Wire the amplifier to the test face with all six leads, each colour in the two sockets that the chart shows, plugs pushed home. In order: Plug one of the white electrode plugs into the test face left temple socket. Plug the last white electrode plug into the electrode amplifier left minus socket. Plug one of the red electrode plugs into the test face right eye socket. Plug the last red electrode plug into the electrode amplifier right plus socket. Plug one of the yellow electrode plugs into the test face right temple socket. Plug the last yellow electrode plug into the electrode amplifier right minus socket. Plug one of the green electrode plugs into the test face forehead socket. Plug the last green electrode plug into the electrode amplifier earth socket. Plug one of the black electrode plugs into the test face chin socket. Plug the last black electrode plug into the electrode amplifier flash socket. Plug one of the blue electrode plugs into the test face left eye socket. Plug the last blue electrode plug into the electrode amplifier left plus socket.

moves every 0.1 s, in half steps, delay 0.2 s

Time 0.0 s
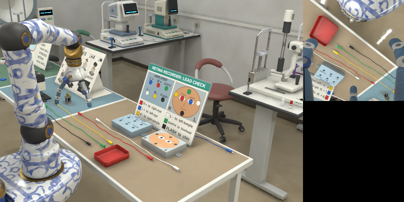C523 R428639586499600501425499566142t500418647i571541647m429541647e400558511

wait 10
R500494500
R500480500e500482500
R500464500e500464500
R500458500e500454500
R500462500e500458502
R500476500e500472502
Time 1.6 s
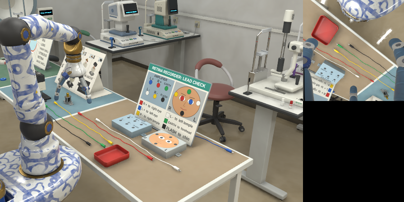C523 R428633586499600501425499566142t500418647i571541647m429541647e400554511

hold
hold
hold
hold
B500500499
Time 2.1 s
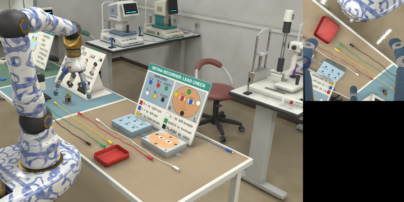C523 R428629586499600501425499566142t500418647i571541647m429541647e400548511

B503504490
B508510474
B513516460
B515517456
B512514463
B506508480
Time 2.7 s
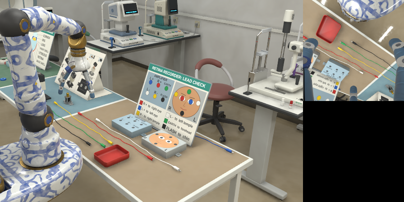C523 R435629590500600501432499573142t500418647i571541647m429541647e399549518

R499498496
hold
hold
hold
hold
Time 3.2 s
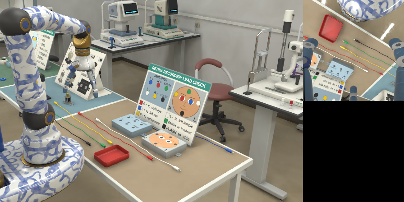C523 R437629591500600501435499576142t500418647i571541647m429541647e398549520

hold
hold
R508504497500510500500t500504500i496498500m504498500
R517512494500524500500t500510500i492495500m508495500
R531520490500542500500t500512500i490494500m510494500
R542526484500558500500t500510500i491495500m509495500
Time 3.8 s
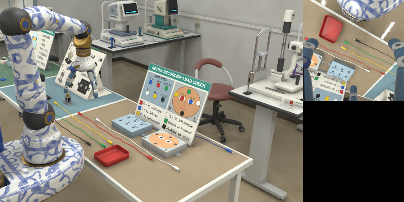C523 R438630590500600501439499579142t500421647i568539647m432539647e398548521

R550532481500570500500t500507500i491495500m509495500
R552534481500574498500t500505500i491495500m509495500
R552534483500574498500t500505500i491495500m509495500
R552534481500574498500t500506500i491495500m509495500
R554534480500574498500t500507500i491495500m509495500
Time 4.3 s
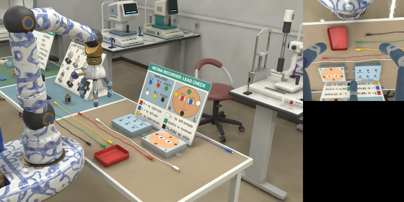C523 R450638586500600501493499600110t500435647i554531647m447531647e400548525

R554534480500574498500t500508500i491494500m509494500
R554534480500574498500t500508500i490494499m510494499
R554534480500574498500t500508499i490494494m510494494
R554534480500574498500t500508499i489494490m511494490
R552534481500574500500t500508500i489494487m511494487
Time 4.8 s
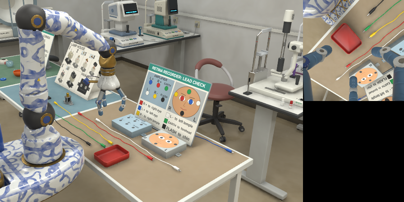C523 R464647580500600500558500581081t500446647i540523646m460523646e407548533

R552534481502574500500t500511495i490494491m510494491
R554534482502574498500t500512491i491495495m509495495
R554534480500574498500t500511488i492495498m508495498
R552534481500574498500t500512491i495497500m505497500
R554534480500574498500t500509495i497498500m503498500
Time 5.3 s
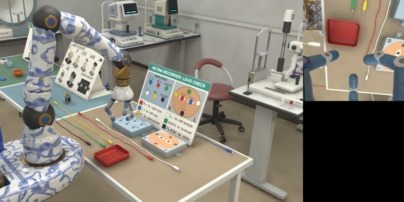C523 R479657575500600500597500526045t500463640i524514633m476514633e418549541

R552534481500574498500t500507498i498499500m502499500
R554534482500574500500t500505499
R554534482500574500500t500505500
R554534480500574498500t500500499i497498498m503498498
R552534481500574498500t500502500i500501500m500501500
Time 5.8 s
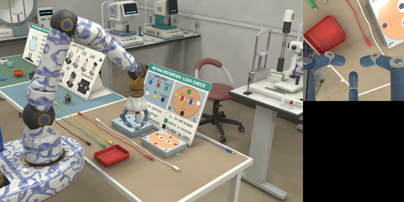C523 R493666570499600500591501458030t500475633i519511633m481511633e430553548

R552534481500574498500i501500500m499500500
R554534480500574498500i501501501m499501501
R554534480500574498500
R552534481500574500500
R552536483500574500500
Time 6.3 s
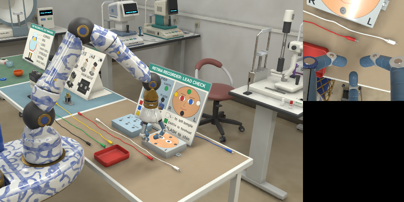C523 R507675564500600500543500410028t500478633i519511632m481511632e443561556

R554536482500574498500
R554534480500574498500
R554534480500574498500
R552534481500572498500
R546530484500564498500
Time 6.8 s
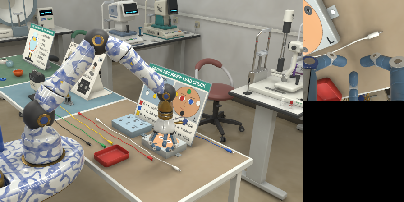C523 R523686558499600500468500405028t500478633i519511633m481511633e457575563

R535522487500550500500
R523514491500534500500
R511508494500516498500
hold
hold
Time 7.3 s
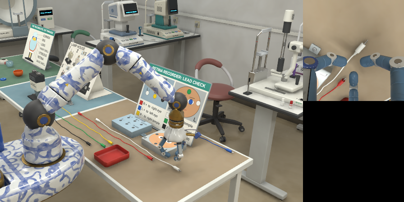C523 R531691555499600500434500425028t500478633i519511633m481511633e464583566

hold
R501508496500504500500
R503520490500508500500
R504534483500514500500
R503542479500516500500
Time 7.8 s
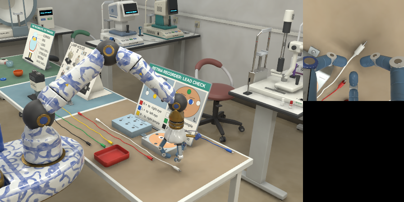C523 R531692554500600500432500427028t500478633i519511633m481511633e464583566

R502540486498512500500
R501534492500508498500
R500524498
R500514498500500500500
hold
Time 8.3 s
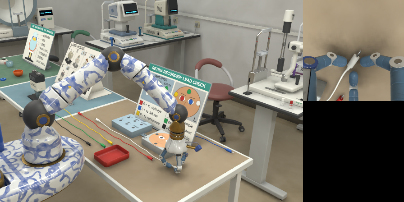C523 R532702551500600500425500434028t500478633i519511633m481511633e469589565

R500504500
Rt500503500i498498500m502498500
Rt500505500i496497500m504497500
hold
R500504500t500503501i496498501m504498501
Rt500503501i496498501m504498501
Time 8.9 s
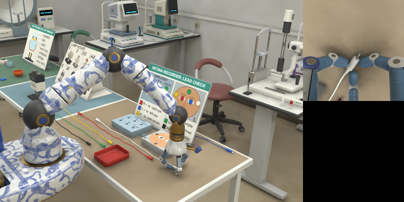C523 R532703551500600500425500434021t500482632i516509632m484509632e469590565

Rt500503501m504498501
Rt500498500i501500500m504498500
R498506500t500501499i498498498m502499498
Rt500503497i495496496m504497496
Rt500507497i491495495m507496495
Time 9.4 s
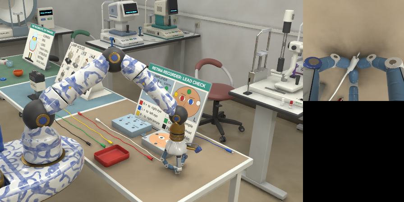C523 R532703551500600500425500434015t500483632i513508632m488507633e469590565

Rt500506497i493496496
Rt500506497i495496497m506495496
R498500498t500506498
Ri497495498
R500502500
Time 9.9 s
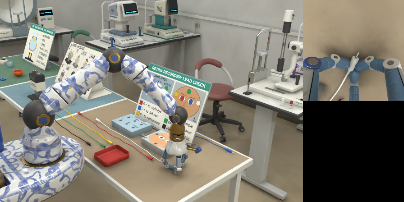C523 R532704551500600500425500434009t500485631i509507630m491507631e469590565

hold
Rt500506497m504494496
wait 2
R500500500
R498494500
R496482501500498500500i498494497m504493496
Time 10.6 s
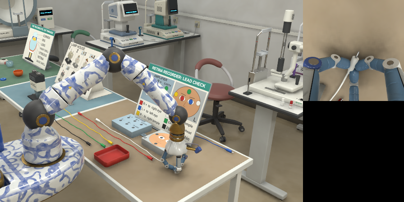C523 R532703551500600500425500434009t500485632i508507631m491507631e469590565

R495470505500494502500t500505497i501496499m501495498
R484460516501480504500
R470460528501464508500
R453464543500448512500t500506496m501495498
R443470552498436516500t500507495i499495498m502494497
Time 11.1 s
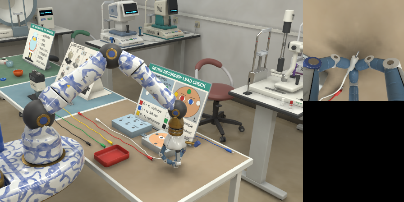C523 R528696554497600500435498424010t500484632i509506631m490506631e465584566

R437480557496430517500t500508495m503494497
R434488560496430517500i498495498m503493497
R432490562494428517500
R434492562490428516500t500507496
R434494564490430514500
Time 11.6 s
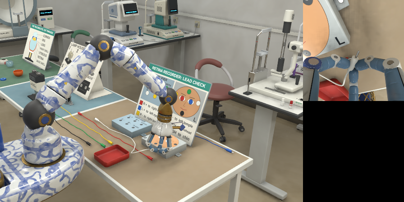C523 R513691568487599493486491401009t500485632i509506631m490506631e458579569

R432496562487432512500
R434496560487434510500t500505497i502496500m501496499
R441496555487438508500m501496498
R455496542491452505500t500506496
R471498526494470503500t500508495i501496499m501495498
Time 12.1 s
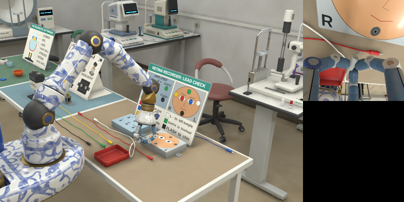C523 R496689584487595473549483415010t500484632i509506631m490506632e447576579

R486498512496486503500i500496499
Rm501495498
R500500500t500507495
hold
hold
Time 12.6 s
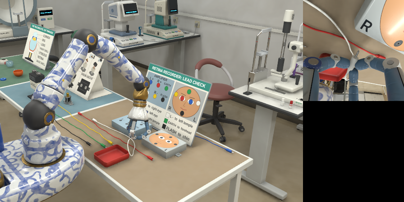C523 R491689589491594467565480427010t500484632i510506631m490506632e441576583

R505504503492502501500
R509508509484506504500
R514514516475508508500
R519516520467510509500
R519514520471508508500
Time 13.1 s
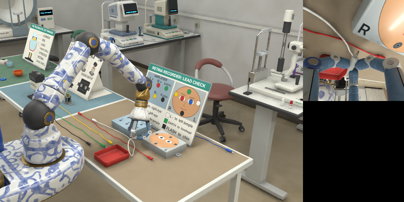C523 R492690590488591460564476427010t500484632i510506631m490506632e442579586

R516508516482504504500t500508495i499495498m503494497
R514502510492502501500t500508494
R511500509500500500500
R511500509508498497500t500508495
R511502507515496494500i499494497
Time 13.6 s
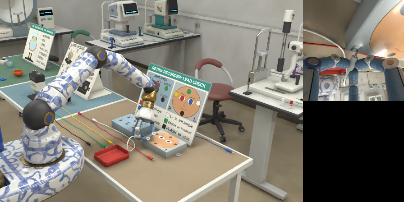C523 R496692593481581445562467429010t500484632i510506632m490506631e448595594

R509502507521494493500
R507502507525494492500
R507502505527494492500i499493496m501495498
R505500503527494492500t500510492m502494497
R502500502529494492500t500508493i499499499m503493496
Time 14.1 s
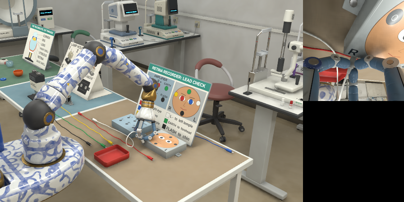C523 R498693595487590458563475427009t500485632i510503631m490505632e447590591

R502500502529496492500
R502500502527498492500t500505498i493501497m509495494
R502502502527498494500t500504499i494501498m508497495
R502502500529498494500t500503500m507497496
R502500500529498494500t500504498m507497495
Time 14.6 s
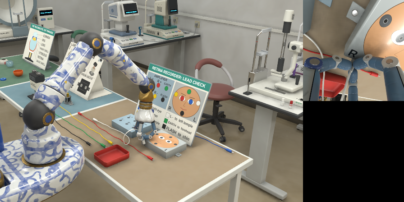C523 R499694597496598482565489425007t500487630i510503630m489505632e446579583

R500496500525498494500i494498497m508496495
R498494500522500495500t500505497i493497496
R495486497i493497495
R493474493500500500500
R495456493492500503500
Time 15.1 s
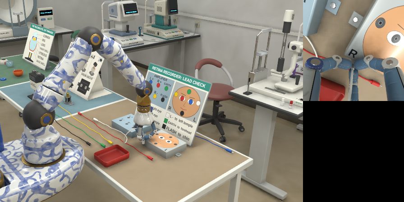C523 R499693597501600504565502424006t500488631i509505631m491506632e447572572

R503442494488500504500
R525446492488498504500
R549460489490498503500
R571480486492498503500
R584494482494498501500
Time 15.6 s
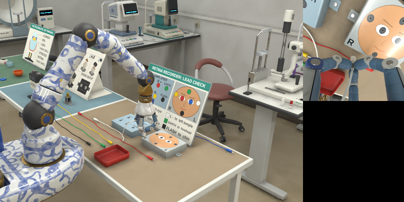C523 R502681595499600497566498425006t500488632i509505631m491506632e443568570

R590500482496498501500
R590500482496498501500
R588504482494498501500
R581508485494498501500
R557512488
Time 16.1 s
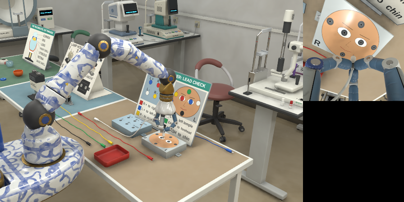C523 R524679590497600492567496426006t500488632i509505631m491506632e456578571

R535514491498498498500i494495494
R516510496500498498500
hold
hold
hold
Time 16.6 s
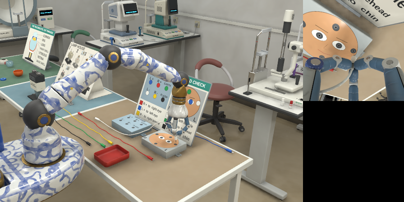C523 R535682587497599489569494427006t500487632i509505631m491505632e465589571

hold
hold
R500504500506500503500
R502508500511500509500
R504510497514500510500
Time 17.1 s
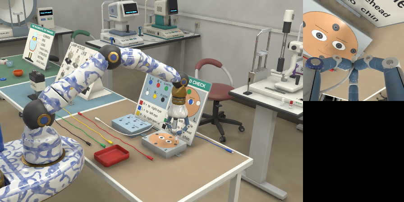C523 R535682588497599490569495428006t500487632i509504630m491505632e465589571

R501512496514500510500
R500512500511500505500
R500510500504500501500
R500508500
R500506500
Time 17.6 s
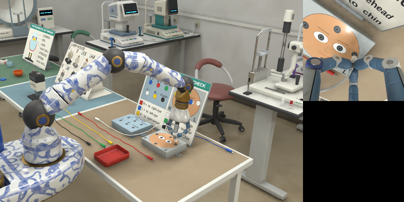C523 R536686587490600500569507428006t500487632i509504630m491505632e469591567

hold
hold
R500504500t500507495i492495494m508495493
R502506500t500511492i487492490m513492489
R502508498t500511491i486492488m514491487
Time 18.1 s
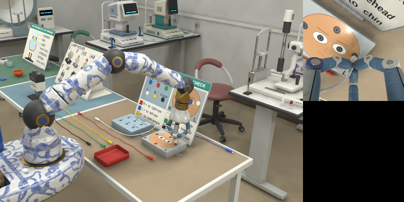C523 R535686587490599500569507428006t500487632i509504630m491505632e470591567

R500512498
R500516500
R500516500
R500520500
R498522500
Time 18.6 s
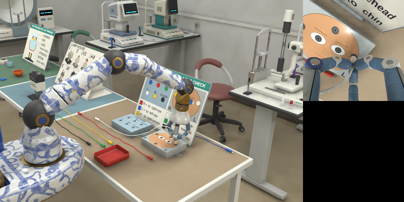C523 R536688587490600500569507428007t500487631i509504630m491505631e470592567

R498522500
R500516500
hold
R500516500
hold
hold
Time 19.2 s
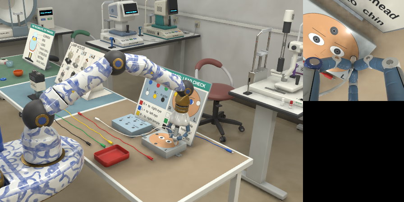C523 R536689587490600500569507428007t500487631i509504629m490505631e470593567

R500514500t500506497i492496496m508496495
R500512500t500500501i499500500m501500500
R500506500t500499500i501500500m499500500
R500502500t500498500i502501500m498501500
R500500500t500497500
R500496500t500496500i503502500m497502500
R500492500t500494501i507505501m493505501
R500488500i507505502
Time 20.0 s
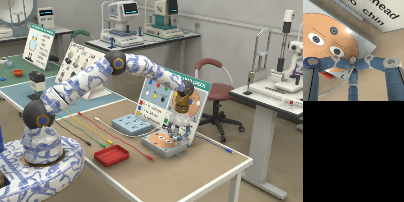C523 R536689587490599500569507428011t500484631i511505630m489505631e470593567

R500478500m495504501
R498466502t500499501i503503502m497502501
R487452510500494500500t500499501
R471446522500484500500i501501501
R445452540500472500500
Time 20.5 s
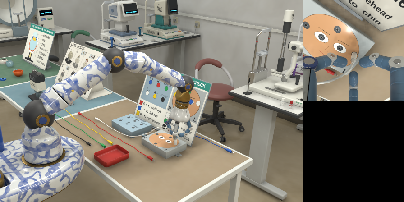C523 R535683588490600500569507428026t500479632i518510632m482510632e469591567

R423468557500462498500
R411488569500458498500
R403504576500454498500
R402514578502454500500
R399518576502454500500
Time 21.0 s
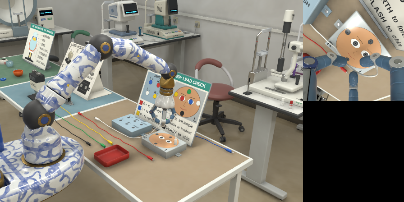C523 R518675602492600497588505452027t500478633i519511632m481511632e457579570

R401520574502454498500
R401520576502454498500
R401520576502454500500
R401518576502454500500
R401518576504452499500
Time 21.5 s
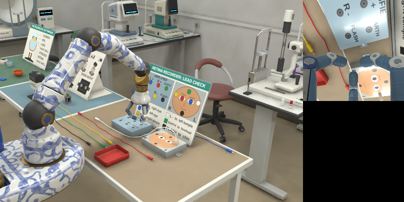C523 R489681625496600496600504498027t500478633i519511632m481511632e443573579

R401520574504454499500
R401520574504454499500
R403518576504454499500
R401518576504454499500
R401520574502454500500
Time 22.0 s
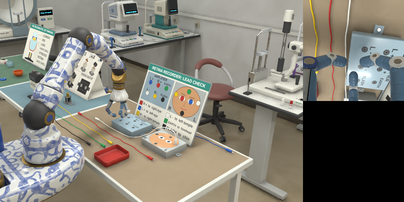C523 R466686643499600497593502536027t500478633i519511632m481511632e435575585

R407518571502456500500
R414516566504460501500
R434512551504470501500
R456508534504480499500
R478504515502490500500
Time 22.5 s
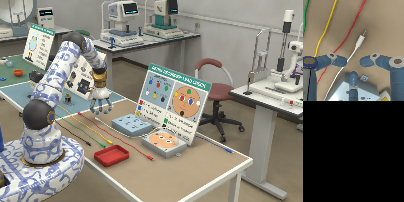C523 R441690662499600499572501570027t500478633i519511632m481511632e427582596

hold
R500500500
R502500500
R502502500
R502510502
R503520504
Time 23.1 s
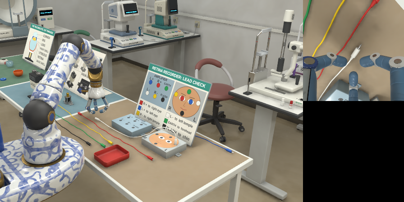C523 R437691666500600500567500574027t500478633i519511632m481511632e424584598

R505534505
R507544507
R505542505502500500500
R502532502
R500522500
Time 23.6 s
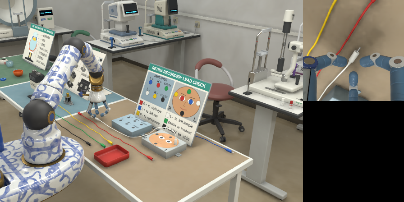C523 R438698667499600500567501574027t500478633i519511632m481511632e425589601

R500516500t500503500i498499500m502499500
R500508500t500505500i496498500m504498500
Rt500505500
Rt500504500i496498500m504498500
Rt500503501i496498501m504498501
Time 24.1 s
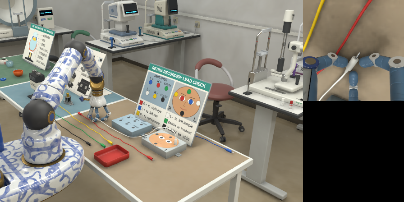C523 R439704667500600500567500574023t500481632i517510632m483510632e426592603

Rt500498501i496498501m504498501
R500504500i501500500m504498500
Rt500501499i499499499m501499499
Rt500505498i496497497m503498497
Rt500507497i493495496m505496496
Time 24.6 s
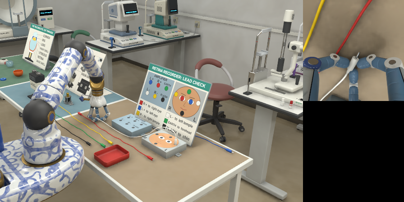C523 R439704667500600501567500574015t500483633i513508633m488507633e426592603

Rt500507496i492495495m506495495
Rt500506497i494495496m506495496
R500498500
R500492500i497495498
R500482498500502500500i499496499m503496498
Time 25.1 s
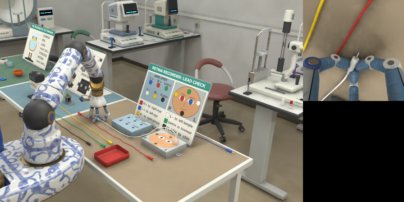C523 R438704667500600500567500574010t500485631i509507630m490507631e426592603

R497470496500506498500t500505498i500497499m502496498
R494462487499518496500
R487456478497530494500
R481456466497548490500t500505497i499496499m502495498
R478458459494560487500t500506496i498495498m503494497
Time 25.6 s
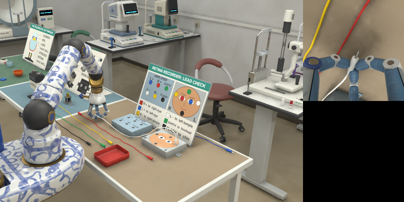C523 R438698666501600500572499570010t500485632i509507631m490507631e424588601

R478462455492566487500t500507496i497495497m504494496
R484466456490568489500
R500476458488568489500
R517486459486568490500m504494496
R533498461487568492500
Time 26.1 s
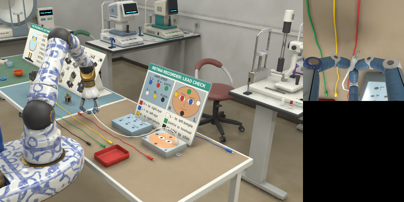C523 R433688655509599493597493523009t500485632i509506631m490506631e412577595

R547506463485568494500
R553508462485568496500
R553510462485568496500t500506496i500496499m502494497
R549510463486564498500t500507495i499495498m503494496
R546508469486558500500m503493496
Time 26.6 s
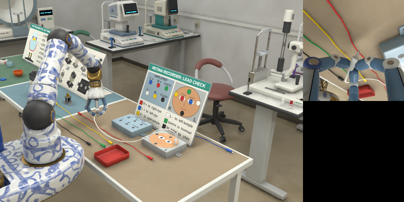C523 R442687644505597476592486462009t500485632i509506631m490506631e412580597

R537506477490544501500
R524504485494528501500t500506496i500496499m502494497
R511502490498514500500t500505497i501497500m500496498
hold
Rt500506496
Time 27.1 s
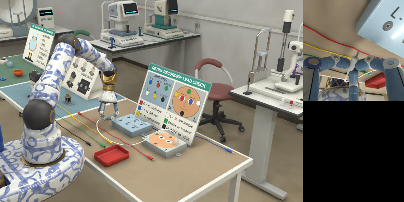C523 R452689637491594467566480427009t500484632i509506631m490506631e420585600

R500498500t500507496
hold
hold
R503502504492502501500
R507506505484504504500
R514514510475506508500
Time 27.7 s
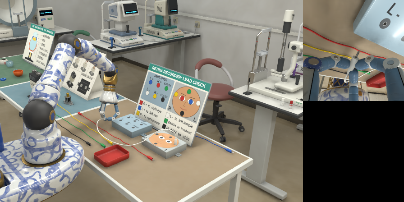C523 R453689636491594467564480426010t500485632i510506631m490506631e420585600

R518518514467508511500
R518516514471508510500i500495499m502495498
R516512510479504507500t500508495i499495498m503494497
R511504507i498494498
R511500509
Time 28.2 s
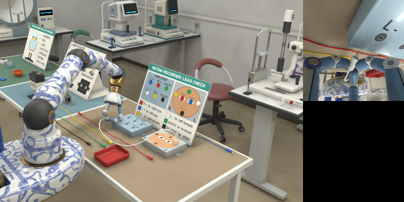C523 R456692639482584448562469428010t500485632i510506631m490506631e427604608

R511500507506500497500t500507495
R509504507512498496500i499494496
R507502505519494493500
R507502505523494493500
R507502505527494492500i499493496m501495499
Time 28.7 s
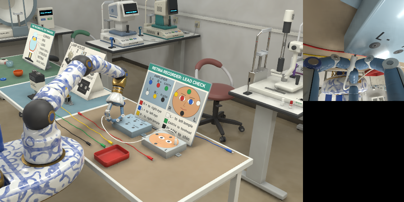C523 R458693640482583447562468429010t500484632i509507633m490506630e429609609

R505502505527494492500i500494498m500496501
R503500504527494492500t500509494i499496498m502496499
R502500502527496492500i498499500m504494497
R502500500527496492500t500508496i497500500m506493495
R502500500527496492500t500505498i492500497m509496494
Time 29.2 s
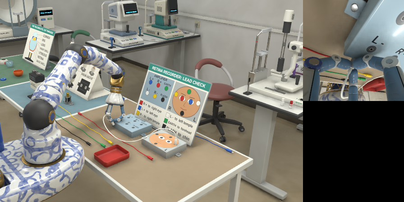C523 R460694642491594467564480426008t500487631i510502630m489506632e425594604

R500500502527496494500
R502500502527498494500t500505498i491498495m510496494
R502500500527500494500
R500498500525500494500
R495492497518500496500
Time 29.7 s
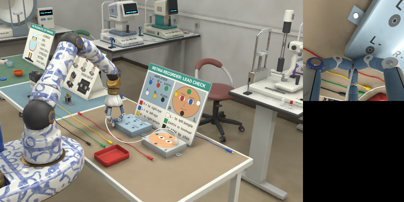C523 R461694643498600491566495425007t500488631i509504631m489506632e423582597

R495486495
R493470495498500500500
R495456495492500501500
R506444501488500504500t500506496i491496494m509495493
R519446509486500504500
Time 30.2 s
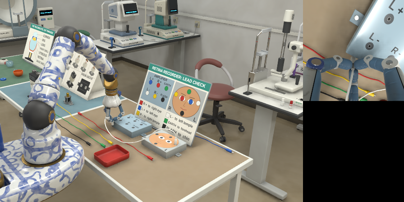C523 R460691643501600503566502425006t500489632i509505632m490506632e422575591

R539468523484500504500
R550490529486502504500
R542508525490502503500
R526514513494500503500
R511508505
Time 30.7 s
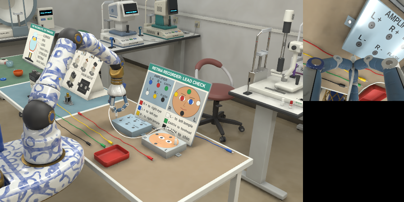C523 R466681646497600491565495425006t500489632i509505632m490506632e424579594

R504504501
R500500500
hold
hold
hold
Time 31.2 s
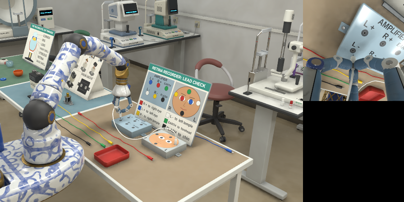C523 R470683648496599489566494425006t500489632i509505632m490506632e427583597

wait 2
R500502502504500497500
R500506502510500497500
R498510500512500496500
R500512500510500499500
R500512502506500499500
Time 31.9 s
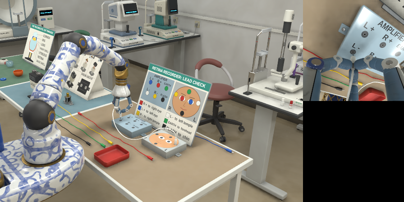C523 R470683648498600492565496425006t500489632i509505632m490506632e427582596

R500510500
R498506500
R498506500
hold
hold
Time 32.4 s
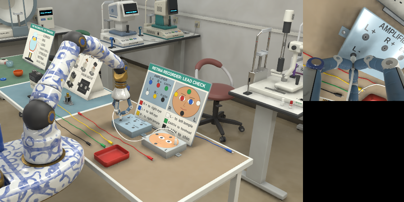C523 R470686648499600497565498424006t500489632i509505632m490506632e427581595

hold
R500504498t500510494i487493490m514492490
R500506498t500512492i484491487m517490486
R500510498i484491486m517490485
R500514498t500513491
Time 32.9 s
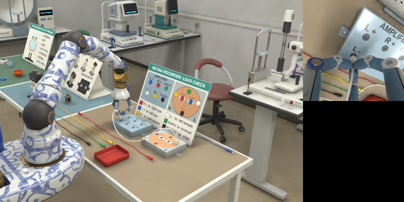C523 R470686648499600497565498424006t500489632i509505632m490506632e427581595

R500514500i483490486m518490485
R500518500
R500522500
R500524498
R498520498
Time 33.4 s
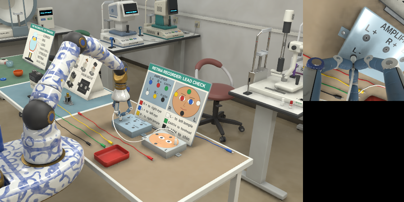C523 R470688648499600497565499424006t500489632i509505632m490506633e427582596

R498522498
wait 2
R500518498t500511493i485492488m515491487
R500514498t500502497i494497494m506496494
R498508498t500493501i506503499m495502499
R498502498t500489502i510506501m491505501
R498496500t500488503i511507503m489506502
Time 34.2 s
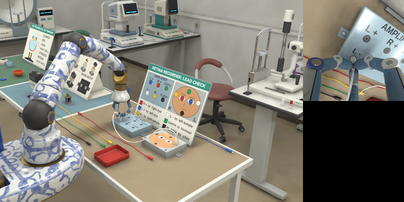C523 R470689648499600497565499424006t500489631i509505631m490506632e427583596

R500492500t500494501i507504502m493504502
R500492500t500499500i502501501
R500488500
R500476498
R503464495500502500500
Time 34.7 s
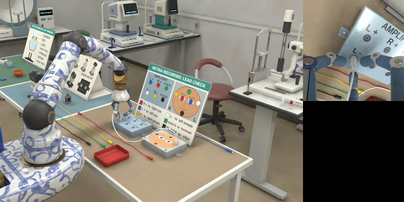C523 R470688648499600497565498424029t500477633i519511633m481511633e427582596

R509452481500512500500
R519448461502522502500
R533458431505538503500
R544474407506552503500
R552492392508560503500
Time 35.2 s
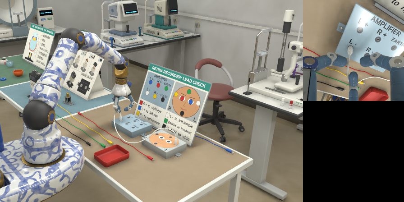C523 R471678644498600498559499419028t500478633i519511633m480511633e426576591

R551506386508562503500
R553514384508562501500
R553514384508562501500
R553514386508562499500m501500500
R553516386508562497500
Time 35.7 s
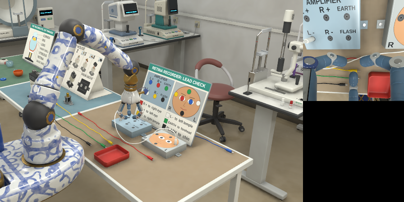C523 R484677616498600508509508401028t500478633i519511633m480511633e430565577

R551520388507562495500
R549526390507562495500
R545538399507560495500
R540548412505556493500
R531544435503544494500
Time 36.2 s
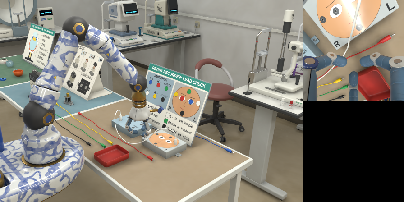C523 R498681586507599515454517413028t500478633i519511633m481511633e436562566

R518532457501528496500
R507516479502514498500
R501506494500504498500
hold
hold
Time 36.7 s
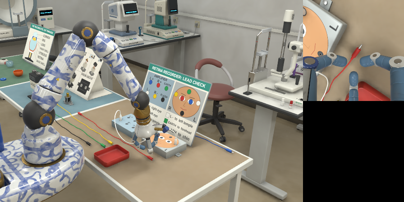C523 R505691570516598515428522434028t500478633i519511633m481511633e445565563

hold
hold
R501512504502508498500
R501524504506516497500e519506489
R503532504506516497500e526510484
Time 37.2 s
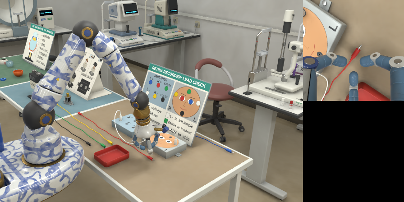C523 R505691570517597514428522435028t500478633i519511633m481511633e445565563

R502534502504510497500
R500534502
R500530500500502498500
R500524500
R500518500
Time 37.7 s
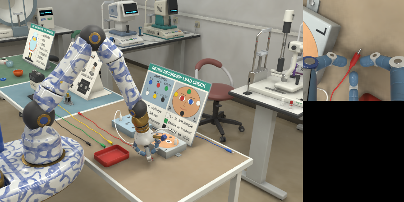C523 R505700571520597515422525443028t500478633i519511633m481511633e451568561

hold
Ri501501501m499500501
R500506502t500505500i496499501m504498501
hold
R502506502t500505500
Rt500504499i497499501m504499501
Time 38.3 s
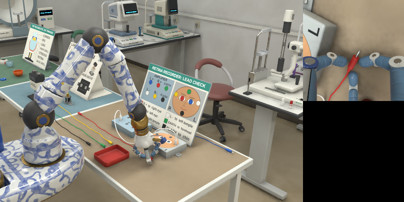C523 R505703570521597515422525443025t500479633i518509631m482510632e454570560

Rt500504500i497499502
Rt500499500i502501502m503499502
Rm503499501
Rm504498501
Rm504498501
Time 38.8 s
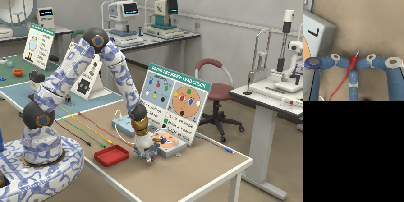C523 R505703570521597515422525443014t500484633i513507631m487507632e454570560

Rt500501500i501501502m499501501
Rt500504498i498499500m501500499
Rt500507496i495497497m504498496
Rt500508495i493496496m507496495
hold
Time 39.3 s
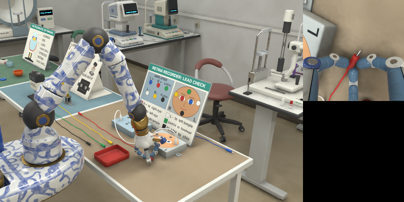C523 R505703570521597515422525443012t500483633i513507631m491505631e454570560

Rt500506497i495496497
hold
Rm504494497
hold
Ri498495498
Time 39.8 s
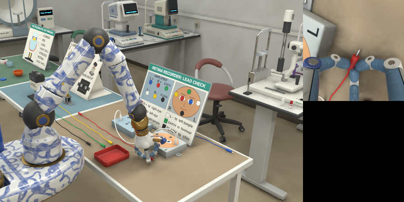C523 R505703570521597515422525443008t500485631i509507629m493506630e454570559

hold
hold
R500500500
hold
hold
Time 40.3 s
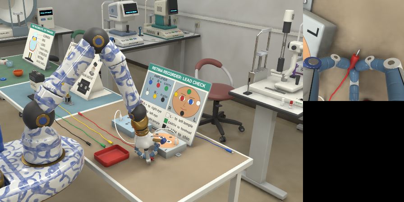C523 R505703570521597515422525443008t500485632i509507630m493506631e454570559

hold
R500500500
Ri499494497m503493496
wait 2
Rt500504498i499496498m502496497
Rt500501499i500499499m501499499
R502502502t500499500i501500500m499500500
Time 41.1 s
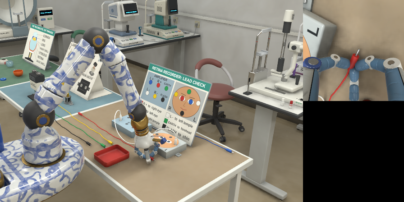C523 R505703570521597515422525443008t500485632i509507630m494505631e454570559

Rt500499500i501501500m498501500
Rt500498500i502501500
R500502500t500498500i503502501m497501501
Rt500497500i504502501m496502501
Ri504502501m495502501
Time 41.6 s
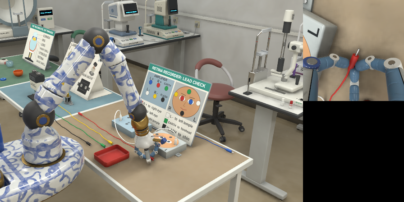C523 R506703571521597515422525443010t500482632i510507629m493506630e454570559

Rt500500499i504503502
Rt500502500i504502502m496502502
Rt500502500i504502502m497502502
Ri504502502
R502502498m498502502
hold
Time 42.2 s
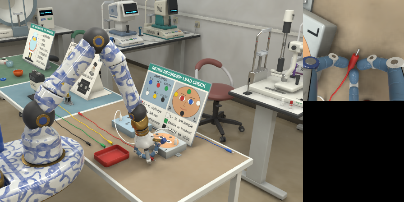C523 R505703571521597515422525443016t500482632i513509629m489507630e454570559

R504502497i503502503m498502503
Rt500503501i502501504m499500503
R502504498t500505500i500499503m501499502
Rt500505501i499498503m502498502
Rt500499500i498498502m503499501
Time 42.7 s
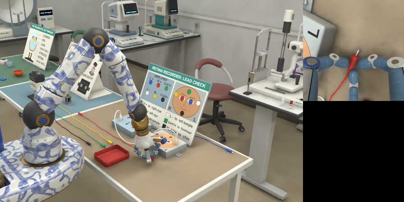C523 R506703570521597515422525443016t500483632i514509630m488507631e454570559

R502506502i503501502m504498501
Ri503501501
Rt500503499i500500501m501500500
Rt500506497i496497498m503499497
Rt500509496i492495496m506497495
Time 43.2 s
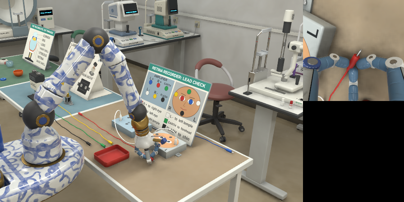C523 R506703570521597515422525443012t500483633i513507631m492505632e454570559

hold
Rm505495496
hold
Ri497495498
hold
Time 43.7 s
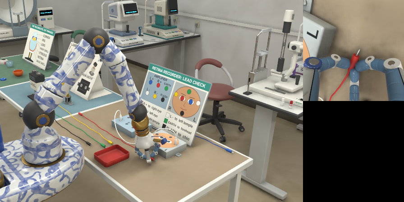C523 R506703570521597515422525443008t500485632i509507630m494506630e455570559

hold
hold
R500500500t500507496m503494497
hold
hold
hold
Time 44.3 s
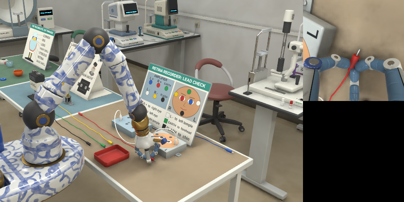C523 R506703570521597515422525443007t500485632i508507630m494506631e455570559

hold
R500500500i498495497m502493496
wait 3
Rt500504498i499497498m501496498
R500502502t500501500i500499500m500499500
R500504502t500499500i501500500m499500500
Rt500498500i502501500m498501500
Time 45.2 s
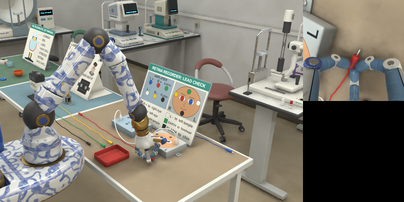C523 R506703570521597515422525443007t500485632i508507630m494506631e455570559

Rt500498499m497501500
Rt500498500i503502501m496502501
Rt500498499i504502501m496502501
Rt500498500i504503502m496503502
Rt500501500i505503502m496503502
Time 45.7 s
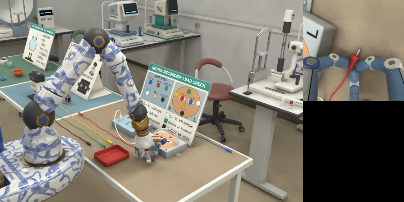C523 R506703570521597515422525443011t500482632i509508629m493506629e455570559

hold
Ri504503503m496502503
R502502498
Rm497502503
R504504497
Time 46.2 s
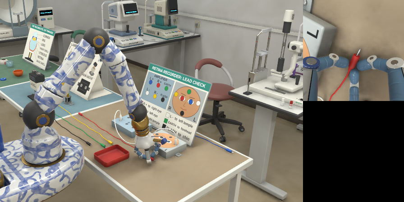C523 R506703570521597515422525443014t500482632i512509629m490508630e455570559

R504504497t500502501i505501505m496501504
Rt500505501i501498504m501498503
Rt500505500i500498503
R504506499t500500499i499498503m502498502
Rt500502498i500499500m501500499
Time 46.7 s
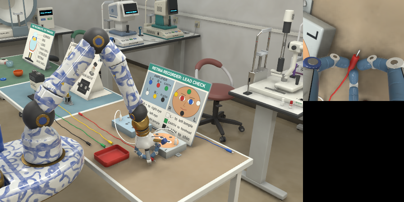C523 R506703569520597515422525443014t500484633i512509630m488507631e455570559

R504508501t500505496i498497498m504498497
Rt500509495i496496496m507497495
hold
Ri496495498m505496497
Rt500507497
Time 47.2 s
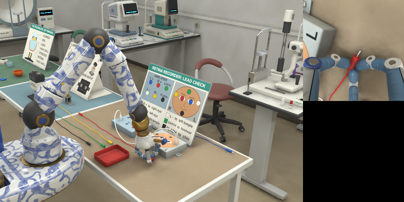C523 R506703569521597515422525443010t500485632i510508630m491506630e455570559

Rm503495497
hold
hold
R500502502
R500496502
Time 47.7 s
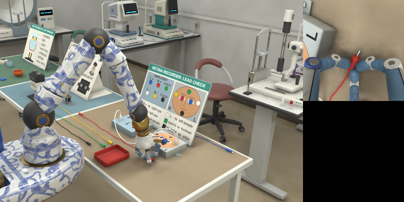C523 R506703569521597515422525443008t500485632i509508629m492507630e455570559

R500484500500498500500
R502470498500492502500i498494497m502494497
R503458494501478504500
R505454489499462506500
R506456485497446508500
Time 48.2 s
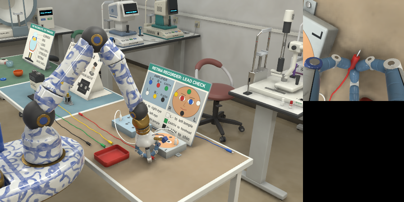C523 R506700569520597515423525441008t500486632i509508630m492507630e452569560

R506458483495434511500
R505460481493428511500
R505460481493426509500
R507462481491426509500
R509464479491428507500
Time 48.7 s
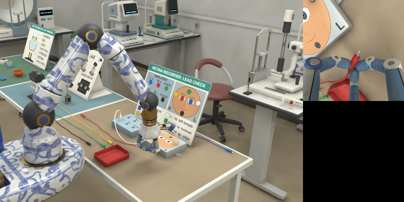C523 R507688566503598518460518410008t500486632i509508630m492507631e450566557

R511470476489428508500
R513474478489428506500i499493496m501493496
R522482487488428504500
R530490496488428502500
R535496503488428500500
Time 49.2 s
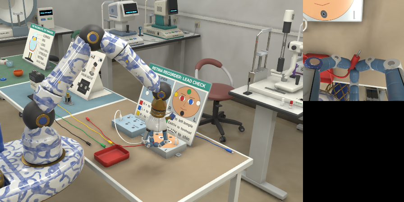C523 R509679560488599506526509404008t500486632i508508630m492506631e452567556

R540500511488426498500
R540500513487428496500
R540502513489428493500
R538506513491428493500
R536512511491428491500
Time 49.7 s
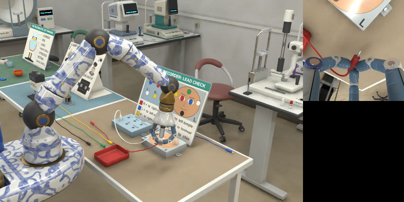C523 R519678560491599486580499441008t500486632i508508630m492506630e456572560

R534518511490426489500m501493497
R530522510492426489500
R529526508496428488500
R529526508498428486500
R527524508498430486500
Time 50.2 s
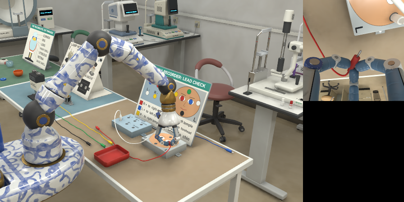C523 R529682563511597478599490505008t500485633i508508630m492506630e457573562

R525522507500436488500i500493497m501493498
R521518503501452492500
R512512500501470494500
R506504501501484496500
hold
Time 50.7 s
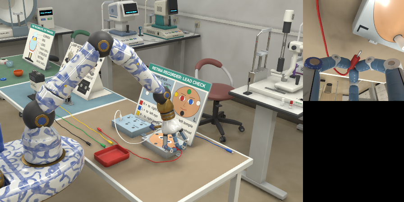C523 R537689565531594489577481561008t500485633i509508630m492506631e459573557

hold
hold
R496506503499504492500
R495512505496506482500
R489520510492506475500
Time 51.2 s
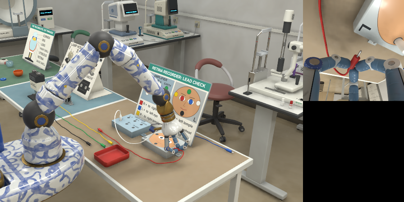C523 R537689565533594491574480565008t500485633i509508630m492506631e459573556

R486522512490508469500
R486516512490508473500
R488506514493504481500
R491500509
R491498509500500500500
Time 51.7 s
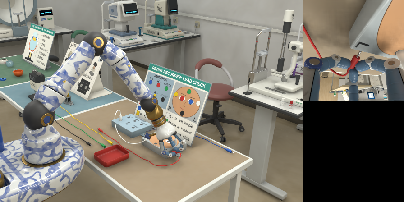C523 R535693568551584483572469562008t500485633i509508630m491506631e449578578

R489500512501500506500
R491500511504498512500i500492497m502494496
R493500511504494518500
R495498507507494523500t500507495i497500499m505493494
R497498506508494525500t500508495i495502500m510496494
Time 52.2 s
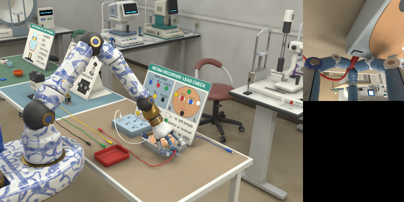C523 R533693570550585483572469562007t500486633i509504628m489505632e448578579

R497498506508494527500t500507496i497502501m509497495
R497500505508494529500t500505497i497499500m508498496
R498500502510496529500t500505497m508496495
R498500502510496529500i497498499
R499500504508496529500t500504498i498499499m507496496
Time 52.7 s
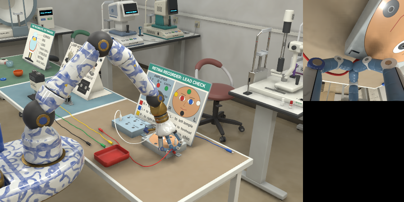C523 R531694572528596492575484564001t500491631i506503628m492505631e461575558

R498500502508498529500i499499500m506496497
R498500502508498529500t500502499i501501501m503498498
R500498500508498525500t500502499m504498498
R502496500505500520500
R503486495t500503499
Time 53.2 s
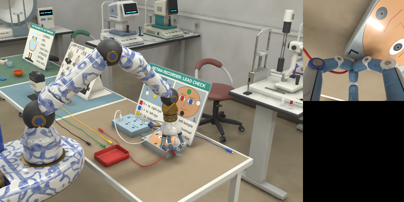C523 R530694573505600499576497565002t500491632i506503629m491505632e468579549

R507472491500500500500
R505452493499500494500m505497497
R501434496499500490500i500499500
R500420500497500490500
R498414502497500492500
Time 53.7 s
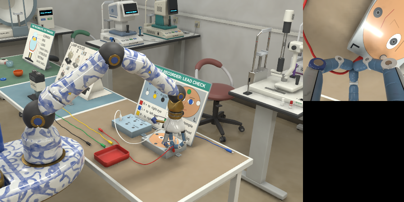C523 R531688572499600501576500566002t500491632i507504630m492505632e469579547

R496420513497500494500t500503498i499499500m505497497
R490434528t500504497i498499499m506496496
R481460553500500498500t500503498i499499500m505497497
R476482572499500496500m504497497
R471496585
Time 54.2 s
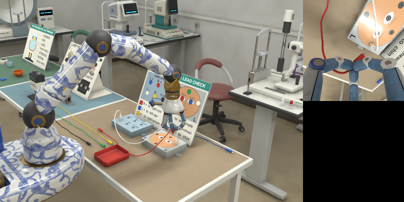C523 R530667575506600499575497566001t500491632i507504630m492505632e459569547

R470502587498500498500
R472516578497500496500e499512536
R477534566
R484556545499500496500
R491572525
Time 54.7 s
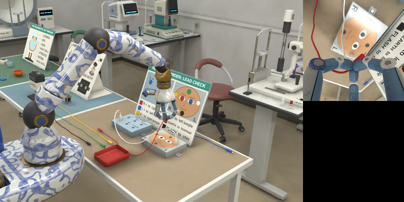C523 R523666596508600497575496566001t500491632i507504630m492505632e456570556

R496564513502498498500i499499499m505497497
R499544504502498498500t500504498i498499499m506496496
R498522500t500505497i497498498
Rt500504498i498499499
Rt500503498i499499500m504496497
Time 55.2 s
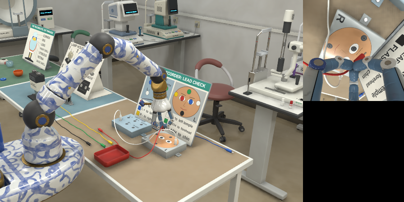C523 R521682603511599497575494566001t500491632i506504630m492505632e459576563

hold
hold
R500492500
R500482498
R501462496500498500500
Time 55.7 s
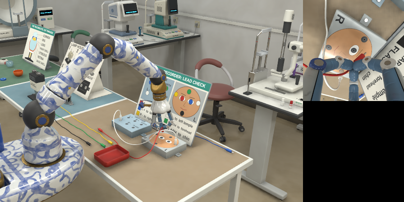C523 R521682603511599497575494566001t500491633i506504631m492505633e459576563

R503444492500496500500
R507436477500490502500
R510438458501486504500
R517456435501486506500t500504497i498499498m506496496
R521476416499486506500t500505497i497498498m507495495
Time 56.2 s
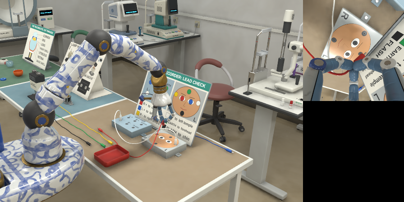C523 R521672600511599498572494569001t500491633i506504631m492505633e456571559

R524492408499484506500t500504498i498499499m506496496
R525502406501484504500t500505497i497498498m506495495
R526518408501486504500i496498497m507495494
R523532416499486504500t500506496i495497497m508494494
R522550424499484506500t500507495i494497496m509494493
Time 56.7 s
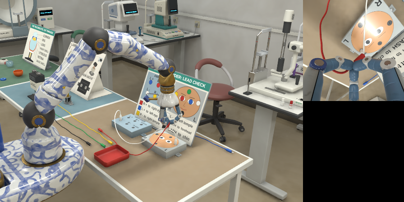C523 R527666579507600500562496578001t500492633i506504631m493505633e456567546

R519564431499484506500i494496495m510493492
R519572433501486504500
R518572437500486502500
R514566444498488502500
R512560454498490502500
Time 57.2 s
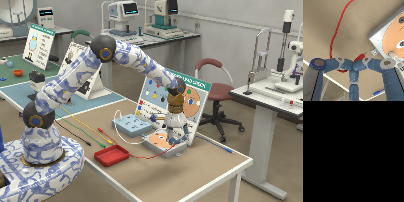C523 R532680558502600500551499586000t500492633i506504631m493505633e465573537

R510550470
R507542481500498500500t500506496i495497497m508494494
R507536489t500505497i496498498m507495495
R505532491
R505528491
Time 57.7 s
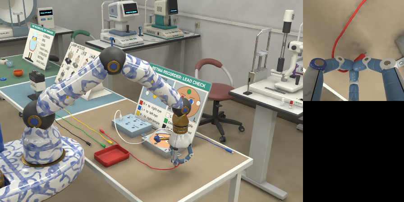C523 R535695548500600500544500590000t500492633i506504631m493505633e472582533

R505522493
R503516495t500504497i498499498m505497496
R501512496i497498498m505497497
Rt500505497i496498497m506496496
Ri495497497
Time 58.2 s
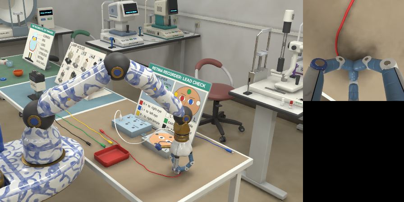C523 R536702546500600500544500590000t500493632i506504631m494504632e475586532

Rt500506496i494497496m507496495
Ri493497496m508495494
R500500500t500507496i493496496
Ri492496495
Rm508495494
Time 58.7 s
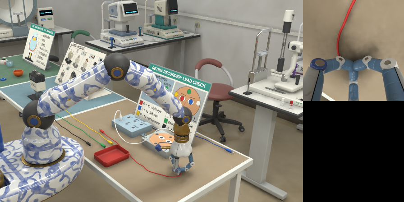C523 R536702545500600500544500590000t500493632i507503631m494503632e475586532

Ri493496495
Rt500506496m508496494
Rt500505496i494496495m507496494
Rt500498498i500500498m501500497
Rt500489500i508504501m491506500
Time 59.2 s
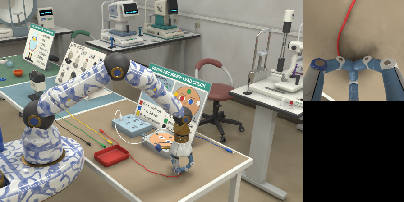C523 R536702545500600500544500590000t500493632i507504631m494504632e475586532

Rt500484502i513507502m486509501
Rt500487501
Ri508505501m492504501
Ri503502500
Ri501501500m499500500
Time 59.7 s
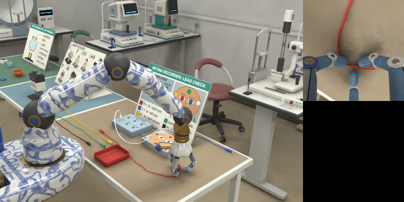C523 R536702545500600499544500590026t500478633i518510632m482511632e475586532

Rt500501500
R500500502i499500500m501499500
hold
hold
R500500502502498500500
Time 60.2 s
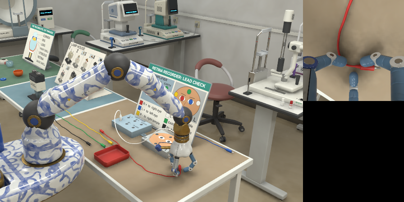C523 R536702545500600499544500590029t500478633i519511632m481511632e475586532

R500498502
R500494500500500500500
R500484500500504500500
R498476502500508500500
R497472505500520500500
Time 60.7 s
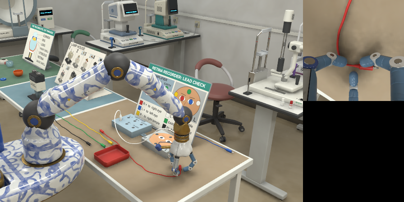C523 R536701546500600500544500590028t500478632i519511632m481511632e475586532

R495472507500532500500
R493474511500546500500
R494478513500552502500
R494480513500552502500
R495482509500548500500
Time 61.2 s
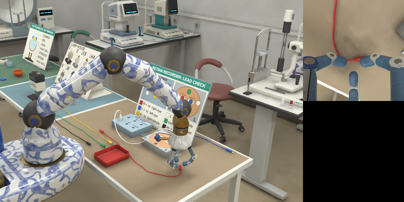C523 R535694547501600500567500574028t500478632i519511632m481511632e472581534

R495488507500536500500
R497492505500522500500
R498496502
hold
hold
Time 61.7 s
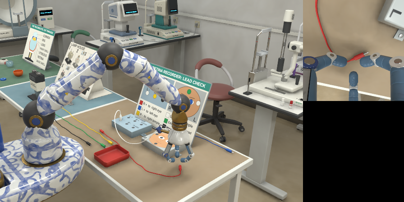C523 R534691550500600500588499548028t500478632i519511632m481511632e470579538

R504506501500512500500
R506514501500526500500
R510522503500540502500
R515528504500552502500
R517532504500556500500
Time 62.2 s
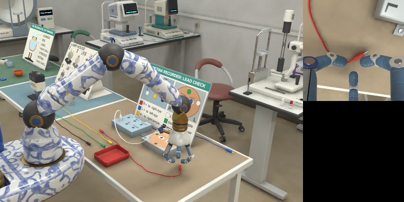C523 R535693550500600500593500536028t500478632i519511632m481511632e470580540

R515534504498552498500
R510532501498536500500
R506528501500520500500
R502520500
R500514500t500502500i498499500m502499500
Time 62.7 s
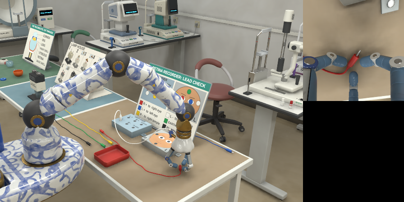C523 R538701550499600500600501495028t500478632i519511632m481511632e475587545

Rt500505500i496498500m504498500
R498504500
Rt500504501i496498501m504498501
Rt500503501i497498501m503498501
Rt500503501i496498501m504498501
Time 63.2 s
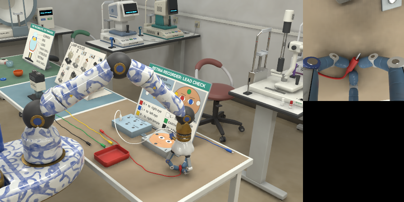C523 R538704551500600500600500493019t500482632i515509632m485509632e476589545

Rt500498500i501500500m504497500
Rt500501499i498499499m501499499
Rt500503497i495497496m504497496
Rt500507496i492495495m506496495
R500504500m507496495
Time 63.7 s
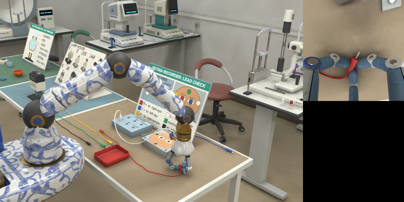C523 R539704551500600500600500493014t500483632i513508632m488507632e476589545

Rt500506497m506495496
R500498500i497496498
R500492500
R498480500500498498500t500505498i499496499m503495498
R499468504498492498500t500504498i500497500m501496499
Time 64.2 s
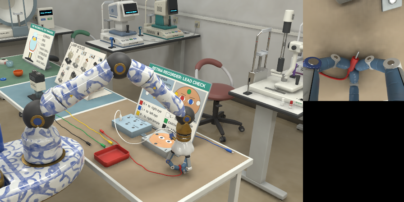C523 R538704551499600500600501494010t500485631i509507630m491507631e476589545

R498462516491478495500m501496498
R498462529486462488500
R493466539481448482500
R492472544481438478500
R492476545482436474500
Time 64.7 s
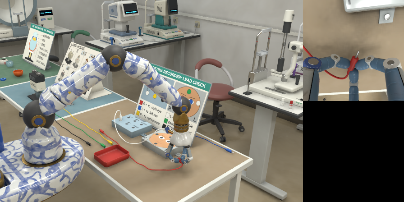C523 R538695555507600494599494514010t500484632i510507631m490507631e471583548

R492478542487440476500t500506497i499496498m503494497
R492482533491454481500t500507496i498495497m504494496
R497488521494470487500
R499494510497486492500i499496498m502495497
Rt500505497i501497500m501496499
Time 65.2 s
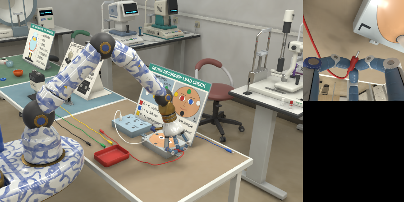C523 R537689565531595490577481561010t500484632i510506631m490506631e461574556

hold
Rt500506496m501495498
hold
R498504502499502492500
R495510507496504484500
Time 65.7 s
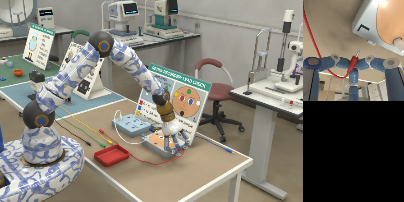C523 R537689566533594490574480564010t500484632i510506631m490506631e459573557

R490518516492506475500
R489520520489510467500
R489516520490508471500t500507496i500495499m502494497
R490506517493504479500t500508495i499495498m503494496
R491500511i499494498
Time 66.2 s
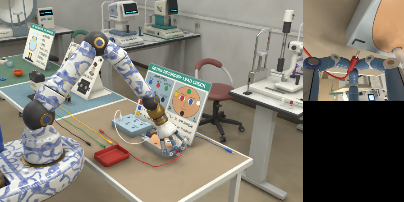C523 R536692569550585483572470562010t500485632i510506631m490506631e452576573

R491500509500500498500t500507496
R491502511501498508500
R491502511504496516500i499494497
R495502509507494521500
R495500507508494525500t500507496i500494497m500495500
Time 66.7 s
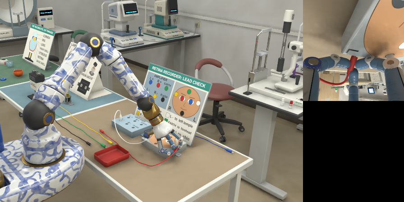C523 R534693571552583482572468562010t500484632i510506632m490506630e446580583

R497500506508494529500t500506496i501495498m499497501
R499500504510494529500t500507495
R500500502510494529500t500506497i495500497m507497496
R498498502508494529500i493500497m508497495
R498500502508496529500t500505498m509496495
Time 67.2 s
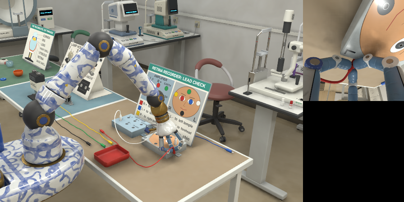C523 R532694573532594491575481564008t500487631i511502630m488505632e457575564

R500500500508498529500t500505497i493498497m509496494
R500500500508498529500
R500500500508498527500t500504498i496499498m507497496
R502500500508500525500i495498497
R504496497505500520500t500505497i494497496m508496495
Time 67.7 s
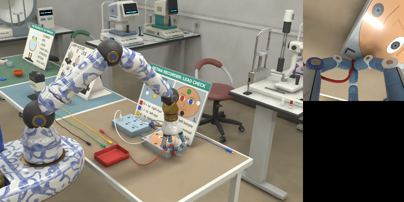C523 R531694574507600498576496565007t500488631i509504631m490506632e467579551

R505484495t500504498i495498497m506496496
R505468491500500498500
R503448494499500492500m507496496
R501432496498500488500
R500420500497500490500
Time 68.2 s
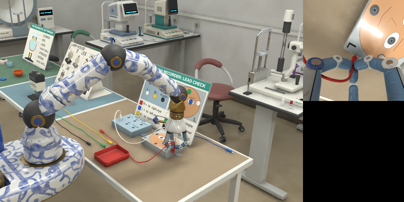C523 R532689573498600501576501565006t500488632i509505631m490506632e471582548

R498416502497500494500
R496422515497500496500t500505497i494497496m508496494
R490436530497500496500t500506497i493496496m508495494
R481462553497500496500t500507496i492496495m509494493
R474484574
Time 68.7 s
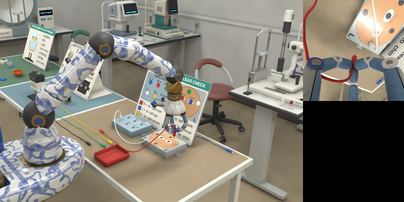C523 R532669575505600499575497566006t500488632i509505631m490506633e461571547

R471496585500498498500i491495494m510494492
R471502585499498496500
R472516578499500496500
R477534566499500496500
R484556545
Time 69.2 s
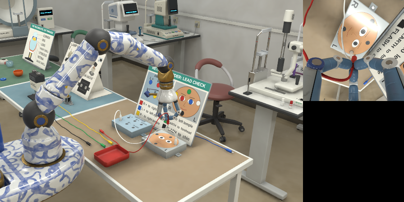C523 R525666595508600498575495566006t500488633i509505632m490506633e457570556

R491570525500500498500e517526520
R495564511500500498500e518524514
R499546504
R500522500500498498500
hold
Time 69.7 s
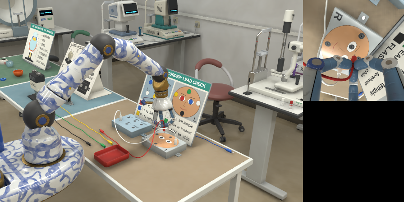C523 R522681604510599497575495566006t500488633i509505632m490506633e459576563

hold
hold
R498488500498500502500
R496478503493500507500
R497468505489500512500
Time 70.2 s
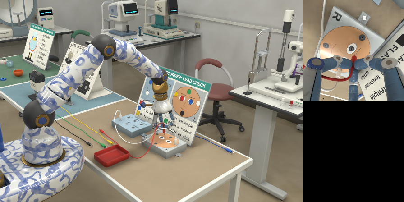C523 R522682604510599496574495567006t500488633i509505632m490506633e460577564

R499468508488502514500
R506486513491502509500
R512510516495500505500
R512526511
R506532503
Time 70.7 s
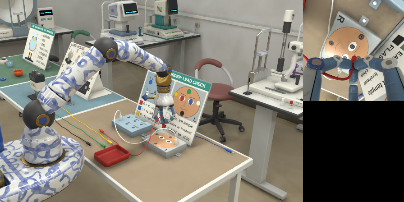C523 R522677606502599489575506566006t500488633i509505632m490506633e461581567

R497528496
R491522491
R486512486
R479504481
R477500477
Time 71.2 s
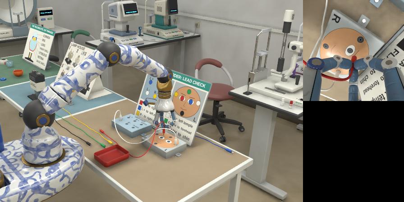C523 R522684605501599488574507566006t500488633i509505632m490506633e464585569

R477498477
R483498482
R490496489
R505492503
R514490514
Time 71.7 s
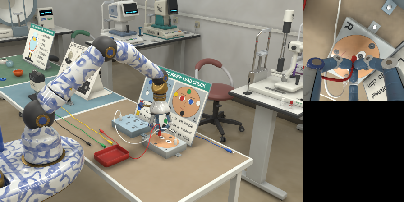C523 R517684600502599488575507566006t500488633i509505632m490506633e461579565

R514492516
R512494513
hold
R502498502
R500498500
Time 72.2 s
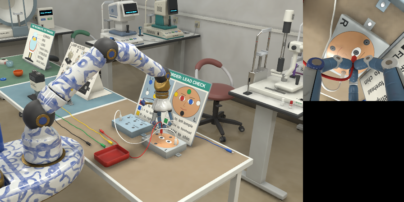C523 R520682603501599488574507566006t500488633i509505632m490506633e462581567

hold
R500500500
R500504500500500502500
R500508500
R502512502500500502500
R502514502
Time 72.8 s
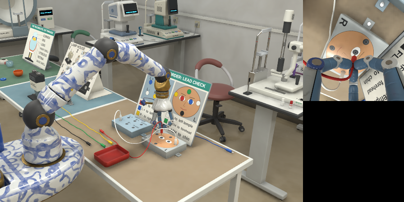C523 R520682603501599488574507566006t500488633i509505632m490506633e462582567

R500512500
R500508500
R500506500
R500506500
hold
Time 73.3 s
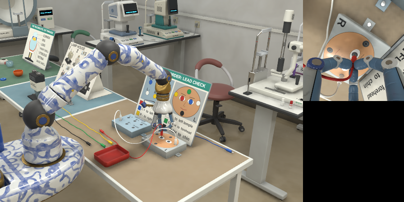C523 R520685603500599488574508566006t500488633i509505632m490506633e463583568

hold
R500502500t500509494i489494492m512493491
R500504500t500513491i484491487m517490486
R500508498t500514490i484491486m518490485
R500512498i483491486
R500514498m518489484
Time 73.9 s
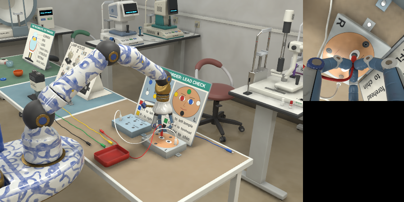C523 R520686603500599488574508566006t500488633i509505632m490506633e463584568

R500516500
R498518500
R500522500
R500522500
R500518500
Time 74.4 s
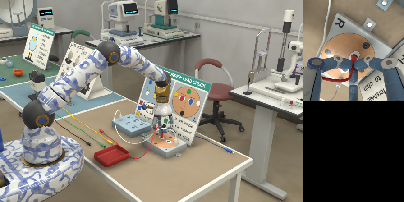C523 R520688603500599488574508566006t500489633i509505632m490506633e464584568

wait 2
R500514500t500507495i491495494m510494493
R500512500t500501500i499500500m501500500
R500506498t500499500i501500500m499500500
R500502498t500498500i502501500m498501500
R500500500t500497500i502501500m498501500
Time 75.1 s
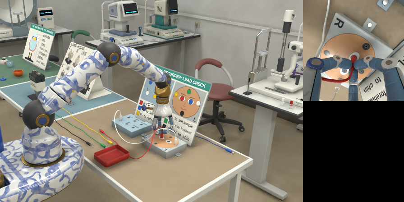C523 R520689603500599488574508566006t500488633i509505632m490505633e464585568

R500496500t500496500i503502500m497502500
R500492500t500492500i508505500m493505500
R500490500t500493500i508505501m493505500
R500480500
R498468500
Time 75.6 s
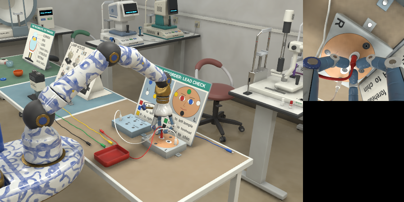C523 R520688603500599488574508566019t500481633i514508632m485509633e464585568

R486456504m499500500
R469448510
R438454521502502502500
R413466530504504501500
R394482537
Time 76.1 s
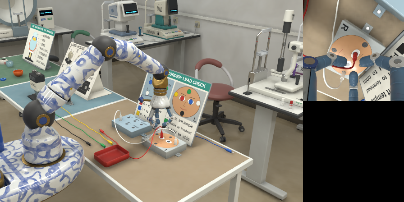C523 R516678605500599489575507566027t500478633i519511633m481511633e460579567

R386494540504502501500
R385502542504504501500
R385504542504504501500
R383504542504502501500
R382506540504502501500
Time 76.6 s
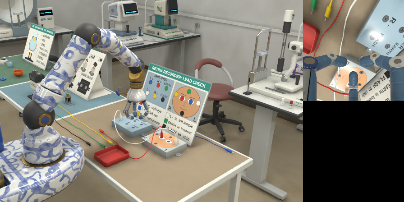C523 R487675616500600493577505564027t500478633i519511633m481511633e446568567

R390516537504504501500
R398532534506504501500
R411552530506504501500
R427564524504502501500
R448558519504502501500
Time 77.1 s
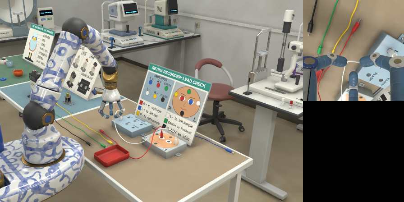C523 R458680627500600497579502562027t500478633i519511633m481511633e434563571

R467542511e505516522
R484520504
hold
hold
hold
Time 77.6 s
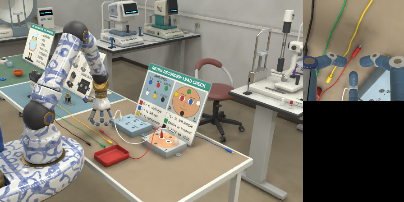C523 R448691630499600499579501561027t500478633i519511633m481511633e432568578

hold
R503516504
R503532508502502500500
R503544510
R503546508
R503536504
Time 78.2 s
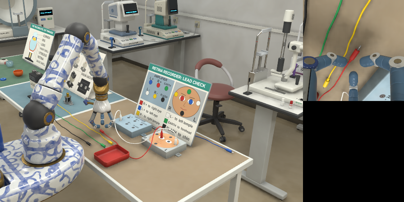C523 R448696631499600500580501560027t500478633i519511633m481511633e433570580

R500524502
R500510500500502498500
hold
R500500500
Rt500503500i498499500m503499500
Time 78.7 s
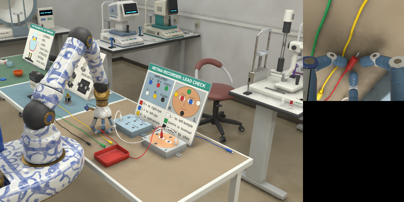C523 R449703632500600500580500559027t500478633i519511633m481511633e435575585

Rt500505500i496498500m504498500
Rt500505500m504497500
Rt500504500i496498500m504497500
Rt500504500i496497500m504497500
Ri496497500m505498500
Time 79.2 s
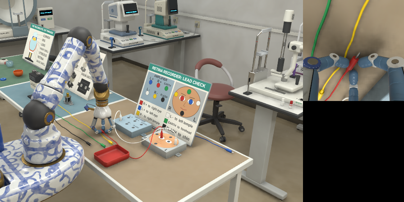C523 R449703632500600500581500559019t500483632i515509633m485509633e435575586

Rt500499500i500499500m505498500
Rt500501499i497498498m503498498
Rt500505497i493496495m506496495
Rt500508496i490495493m508495493
hold
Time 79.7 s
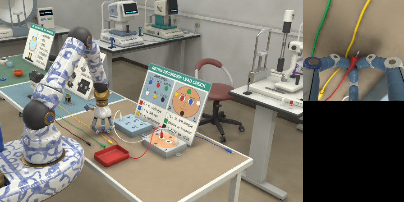C523 R449703632500600500581500559012t500484632i512507632m490507633e435574585

hold
Rm507494495
Ri495494496
hold
hold
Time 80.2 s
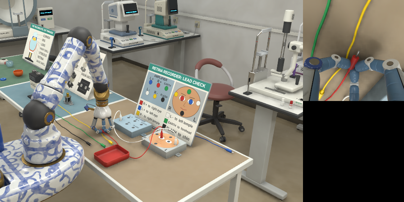C523 R449703632500600500581500559008t500486632i507508631m492507631e435575586

R506498501
R513498504t500508496
R515500506t500505497i498496497m504496496
R515500506t500500499i504499500m498499499
R508500503t500497500i508501501m493502500
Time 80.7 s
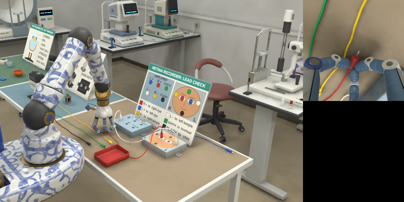C523 R450703633500600500581500559008t500486632i507508631m492507632e435575585

R504502499t500496501i509502502m492502501
R500504500i508501502m493502501
R500504500i504501501m497501501
R500504500i501500500
R500504500t500504500i497499500m503499500
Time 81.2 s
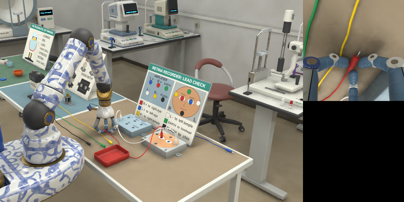C523 R452703633500600500581500559020t500482633i516509633m484509632e436576586

R500506500t500506500i496498500m504498500
Ri496498500m504498500
Rt500499500i500500501m500500501
Rt500502499i496497498m504498498
Rt500505497i493495495m507496495
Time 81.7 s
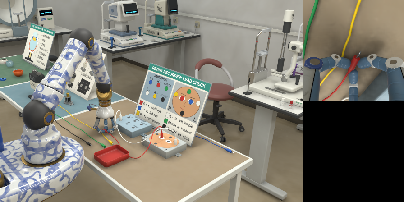C523 R452703633500600500580500559015t500485633i514508633m486508633e437576586

Rt500507496i491494494m509495494
hold
R500502500i494495496
hold
R500504500t500507497
hold
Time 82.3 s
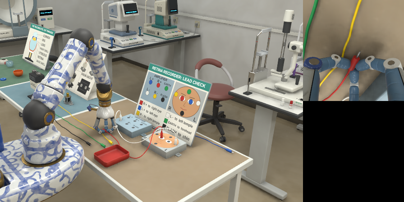C523 R452704633500600500581500559009t500486631i509507630m491507630e437576586

hold
R500500500
R500494500
R500484500500502500500
R502472500500506500500
R502468500499520496500
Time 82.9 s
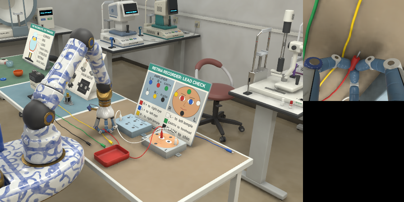C523 R452703633500600500581500559009t500486632i509508630m491507630e436576586

R502468500497534492500
R502476500494550489500
R504482499492562487500
R506486499488568487500
R506486501486570490500
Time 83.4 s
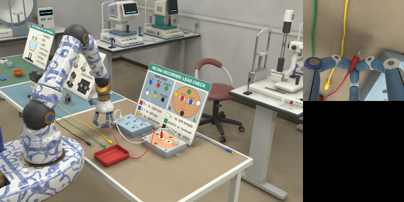C523 R453696633504600497592497538009t500486632i509508630m491507630e430572585

R506486501486570490500
R506486499485570492500
R506488499483570494500
R506488501483570496500
R506488501484566498500
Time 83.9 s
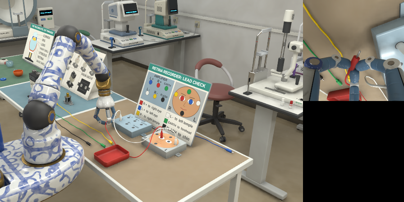C523 R454692633506598482596489476009t500486632i509508630m491507630e422575591

R508488499486560500500
R506492499490546499500
R504496499492530501500
R502498500496514501500
hold
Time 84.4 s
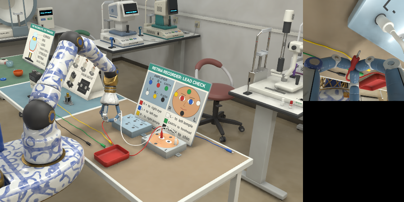C523 R455689633493595469569482430009t500486632i509508630m492507630e424582596

hold
hold
R502502502492502503500
R507506505485504506500
R514514510475508508500
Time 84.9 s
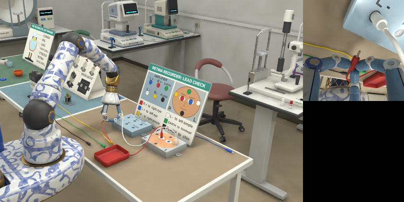C523 R456689632491594467565480426009t500486632i509508630m492507630e424583597

R516518512467508509500
R516516512471506508500
R516510510481504507500
R511504509
R511502509t500508496i495494496m505495497
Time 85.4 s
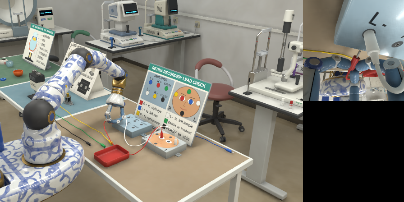C523 R459692635482583447562468429009t500486632i508508630m492507630e430601606

R511502509508498497500
R511502509514496496500
R509502507519496493500
R507502507525494492500t500509494i495493495m506494496
R507502505527494492500
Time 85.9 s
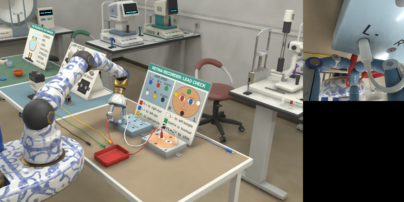C523 R461693636483585450563470428008t500485634i507508631m492507630e432604606

R505500503527494492500
R505502503529494492500
R505500503529496492500
R504500501527496492500
R502500502527498494500
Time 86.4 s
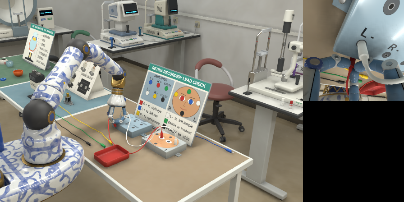C523 R463694638492596472565484426007t500485634i506507631m491506631e429590601

R502500502529498494500t500509495
R502500500527498494500m506495496
R500498498525498494500
R498498498522500495500m507495495
R497488496i495497497
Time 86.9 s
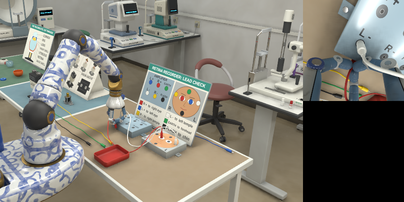C523 R463694639499600496566498425003t500489632i506504629m492506631e428578593

R495476495t500505497i497498499m506496496
R493458495494498501500i496498498
R495440495490496503500t500506497i496497498
R500424498488486504500t500506496m507495495
R504418499490472501500t500507495i495496496m508494494
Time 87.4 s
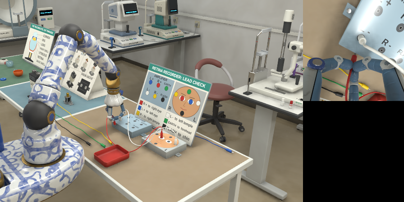C523 R462687638500600501566501425002t500490632i506504630m492506632e426572587

R510420503492458501500
R519428507494450501500
R543450516496448501500
R564474524496448501500
R578492528496448501500
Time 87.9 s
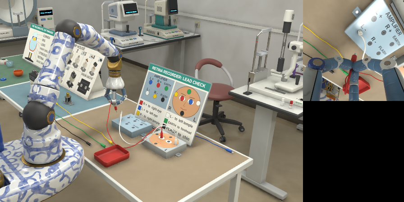C523 R465667639500600495587497451002t500490632i506504630m492506632e425567582

R583502529496448499500
R572516524498448498500
R555536521498448498500
R534558513499448496500
R515572506499452496500
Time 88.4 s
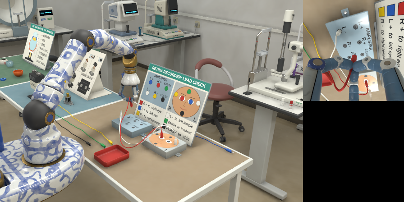C523 R485668645503600492600496498002t500490632i506504630m492506632e436577587

R504562501500462498500e517518506
R500546500500474498500e512512502
R500522500500486498500
hold
hold
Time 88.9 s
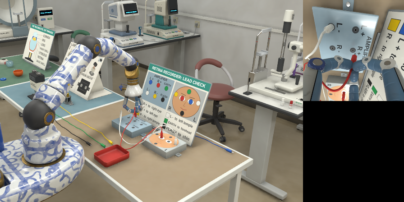C523 R488683647508599492595495532002t500490632i506504630m492506632e442584590

hold
R500500502494500503500
R499502504487500508500
R499506504481500511500
R499508504481500509500
R500510502487500506500
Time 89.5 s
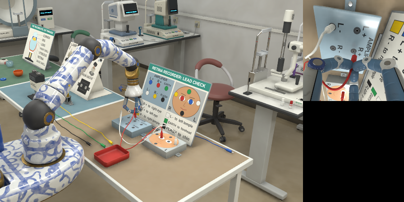C523 R488683647505599486594500533002t500490632i506504630m492506632e444591594

R500510502
R500508500
R500506500
hold
R500502500
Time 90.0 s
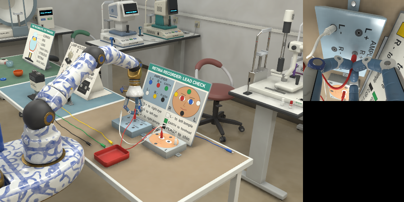C523 R488685647501598478594506533002t500490632i506504630m492506632e445596597

hold
hold
R500502500
R500504500t500511493i490494493m513492490
R500508500t500513490i487492489m516490486
R500512500
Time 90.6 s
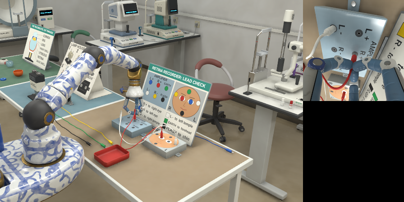C523 R488686647501598478594506533002t500490632i506504630m492506632e445596597

R500516500
R500516500t500514490
R500518500
R500522500
R500522500
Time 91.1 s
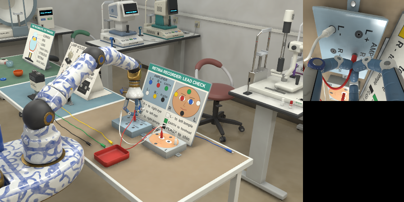C523 R488687647501598479594506533002t500490632i505504630m492506632e445597597

R500518500
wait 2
R500516500t500511492i489493491m514491488
R500514500t500502496i498498497m505496494
R500508500t500492501i509505502m494503500
R500502500t500488502i514507503m490505501
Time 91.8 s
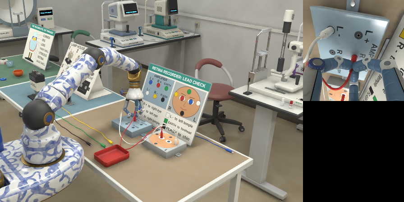C523 R488688647502598479594506533002t500490632i505504630m491506632e445598597

R500496500t500487503i514508504m488506502
R500492500t500493500i508504502m492504501
R500492500t500499499m497501501
R500492500
R500482500t500501500
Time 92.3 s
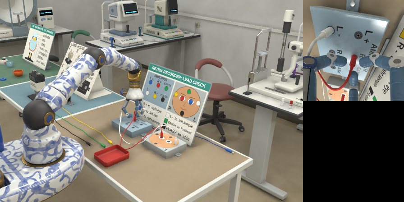C523 R488688647501598478594506533028t500477633i519511632m481511632e445598597

R500472498500502500500
R497460494500508500500
R495456491502518500500
R489458481502536500500
R484468472502552500500
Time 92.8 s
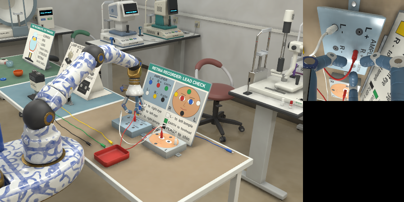C523 R487682647501598479595506531028t500478633i519511632m481511633e444595596

R477480467504564499500
R474488461504570499500
R474494459504572499500
R476498457504572497500
R474500459503572495500
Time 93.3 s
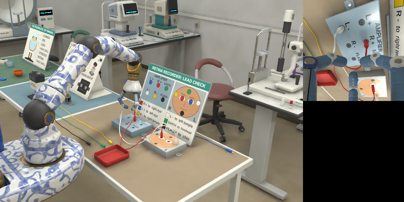C523 R482675640492598484598505483028t500478633i519511632m481511633e441583590

R472500459501572496500
R472502459502574498500
R474506459501574496500
R474510459501572496500
R472514459499572496500
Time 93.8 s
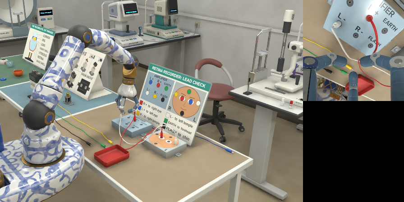C523 R475675629488599494566504425028t500478633i519511632m481511633e435571582

R472516461499572496500
R474516461499572494500
R474516461497572494500
R475518463495572495500
R477524467495572497500
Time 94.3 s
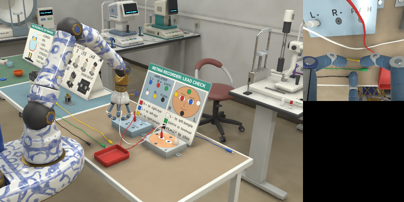C523 R468679618492600503497503400028t500478633i519511632m481511633e425563575

R477526467495572497500
R478530469495572497500
R478532471494572497500e465508523
R480532470494568497500e455518537
R482528474494562499500e449522541
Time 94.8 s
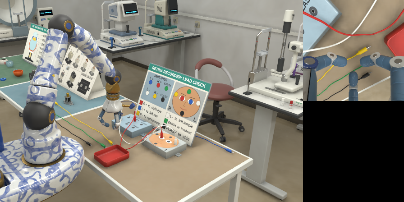C523 R462685610497600503441501419028t500478633i519511632m481511633e419562576

R487520482496548499500e459522536
R492514489498532498500e467518527
R495508493498516500500
hold
hold
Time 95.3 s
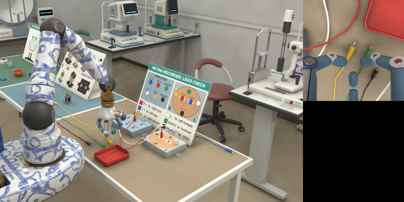C523 R459691604500600500409500458028t500478633i519511632m481511633e409567585

hold
R503510504500500498500
R505522507e499520522
R505530507e496528531
R505532505e496530533
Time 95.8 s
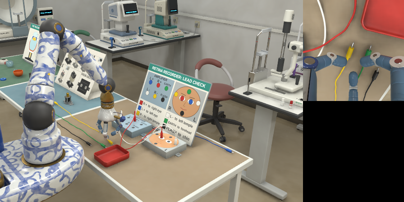C523 R459693604500600500408500460028t500478633i519511632m481511633e408568586

R502532502e496530531
R502530500e501524524
R500524500
R500518500t500503500i498499500m503499500
R500510500t500505500i496498500m505498500
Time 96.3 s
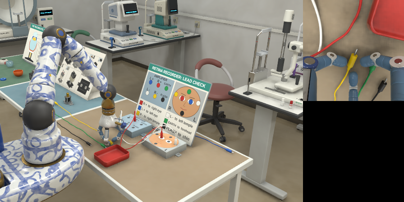C523 R459702605500600499408500460028t500478633i519511632m481511633e408575594

hold
Rt500503500i496498500m504498500
Rt500503501i496498501m504498501
Ri496498501m504498501
R500504500500500500500t500498501i499499501m501499501
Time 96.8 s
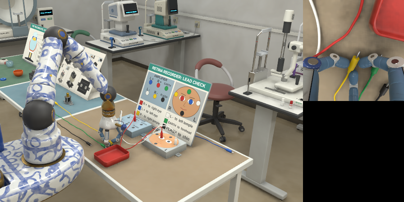C523 R460703605500600500408500460018t500483632i515509632m486509632e409577595

Rt500500499i498498498m502498498
Rt500503497i495497496m505496496
Rt500506496i493496494m507495494
Ri494496496m505496496
Rt500506498m505496497
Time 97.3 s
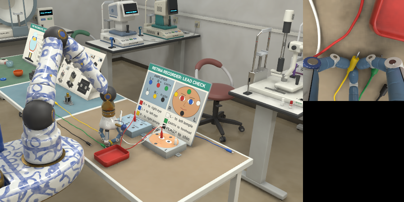C523 R460703605501600500408501460012t500484631i511507631m490507631e409577595

R498498498i498496499m504496498
R498492498
R500480500500498500500i498495498m503495497
R500468502500492502500
R499456506503478504500
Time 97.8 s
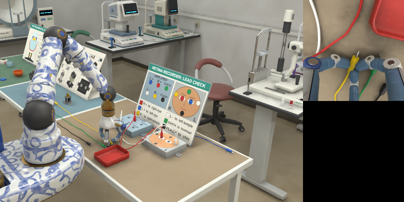C523 R459702605501600500408500460009t500485632i509507630m491507631e409576595

R499450510503462506500
R500450516503448510500
R501452520504436514500
R499454524502428516500t500507496i499495498m503495497
R498458527500428514500
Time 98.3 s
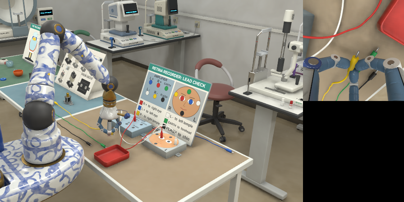C523 R459690608495600502426497433009t500485632i509506630m491506631e408569588

R496464533498428514500
R495474539496428515500
R496488545494430513500
R494502547493430511500t500507495m502494497
R494516545491428511500
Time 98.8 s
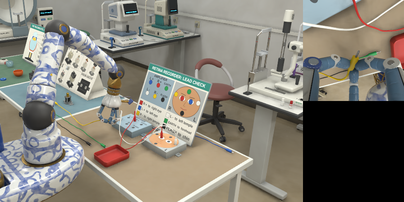C523 R458681617483598492485489402009t500485632i510506630m491506631e413569586

R492524544491430511500
R494528543491432507500t500507497i494496496m506496496
R493528539491438505500
R494522529493454505500
R497514519496470503500
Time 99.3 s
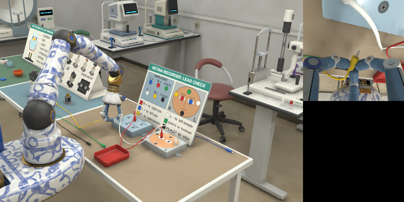C523 R456686628486595472549482414009t500485632i509507630m491506631e416580597

R499506508500484500500t500506497i496495497m505495497
R498500502t500505498i498496498m503496498
hold
Ri497496498m504496497
R502500502498502500500t500506497
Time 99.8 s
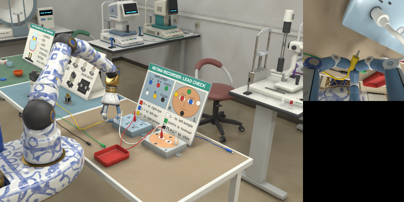C523 R455689631491594467565481427008t500485632i508507631m492507631e416585601

R505504503492502501500
R507508507484504504500
R512512514475508508500
R519516518467510511500
R519514518471508508500t500507496i495495496m506495496
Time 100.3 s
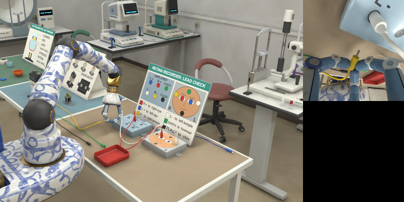C523 R456690632488591460564476427008t500485633i508507631m492507631e417589603

R516510512481504507500t500508496
R511504509492502503500i494494495m507494495
R511502509500500500500t500508495
R511502509508498497500
R509502507514496496500t500509495
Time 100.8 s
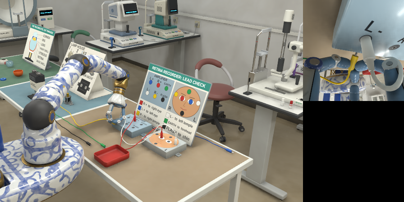C523 R460692636481582445562467429008t500485633i507507631m492507631e426608610

R507502505520496495500
R506502503525494492500
R506502503527494492500
R505502503527494492500
R505502503527496492500t500509495i496493496m505495497
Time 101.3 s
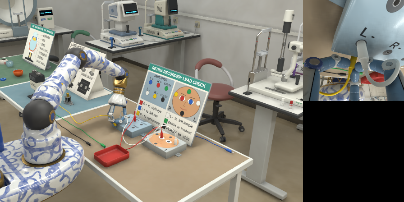C523 R462693637488591460564476427007t500485634i506508631m494506631e423598607

R503500504529496492500t500509494i496493495m505494496
R503500504529496492500t500510494i495492495m506494495
R503500504527496492500i496493496m505494496
R502500502527498494500i495492495m506494495
R502500500527498494500t500508495i497494496m504495497
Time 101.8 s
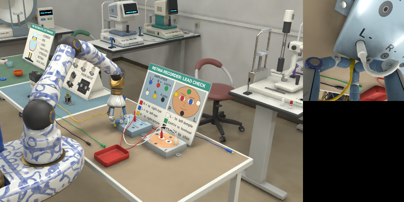C523 R463694639495598482565489425007t500485634i506508631m493506631e420587601

R500498500525498494500
R498496500522500495500
R495488497
R493476493500500500500
R493456493494500501500
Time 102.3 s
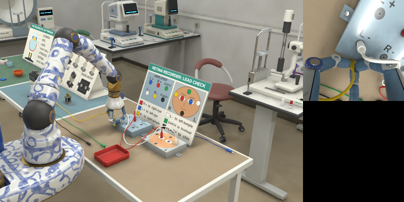C523 R464693639501600503565502424007t500485634i507507632m493506631e420577594

R495444497490500501500
R500458498i495494496m505495496
Rt500509494i495493495m506494495
Rt500510494i494493494m507494495
R500500498498500500500
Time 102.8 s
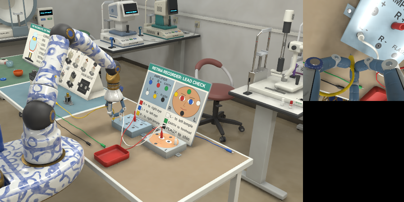C523 R462683638500600499565499424007t500485634i507507632m493506631e417573590

hold
hold
R500464500498500502500e489492493
R500428498494498503500e485480482
R501418490
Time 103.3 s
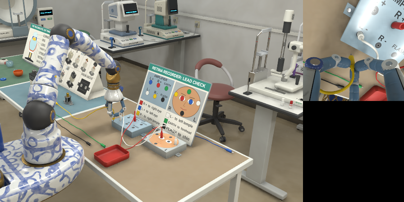C523 R462683638500600498565499424007t500485634i507507632m493506632e417573591

R503432477496498501500
R508464458
R514496442498498500500
R529510433496498501500
R541510432496498503500
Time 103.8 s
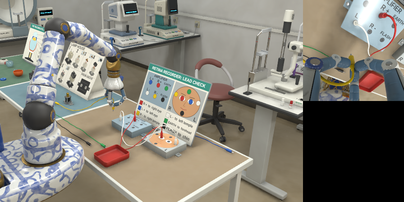C523 R463667632499600496567497426007t500485634i507507632m493506632e414566583

R554502434
R562494435498498500500
R566490436
R566490438498498500500
R568490448496498501500
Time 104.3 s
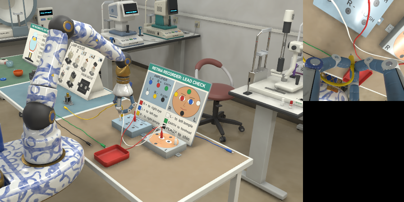C523 R478668612498600494568497427007t500485634i507507632m493506632e421563576

R571490462
R577494487498498500500
R582496511498498500500
R584496527498498500500
R583500531
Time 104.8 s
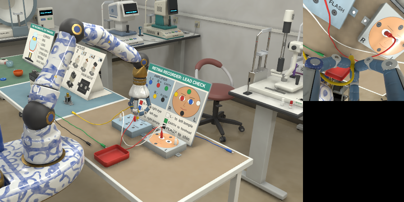C523 R495666604497600492569496428007t500485634i507507632m493506632e430565577

R572516526498498498500
R557534520
R534556513500498500500
R515572506500498500500
R504566501
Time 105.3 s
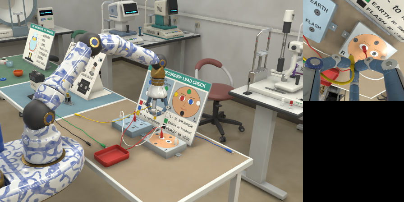C523 R514670610497599489571494429007t500485634i507507632m493506632e445580584

R500546502
R500522500
hold
hold
hold
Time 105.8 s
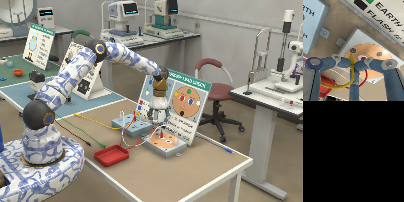C523 R515683611497599489571494430007t500485634i507507632m493506632e449587587

hold
hold
hold
R500504500499500494500
R500508500498498488500
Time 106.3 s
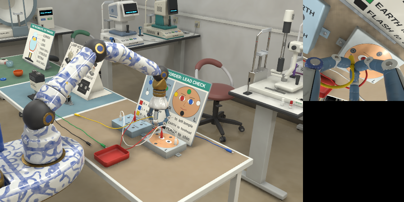C523 R515683611497599489571494430007t500485634i507507632m493506632e449587587

R500512500496498486500
R500512500496500488500
R500512500499500492500
R500510500499500496500
R500508500
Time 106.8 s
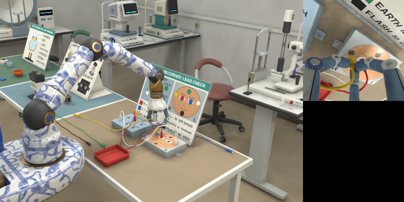C523 R516685611506599487571486431007t500485634i507507632m493506632e445586589

R500506500
hold
hold
hold
R500504500
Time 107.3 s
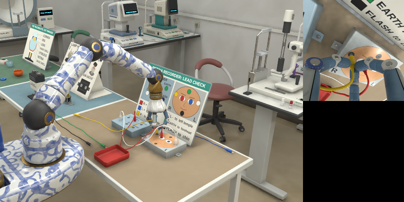C523 R516687611507599486571485431007t500485634i507507632m493506632e445586590

hold
R502508500
R502512500
R500516500
R500516500
R500518500
R500520500
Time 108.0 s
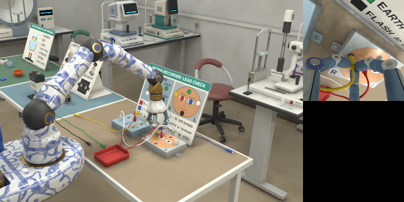C523 R516688611507599487571485431007t500486634i507508632m493506631e445587590

R500522500
R502520498
R502514500
hold
hold
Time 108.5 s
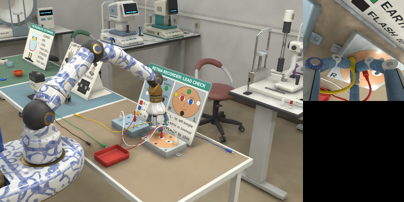C523 R516690611507599487571485431007t500486633i507508631m493507631e446588591

R502512500t500507496i495494496m505494496
R502510500t500501498i502498499m498498499
R502506500t500494500i509502501m491503501
R500502500t500492501i512504502m488504502
R500496498t500492501i512504501m488505502
R500492498t500496500i506502501m494503501
R500494500i502500500
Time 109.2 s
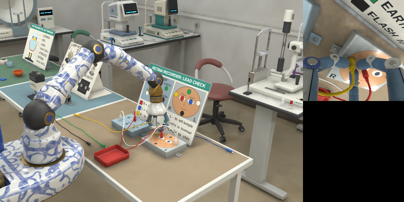C523 R516691611507599487571486431018t500481633i513509632m486508632e446588591

R500492500t500501500
R500484500
R498474500
R493458505500496500500
R483446510500490500500
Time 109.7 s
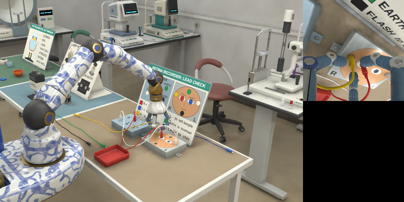C523 R516688611507599486571485431028t500478633i519511633m480511633e445587590

R461446524502478502500
R437454539502468502500
R416472550503460504500
R403488556503456504500
R399496560503452504500e444476502
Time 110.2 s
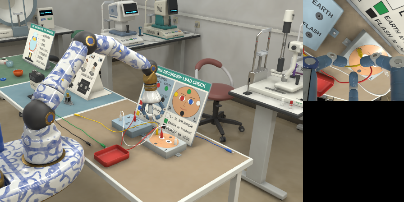C523 R508676616509599489580487442028t500478633i519511633m481511633e437578587

R398498563501452504500e448482503
R396500563501454504500
R398500563503454506500
R398500563503452506500
R398500563501452506500
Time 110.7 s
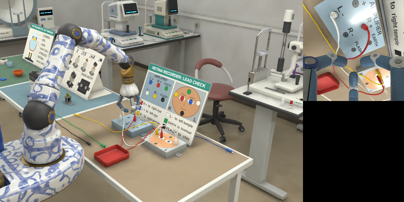C523 R479674634509599495598490484028t500478633i519511633m481511633e422571587

R398502563501454506500
R399506560501454506500
R401516560501452504500
R402524562501452504500
R403532560501454506500
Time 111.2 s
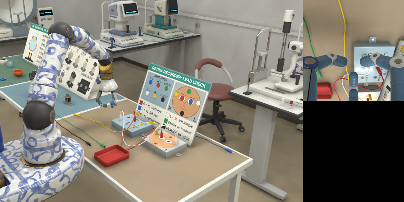C523 R454675650506600499597494524028t500478633i519511633m481511633e415571589

R403536560501454506500
R405538557501454506500
R405540557499454504500
R409538557499454504500
R416534552501458504500
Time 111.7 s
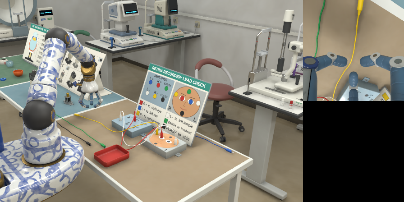C523 R428684666503600500578498563028t500478633i519511633m481511633e409579597

R439524539501470504500
R459516524500480502500
R481508511
hold
hold
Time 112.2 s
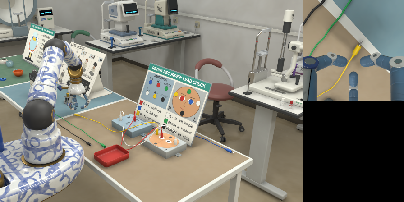C523 R409691678500600499554501584028t500478633i519511633m481511633e404592606

hold
R500500500
R500502502
R500510502500498500500
R503520504
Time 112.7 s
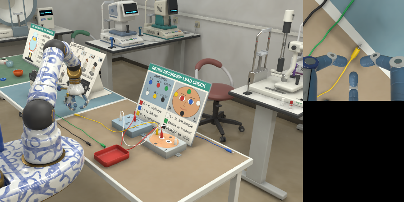C523 R408692679500600499553500585028t500478633i519511633m481511633e404592606

R503532506502496502500
R503540508502496502500
R503538508
R503532504500498500500
R502522500
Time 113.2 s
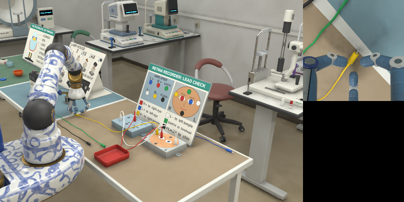C523 R409700680499600500551500586028t500478633i519511633m481511633e405598609

R502514500t500503500i498499500m502498500
R500508500t500505500i496497500m504497500
hold
Rt500504500i496498500m504498500
R500502500t500503500i496498500m504498500
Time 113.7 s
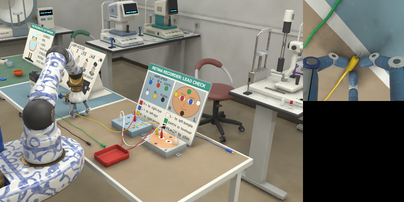C523 R409704680499600500550500587022t500482632i517510632m483509632e405600610

Rt500498500i496498500m504498500
R500504500t500499500i500499500m501500500
Rt500502498i497498498m502499498
Rt500506497i495497496m505497496
Rt500507496i493496495m506496495
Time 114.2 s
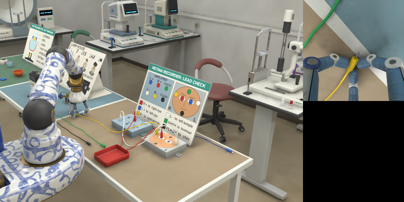C523 R409704681499600500550500587015t500483632i513508632m487508632e405600610

Rt500506497i495496496m505496496
Rm505495497
R502496500t500505498i499496499m504495498
R502490500i500496500m502496499
R503478495500504498500t500504498
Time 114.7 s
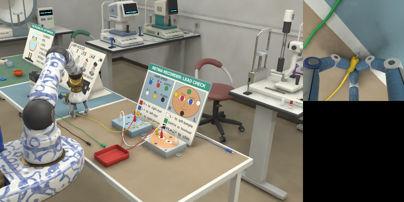C523 R409704680499600500550500587011t500485631i509507630m489507630e405600610

R507466491500510498500m501496498
R519458477501524496500
R536454465501540492500
R549454449498556488500
R558458439496568488500t500506497i499496498m503495497
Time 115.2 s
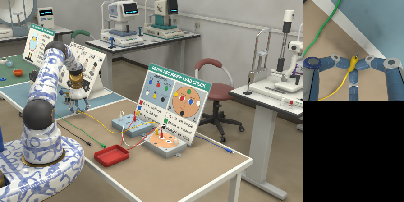C523 R412696677502600501561498580011t500485632i510507631m489507631e404594607

R564458435494574487500i498495498m503494497
R565458432492574487500t500507496m504494496
R564460435490574489500e489476481
R566464434488576489500
R566468434486576490500
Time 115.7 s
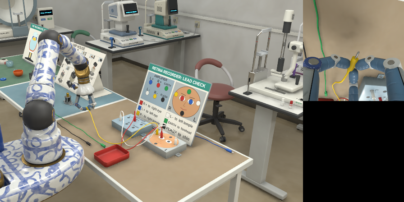C523 R428685660510599493596492528011t500485632i510506631m489506631e402581598

R569472432485576492500
R568490434485574494500
R564510439483574496500
R559532445484570498500t500506497i500495499m501495498
R552546452486564500500i501496500
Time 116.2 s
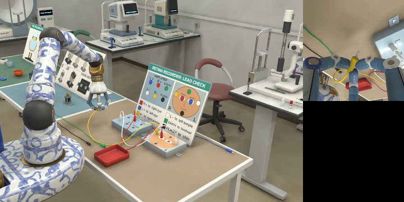C523 R445679642505597476591485462010t500485632i510506631m489506631e404578596

R539542462490550501500t500506496i500495499
R525528476494534501500t500508495i499495498m502495497
R511514488498516500500i499494497m503494497
Rt500507495
Rt500507496m502494497
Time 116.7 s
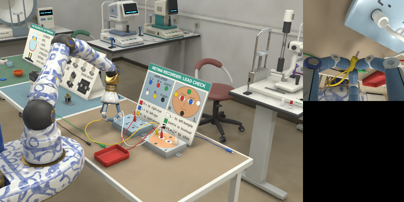C523 R456688632491594467565481426011t500485632i510506631m489506631e414586602

hold
hold
R505502503492502501500
R509508507484504504500
R516514514473506508500
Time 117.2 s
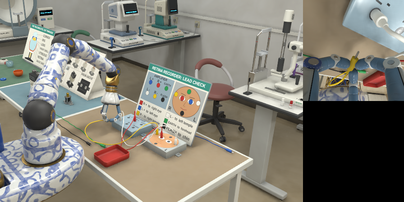C523 R456688632491594467565480426011t500484632i510506631m489506631e414586601

R519518518467508509500
R519516518471508508500i494496495m507496495
R516512512481506507500
R513504508490504503500
R516504510498500500500
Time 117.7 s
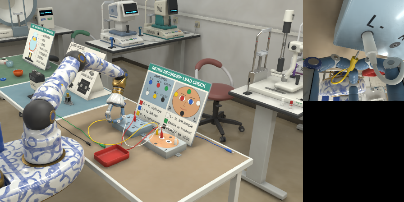C523 R459692635483583446562467429010t500485632i509507631m489507631e423605609

R516506510508498499500
R513508508516496496500
R509506507519496493500
R505500505525494492500
R505500503527494492500
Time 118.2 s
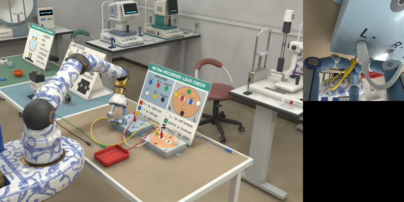C523 R462693637484585450563470429008t500485632i505508629m491507630e425608610

R505500503527494492500
R505502503527494492500
R502502502527494492500
R502500502527496494500t500508496i498499500m506494496
R500500502527498494500
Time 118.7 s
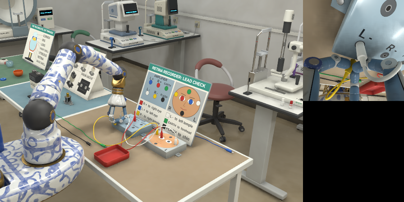C523 R463694638493595471565482426006t500485632i505503627m491508631e420594605

R502500502527498494500
R500500500527498492500
R500498500527498492500t500508495i497498499m507492494
R500496498524500495500
R497488496514500498500
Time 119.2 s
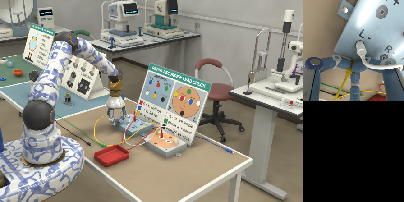C523 R464694639500600495566497425006t500486633i505503628m491509632e417582598

R493478495502500500500
R493460495494500501500
R495442497490502503500
R497428496488506504500
R502420498488512502500
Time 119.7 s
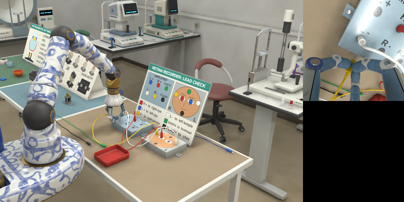C523 R463687638501600501566500425005t500486633i504503628m492509632e416575593

R508420499492518501500
R516426502494522503500
R540446500494524503500
R561474500494524503500
R565506501494526503500
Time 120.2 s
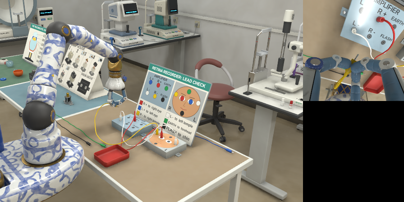C523 R465667638498600495554497416003t500487633i504502627m493509631e414570588

R555532501496526503500
R533558502496524503500
R514572500498522502500
R504564499498518502500
R502542500500512500500
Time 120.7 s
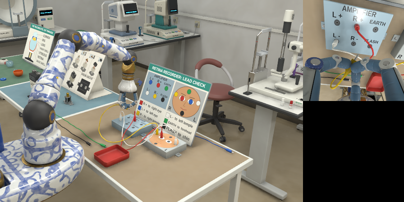C523 R478674638494599491534494406003t500487633i504501627m493509631e423579595

R502520500500506500500
hold
R500500500
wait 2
R500492500
R496482499
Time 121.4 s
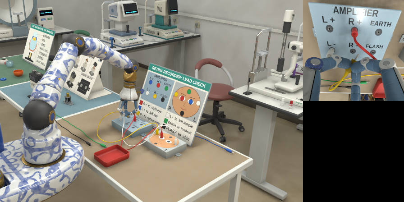C523 R478682638492599491527494404003t500487633i504501627m493509631e425584598

R485472496502500500500e479482493
R471466494502500498500e468470486
R447470493503500495500e455458478
R424480490503500495500e444454471
R409492486504500497500e439456468
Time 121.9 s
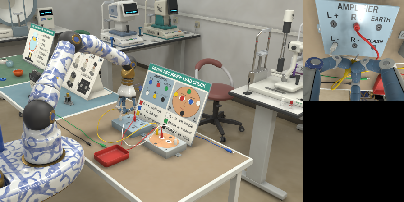C523 R475677638493599492527495404003t500487633i504501627m493509631e421580596

R405504487504500497500
R414522488503500495500
R424540488503498495500
R440560492504498497500
R455574494504500497500
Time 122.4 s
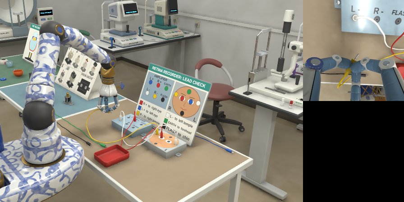C523 R453677635497600497526498404003t500487633i504501627m494510631e406570588

R469572496504500497500
R481560497
R492546497502500500500
R498536500t500508495m504490496
R500530500
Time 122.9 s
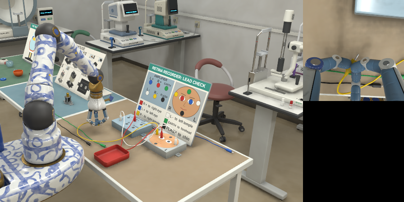C523 R442695634500600500527500404003t500487633i504501627m494510631e402574593

R498528500
R500520500
R502512500
R502510500
hold
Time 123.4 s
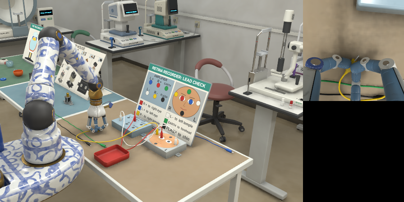C523 R441702634500600500527500404002t500487633i503501626m494510632e403577596

Ri500501503m503489495
hold
R500500500500500500500
hold
Ri501501503m504489494
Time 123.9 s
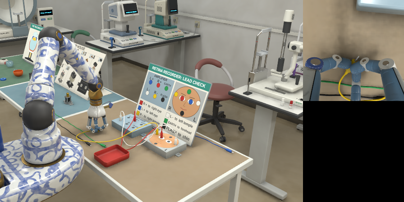C523 R441702634500600501527500404002t500487633i503501626m494510632e404577596

hold
R500500500
Rm504488493
hold
hold
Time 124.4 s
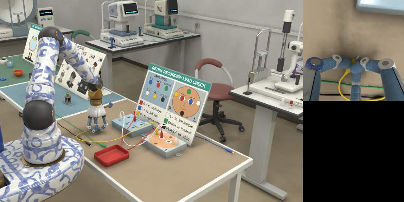C523 R442702634500600501527501404002t500487633i503501626m494510632e403577595

R500500500
hold
Ri499500501
hold
hold
R500502500t500505497m503495496
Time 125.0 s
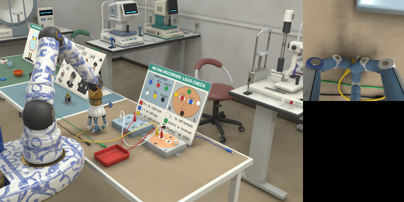C523 R442702634500600501527500404002t500487633i503501627m494510632e403577595

R500508500t500501500i500501500m500499500
R500510498t500499500i501501500m499501500
R500510498t500498500i502501501m498501500
Rt500497500i503502502m498501500
Rt500497500i504502503m497501500
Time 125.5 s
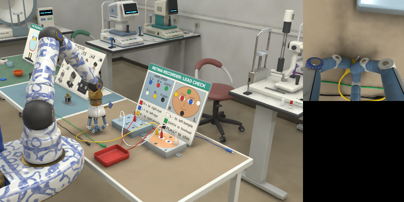C523 R442702634500600501527501404002t500487633i502501625m493510632e404577596

Rt500492500i514508506m492502500
Ri519512509m491502500
Rt500496500i522514511m492501501
Ri521513512m495500501
Ri509506505m497499500
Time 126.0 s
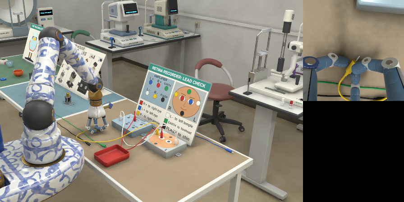C523 R441702634500600501527501404016t500478633i508504624m486512632e404577596

R502500500i500500501
Ri497498501
R502502500
Ri497498501
hold
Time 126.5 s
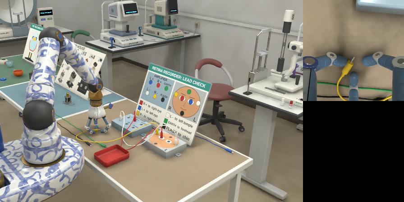C523 R442703634500600500527500404030t500478633i521513633m481511632e404578596

R500494500498502500500i498499500
R500482500t500500499i499499500
R500468500
R502456500
R502456500
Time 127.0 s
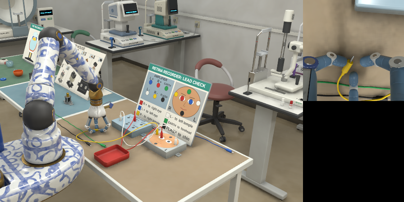C523 R442701634500600500526500403028t500478633i519511633m481511632e403577596

R500468500
R500482500
R500492500t500500501
hold
hold
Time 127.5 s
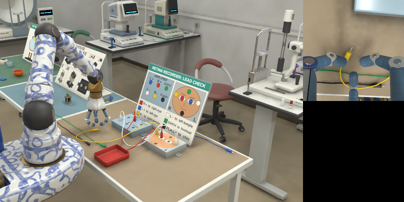C523 R442692634500600500526500403028t500478632i519511633m481511632e402572591

hold
hold
hold
hold
hold
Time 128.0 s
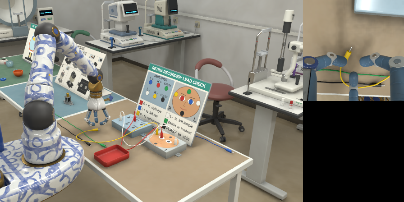C523 R442692634500600500526500403028t500478633i519511633m481511632e401572591

hold
hold
hold
hold
hold
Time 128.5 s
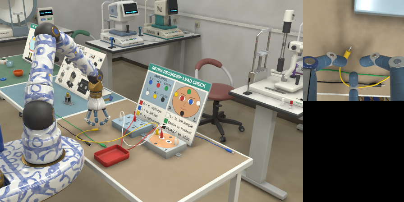C523 R442692634500600500526500403028t500478633i519511633m481511632e401572591

R494508503500498500500
R488518504500496500500
R484530504500492500500
R480538505502492502500
R486538504502494502500
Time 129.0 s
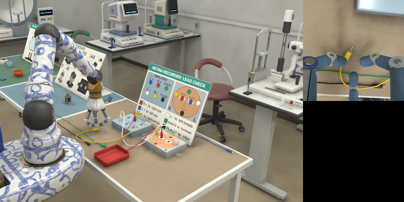C523 R441694634500600500527500404028t500478633i519511633m481511632e401573592

R492530501
R496522501
R498514500t500503500i497498500m502499501
R502508500t500505500i495497500m504498501
Rt500505500m504497500
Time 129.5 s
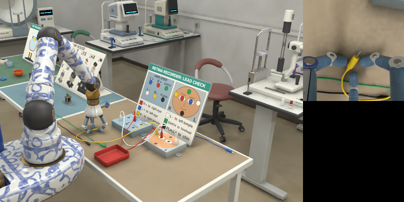C523 R438703635500600500531500405028t500478633i519511633m481511632e402577596

R500504500t500504500i496498500m504497500
Rt500503500i496498500m504497500
Rt500498500i501500500m504498500
Rm504498500
Rt500501499i498499499m501499499
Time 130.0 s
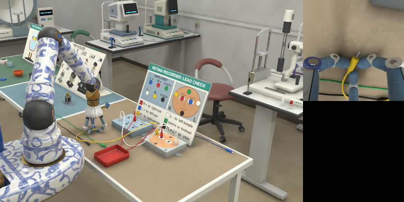C523 R438703635500600501531501405016t500484632i513508632m486508632e402578596

Rt500505498i494497497m503498497
Rt500508497i491495495m505496496
Rm506496496
Ri495495497
R502498498i497495498
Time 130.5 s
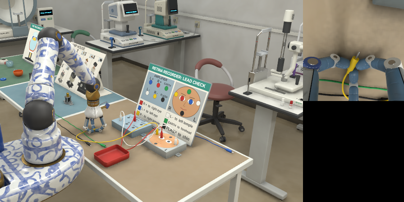C523 R438704635500600501532501405010t500485631i509507630m490507631e402578596

R502494498m504495497
R504480499498498500500i499495499m503496498
R508468499494494503500t500504498i500496499m501496499
R526460496487484508500m501496498
R548456495478474513500
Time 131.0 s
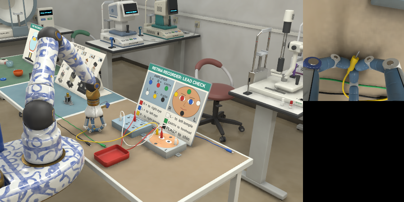C523 R438701635499600500533500405009t500484632i509506631m490507631e402576595

R568458495468464515500t500505497i499495498m502496497
R574462494464458515500t500506496i498495497m503495496
R562472494469466512500t500507496i497494497m504495496
R542482494479478507500
R520492497488488502500m503495497
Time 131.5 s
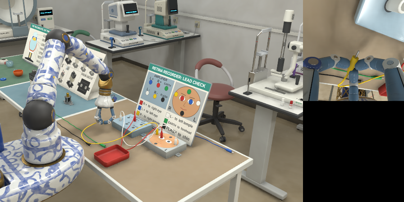C523 R450691633492597477556486418009t500484632i509506631m490506631e411581599

R506498499i498494497
hold
hold
R502504502492502503500
R507508507485504506500
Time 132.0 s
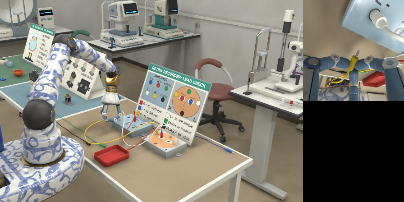C523 R456689632492594467565480427009t500484632i509506631m490506631e414586601

R514514514475506508500
R518516516467508509500
R518516516471508510500
R516512514481506507500i494496496m507496496
R513504508
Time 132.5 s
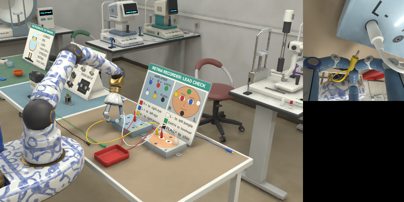C523 R458691634485586452563471428009t500484632i509506631m490506631e421600608

R511500509
R509502507506498499500
R509504505514496496500t500507497m504495497
R507502505519496493500t500508496i496494496m504495497
R507502505523494493500i495494495m505495497
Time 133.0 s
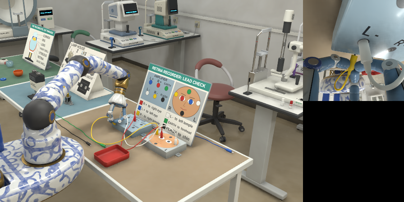C523 R461692636482582446563467429007t500484632i506507631m493507630e426610610

R505502505527494492500t500509495
R505502503529494492500
R505500503527494492500
R503500504527496494500
R503502504527496494500
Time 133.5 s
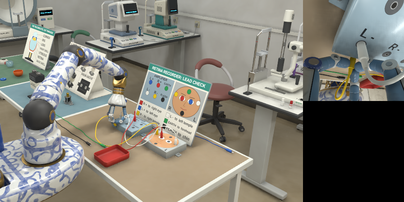C523 R463694638490593464564478427007t500484633i506508631m493506630e421597606

R502502502529496492500
R502500502529498492500
R502498500527498494500
R500498500525500494500
R500496500524500495500
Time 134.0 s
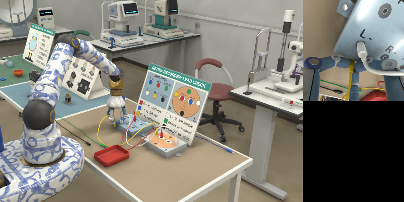C523 R464694639497599488566493425007t500485633i506507631m493506630e419584599

R497490496
R495480495
R493462495496500501500
R495442495490502503500
R497428496488506504500
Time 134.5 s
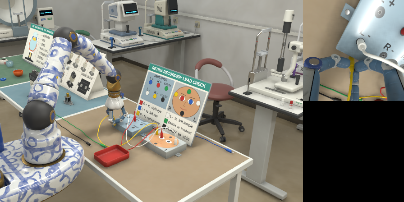C523 R463691639501600503566502425007t500485633i506507631m493506631e417575592

R502420500490512503500
R508418499490518503500
R516424500492522503500
R540448500494524501500
R561472500494526503500
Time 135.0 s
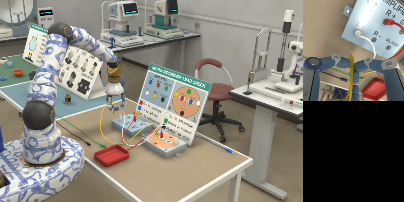C523 R463673638498600496560498420007t500485633i506507631m493506631e415571589

R563504501494526503500
R555532501496524503500
R535558501496524503500
R516572500496522503500
R504564499498518500500
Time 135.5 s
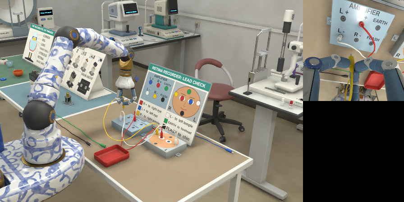C523 R476669638494600492540495409007t500485633i506507631m493506631e422576592

R500544500500512500500
R500520500
R500508500500502500500
R500500500
hold
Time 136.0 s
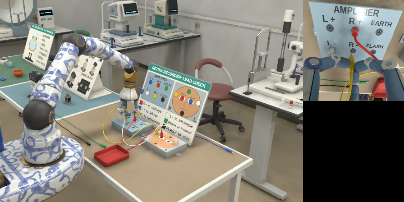C523 R478683638492599491527494404007t500485633i506507631m493506631e426584598

hold
hold
R500504498498500498500
R502508498494500499500
R502512500490500499500
R502514500490500499500
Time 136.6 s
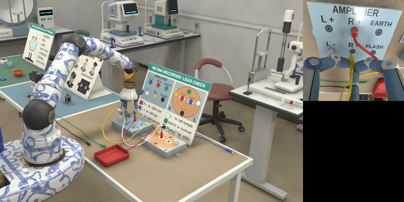C523 R478683638492599490527492404007t500485633i506507631m493506631e426584598

R500514500
R500512498
R500508498
R500506500
hold
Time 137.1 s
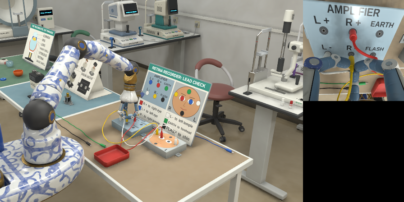C523 R479687637492599485527487405007t500485633i506507631m493506631e426588600

hold
hold
R500502500t500513492i490491491m510492492
R500504500t500515490i487489488m513490489
R500506500i487489487m513490488
R500510500t500516489m514490488
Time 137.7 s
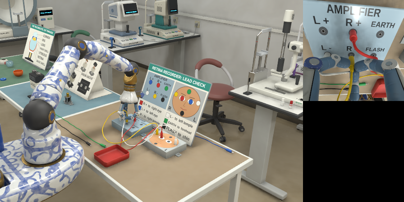C523 R478687638492599485527487405007t500485633i506507631m493506631e426589601

R500514500
R500518500
R500518500
R502522498
R502522498
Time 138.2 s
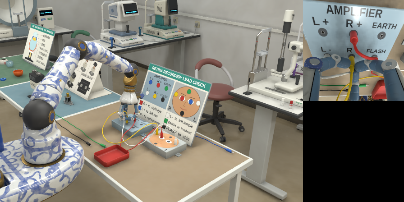C523 R478689638493599485527488405007t500485633i506508631m493507631e427590601

R502520498
hold
hold
hold
Rt500512494i488490489m512490490
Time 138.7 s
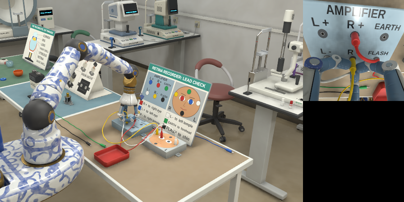C523 R478690638493599485527488404007t500487631i504510631m493507630e427590601

R504512497t500506497i496494495m505494495
R504508497t500500501i505499500m496499500e497508506
R504504497t500497502i508501502m493501502
R502500498500500500500t500497502i508501502m492502503
R501492496504500497500t500497501i508499502
R499486496509500495500i504498501
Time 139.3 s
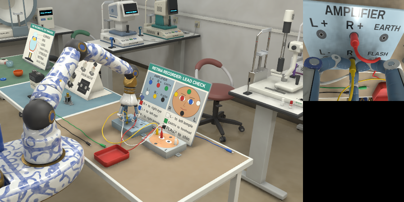C523 R479691638493599485527488405012t500485632i509510631m488507631e426591602

R500486498515500492500t500500499m500500501
R500488498515500494500t500501500m501500500
R500490498511500494500
hold
hold
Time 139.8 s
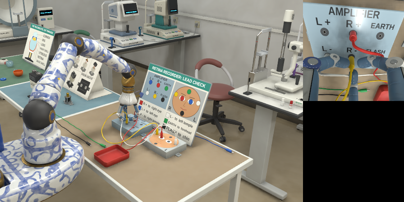C523 R479688637497600495526496404018t500483633i514508633m485508633e424584598

R500500500
Rt500505500i496498500m504497500
hold
Rt500502500i496497500m505497500
Rt500498500i495497500m505497500
Rm501500500
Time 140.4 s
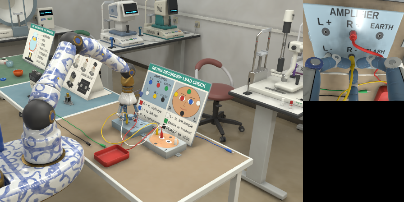C523 R479687638499600496527497404011t500487633i512507633m488507633e423583598

Ri495497500
Rt500503498i497498497m504498497
Rt500505497i496498496m506496496
hold
hold
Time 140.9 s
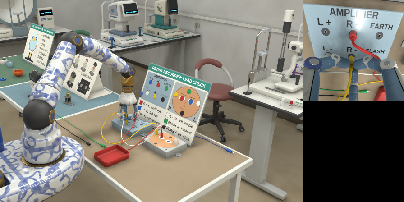C523 R479687637499600496526497404007t500485633i507504633m490506633e423583598

R500502500t500505497i496498497m507496496
R500504500t500506497i495497496m507496495
R500508500i494497496m508495495
R498512500t500507496i494496495m509494494
R498516502i493496495
R498518502500500502500t500508496i492495494m510494493
R498520500m511493492
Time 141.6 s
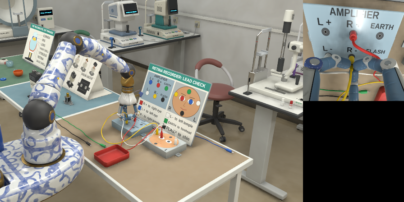C523 R479688637499600497527497404006t500486632i507504631m491506633e423583598

R498522500t500508496i491494494
R498516500500500500500t500509495i490494493m512492491
R498518500
Rt500510494i489493492m513491490
Ri488493491m514491489
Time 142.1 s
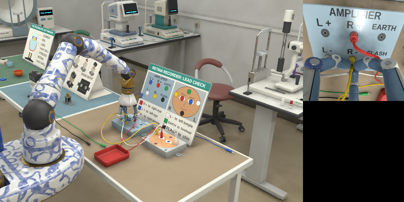C523 R479689638498600498526498404006t500486632i507505631m491506632e424584598

hold
Rt500511493i487492490m515490488
hold
R498516500t500507496i493495494m510493492
R498512500t500499499i503501499m499500497
R498508500t500493501i511506502m491504500
R498502500t500491502i513507503m489505501
R498496500t500492502i511506503m489505502
R500492500t500497500i505503501m495502501
R500492500i501500500m499501500
R500490500t500501500m501500500
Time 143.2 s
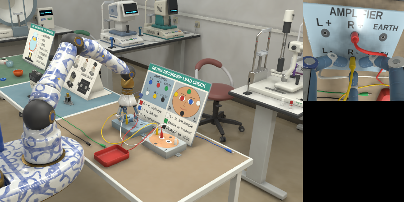C523 R478690638498600497527498404027t500478633i518511633m482511632e424584598

R500482498
R499470496500502500500
R492454489500510500500
R483444476500520500500
R467452450500540500500
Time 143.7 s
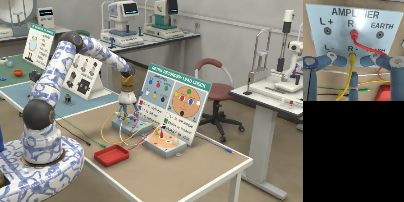C523 R478685638498600497526498403028t500478633i519511633m481511632e423581597

R454466428500556498500
R442490413500568498500
R435514406498574498500
R437536406498574500500
R439548407498574500500
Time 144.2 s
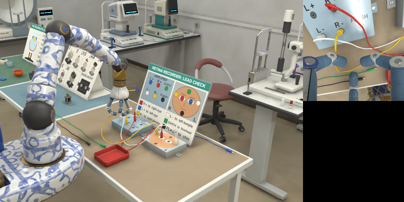C523 R469675623499600500486499401028t500478633i519511633m481511632e412568586

R444554413498570498500e466494490
R447554424498564498500e474502500
R462544445498550498500e487504506
R477532463498534500500e497504506
R489516481498516500500e499504506
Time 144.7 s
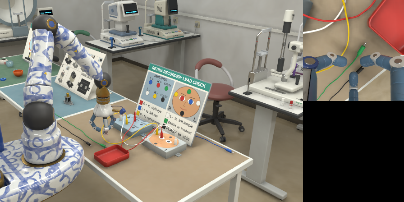C523 R453687600500600501428500430028t500478633i519511633m481511632e403563580

Re498504502
hold
hold
R503512506
R505522509
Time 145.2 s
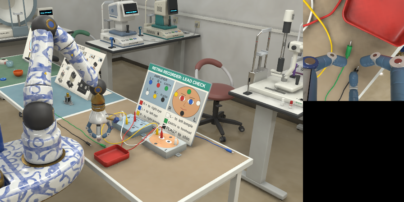C523 R450692595500600500418500442028t500478633i519511633m481511632e403563581

R505530509
R505534505
R502534502
R500530502502502500500
R500524500
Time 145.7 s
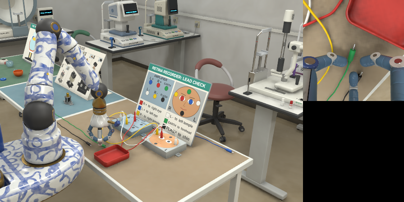C523 R451698597500600499418500442028t500478633i519511633m481511632e406568586

R500518500
R500508500
hold
R500504500t500504501i496498501m504498501
hold
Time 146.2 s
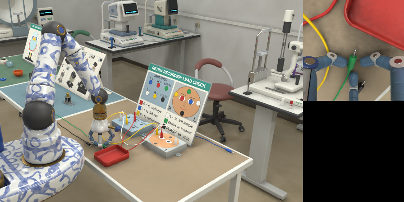C523 R451703597500600500418500443027t500479632i519511632m481511632e409570589

R500506500m504498501
Rt500503500i496498500m504497500
Rt500503501i496498501m504497501
hold
Rt500499500i499500500m501499500
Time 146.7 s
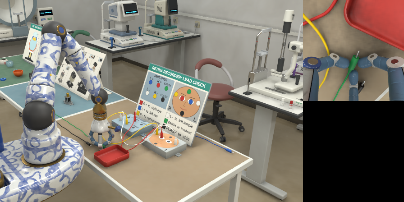C523 R451703597500600500418500443018t500483632i515508632m486509632e409570589

Rt500503498i495497497m505497497
Rt500506497i492495495m508495495
Ri492495495m508495495
R498502500t500506498
hold
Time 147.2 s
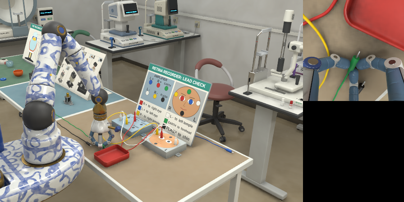C523 R451703597500600500418500443010t500485631i510507630m491507630e409570589

hold
hold
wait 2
R498500500
R498494500
R500480500500496502500
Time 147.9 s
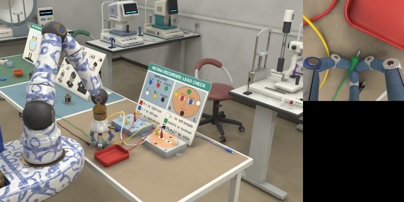C523 R451703597500600500418500443008t500485631i508507630m492507630e409570589

R501464504500490502500
R502450512501476506500
R503442522501458508500
R506440529500442512500
R505444540500432514500
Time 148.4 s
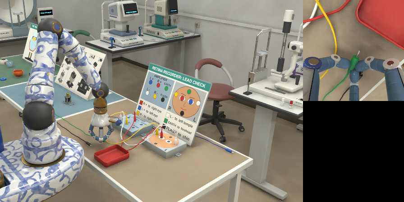C523 R451695599497600501426499433008t500485632i508507630m492506630e407567585

R507454552498426516500
R508464561496426517500
R507474568494426517500
R507484568492426515500
R505500568492426513500
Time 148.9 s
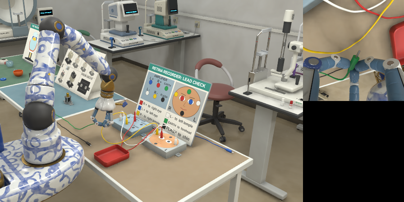C523 R452682612485599493482490402008t500485632i508507630m492506630e409565583

R505516566491428511500t500507495i497495497m503496497
R504528560489430510500
R503534554489436508500
R502530542493452505500
R502520528496468503500
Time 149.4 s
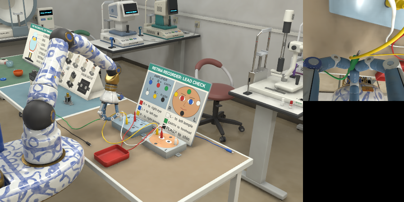C523 R454685629486595472548482414008t500485632i508507630m492507630e414578596

R502510512498484500500t500506498
Rt500505498i498496498m502497498
hold
Ri497496498m503496498
hold
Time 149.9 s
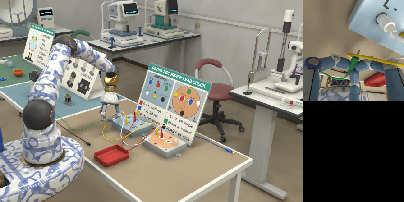C523 R454689634491594466565480427008t500485632i508507630m492507630e415586602

R500500500498500500500
R505504503492502503500
R509510507484504504500
R514516510475508508500
R514518512469508508500
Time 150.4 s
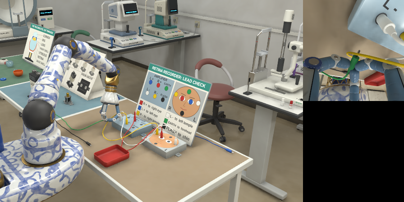C523 R455689634489592463565478427008t500485632i508507631m492507631e416588603

R516516512477506507500t500506497i496495497m504496497
R514510510487504506500t500507496
R509502507t500508496i495494496m505495496
R511500507500500500500i494494495
R511498509506500497500m506494496
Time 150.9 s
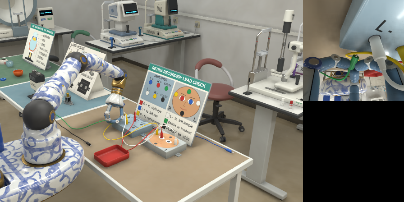C523 R457693636482583447563468429008t500485633i507507631m492507631e424606609

R511500509512498496500
R509500509518496496500t500509495
R509500507523494493500
R509500505525494492500
R507500505527494492500
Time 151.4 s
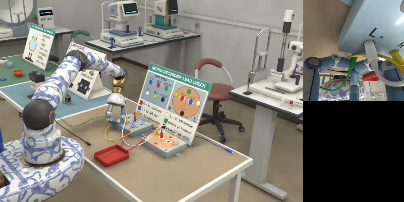C523 R460693638485588454563473427007t500484633i506507631m493506631e424604609

R507502505527494492500
R505500503527496492500
R505500503529498492500
R505500503529498492500
R505500503527496494500
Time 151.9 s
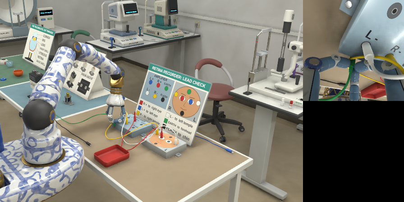C523 R461694640493597476565486425007t500485634i505508631m493506631e420591603

R502500502527498494500
R502500502527500494500
R500496500524500495500
R497490496514500496500
R495478495504500499500
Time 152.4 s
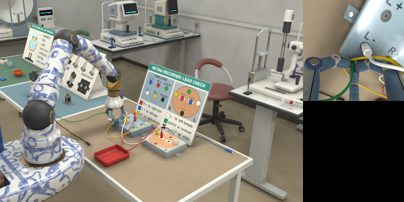C523 R462694641500600501566500425007t500485633i506508631m493506631e419579596

R493460495494500503500
R495444495490498503500
R497428496490492501500
R499430496490488501500
R500458498
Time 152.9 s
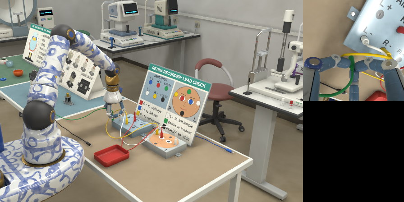C523 R461682640500600500568500426007t500485633i506507631m493506631e416572590

hold
R500498500
hold
R500492500500496500500
R501464496498486500500
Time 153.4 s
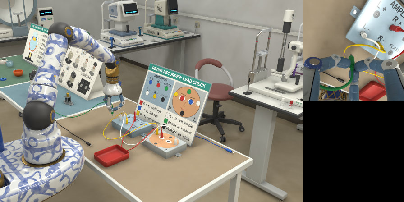C523 R461676639499600497570498429007t500485634i506507631m493506631e415571589

R502438486498474500500
R503448465498468500500
R505472451498470500500
R508496453498474500500
R510508456498476500500
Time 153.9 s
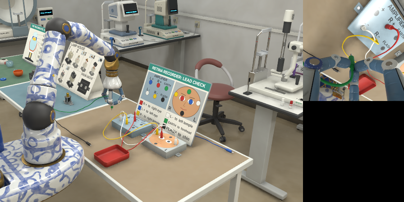C523 R462666633500600496584498445007t500485634i506507631m493506631e415564581

R521506459498474500500
R536498457498472500500
R549496449498470500500
R559498441498468500500
R564496437498466500500
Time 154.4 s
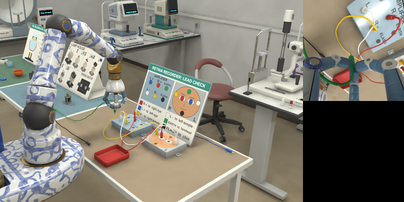C523 R467667622501600495594497465007t500485634i506507631m493506631e418561576

R566498436498466498500
R566498438498468498500
R565496447498468498500
R574494464498468498500
R580494481498468498500
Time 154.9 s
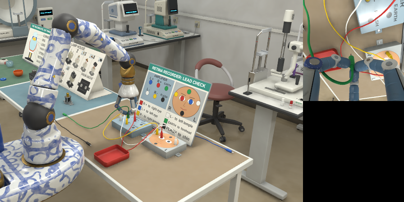C523 R484666606503600494600496495007t500485633i506507631m493506631e425560570

R586496496498468498500
R588496506500468498500
R590498508500466498500
R590500508500466498500
R592500508500468498500
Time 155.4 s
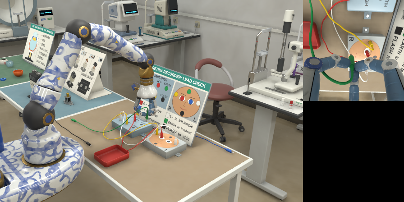C523 R507665603506600494597496526007t500485633i506507631m493506631e437565571

R586504508502468498500
R574518506501468496500
R555536505501468496500
R533560506499468496500
R515572504500470498500e520528511
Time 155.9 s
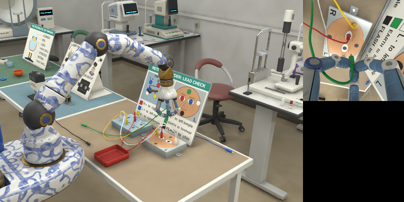C523 R529668604509600495584495554007t500485633i506507631m493506631e453576573

R504562501502476498500e511520509
R500542500502484498500
R498520500
hold
hold
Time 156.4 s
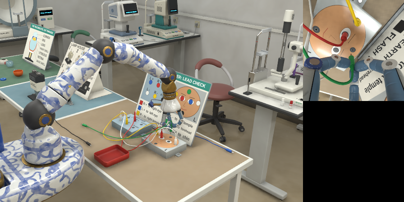C523 R532682604511599497571494570007t500485633i506507631m493506631e458584575

R500498500
hold
R500498500500498500500
R500502500502498498500
R500506500506500497500
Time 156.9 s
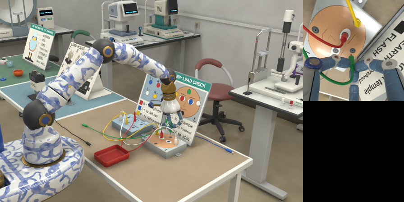C523 R532682605511599498571494570007t500485633i506507631m493506631e458584575

R500510500510500497500
R500514500511500494500
R500514498
R498512500
R500510502502500500500
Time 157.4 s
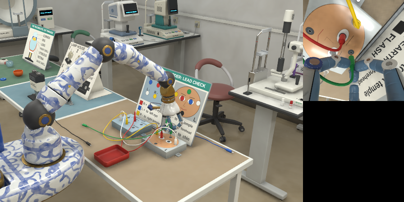C523 R532685605515599504570487570007t500485633i506507631m493506631e458582573

R500508500
hold
R500502500
hold
hold
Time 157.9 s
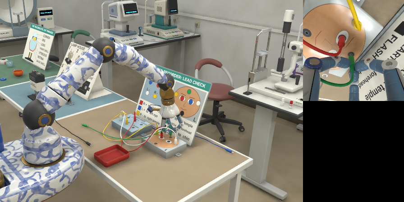C523 R532687605515599505570486570007t500485633i506507631m493506631e459582573

R500502500t500511493i493492493m508494493
R500504500t500515490i488489488m513491488
R498508500t500516489i487489487m514490487
R498510500
R500514500
R500518500
R500518500
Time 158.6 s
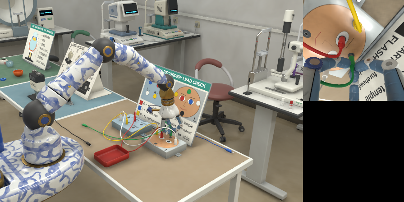C523 R532688605515599505570486570007t500485633i506508631m493506631e459583573

R500520500
R500522500
R500518502
hold
R500514502
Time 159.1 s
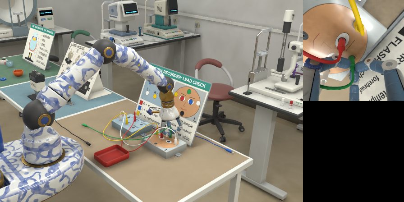C523 R532690605515599505570486570007t500486633i506509631m493506630e460584573

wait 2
R500512502t500513491i489490489m512491490
R500510502t500505495i498495495m503496496
R498506502t500496500i508502501m492502501
R498502500t500492501i512504502m488505502
R500496500t500491502i514504503m487505504
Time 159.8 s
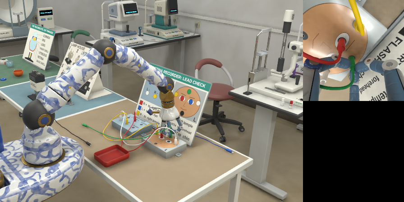C523 R532690605515599505570486570008t500485631i507509630m492506629e460584573

R500492500t500495501i509502502
R500492500t500499500i504500501m497501501
R500492500
R500482500m501500500
R498470500
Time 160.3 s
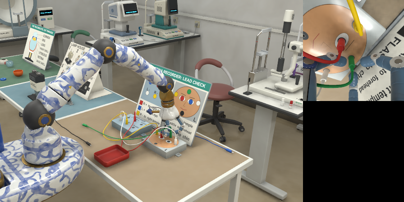C523 R532689605515599505570486570029t500478633i519512633m480511633e459583573

R488456504
R475448509498498502500
R448448519
R423458529499496504500
R402474538499496504500
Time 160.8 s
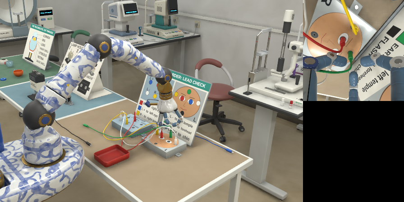C523 R528679606514599505570487570029t500478633i519511633m481511633e456579572

R393488541497496505500
R387496544497494506500
R385498544497494506500
R385500542499496506500
R385500542499496504500
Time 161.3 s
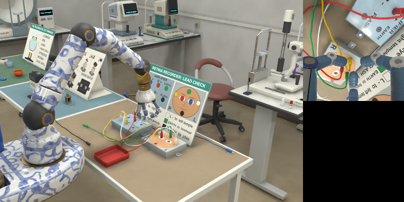C523 R501674617511599504567490573029t500478633i519511633m481511633e440568573

R387500544497494505500
R387500544497494506500
R387500544497496506500
R387502542499496506500
R389508542499494504500
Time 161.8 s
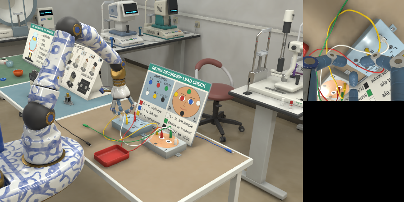C523 R470674629506600502564494576029t500478633i519511633m481511633e427563575

R389518542499494504500
R393530541497494506500
R397542540
R406554535499496504500
R417558530499496504500e470532545
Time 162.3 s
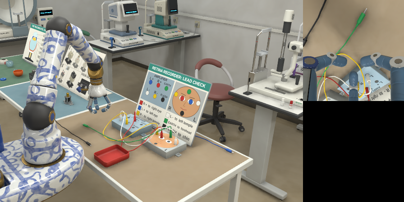C523 R438681642502600500561498579029t500478633i519511633m481511633e415566582

R442548522501496504500
R464534515
R482516504500498502500
R494504501
hold
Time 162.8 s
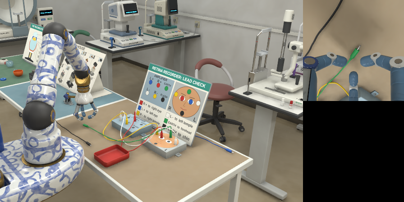C523 R424691647500600500558500581029t500478633i520511633m481511633e410571590

hold
R504510501
R506520503500502500500
R511534505502504500500
R511542505502504502500
R508540501
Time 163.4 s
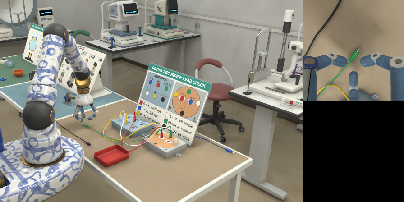C523 R424694648500600499559501581029t500478633i519511633m481511633e410573592

R504532501
R500522500
R500514500
hold
hold
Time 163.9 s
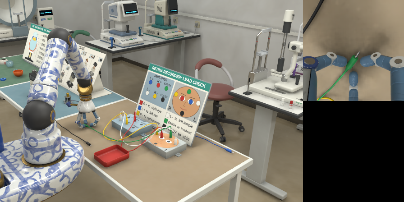C523 R426703648499600500560500580029t500478633i519511633m481511633e412578596

Rt500503500i497499500m502499500
R500504498t500505500i496498500m504498500
hold
R500504500t500504500i496497500m504498500
Rt500503500i496498500m504498500
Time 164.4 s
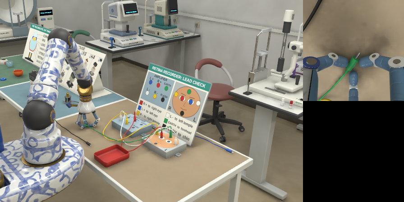C523 R426704648499600500560500580022t500482632i517510632m484510632e412579596

R500504500t500503501i496498501m503498501
Rt500498501i501500501m503498501
Rt500500499i499499499m501499499
Rt500503498i496497497m504497497
Rt500506496i492495495m506496495
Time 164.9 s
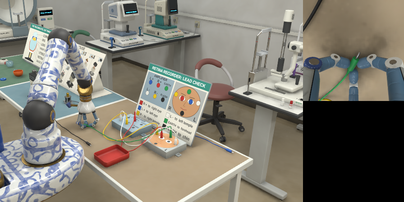C523 R426703648499600500560500580015t500484633i514508633m488508632e413579596

Rt500506497
Rt500506497m506495496
R500500500
Ri497496498
R500502500
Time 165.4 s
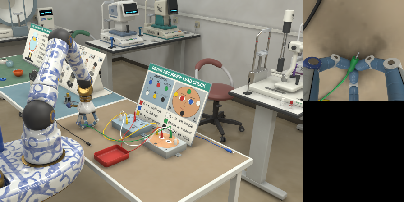C523 R426704648499600500560500580010t500485631i509507630m490507631e413579597

Rt500505498i498496499m504496497
Rt500506498i498495498m505495497
hold
Rm504494496
R500502500t500506497
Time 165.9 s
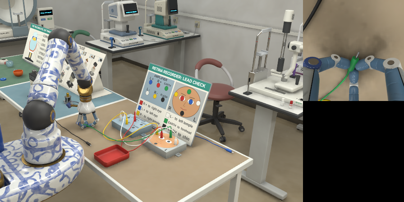C523 R426704648499600500560500580010t500485631i509507630m490507631e413579597

R500498500
R500494500500502498500
R500480500t500505497i499496498m503495497
R502468498500506498500i501497499m501496498
R507456495499520496500
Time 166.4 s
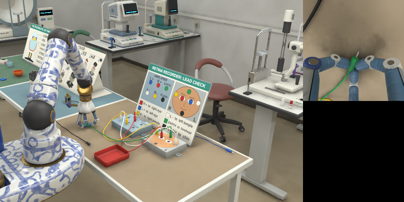C523 R426703648500600500561500579010t500485632i509506631m490506631e412579596

R511446494499536494500
R515442492497552490500i500496500
R519444489496564486500
R525450489494570487500t500506497i499495499m503494497
R530456486492572487500t500507496i498495497m504494496
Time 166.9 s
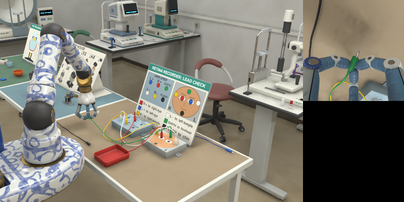C523 R429690647505600498582497557011t500485632i510507631m490507631e407572591

R540464480488572487500m504493496
R546474480488570489500
R549488477487570492500
R551500477487570492500m503494496
R550514479485570494500
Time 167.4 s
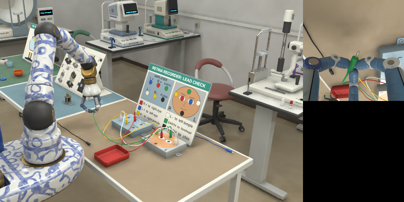C523 R439680642510598485599490496010t500485632i510506631m490506631e402571590

R546526480485570496500
R544534480486568498500
R540534480488562500500
R530526486492546501500i499495499
R521516491494530501500
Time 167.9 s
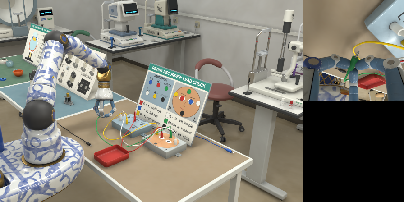C523 R451685635498595469577482439010t500485632i510506631m490506631e407582599

R509506495498514500500t500506496i501496499m501495497
Rt500505497i501497500m500496499
hold
Rt500506496
R500500500498500500500
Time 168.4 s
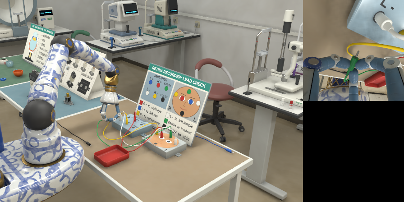C523 R454688633491594467564480426011t500484632i510506631m490506631e412587602

R503504504492502501500
R507508509484504504500
R512514514473506508500
R517518518467508511500
R519516520471506510500t500507495i499496498m502495497
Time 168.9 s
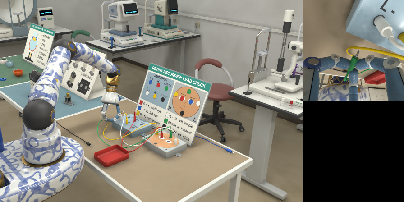C523 R455689635489591460563476427011t500485632i510506632m489506631e414591605

R516510514481504507500t500507497i493496495m507496496
R511504509m507495495
R511502509
R511502509506498499500t500508496m507495495
R509504507514496496500i496494496
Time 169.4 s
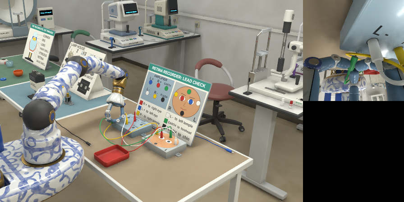C523 R458692638482581445562466430009t500485632i507507631m490507631e424611611

R505504503520494495500
R505502503523494493500
R505502505527494492500
R505502505527494492500
R505502503527494492500
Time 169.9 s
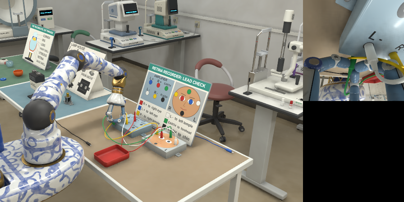C523 R460693639487589457564474427007t500485633i506508631m493507630e422604609

R505500503529494492500e475448479
R505500503529496492500
R502500502529496494500
R502500502527496494500
R502498502527498492500
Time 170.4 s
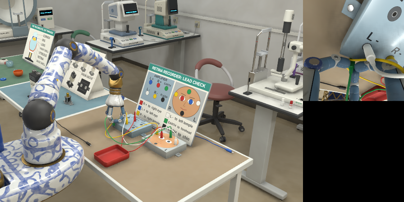C523 R461694641495598480565488425007t500485633i506508631m493506630e416590604

R500498502525500494500
R500496500524500495500
R499490496514500496500
R495480495
R493462495496498503500t500509495i496494496m506495497
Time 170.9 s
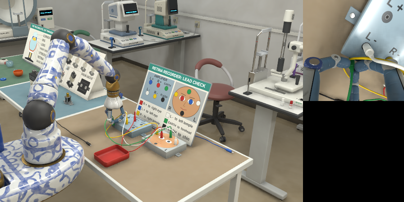C523 R462694641501600503566501425007t500485633i506507631m493506630e415580597

R495442495490496503500
R498426498488490502500
R502420500490480501500
R510418499492468501500t500510494i495493495m506494496
R520424497494458501500
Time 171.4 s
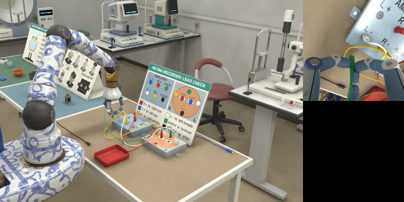C523 R461680640500600498570498429007t500485634i507507631m493506631e413574592

R540446499496454501500
R564470497496454501500
R580490495496454501500
R588496496496456501500
R590500496496456499500
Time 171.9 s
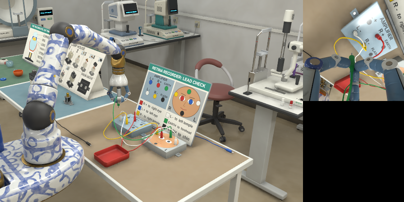C523 R471665640501600494592496461007t500485634i507507632m493506631e417571588

R590504496498454498500
R576516496498454498500
R558534496500454498500
R534558497500456498500
R514572500500458498500
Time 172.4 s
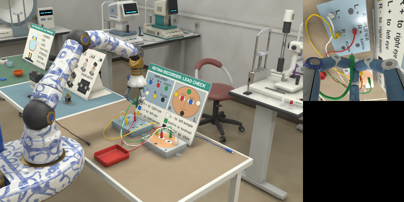C523 R493668638505599491600495503007t500485634i507507632m493506631e432578591

R504562499500466498500
R502544500500478498500
R500520500500490498500
R500506500
hold
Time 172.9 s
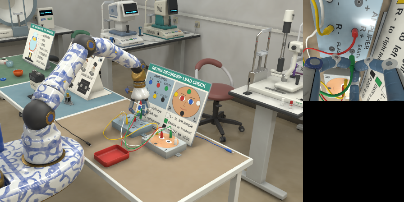C523 R497682638509599492594494532007t500485634i507507632m493506631e437584593

hold
R500504498497500494500
R499510496494500489500
R500514498492500485500
R502516498492500485500
R500514498495500491500
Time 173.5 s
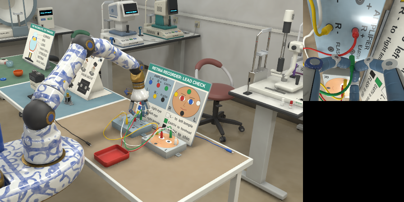C523 R497684637513599490594491533007t500485634i507507632m493506631e435584594

R500510500
R500508500500500498500
R500506500
hold
hold
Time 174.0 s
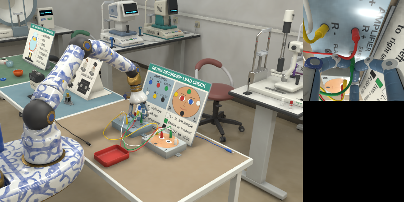C523 R497687637520597486593486533007t500485634i507507632m493506631e432586597

R500504500t500514491i490491490m510492491
Rt500516489i486489487m514490488
R500508500m514489487
R502512500t500516488
R502516500
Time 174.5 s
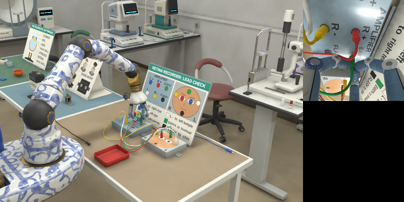C523 R497687637520597486593485533007t500485634i507507631m493507631e432587597

R502516500
R500518500
R502522500
R502522500
R502516500
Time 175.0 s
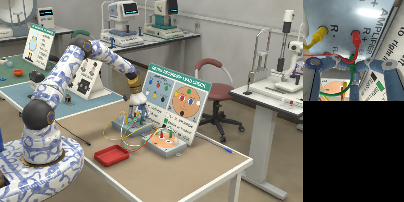C523 R497689637520597487593485533007t500486633i506508631m493507631e432588598

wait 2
Rt500514491i488490489m512490489
R500512502t500506495i497495495m503495495
R500508502t500496498i508502500m492502500
R502502500t500492500i512504502m488504502
R500498500t500492501i514505503m487505504
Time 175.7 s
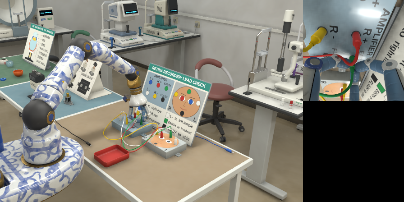C523 R497690637520597487593485533007t500486633i506509631m493507631e432588598

R500492500t500493502i509502502
R500492500t500498501i504500501m497501501
R500492500i501499500
R500484500m501500500
R500474498m501500500
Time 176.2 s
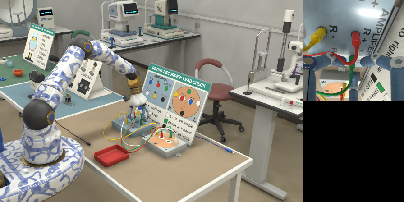C523 R497690637520597486593485533030t500477633i519512633m480511633e432588598

R495460497500506500500t500501499
R489452493500516502500
R478450487501532504500e479478491
R465456479503548504500
R452468472503562504500
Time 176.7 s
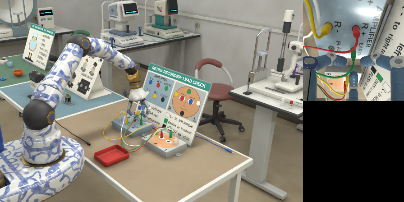C523 R496681636519597486595486528029t500478633i519511633m481511633e430584596

R445482465503568504500
R441492464505572503500
R438498462505572503500
R438500462504572501500
R440502462504572501500
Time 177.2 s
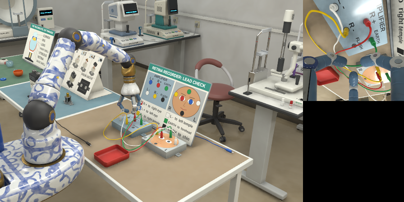C523 R483674629507598483596488473029t500478632i519511633m481511633e422576592

R438506462504572501500
R441512464504572499500
R441518464504572499500
R441524464504570499500
R442526463504570497500e459484483
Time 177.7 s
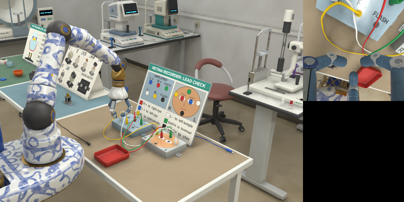C523 R467676619496599487558492419029t500478632i519511633m481511633e413569587

R442526463503572495500
R441528464503572495500
R441528464501570496500
R443528465501570494500
R443528465501570494500
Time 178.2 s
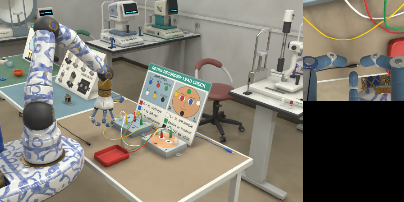C523 R451683610494600496495496400029t500478632i519511633m481511633e403564581

R445526467499568494500
R450524471499562494500
R461518477499546496500
R476512485498530498500
R489506493498514500500
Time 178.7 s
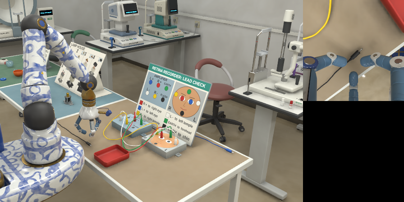C523 R435690601499600500434500425029t500478632i519511633m481511633e391562577

R496502499500504500500
hold
hold
R500510502
R503522506500502500500
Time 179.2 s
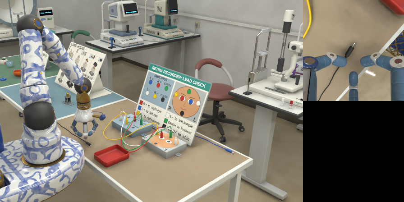C523 R433692600500600500427500432029t500478632i519511633m481511633e390563577

R505534507
R503540510500502500500
R503538508
R501530504
R500520500
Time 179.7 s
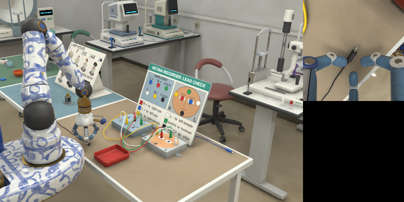C523 R433698601500600500426499433029t500478632i519511633m481511633e392567584

R500512500
R500506500
hold
Rt500500501
Rt500504501i496498501m504498501
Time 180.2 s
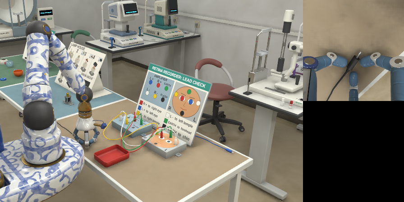C523 R433703602500600500426500433028t500478632i519511632m481511632e394570588

R500504500
R500506500
Rt500503501i496498501m504497501
Ri496498501m504498501
Rt500503501m504498501
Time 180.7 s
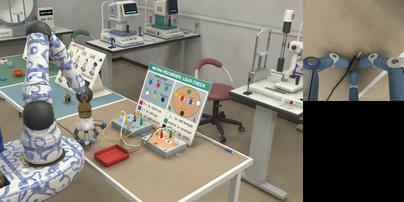C523 R433703602500600500426500433019t500482632i515509632m485509632e395570588

Rt500498500i501500500m500500501
Rt500501499i498498498m502498498
Rt500503498i494496496m505496496
Rt500506497i492495495m507496495
R500502500t500505498i494496496m506496496
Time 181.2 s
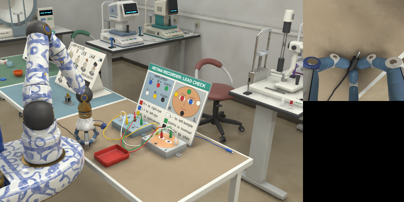C523 R433703602500600500426500433013t500484631i512507631m489507631e395570588

Rm505496497
Ri497496498
hold
R500502500
hold
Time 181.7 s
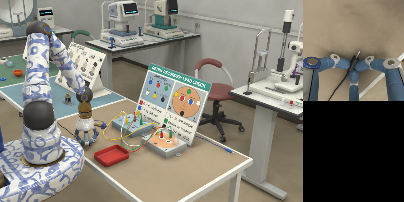C523 R434704602500600500426500433009t500484630i509507630m491506630e395570588

Rt500505498i498495498m503495497
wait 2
R500498500
R500494500
R502482500500498500500
R505468503500494502500t500507497i499495498m503494497
R508458511501480504500
R515452522501466508500
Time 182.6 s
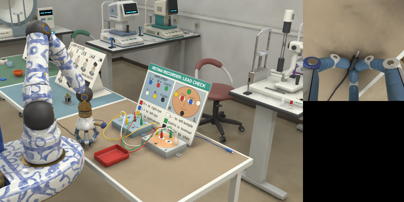C523 R434702602500600500426500433009t500484631i509506630m491506630e394569587

R523454535500450512500
R532456544498438514500
R535460550498432514500e529510518
R535462552496430517500
R534468556494430515500t500507495i500494498m502495497
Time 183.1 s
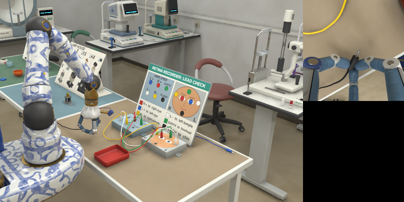C523 R438690609492600498455495411009t500484632i509506630m491505631e397565583

R536476556492430513500
R536492556490430514500
R536508556489432512500
R532522554489436510500
R527526547491440507500
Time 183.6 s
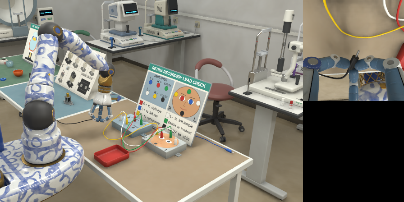C523 R447683623484597482520486403009t500484631i509506630m491505631e406573592

R521524535493454505500i500494499m501494498
R515516522494470503500
R508508511498486500500
hold
hold
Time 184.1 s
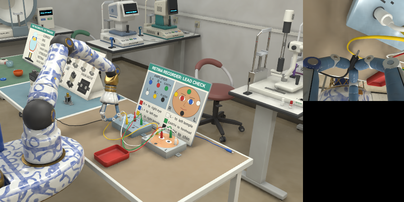C523 R454688633490594467563480425009t500484631i510506631m491505631e412587603

hold
R503504504494502501500
R505508507484504504500
R512514514475506508500
R515516518469508508500
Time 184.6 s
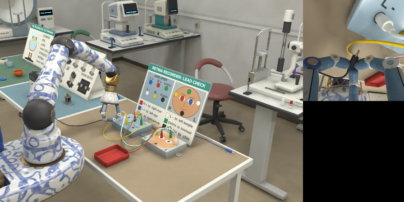C523 R454689634490593465564479426009t500484632i510506631m491505631e413589604

R514514516473506508500
R514510512483504506500t500507497i493496496m507496496
R511504509
R511500509
R509502509506498497500t500508496i495495495m507495495
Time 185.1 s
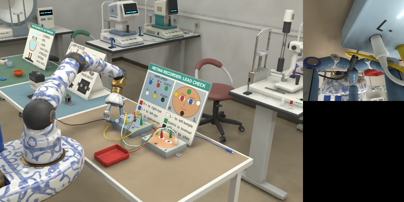C523 R457692637482583447562467429009t500484632i509506631m491505631e422608611

R509504507514496496500
R507502505520496495500
R507502505523494493500
R507502505525494492500
R507502505527494492500
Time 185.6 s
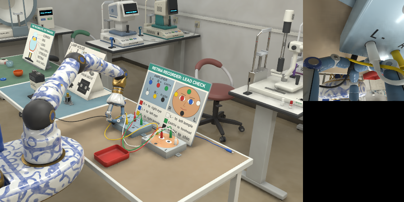C523 R459693639485587452563471428007t500484633i506507631m493506631e422606610

R505500505527494492500
R503500504527496492500
R503500504527496492500
R504500501527496492500
R502500502529498494500
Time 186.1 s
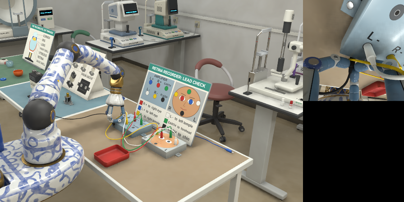C523 R461694641493596474565484425007t500484633i506507631m493506630e417592605

R502500502527498494500
R502500502525498494500
R500496500524500495500
R497490496
R495480495
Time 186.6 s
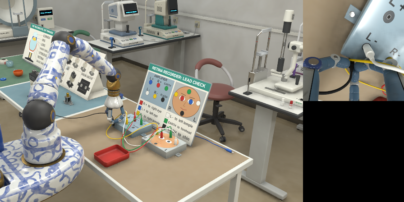C523 R462694642500600498566499425007t500484633i507507631m493506630e415581598

R493462495496500501500e483486490
R495444495490500501500
R495428497488500504500
R499424496490500503500
R500450498
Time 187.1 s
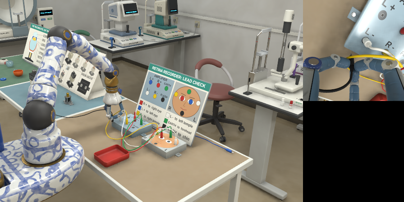C523 R461686641501600501566500425007t500484633i507506631m493506631e412575594

hold
hold
hold
R501468494498498500500
R502438486
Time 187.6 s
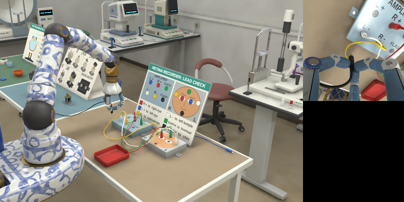C523 R460676640499600497566498425007t500484633i507506631m493506631e411572591

R504444469498500500500
R506472455
R508494456
R507506463498500500500
R512508468
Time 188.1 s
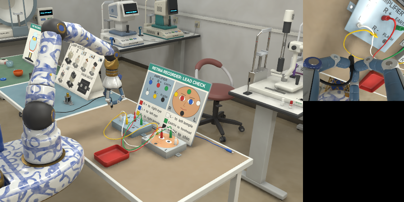C523 R461666633499600496566498425007t500484633i507506631m493506631e410565583

R518506469498498500500
R533500459
R549496449496500503500
R561494441
R564496439
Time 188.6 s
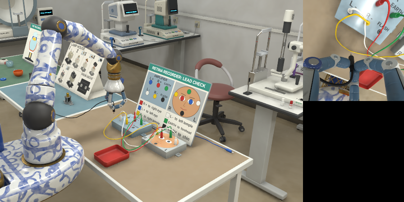C523 R465667624499600495567497426007t500484633i507506631m493506631e412564581

R562498437498498500500
R564498437
R566496440498500500500
R569496444
R574496449498500498500
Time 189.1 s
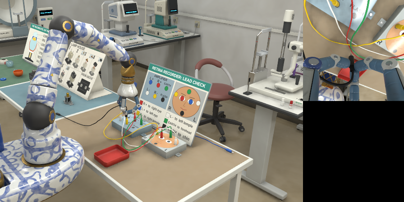C523 R482666608498600493567496426007t500484633i507506631m493506631e421563577

R579496455
R581496459498500500500e548526510
R579500461498500500500
R566516467498498500500
R551534475
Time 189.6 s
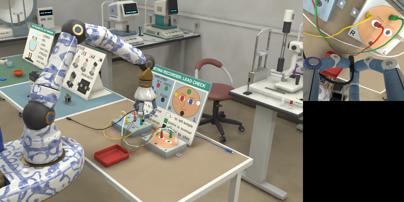C523 R502665594497600491567495426007t500484633i507506631m493506631e433567578

R530556486498500498500
R513570494498500498500
R502562500
R500544500
R500522500
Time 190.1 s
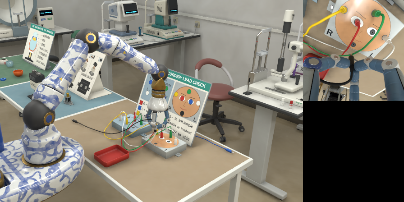C523 R513676588497599489568494427007t500484633i507506631m493506631e444576581

R500506500
hold
hold
hold
hold
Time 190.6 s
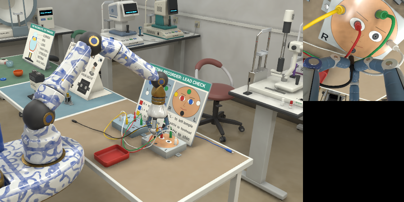C523 R513682588497599489568494427007t500484633i507506631m493506631e446578582

hold
R502504500500500498500
R502508500499500494500
R502512500499500492500
R500514500497500494500
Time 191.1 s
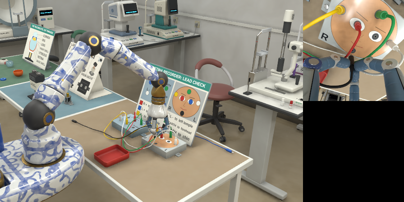C523 R514683588498599489568493427007t500484633i507506631m493506631e445578582

R500514502
R500512502500500498500
R502508500
R500504500
R500504500
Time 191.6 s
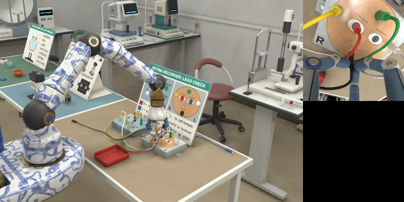C523 R514686588502599488567490427007t500484633i507506631m493506631e445580584

hold
hold
Rt500510494i493494494m508493494
R500504500t500514491i488491489m513490489
R498508500t500515490i487490488m513490488
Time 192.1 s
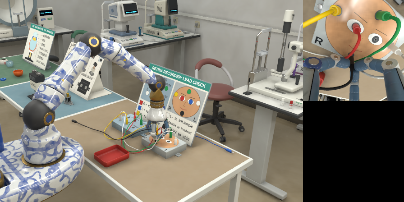C523 R514687588502599488567489427007t500484633i507506631m493506630e445580584

R498510500m514490488
R500514500t500515490
R500516500
R500518500
R500520500
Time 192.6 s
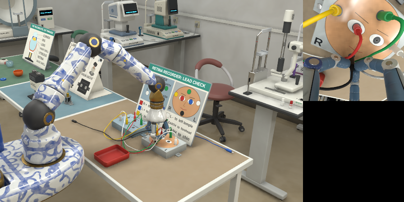C523 R514688588502599488567490427007t500485633i507506631m494507630e445580584

R500520500
R500518498
hold
hold
Rt500513492i488491489m511490489
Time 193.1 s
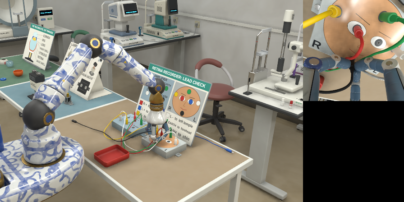C523 R514690588502599488567490427007t500485632i507507631m494508630e446581585

R500508500t500505497i497496496m502495496
R500504500t500496500i508502500m491502501
R500502498t500492501i512504502m487504502
R502498498t500491502i513505503m486504503
R502494500t500493501i508504502m491502502
R500492500t500496501i503501501m497500501
R500490500t500499500
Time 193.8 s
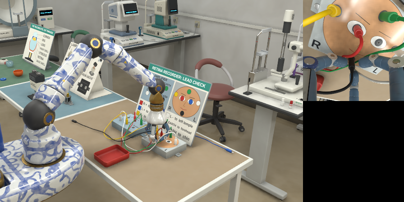C523 R514690588502599488567490427027t500478633i518510632m482511632e446581585

R500478500t500502500
R498464502500498500500
R485448510500492500500
R468440519500482502500
R442448536502470502500
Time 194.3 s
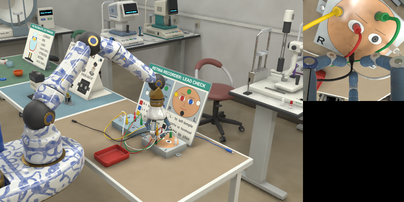C523 R514684589502599488568490428029t500478633i520511633m481511633e444579584

R418464550502460502500i499500500
R402482562502454502500
R394494567503450504500
R394502567503450504500
R394504567503452504500
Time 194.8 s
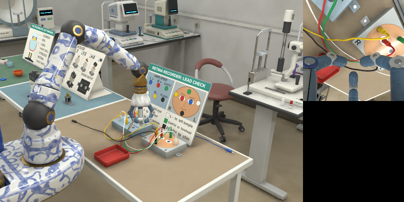C523 R494674601505599491588491454028t500478633i519511633m481511633e430567579

R392504569503452504500
R392504569503450504500e456492502
R392506567503450506500e458496506
R394510567503452506500
R394514567503452504500
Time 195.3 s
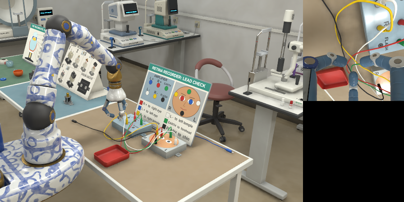C523 R466675620506600496600494498028t500478633i519511633m481511633e417563578

R396518567501452504500
R396524567501450506500
R398530565501450506500
R398534565503452506500
R398536565503452504500
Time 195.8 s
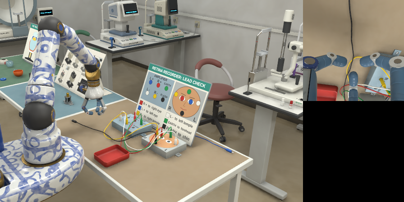C523 R438680639503600498591498542028t500478633i519511633m481511633e408565582

R404536562501454504500
R411534559501456504500
R434528545501466504500
R455518528503478504500
R478508513502490502500
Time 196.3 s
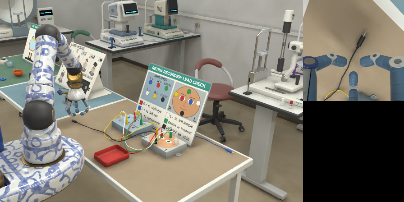C523 R412690656501600499565500576028t500478633i519511633m481511633e401574593

hold
hold
hold
hold
R503508504
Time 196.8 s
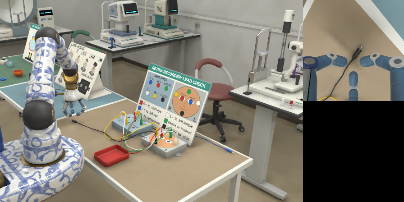C523 R408692658500600499560501580028t500478633i519511633m481511633e400577596

R505520507
R507534509500502500500
R507542509
R505540507502502502500
R505532505
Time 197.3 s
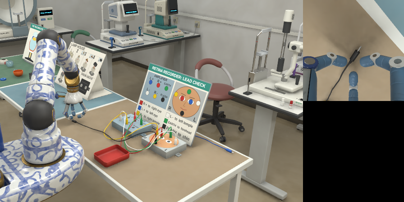C523 R409698660500600499561501579028t500478633i519511633m481511633e401582599

R502522500
R500514500t500503500i497499500m503499500
R500508500t500505500i496497500m505498500
Ri496497500m504498500
Rt500504500i496498500m504498500
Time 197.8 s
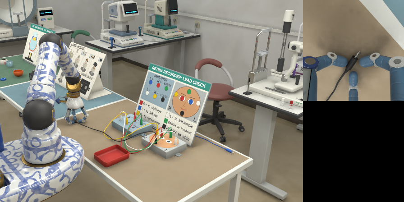C523 R410703661499600500561500579025t500479633i517510632m482510632e401585601

Rt500503500i496498500m504498500
R500504498t500503500i496498500
Rt500498500i501500500m501499500
Rt500501499i498498499m502498499
Rt500504497i495496496m505496496
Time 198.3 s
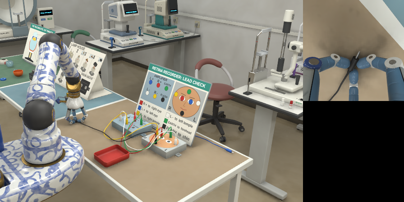C523 R410703661499600500561500579014t500484632i512508632m487508632e402585601

Rt500507497i492495495m507495495
Rt500506497
Rt500506497m505496497
Ri496495497
R502498500i497495498
R502488500
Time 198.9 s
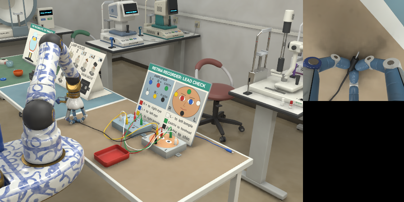C523 R410704661499600500561500579009t500485631i509507630m490507630e402585601

R504476497500502498500t500505498i499496499m503496498
R509464493499512496500t500504498i500496499m501496499
R520456487499526494500
R533454479499542492500t500505497m501496498
R547454471496556488500
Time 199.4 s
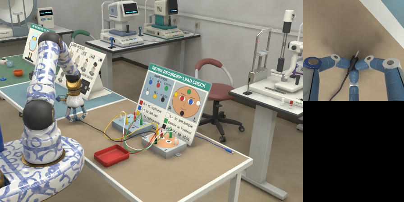C523 R411699660500600500564500577010t500484632i509506631m490507631e401582599

R556456468494566487500t500506497i499496498m502496497
R560458466492570487500t500507496i498495497m503495496
R562460465490570487500i497495497
R562464465488570487500
R564470465488570489500m503495497e497508506
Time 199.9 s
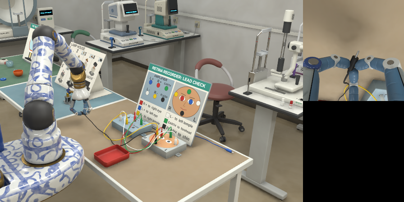C523 R423687652508600495593494535010t500484632i509506631m490506631e398575594

R566476465487570492500t500507495i498494497
R566486465487570492500
R564504465485570494500
R560522468486568498500
R554536470486566500500
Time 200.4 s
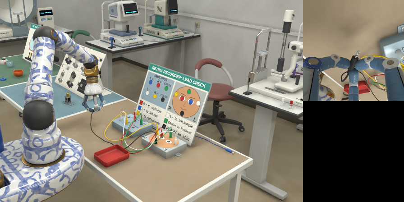C523 R440680642508597478595486472009t500485632i509506631m490506630e399577595

R547538475488556500500
R532528483492540499500t500507496m502494498
R519516489496522501500
R507508495498510500500
R504502497500502500500
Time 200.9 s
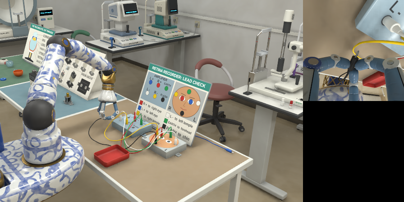C523 R453688635493594467568480429009t500484632i509506631m490506630e409587603

hold
R500498500i499494498
hold
hold
R503504504494502501500
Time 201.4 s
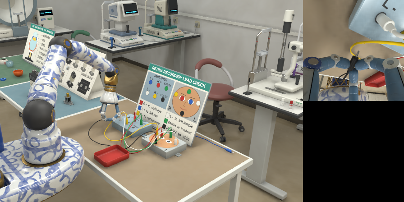C523 R454688634491594467565480426009t500484632i509506631m490506631e410588603

R507508507484504504500
R514514512473506508500
R518518516467508511500
R518516516471508510500
R516512514481506507500t500508496i493496495m507496495
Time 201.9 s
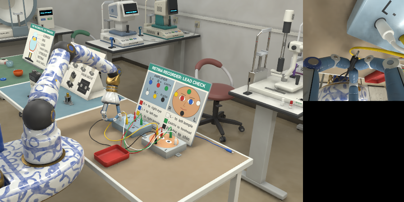C523 R455690635488590457564474427009t500484632i510506631m490506631e414596608

R513504508490504503500
R511502509498500500500
R511502509508498499500
R507504507514496498500
R507502505522494495500
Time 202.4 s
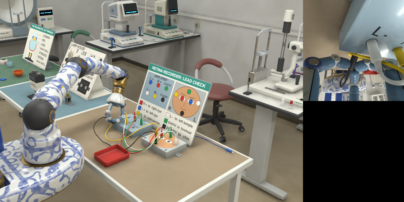C523 R459692638482582445562466430007t500485632i506508630m492507630e424612611

R507502507525494492500
R507502505527494490500
R505502503527494492500
R505500503529494492500
R505500505529494492500
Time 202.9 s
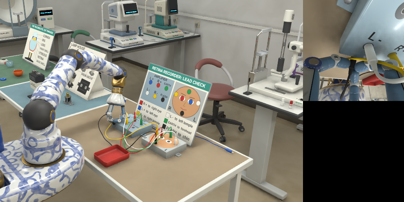C523 R460694640489592462564477427007t500485633i505508630m492506629e418599608

R505500503527496492500
R502500502527496494500
R502500502529498494500
R502500502529498494500
R500498500525498494500
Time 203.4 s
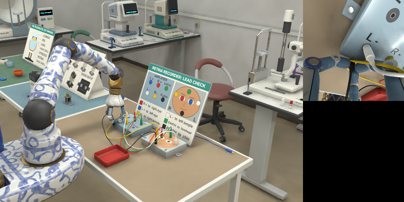C523 R462694641496599483566490425007t500485633i505508630m493505629e415588603

R500496500522500495500
R497486496
R493474495t500507496i498494497m504497498
R493458495494500501500t500507497i499494498m503498499
R495440495488502502500m502498499
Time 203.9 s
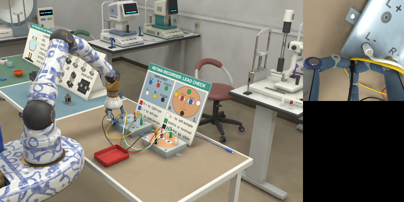C523 R462693641501600503566502425007t500485633i506508630m493505629e414579596

R499424496488506502500m503497498
R502416498490510503500t500508495i496493496
R509420495492516503500t500509495i495493496m505496497e492484487
R523428491494520503500e498488488
R544452482496520503500i495492495
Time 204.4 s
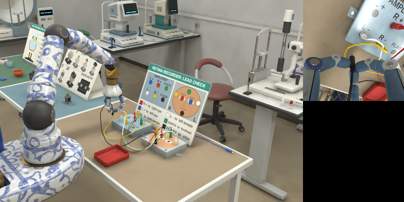C523 R461676640499600497563498422007t500485633i506508631m493505630e410573592

R565476473496520503500
R578492467496522503500
R582498466496522501500
R572514468496520501500
R555532474496520503500
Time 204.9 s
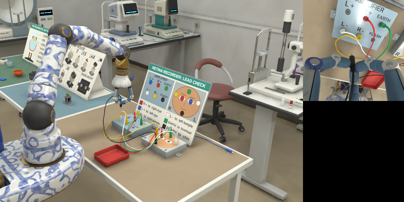C523 R474665634496600494548497412006t500485634i506508631m493505630e416573591

R534556485496520503500
R517572494498518500500
R506564497498514500500
R502546498498510500500
R500524500500506500500
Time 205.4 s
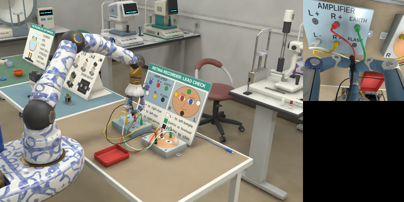C523 R486676629493599492531494405006t500485634i506508631m493505630e426581595

hold
hold
hold
hold
R498490498
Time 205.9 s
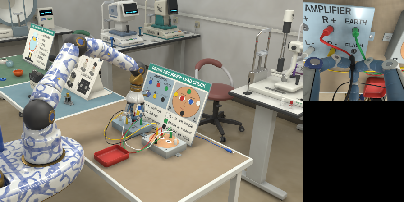C523 R486682628492599491526494404006t500485634i506508631m493505630e427584597

R495480497498500498500
R492474497496500499500
R486478498494500499500
R482496498
R480514499
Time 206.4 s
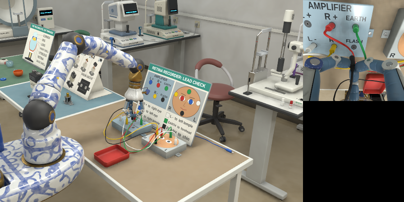C523 R485678628493599489526492404006t500485634i506508631m493505630e426583597

R486526500
R496532501
R506528499
R514520498
R522508499
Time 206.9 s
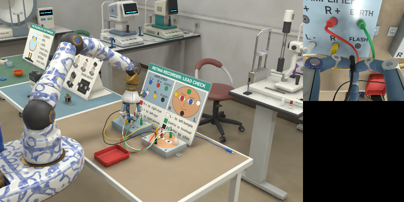C523 R482684628493599488526490404006t500485634i506508631m493505630e423583598

R530502500
R534500497
R532500498
R522498499
R510496499
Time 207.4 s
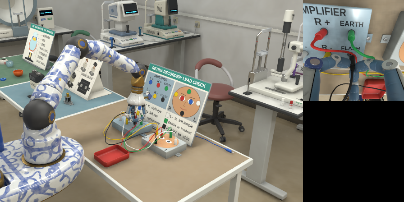C523 R489685627493599488526490404006t500485634i506508631m493505630e428587599

R494492499500500498500
R480490501
R476490501
R482492500
R492496499
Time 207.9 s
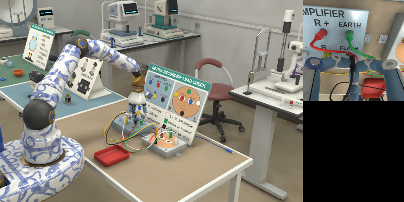C523 R488684628494599488526490404006t500485634i506508631m493505630e427586598

hold
hold
R500504502496500503500
R500508502493500505500
R500512502493500507500
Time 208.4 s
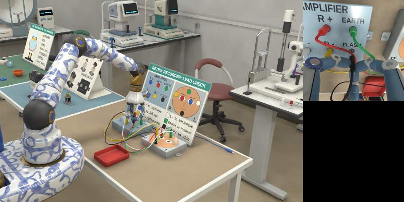C523 R487683628493599488526490404006t500485634i506508631m493505630e427585598

R500514500495500505500
R500512500496500503500
R500510500
R500506500
R500504500
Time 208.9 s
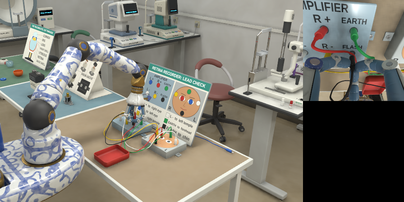C523 R486687628489598482526486405006t500485634i506508631m493505630e429590600

hold
R500502500
hold
hold
R500502500t500513491i490490491m510493492
R500504498t500516489i487488487m513491489
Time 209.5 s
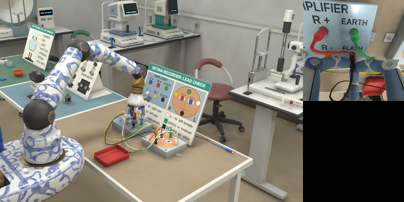C523 R486687628489598482526486405006t500485634i506508631m493505630e430591601

R500508498m513491488
R500512498
R502514498t500516489
R502516498
R500518498
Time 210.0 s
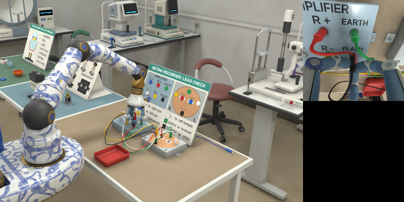C523 R486688628490598483527486405006t500485634i505509631m493505630e430591601

R500522498
R502522498
R503520495
R504518497
R504518497
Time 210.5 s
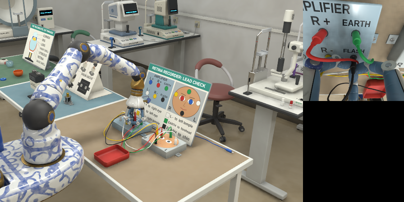C523 R486690628490598483527486405005t500486632i503509629m493504629e430592601

hold
hold
R504512497i490489491m513494492
R504510497t500511494i494491495m509496496
R504508497t500503497i503496500m500501501
R504504497t500498500i510500503m494505504e497508505
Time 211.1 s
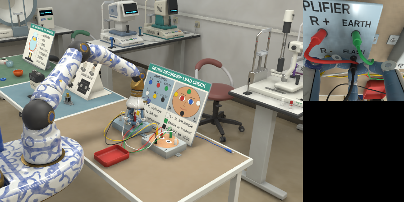C523 R486690628490598483527487405004t500487632i502509629m493503628e430592601

R504500497502502500500t500497500i512501504m493506504
R504496497506500497500t500497501i512500504m493506504
R501488496511500492500i509499503m497503502
R501484496515500490500m499501500
R502486498515500490500i500499500
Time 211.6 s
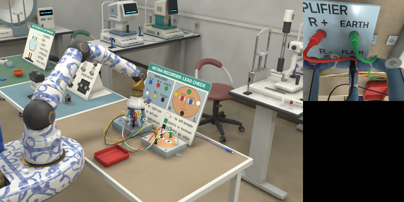C523 R487690628490598485526488404016t500484632i513509632m487508632e429591601

R502490498511500492500t500501500i498500499m500499500
Rt500501500i497500499
R500498500502500500500
hold
Rt500505500i496497500m505498500
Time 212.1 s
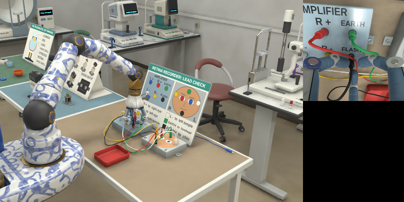C523 R487687627498600495525496403018t500483633i515509633m485508633e426584597

Ri496497500
Rt500505500i496497500m505497500
Rt500498500i495497500m505497500
Rt500498499i495497500m500499499
Ri495497500
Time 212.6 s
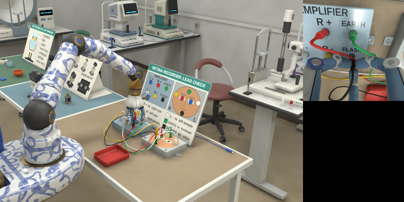C523 R487687628497600496525496403009t500487633i510506633m489506633e426584597

Rt500504498i497498497m504498497
Rt500506497i497498496m507497496
hold
hold
R500502500i496498497m507495496
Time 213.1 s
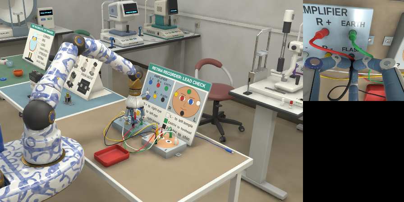C523 R487687627497600496525496403006t500486633i507504632m490506633e426584597

R500506500t500506497i495497496m507495495
R500510500
R498514500t500507496i494497495m509494494
R498516500502498500500i493496495
R498518500t500508496m510493494
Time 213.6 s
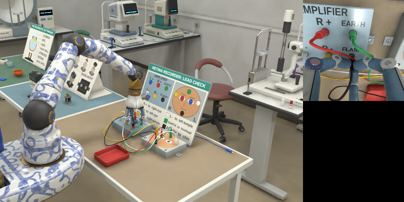C523 R487688627497600496525497403006t500486633i507504631m490506632e426584597

R498520500t500508496i492495495m511493493
R498524500t500509495i491495494m511492492
R498524500m512492492
Rt500510495i490494493m512491491
Rt500510494m513490490
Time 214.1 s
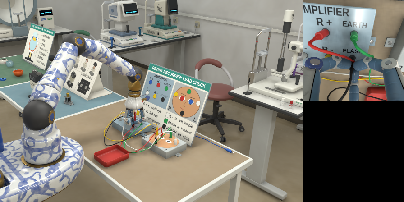C523 R487689628498600497526498404007t500487632i507505631m491507632e426584597

R498514498t500511494i489493492
Ri488493492m514489489
Rt500512493i487492491m515489488
Ri487492490m515489487
Rt500513492i486492489m516488486
Ri486491489
R498516498i485491488m517488485
Rt500514491m518487484
R498520498i484490487
R498524498t500515490i483490486m519487483
R498528498
R498526498t500516490i482489485m520486482
hold
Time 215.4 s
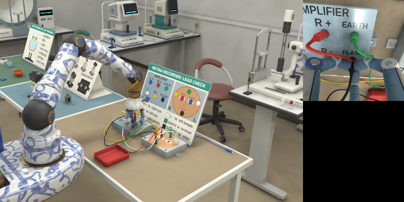C523 R487691628498600497526498403007t500487632i507505630m491508632e426585598

Rt500517489i481489484m521485480
hold
hold
R496524499
R496528499
hold
R496528499498500500500
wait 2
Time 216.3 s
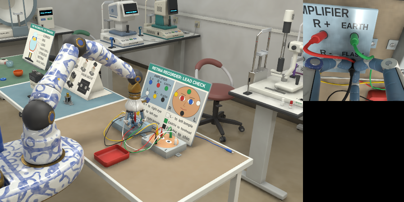C523 R487692628498600497526498403007t500487631i507505630m491508632e427585598

R496522499i481488484
R496518499t500511493i488492490m515488487
R496512499t500500498i501499498m501496496
R496506499t500492501i511505502m491502500
R496502499t500491502i513507503m489503501
R498496498t500491503i513507504m488504502
R500492500t500497501i509505503m494502501
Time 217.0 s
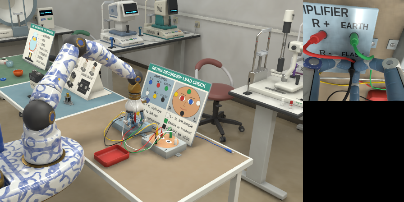C523 R487692628498600497526497403009t500485631i509505629m491508631e427585598

R500490500i506504502m499501500
R500480500
R502468498i499500500m501500500
R505448491500506500500i496498499
R511432480500516498500
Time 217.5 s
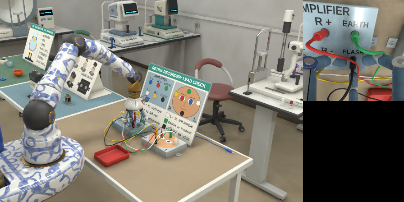C523 R487688628498600497526497404032t500478633i523514634m481511633e425583597

R517422463500526498500i497498499
R522422453500532500500
R521438459500528500500
R514458470500522500500
R506480485498512500500
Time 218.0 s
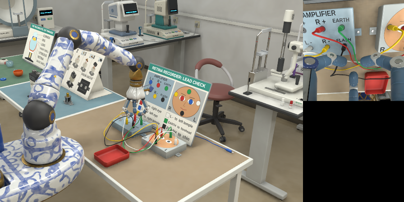C523 R490672621499600498509498400029t500478633i519511633m481511633e423575590

R503494495
hold
hold
B500499500
B502493500
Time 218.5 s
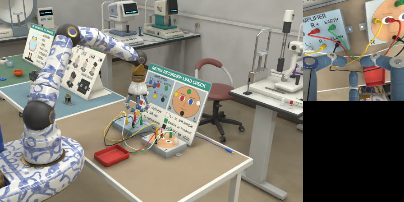C523 R492666617498600498499498400028t500478633i519511633m481511633e423572588

B504482500
B507469500
B510457500
R502500498 B512448500
B513442500
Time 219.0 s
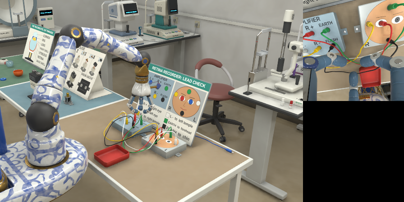C523 R498666613499600497499497400028t500478633i519511633m481511633e429572584

B514439500
B514439500
B513442500
B511449500
B510457501
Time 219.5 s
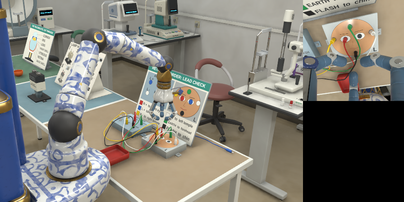C523 R526666592498600497499497400028t500478633i519511633m481511633e459572562

B507468500
B504482500
hold
hold
hold
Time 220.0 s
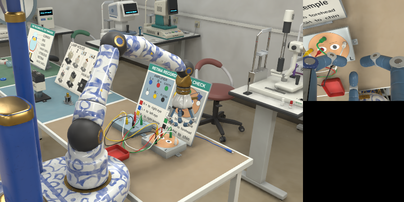C523 R540666582498600498499498400028t500478633i519511633m481511633e470572553

hold
hold
hold
R508502485500504500500
R517504465502510500500
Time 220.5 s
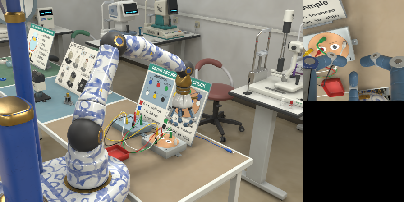C523 R539666582498600497499497400028t500478633i519511633m481511633e471572553

R530508437504516499500
R539512414504524497500
R547516401504528497500
R551518402504528497500
R559520429506530497500
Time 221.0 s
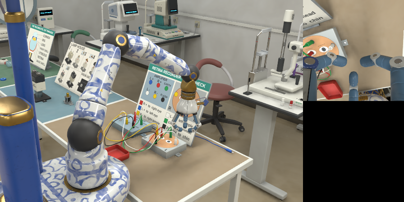C523 R545668570499600500488500401028t500478633i519511633m481511633e474570550

R568522462504530497500
R578528509504530497500
R587534545503530495500
R590536564503530494500
R591536572505530493500
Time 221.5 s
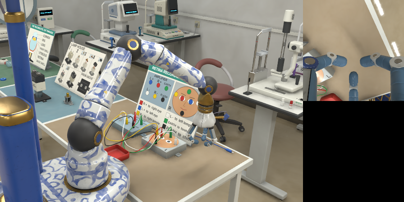C523 R564675557501600504459504409028t500478633i519511633m481511633e490580550

R589536575505530493500
R585538577505530493500
R575540578505528493500
R563542576505526493500
R543534561503520494500
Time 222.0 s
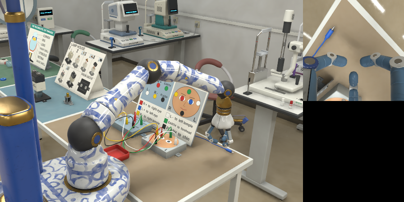C523 R585684573506600505438508422028t500478633i519511633m481511633e504599554

R524524541503514495500
R511510523
R503504510
R501500504
hold
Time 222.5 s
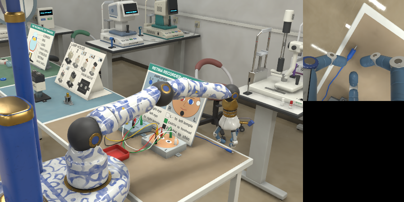C523 R596692587510599506427511433028t500478633i519511633m481511633e515619551

R500500502
R498508502
R499520504502500498500
R499534506
R499542506502500498500
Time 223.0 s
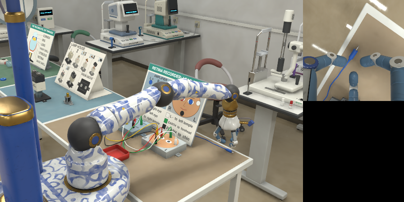C523 R595693587510599507427512433028t500478633i519511633m481511633e514619552

R501540504502500498500
R500530502
R500520500
R500514500
hold
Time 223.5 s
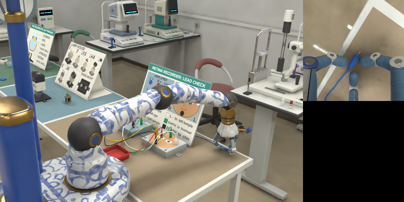C523 R595702588512599508427514433028t500478633i519511633m481511633e514622553

hold
Rt500502500i498499501m501499501
Rt500505500i496498501m503498501
R502506500
Rt500504500i496498501m503498501
Rt500504500i496498501m503498501
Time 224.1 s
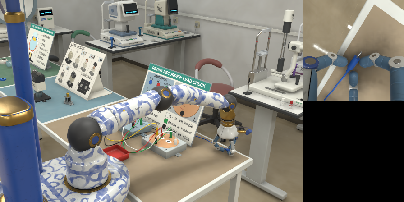C523 R595703588512599508427514433024t500480633i517510632m483510632e514623553

Rt500504500i496498501m503498501
Rt500499500i501500501m503498501
Rt500500499i500499500m500500501
Rt500504497i497498497m502499498
Rt500507496i493496496m505498497
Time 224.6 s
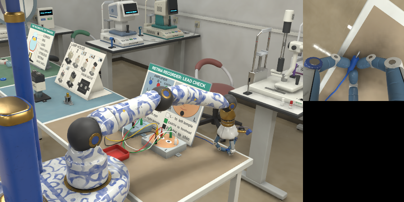C523 R595703588512599508427514433014t500484634i513508632m487507632e514623553

R500504500t500508496i491495495m507496496
Ri493495496m505496497
R500500500
Rt500507496
R500502498i497494496
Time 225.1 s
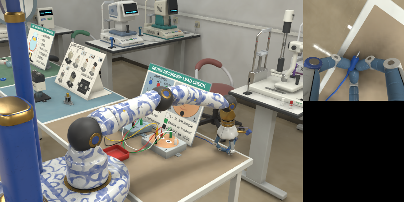C523 R595704589512599508427514433009t500485632i509507631m490507630e514624553

Rt500506497i498494498m502496498
R500502500t500505498i499495499m501497499
Rt500505497i498494498m502496498
Rt500506496i498493497m503495498
Rt500507496i497493496m503495497
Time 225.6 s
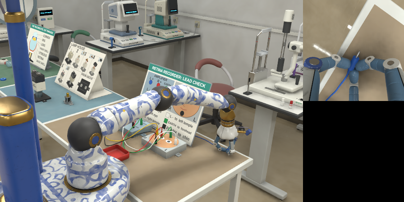C523 R595703589512599508427514433009t500485632i509507631m490507630e514623553

R500498500
R500492500
R502476498i498493496
R501458496500496498500
R503436492502490498500
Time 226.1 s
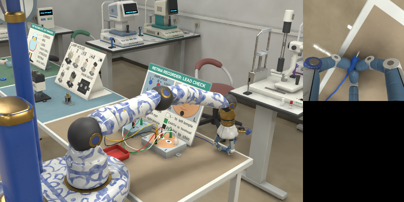C523 R595702589512599508427514433009t500485632i509507631m490506630e514623553

R504416487502484498500e490450497
R505400481502476498500
R507392479501470496500
R511388474501468492500
R511388474500468488500i498492497m502495498
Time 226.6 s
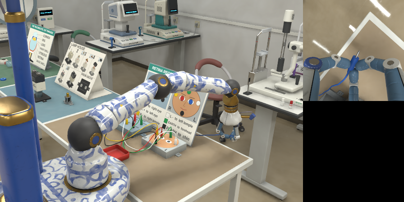C523 R597679585514598512441518421009t500485632i509507631m490506630e511608551

R511388476500470484500
R511388474500470482500
R513390474499470480500
R513390476499470480500
R513388476501470480500e482454474
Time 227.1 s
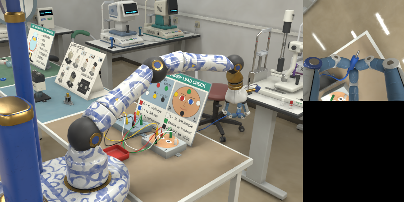C523 R600652579523596516466524409009t500485632i509507631m490506631e507593547

R515388474501470478500
R516392472499472476500
R518392469494474475500
R522394469492474471500
R522394467489474467500
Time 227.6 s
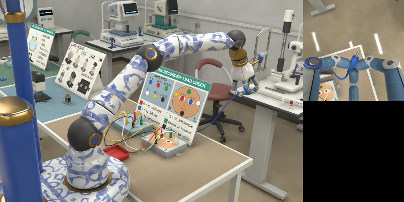C523 R604622572537590524497527404009t500485632i509507631m490506631e503580539

R519398463489476467500
R509406462490476471500i499492496m501494497
R486428459488474486500
R460450457482474500500
R431472453476472515500
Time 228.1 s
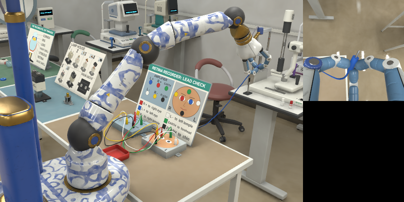C523 R608595562554580526525514404009t500485632i509506631m490506631e499572531

R409490452469472526500
R400498449464472531500
R396500452462472531500
R395502454464472529500e462480505
R400504461469474526500
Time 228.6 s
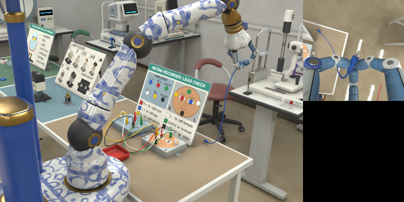C523 R587590550534593515549497413009t500485632i509506631m490506631e493565526

R434504477480484517500
hold
hold
hold
R452504488493488509500
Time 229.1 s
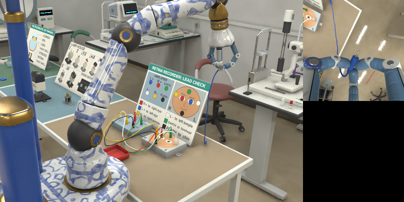C523 R570591543519598502562490422009t500485633i509506631m490506631e484560526

R408506474486474516500
R387506469484468518500
R387506469482468519500
R389508471480470519500
R391510473480470517500
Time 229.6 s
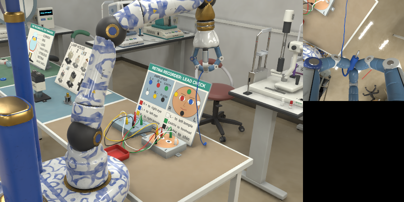C523 R549592537508600495578490438009t500485633i509506631m490506631e469552517

R400522475482468513500
R411540482483468510500
R428564494487470506500
R444586506490468503500
R453600512494468501500
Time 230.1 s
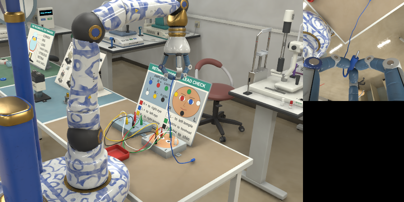C523 R525599532502598482592491461009t500485633i509506631m490506631e459548499

R458604514496468499500
R459604514498468498500e502504471
R461606513500466498500e503502481
R470606516500466498500e503500506
R479606521497468496500
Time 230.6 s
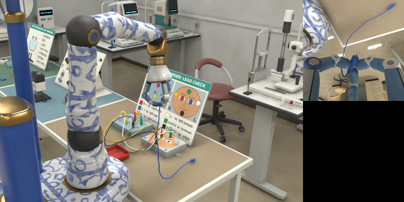C523 R513629535510597478599489493009t500485633i509506631m490506631e457548488

R492608529497468496500
R502606532500468498500
R511606535502468498500
R517602538501468496500
R530592544501466496500
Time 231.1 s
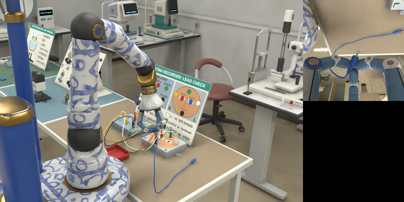C523 R511656542518596478597486520009t500485633i509506631m490506631e457548501

R547580548501466496500
R564566554501468496500
R575556562501468496500
R575552560503468495500
R570552555503470495500
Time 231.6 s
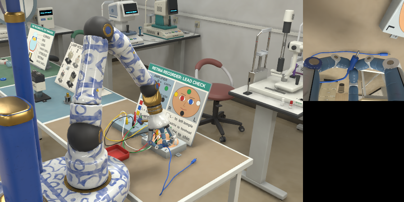C523 R523678554527595484587484547009t500485633i509506631m490506631e461555530

R554540541503478495500
R536526527501486496500
R518512514502492498500
hold
hold
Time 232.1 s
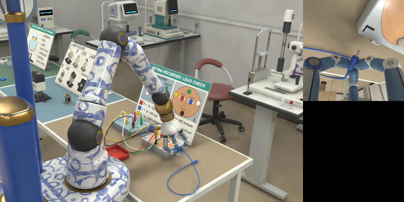C523 R537688565532594489575482564009t500485633i509506631m490506631e472566544

hold
hold
hold
R502498500t500508495i499493497m501494498
hold
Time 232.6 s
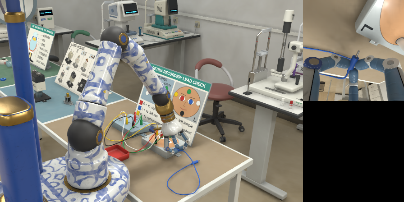C523 R537689565532594491574481564009t500485633i509506631m490506631e473566545

hold
R500500500500500498500
hold
hold
hold
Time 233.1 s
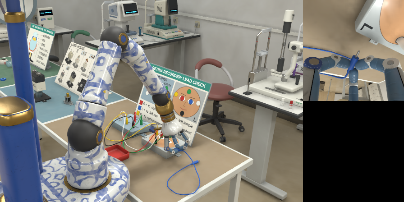C523 R537688565533594490574480564009t500485632i509506631m490506631e472566545

hold
hold
hold
R498504502499502492500
R493508507496504484500
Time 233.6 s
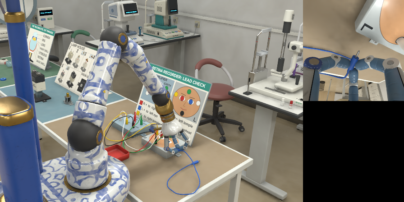C523 R538688565533594490574480564009t500485632i509506631m490506631e472566545

R486516514490506473500
R482518517489508467500
R482512519492508471500
R486506516495506480500
R489502512497502490500
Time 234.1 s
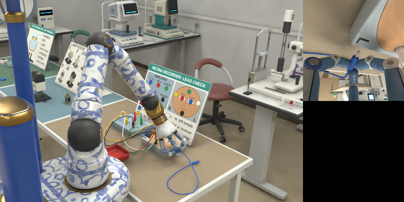C523 R535691568550585483572470562009t500485632i509506631m490506631e458573557

R491500511500498498500
R491502511503496508500
R491504511504496516500
R493504511507494523500t500509495i493495493m507497495
R493502511510492527500
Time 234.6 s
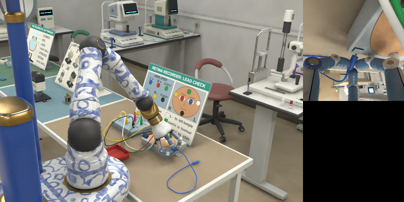C523 R533692570552584482572468562011t500484633i510507632m489505631e451578561

R497500506510494527500
R497500505508494529500t500507496i496498499m507495495
R499500504508494529500
R499500504508496529500m506496496
R498500502508496529500t500505497i497498499m507496496
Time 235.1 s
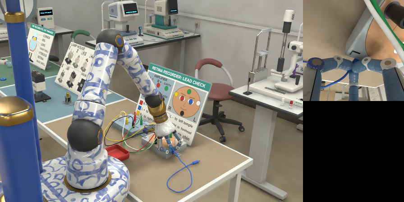C523 R531693573532594491574481564002t500490631i505503627m491506630e468570551

R498498502508496531500
R500498502508498531500
R500498502508500529500
R500498500508500525500t500504498i499499500m505497497
R502494498505500520500
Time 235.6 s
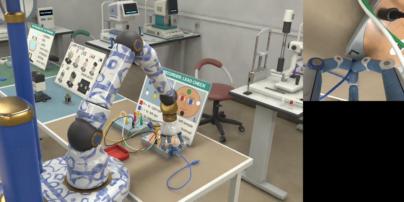C523 R530693574507600498576496565002t500490631i504503628m491506631e485568540

R505482495503500508500t500502499i501500501m503498498
R507466493500500498500m504497498
R505446491499502492500
R504430497496508488500
R500418500497522490500
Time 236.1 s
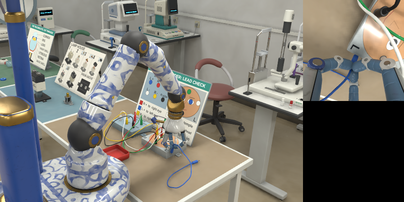C523 R531688573498600501576501565002t500490632i505503629m491506632e490568535

R499414504497536492500t500503498i499499500m504497497
R498424516495546495500t500504497i498499499m505496496
R497442537495550497500i497498499m506496496
R494468561496552499500t500506497i496498498m507495495
R491490578496552499500t500506496i495497497m508495494
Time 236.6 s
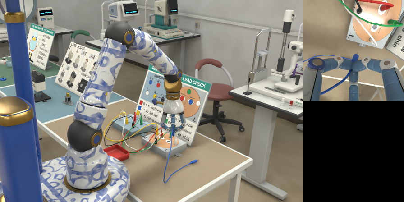C523 R531666576505600497593496537002t500490632i505503629m491506632e477560531

R491512578495552497500t500507496
R491532564495552497500
R495558537498550498500
R498574516498548498500
R499566506498538498500
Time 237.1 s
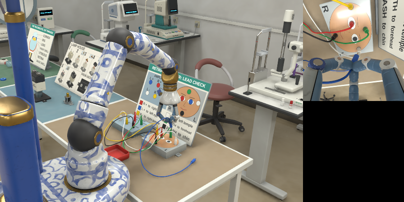C523 R529669593504600491600496494001t500490632i505503630m491506632e477567543

R500546502500526498500
R500522500
R500508498500504500500
hold
hold
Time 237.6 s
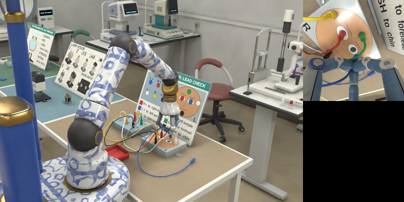C523 R529682594502599489595494469001t500490632i505503630m491506632e479575552

hold
hold
hold
hold
hold
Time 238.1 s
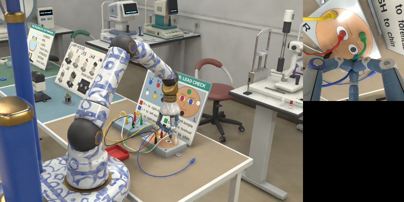C523 R529682594502599489595494469001t500490632i505503630m491506632e479575552

R502500502497500506500
R503502504492500515500
R503504506487500524500
R503504506482500531500
R505506505484500530500
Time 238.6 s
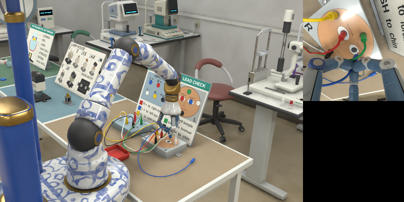C523 R529682594495599485595500469001t500490632i505503630m491506632e482577553

R505508505487500526500
R502510502492500515500
R500510500
R500508500
R500508500
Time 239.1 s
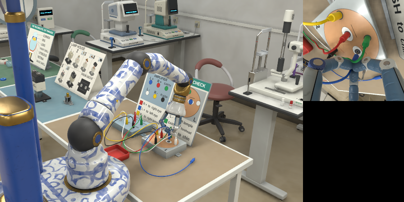C523 R529684595475593474594516468001t500490632i505503630m491506632e492591558

hold
hold
hold
Rt500508495i493495495m510493492
R500506498t500512491i488493490m515490487
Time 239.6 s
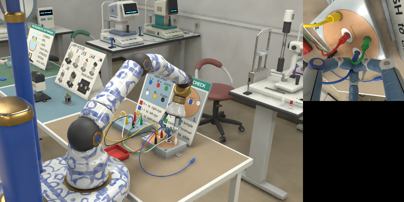C523 R529685595475593474593516468001t500490632i505503630m491506632e492592559

R500508498t500513491i487492489m516490486
R502512498
R502516500t500513490
R500516500
R500520498
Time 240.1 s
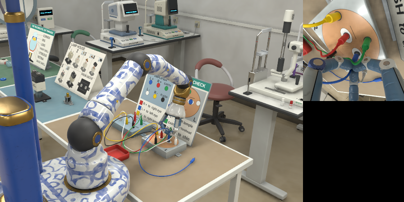C523 R529686595475593474593516468001t500491632i505503630m491506632e493592559

R500522498
R502522500
R502518500
hold
hold
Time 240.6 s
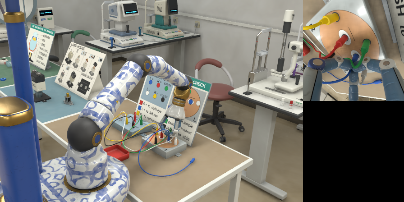C523 R529688595475593474593516469001t500490632i505503629m491505632e493593559

R500516498498500500500t500513492i488493491m516491487
R500512498t500505495i496498496m508495493
R502508498t500494500i508505502m496502499
R500504498t500488501i514508504m490506501
R500498498t500488502i515509504m489507502
R500494500t500490501i509505502m489507502
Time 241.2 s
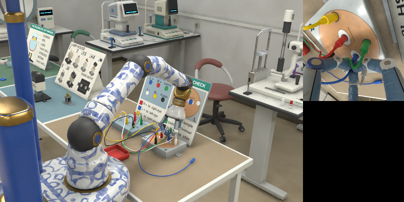C523 R529689595475593474593516468010t500485632i510506630m488506630e493594559

R502492500t500494501m492505502
R502492500t500496500m495504501
R500484500
R500474498t500499500
R507462493502500500500t500501500m501502500
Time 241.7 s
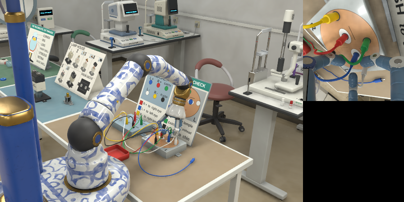C523 R529686595475593474593516468033t500474633i519511632m477512633e493592559

R516452486t500502500m502500500
R532446467504502497500t500503500m503498500
R550444451505504495500t500503500m503497500
R560448439505506493500
R564456437505506493500
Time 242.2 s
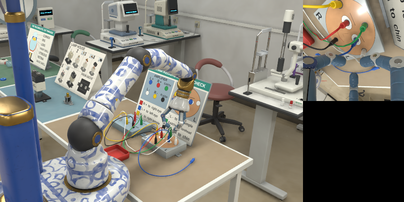C523 R534675590476594476593516468031t500476633i519511632m479513633e492586555

R549468449503504495500
R532478467503502495500
R516490486
hold
hold
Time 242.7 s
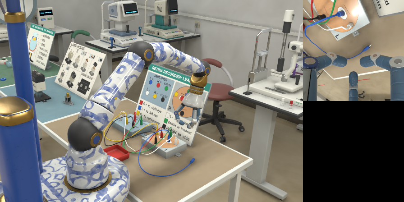C523 R546666578480596481593512465028t500478633i519511632m481511633e495579546

hold
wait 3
R498500498
hold
hold
hold
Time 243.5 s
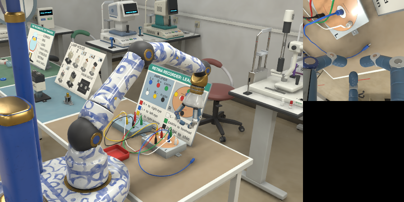C523 R546666577480596481593512465028t500478633i519511632m481511633e495579545

B500501500
B499506500
B498514500
B496523500
R498500502 B495529500
B495535500
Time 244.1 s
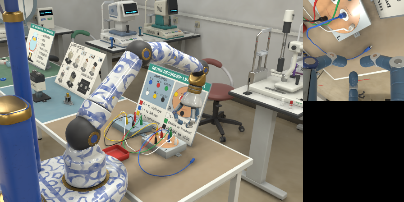C523 R543666580480596481593512465028t500478633i519511632m481511633e493578547

B494540500
B493544500
B493547500
B493548500
B492549500
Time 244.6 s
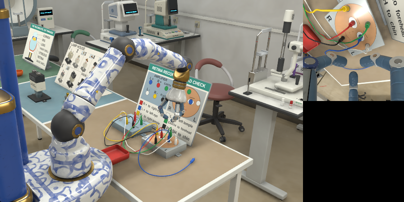C523 R527666593480596481593512465028t500478633i519511632m481511633e478579560

B492547500
B493545500
B494541500
B494535500
B495529501
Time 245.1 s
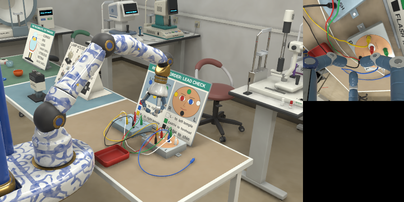C523 R508666610480596481593512465028t500478633i519511632m481511633e459578576

B497523500
B498515500
B499507500
hold
hold
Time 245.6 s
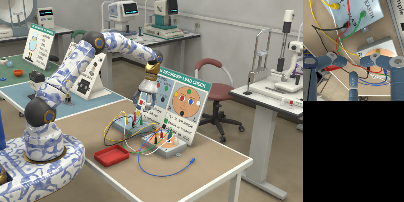C523 R499666618480596481593512465028t500478633i519511632m481511633e448578585

hold
hold
R512502486
R528504472502502498500
R552508450505504495500
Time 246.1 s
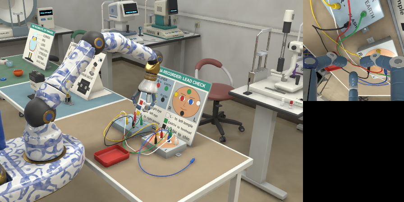C523 R499666618480596481593512465028t500478633i519511632m481511633e447579586

R568512434507504493500
R580516420509506491500
R585516416509506491500
R587514413507506491500
R587514413507506491500
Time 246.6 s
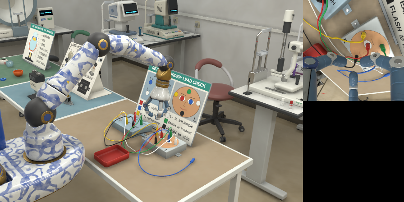C523 R515669601485598487592509462028t500478633i519511632m481511633e454579579

R587516413507506491500
R587518415509506489500
R580532420509506489500
R573546427507506489500
R560564439507506491500
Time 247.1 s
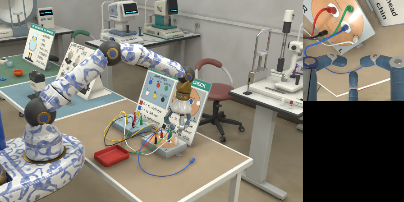C523 R538674578492600494590505457028t500478633i519511632m481511633e466584568

R550574453507506491500
R534564467505504491500
R522544481503502494500
R509522493
hold
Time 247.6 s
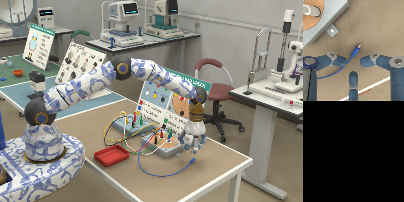C523 R552690565499600500588501453028t500478633i519511632m481511633e477596560

R500500500500500498500
hold
hold
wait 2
R498498502
hold
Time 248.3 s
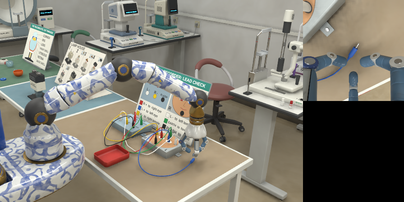C523 R553692564500600500588500453028t500478633i519511632m481511633e477597559

R498498502
hold
hold
hold
R500510500
R500522498
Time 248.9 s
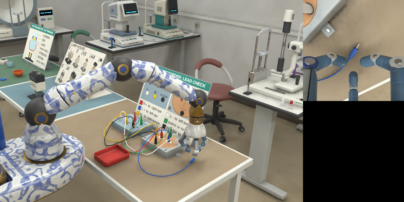C523 R552692564500600500588500453028t500478633i519511632m481511633e477596560

R502534498
R502542498502502500500
R502540500
R500532498
R500522498
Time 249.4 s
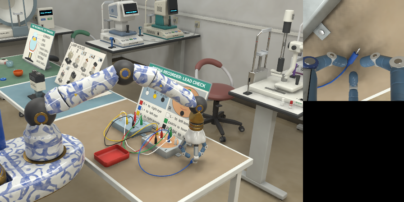C523 R552700564500600500588501452028t500478633i519511632m481511633e479600560

R500514500t500502500i498499500m503499500
Rt500504500i496498500m505497500
R500504500m504498500
Rt500504500i496498500m504498500
Rt500503500i496498500m504498500
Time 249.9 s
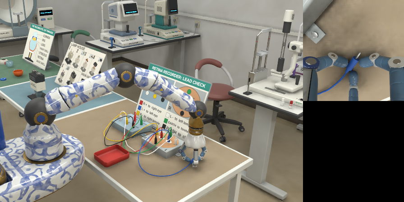C523 R553704564500600501588500452021t500481632i516509632m485509632e480603560

Rt500503500i496498500
Rt500499501i501500501m504498501
Rt500500499i500499500m501500500
Rt500503498i497497497m503498497
Rt500506496i493495495m506496495
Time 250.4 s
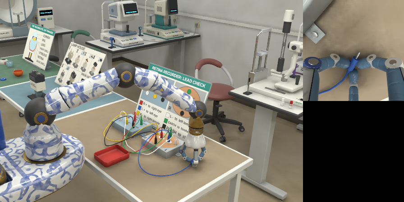C523 R553703564500600501588500452015t500483633i513508632m488507632e480603560

R498504500t500506497i492495495m507496495
Rt500506497m506495496
R500498500i496496498
R500492500
R500478498t500505498i498497499m503495498
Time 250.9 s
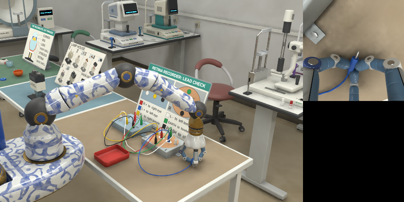C523 R552704564500600501588500452009t500485631i509507630m491507630e480603560

R496462499498500500500t500504498i500498499m502496498
R489440495498502498500
R481422493496504499500m502496498
R468412484494506501500t500505497i499497499m502495497
R455414478492506501500t500506497i498496499m503495497
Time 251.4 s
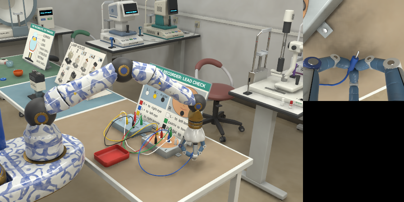C523 R551694563501600500587499451010t500484632i509507630m490507631e478597560

R437430468492508501500i497496498m504494496
R422446460492508501500t500507496i497495498
R411460456492508501500
R405468458492506501500m504494496
R402474475492506503500
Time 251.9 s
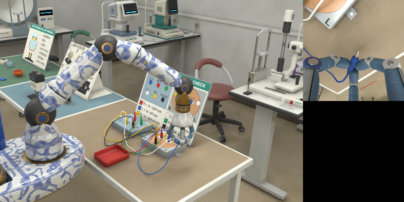C523 R536675555501600494584495446009t500484632i509506631m490506631e464577560

R405478497492508503500
R407484527492508503500
R408488551490508503500
R410490565490508503500
R413492569492508501500i499495498
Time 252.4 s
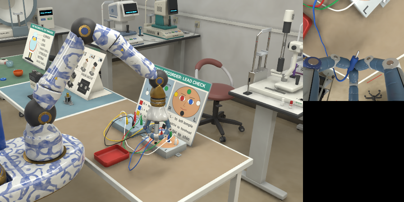C523 R511670555501599488580492441009t500484632i509506631m490506631e445561559

R413492571492508501500
R413494571492508503500
R420498576492508503500
R429504583492506503500
R438512589494506503500m503493496
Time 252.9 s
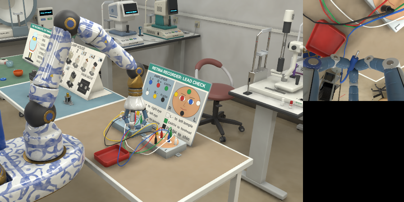C523 R487668574499598481576488436009t500484632i509506631m490506631e429556563

R444520594494508501500
R447522596494508501500
R449522598494508503500
R449522598494508503500
R451522598494508501500i501496499m502494497
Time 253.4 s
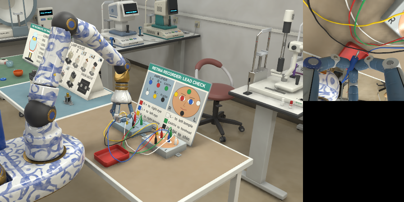C523 R472672599497597474571484432009t500484632i509506631m490505631e424559574

R451530596494506501500t500507495i500495498m503494496
R454538589494506503500
R461550580496508503500
R467556567496506503500i500495499m503494497
R474548548498504500500
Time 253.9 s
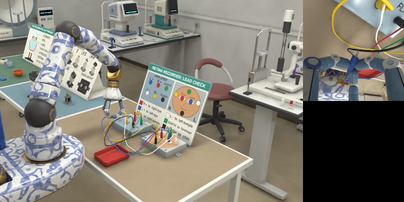C523 R459680624493595468567481428009t500484632i509506631m490505631e422570591

R484532530500504500500
R494516515t500508497i494496496m507496496
Rt500506498i496498498m504498498
hold
R500498498
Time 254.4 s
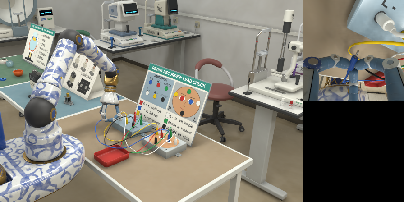C523 R454689633491594467564480426009t500484632i509506631m491506631e422580601

R500500500i497497497
R503502504492502503500
R507506509484504504500
R512510516475506508500
R515514520467508511500
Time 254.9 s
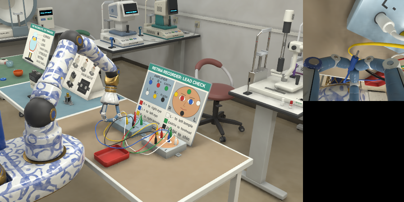C523 R454689634490593464564478426009t500485633i509507631m491507631e422582602

R515514520471508510500m504496497
R514510516481504507500t500507497i495495497m506495496
R512502511490502503500t500508496i494495496m507494495
R509500509498500500500i494494495
R509502509506498497500t500509495m507493495
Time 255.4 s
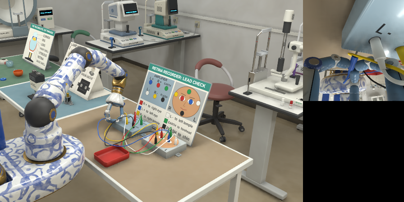C523 R457692638481581445562467429009t500485633i508507631m492507631e429601612

R507504505512496496500
R507504505520496495500i495493495
R507502507523494493500
R507502507527494492500
R507502505527494492500
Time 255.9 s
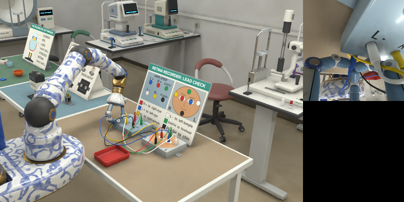C523 R459693639486588454563473427007t500485634i506508631m493507631e428597610

R506500503529494492500
R505500503529494492500
R503500504529496492500
R503500504527496494500
R502500502527496494500
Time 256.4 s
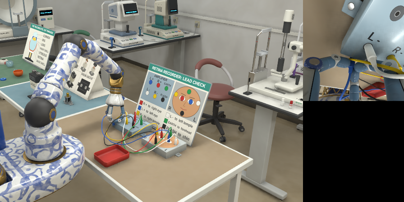C523 R461694641494597477565487425007t500484634i505508631m493506631e425584603

R502500502529498494500
R502498502527500494500
R502496502524500495500
R498490498516500496500
R495482495
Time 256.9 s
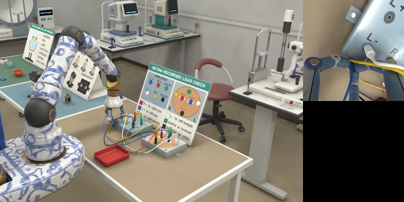C523 R461694642499600499566500425006t500484634i505507631m493506631e425576596

R493466495498500500500i497494496m506495496
R495448495490496501500t500508495i498495497m504496497
R497434496488486502500m505496497
R500430498490472501500t500509495i496494496m505495496
R502428502492452501500t500510494i495493495m506494495
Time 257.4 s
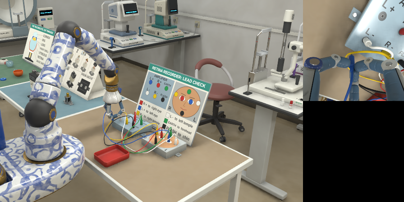C523 R460685641500600500568500426007t500485634i506507631m493506631e423570591

R505432503494436501500m507494495
R509442509496428501500
R518452516496426501500
R530472528496426501500
R542488539498428500500
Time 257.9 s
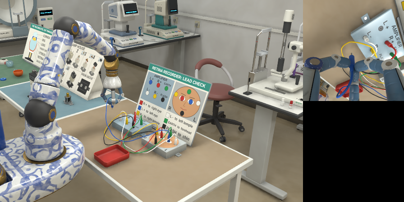C523 R462668642502600495595497470007t500485634i506507632m493506631e422565585

R549498546498428498500
R549500546498428498500
R546506544500428498500
R542514539500426498500
R530530526502426498500
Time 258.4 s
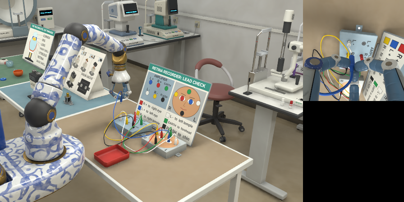C523 R473665653506600494593497537007t500485634i506507632m493506631e430572590

R516546514501426496500
R507558505501428496500
R503560504502432498500
R500548502502448498500
R500534500502464498500
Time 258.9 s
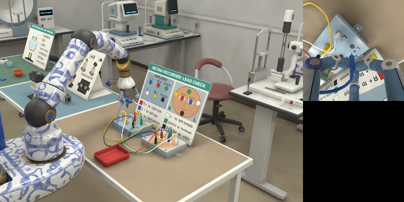C523 R479676658510599500549495587006t500485634i506507632m493506631e437578593

R498516498500482500500
R500504500500494500500t500508495i497495496m504496497
hold
hold
R500504498505500493500
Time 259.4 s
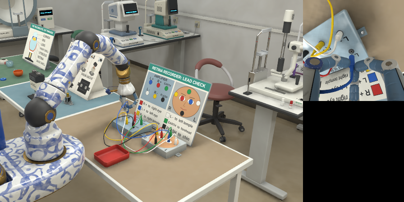C523 R479683658511599503528494596007t500485634i506507632m493506631e440580593

R499508496508500485500
R499512496509500479500
R500516498509500479500t500509494i495494495m505495495
R500514498506500487500t500508495i496494496m504495496
R500512498503500494500t500509495i495493496m505495496
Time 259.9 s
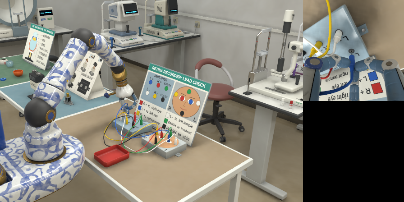C523 R480685658522597508527486595007t500485634i507508632m494506631e436577592

R500510500t500508495i497494496m504495497
R500508500
Ri496494496
Rt500509494i495493495m505495495
Rt500510494i494493495m506494495
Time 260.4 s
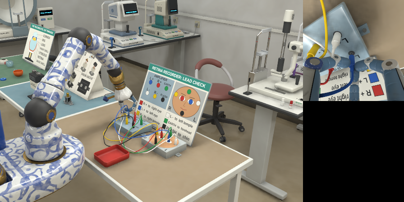C523 R480687657527596510526483595007t500485634i507508632m494506631e433577594

Ri494493494
Rt500512492i492492492m508493493
Rt500516489i487489488m513490488
R500504502t500517488i486488486m514489487
R500508502
R500512502
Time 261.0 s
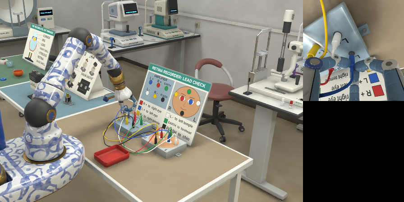C523 R480687657527596510526483595007t500485634i506508632m493506631e433577594

R500516502
R502518502
R500520502
R500524502
R500524502
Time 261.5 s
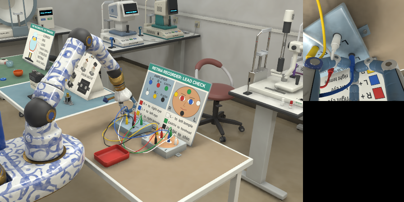C523 R479689657527596510526483595007t500485633i505508631m493506631e433578595

R501524504
hold
hold
hold
hold
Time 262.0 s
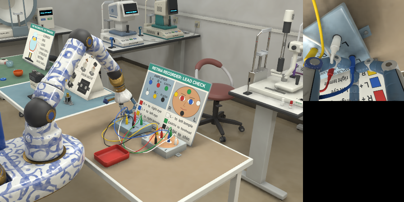C523 R480690657527596510526483595007t500486633i505509631m493507631e434579595

Rt500514491i488490489m513490489
R498510502t500508495i496494495m506494495
R498506502t500501499i505499500m496500501
R498502502t500498500i508501502m493502502
R500500502499500506500t500498500i508501502m492502503
R502496502497500510500t500498500i507500501m493501502
R504490501493500519500i504499501m497500501
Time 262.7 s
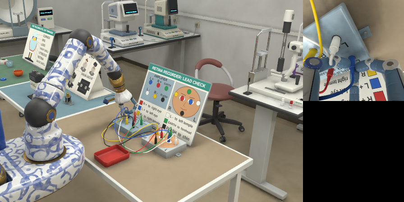C523 R480690657527596510526483595010t500485633i508508631m490508631e434578595

R502488502491500525500t500499500i502499500m499500500
R504490501491500525500m501500500
R502494500493500519500
R500496500
R500498500499500504500t500501500
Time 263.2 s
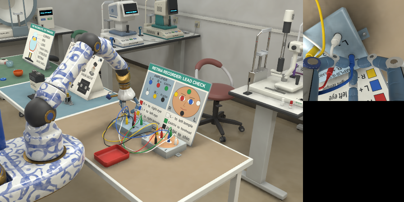C523 R480689658510599504528493596018t500483633i515508633m484508633e442582594

hold
Rt500503500i498499500m503499500
Rt500505500i496498500m505498500
Rt500505500i496498500m505497500
Rt500499500i496498500m505497500
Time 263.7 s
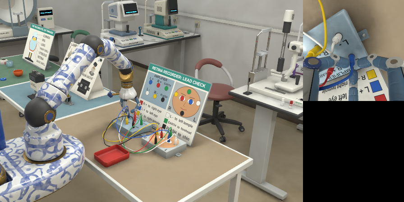C523 R480688658505600502528497596017t500484633i514508632m486508633e444584594

Ri496498500m505497499
Rt500498499i496498500m505497499
Ri496497500m505497500
Ri496497500m499500500
Rt500504498i496498497m504498497
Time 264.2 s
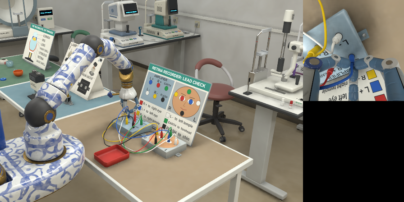C523 R480688658505600502529497596007t500485633i509505633m493504633e444584594

Rt500509496i491495492m510495492
Rt500511494i489493489m513493489
hold
Ri488493489
hold
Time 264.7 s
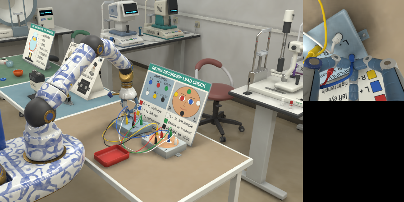C523 R480688658505600502529497596006t500485633i508505634m493505634e444584594

hold
R500502500
R500506500
R500510500i487492489m514492489
R500514500t500512493i486491487m515491487
R500518500t500513492i485490486m516490486
R502522500500500500500t500513491i484490485m517490484
R502524500m517490485
R502526500i484490486
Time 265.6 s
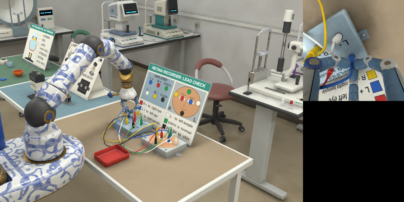C523 R480689658505600502529496596006t500485633i508505633m493505633e445584594

hold
hold
hold
R500520500500500500500t500512494i486491488m515491487
R500518500t500504498i496497495m505497494
R500512500t500496501i507503499m493503499
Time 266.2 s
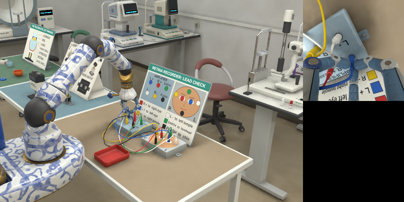C523 R480689658506600503529496596006t500485631i508505632m492505633e445585594

R502506500t500493502i511506501m489506500
R502498500t500492503i513506502m487506502
R500492500i507504501m492504501
R498492498t500498500
R500492500
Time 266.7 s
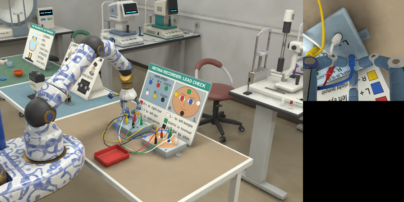C523 R480689658505600503529496596026t500478633i518510633m482510633e445584594

R500482500
R500472500t500501500
R500454500m501500500
R500438500498500500500
R500422500498500502500
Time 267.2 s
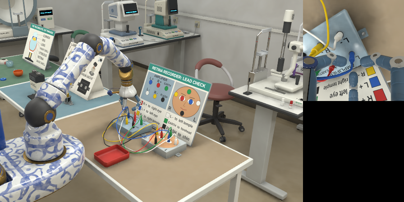C523 R480684658506600503529496596029t500478633i519511632m480511632e444582593

R497414496
R490418487498500502500
R475430477497500505500
R454452460
R438468444
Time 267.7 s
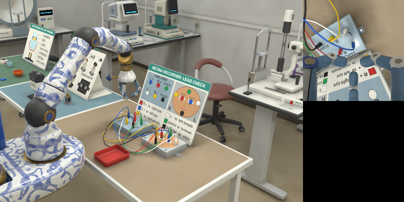C523 R478664656504600502529497596028t500478633i519511632m481511632e440575587

R424480434498500502500
R420486430
R419488428496500503500
R419488428
R422488432497500505500
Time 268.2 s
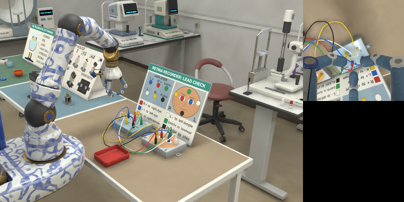C523 R460657641502600502529498596028t500478633i519511632m481511632e429560573

R429490439
R447492453
R465496468
R484500484
hold
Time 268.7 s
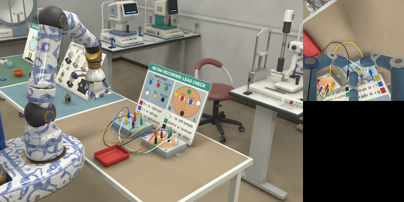C523 R442654625501600501529499596028t500478633i519511632m481511632e417552559

hold
hold
hold
hold
hold
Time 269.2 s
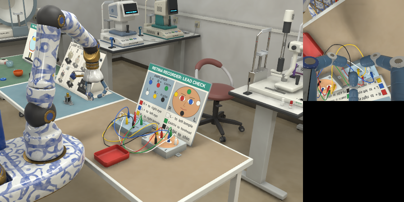C523 R441654624500600500529500596028t500478633i519511632m481511632e416551557

hold
hold
hold
hold
hold
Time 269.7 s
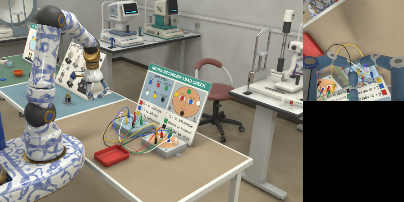C523 R441654624500600500529500596028t500478633i519511632m481511632e416551557

done
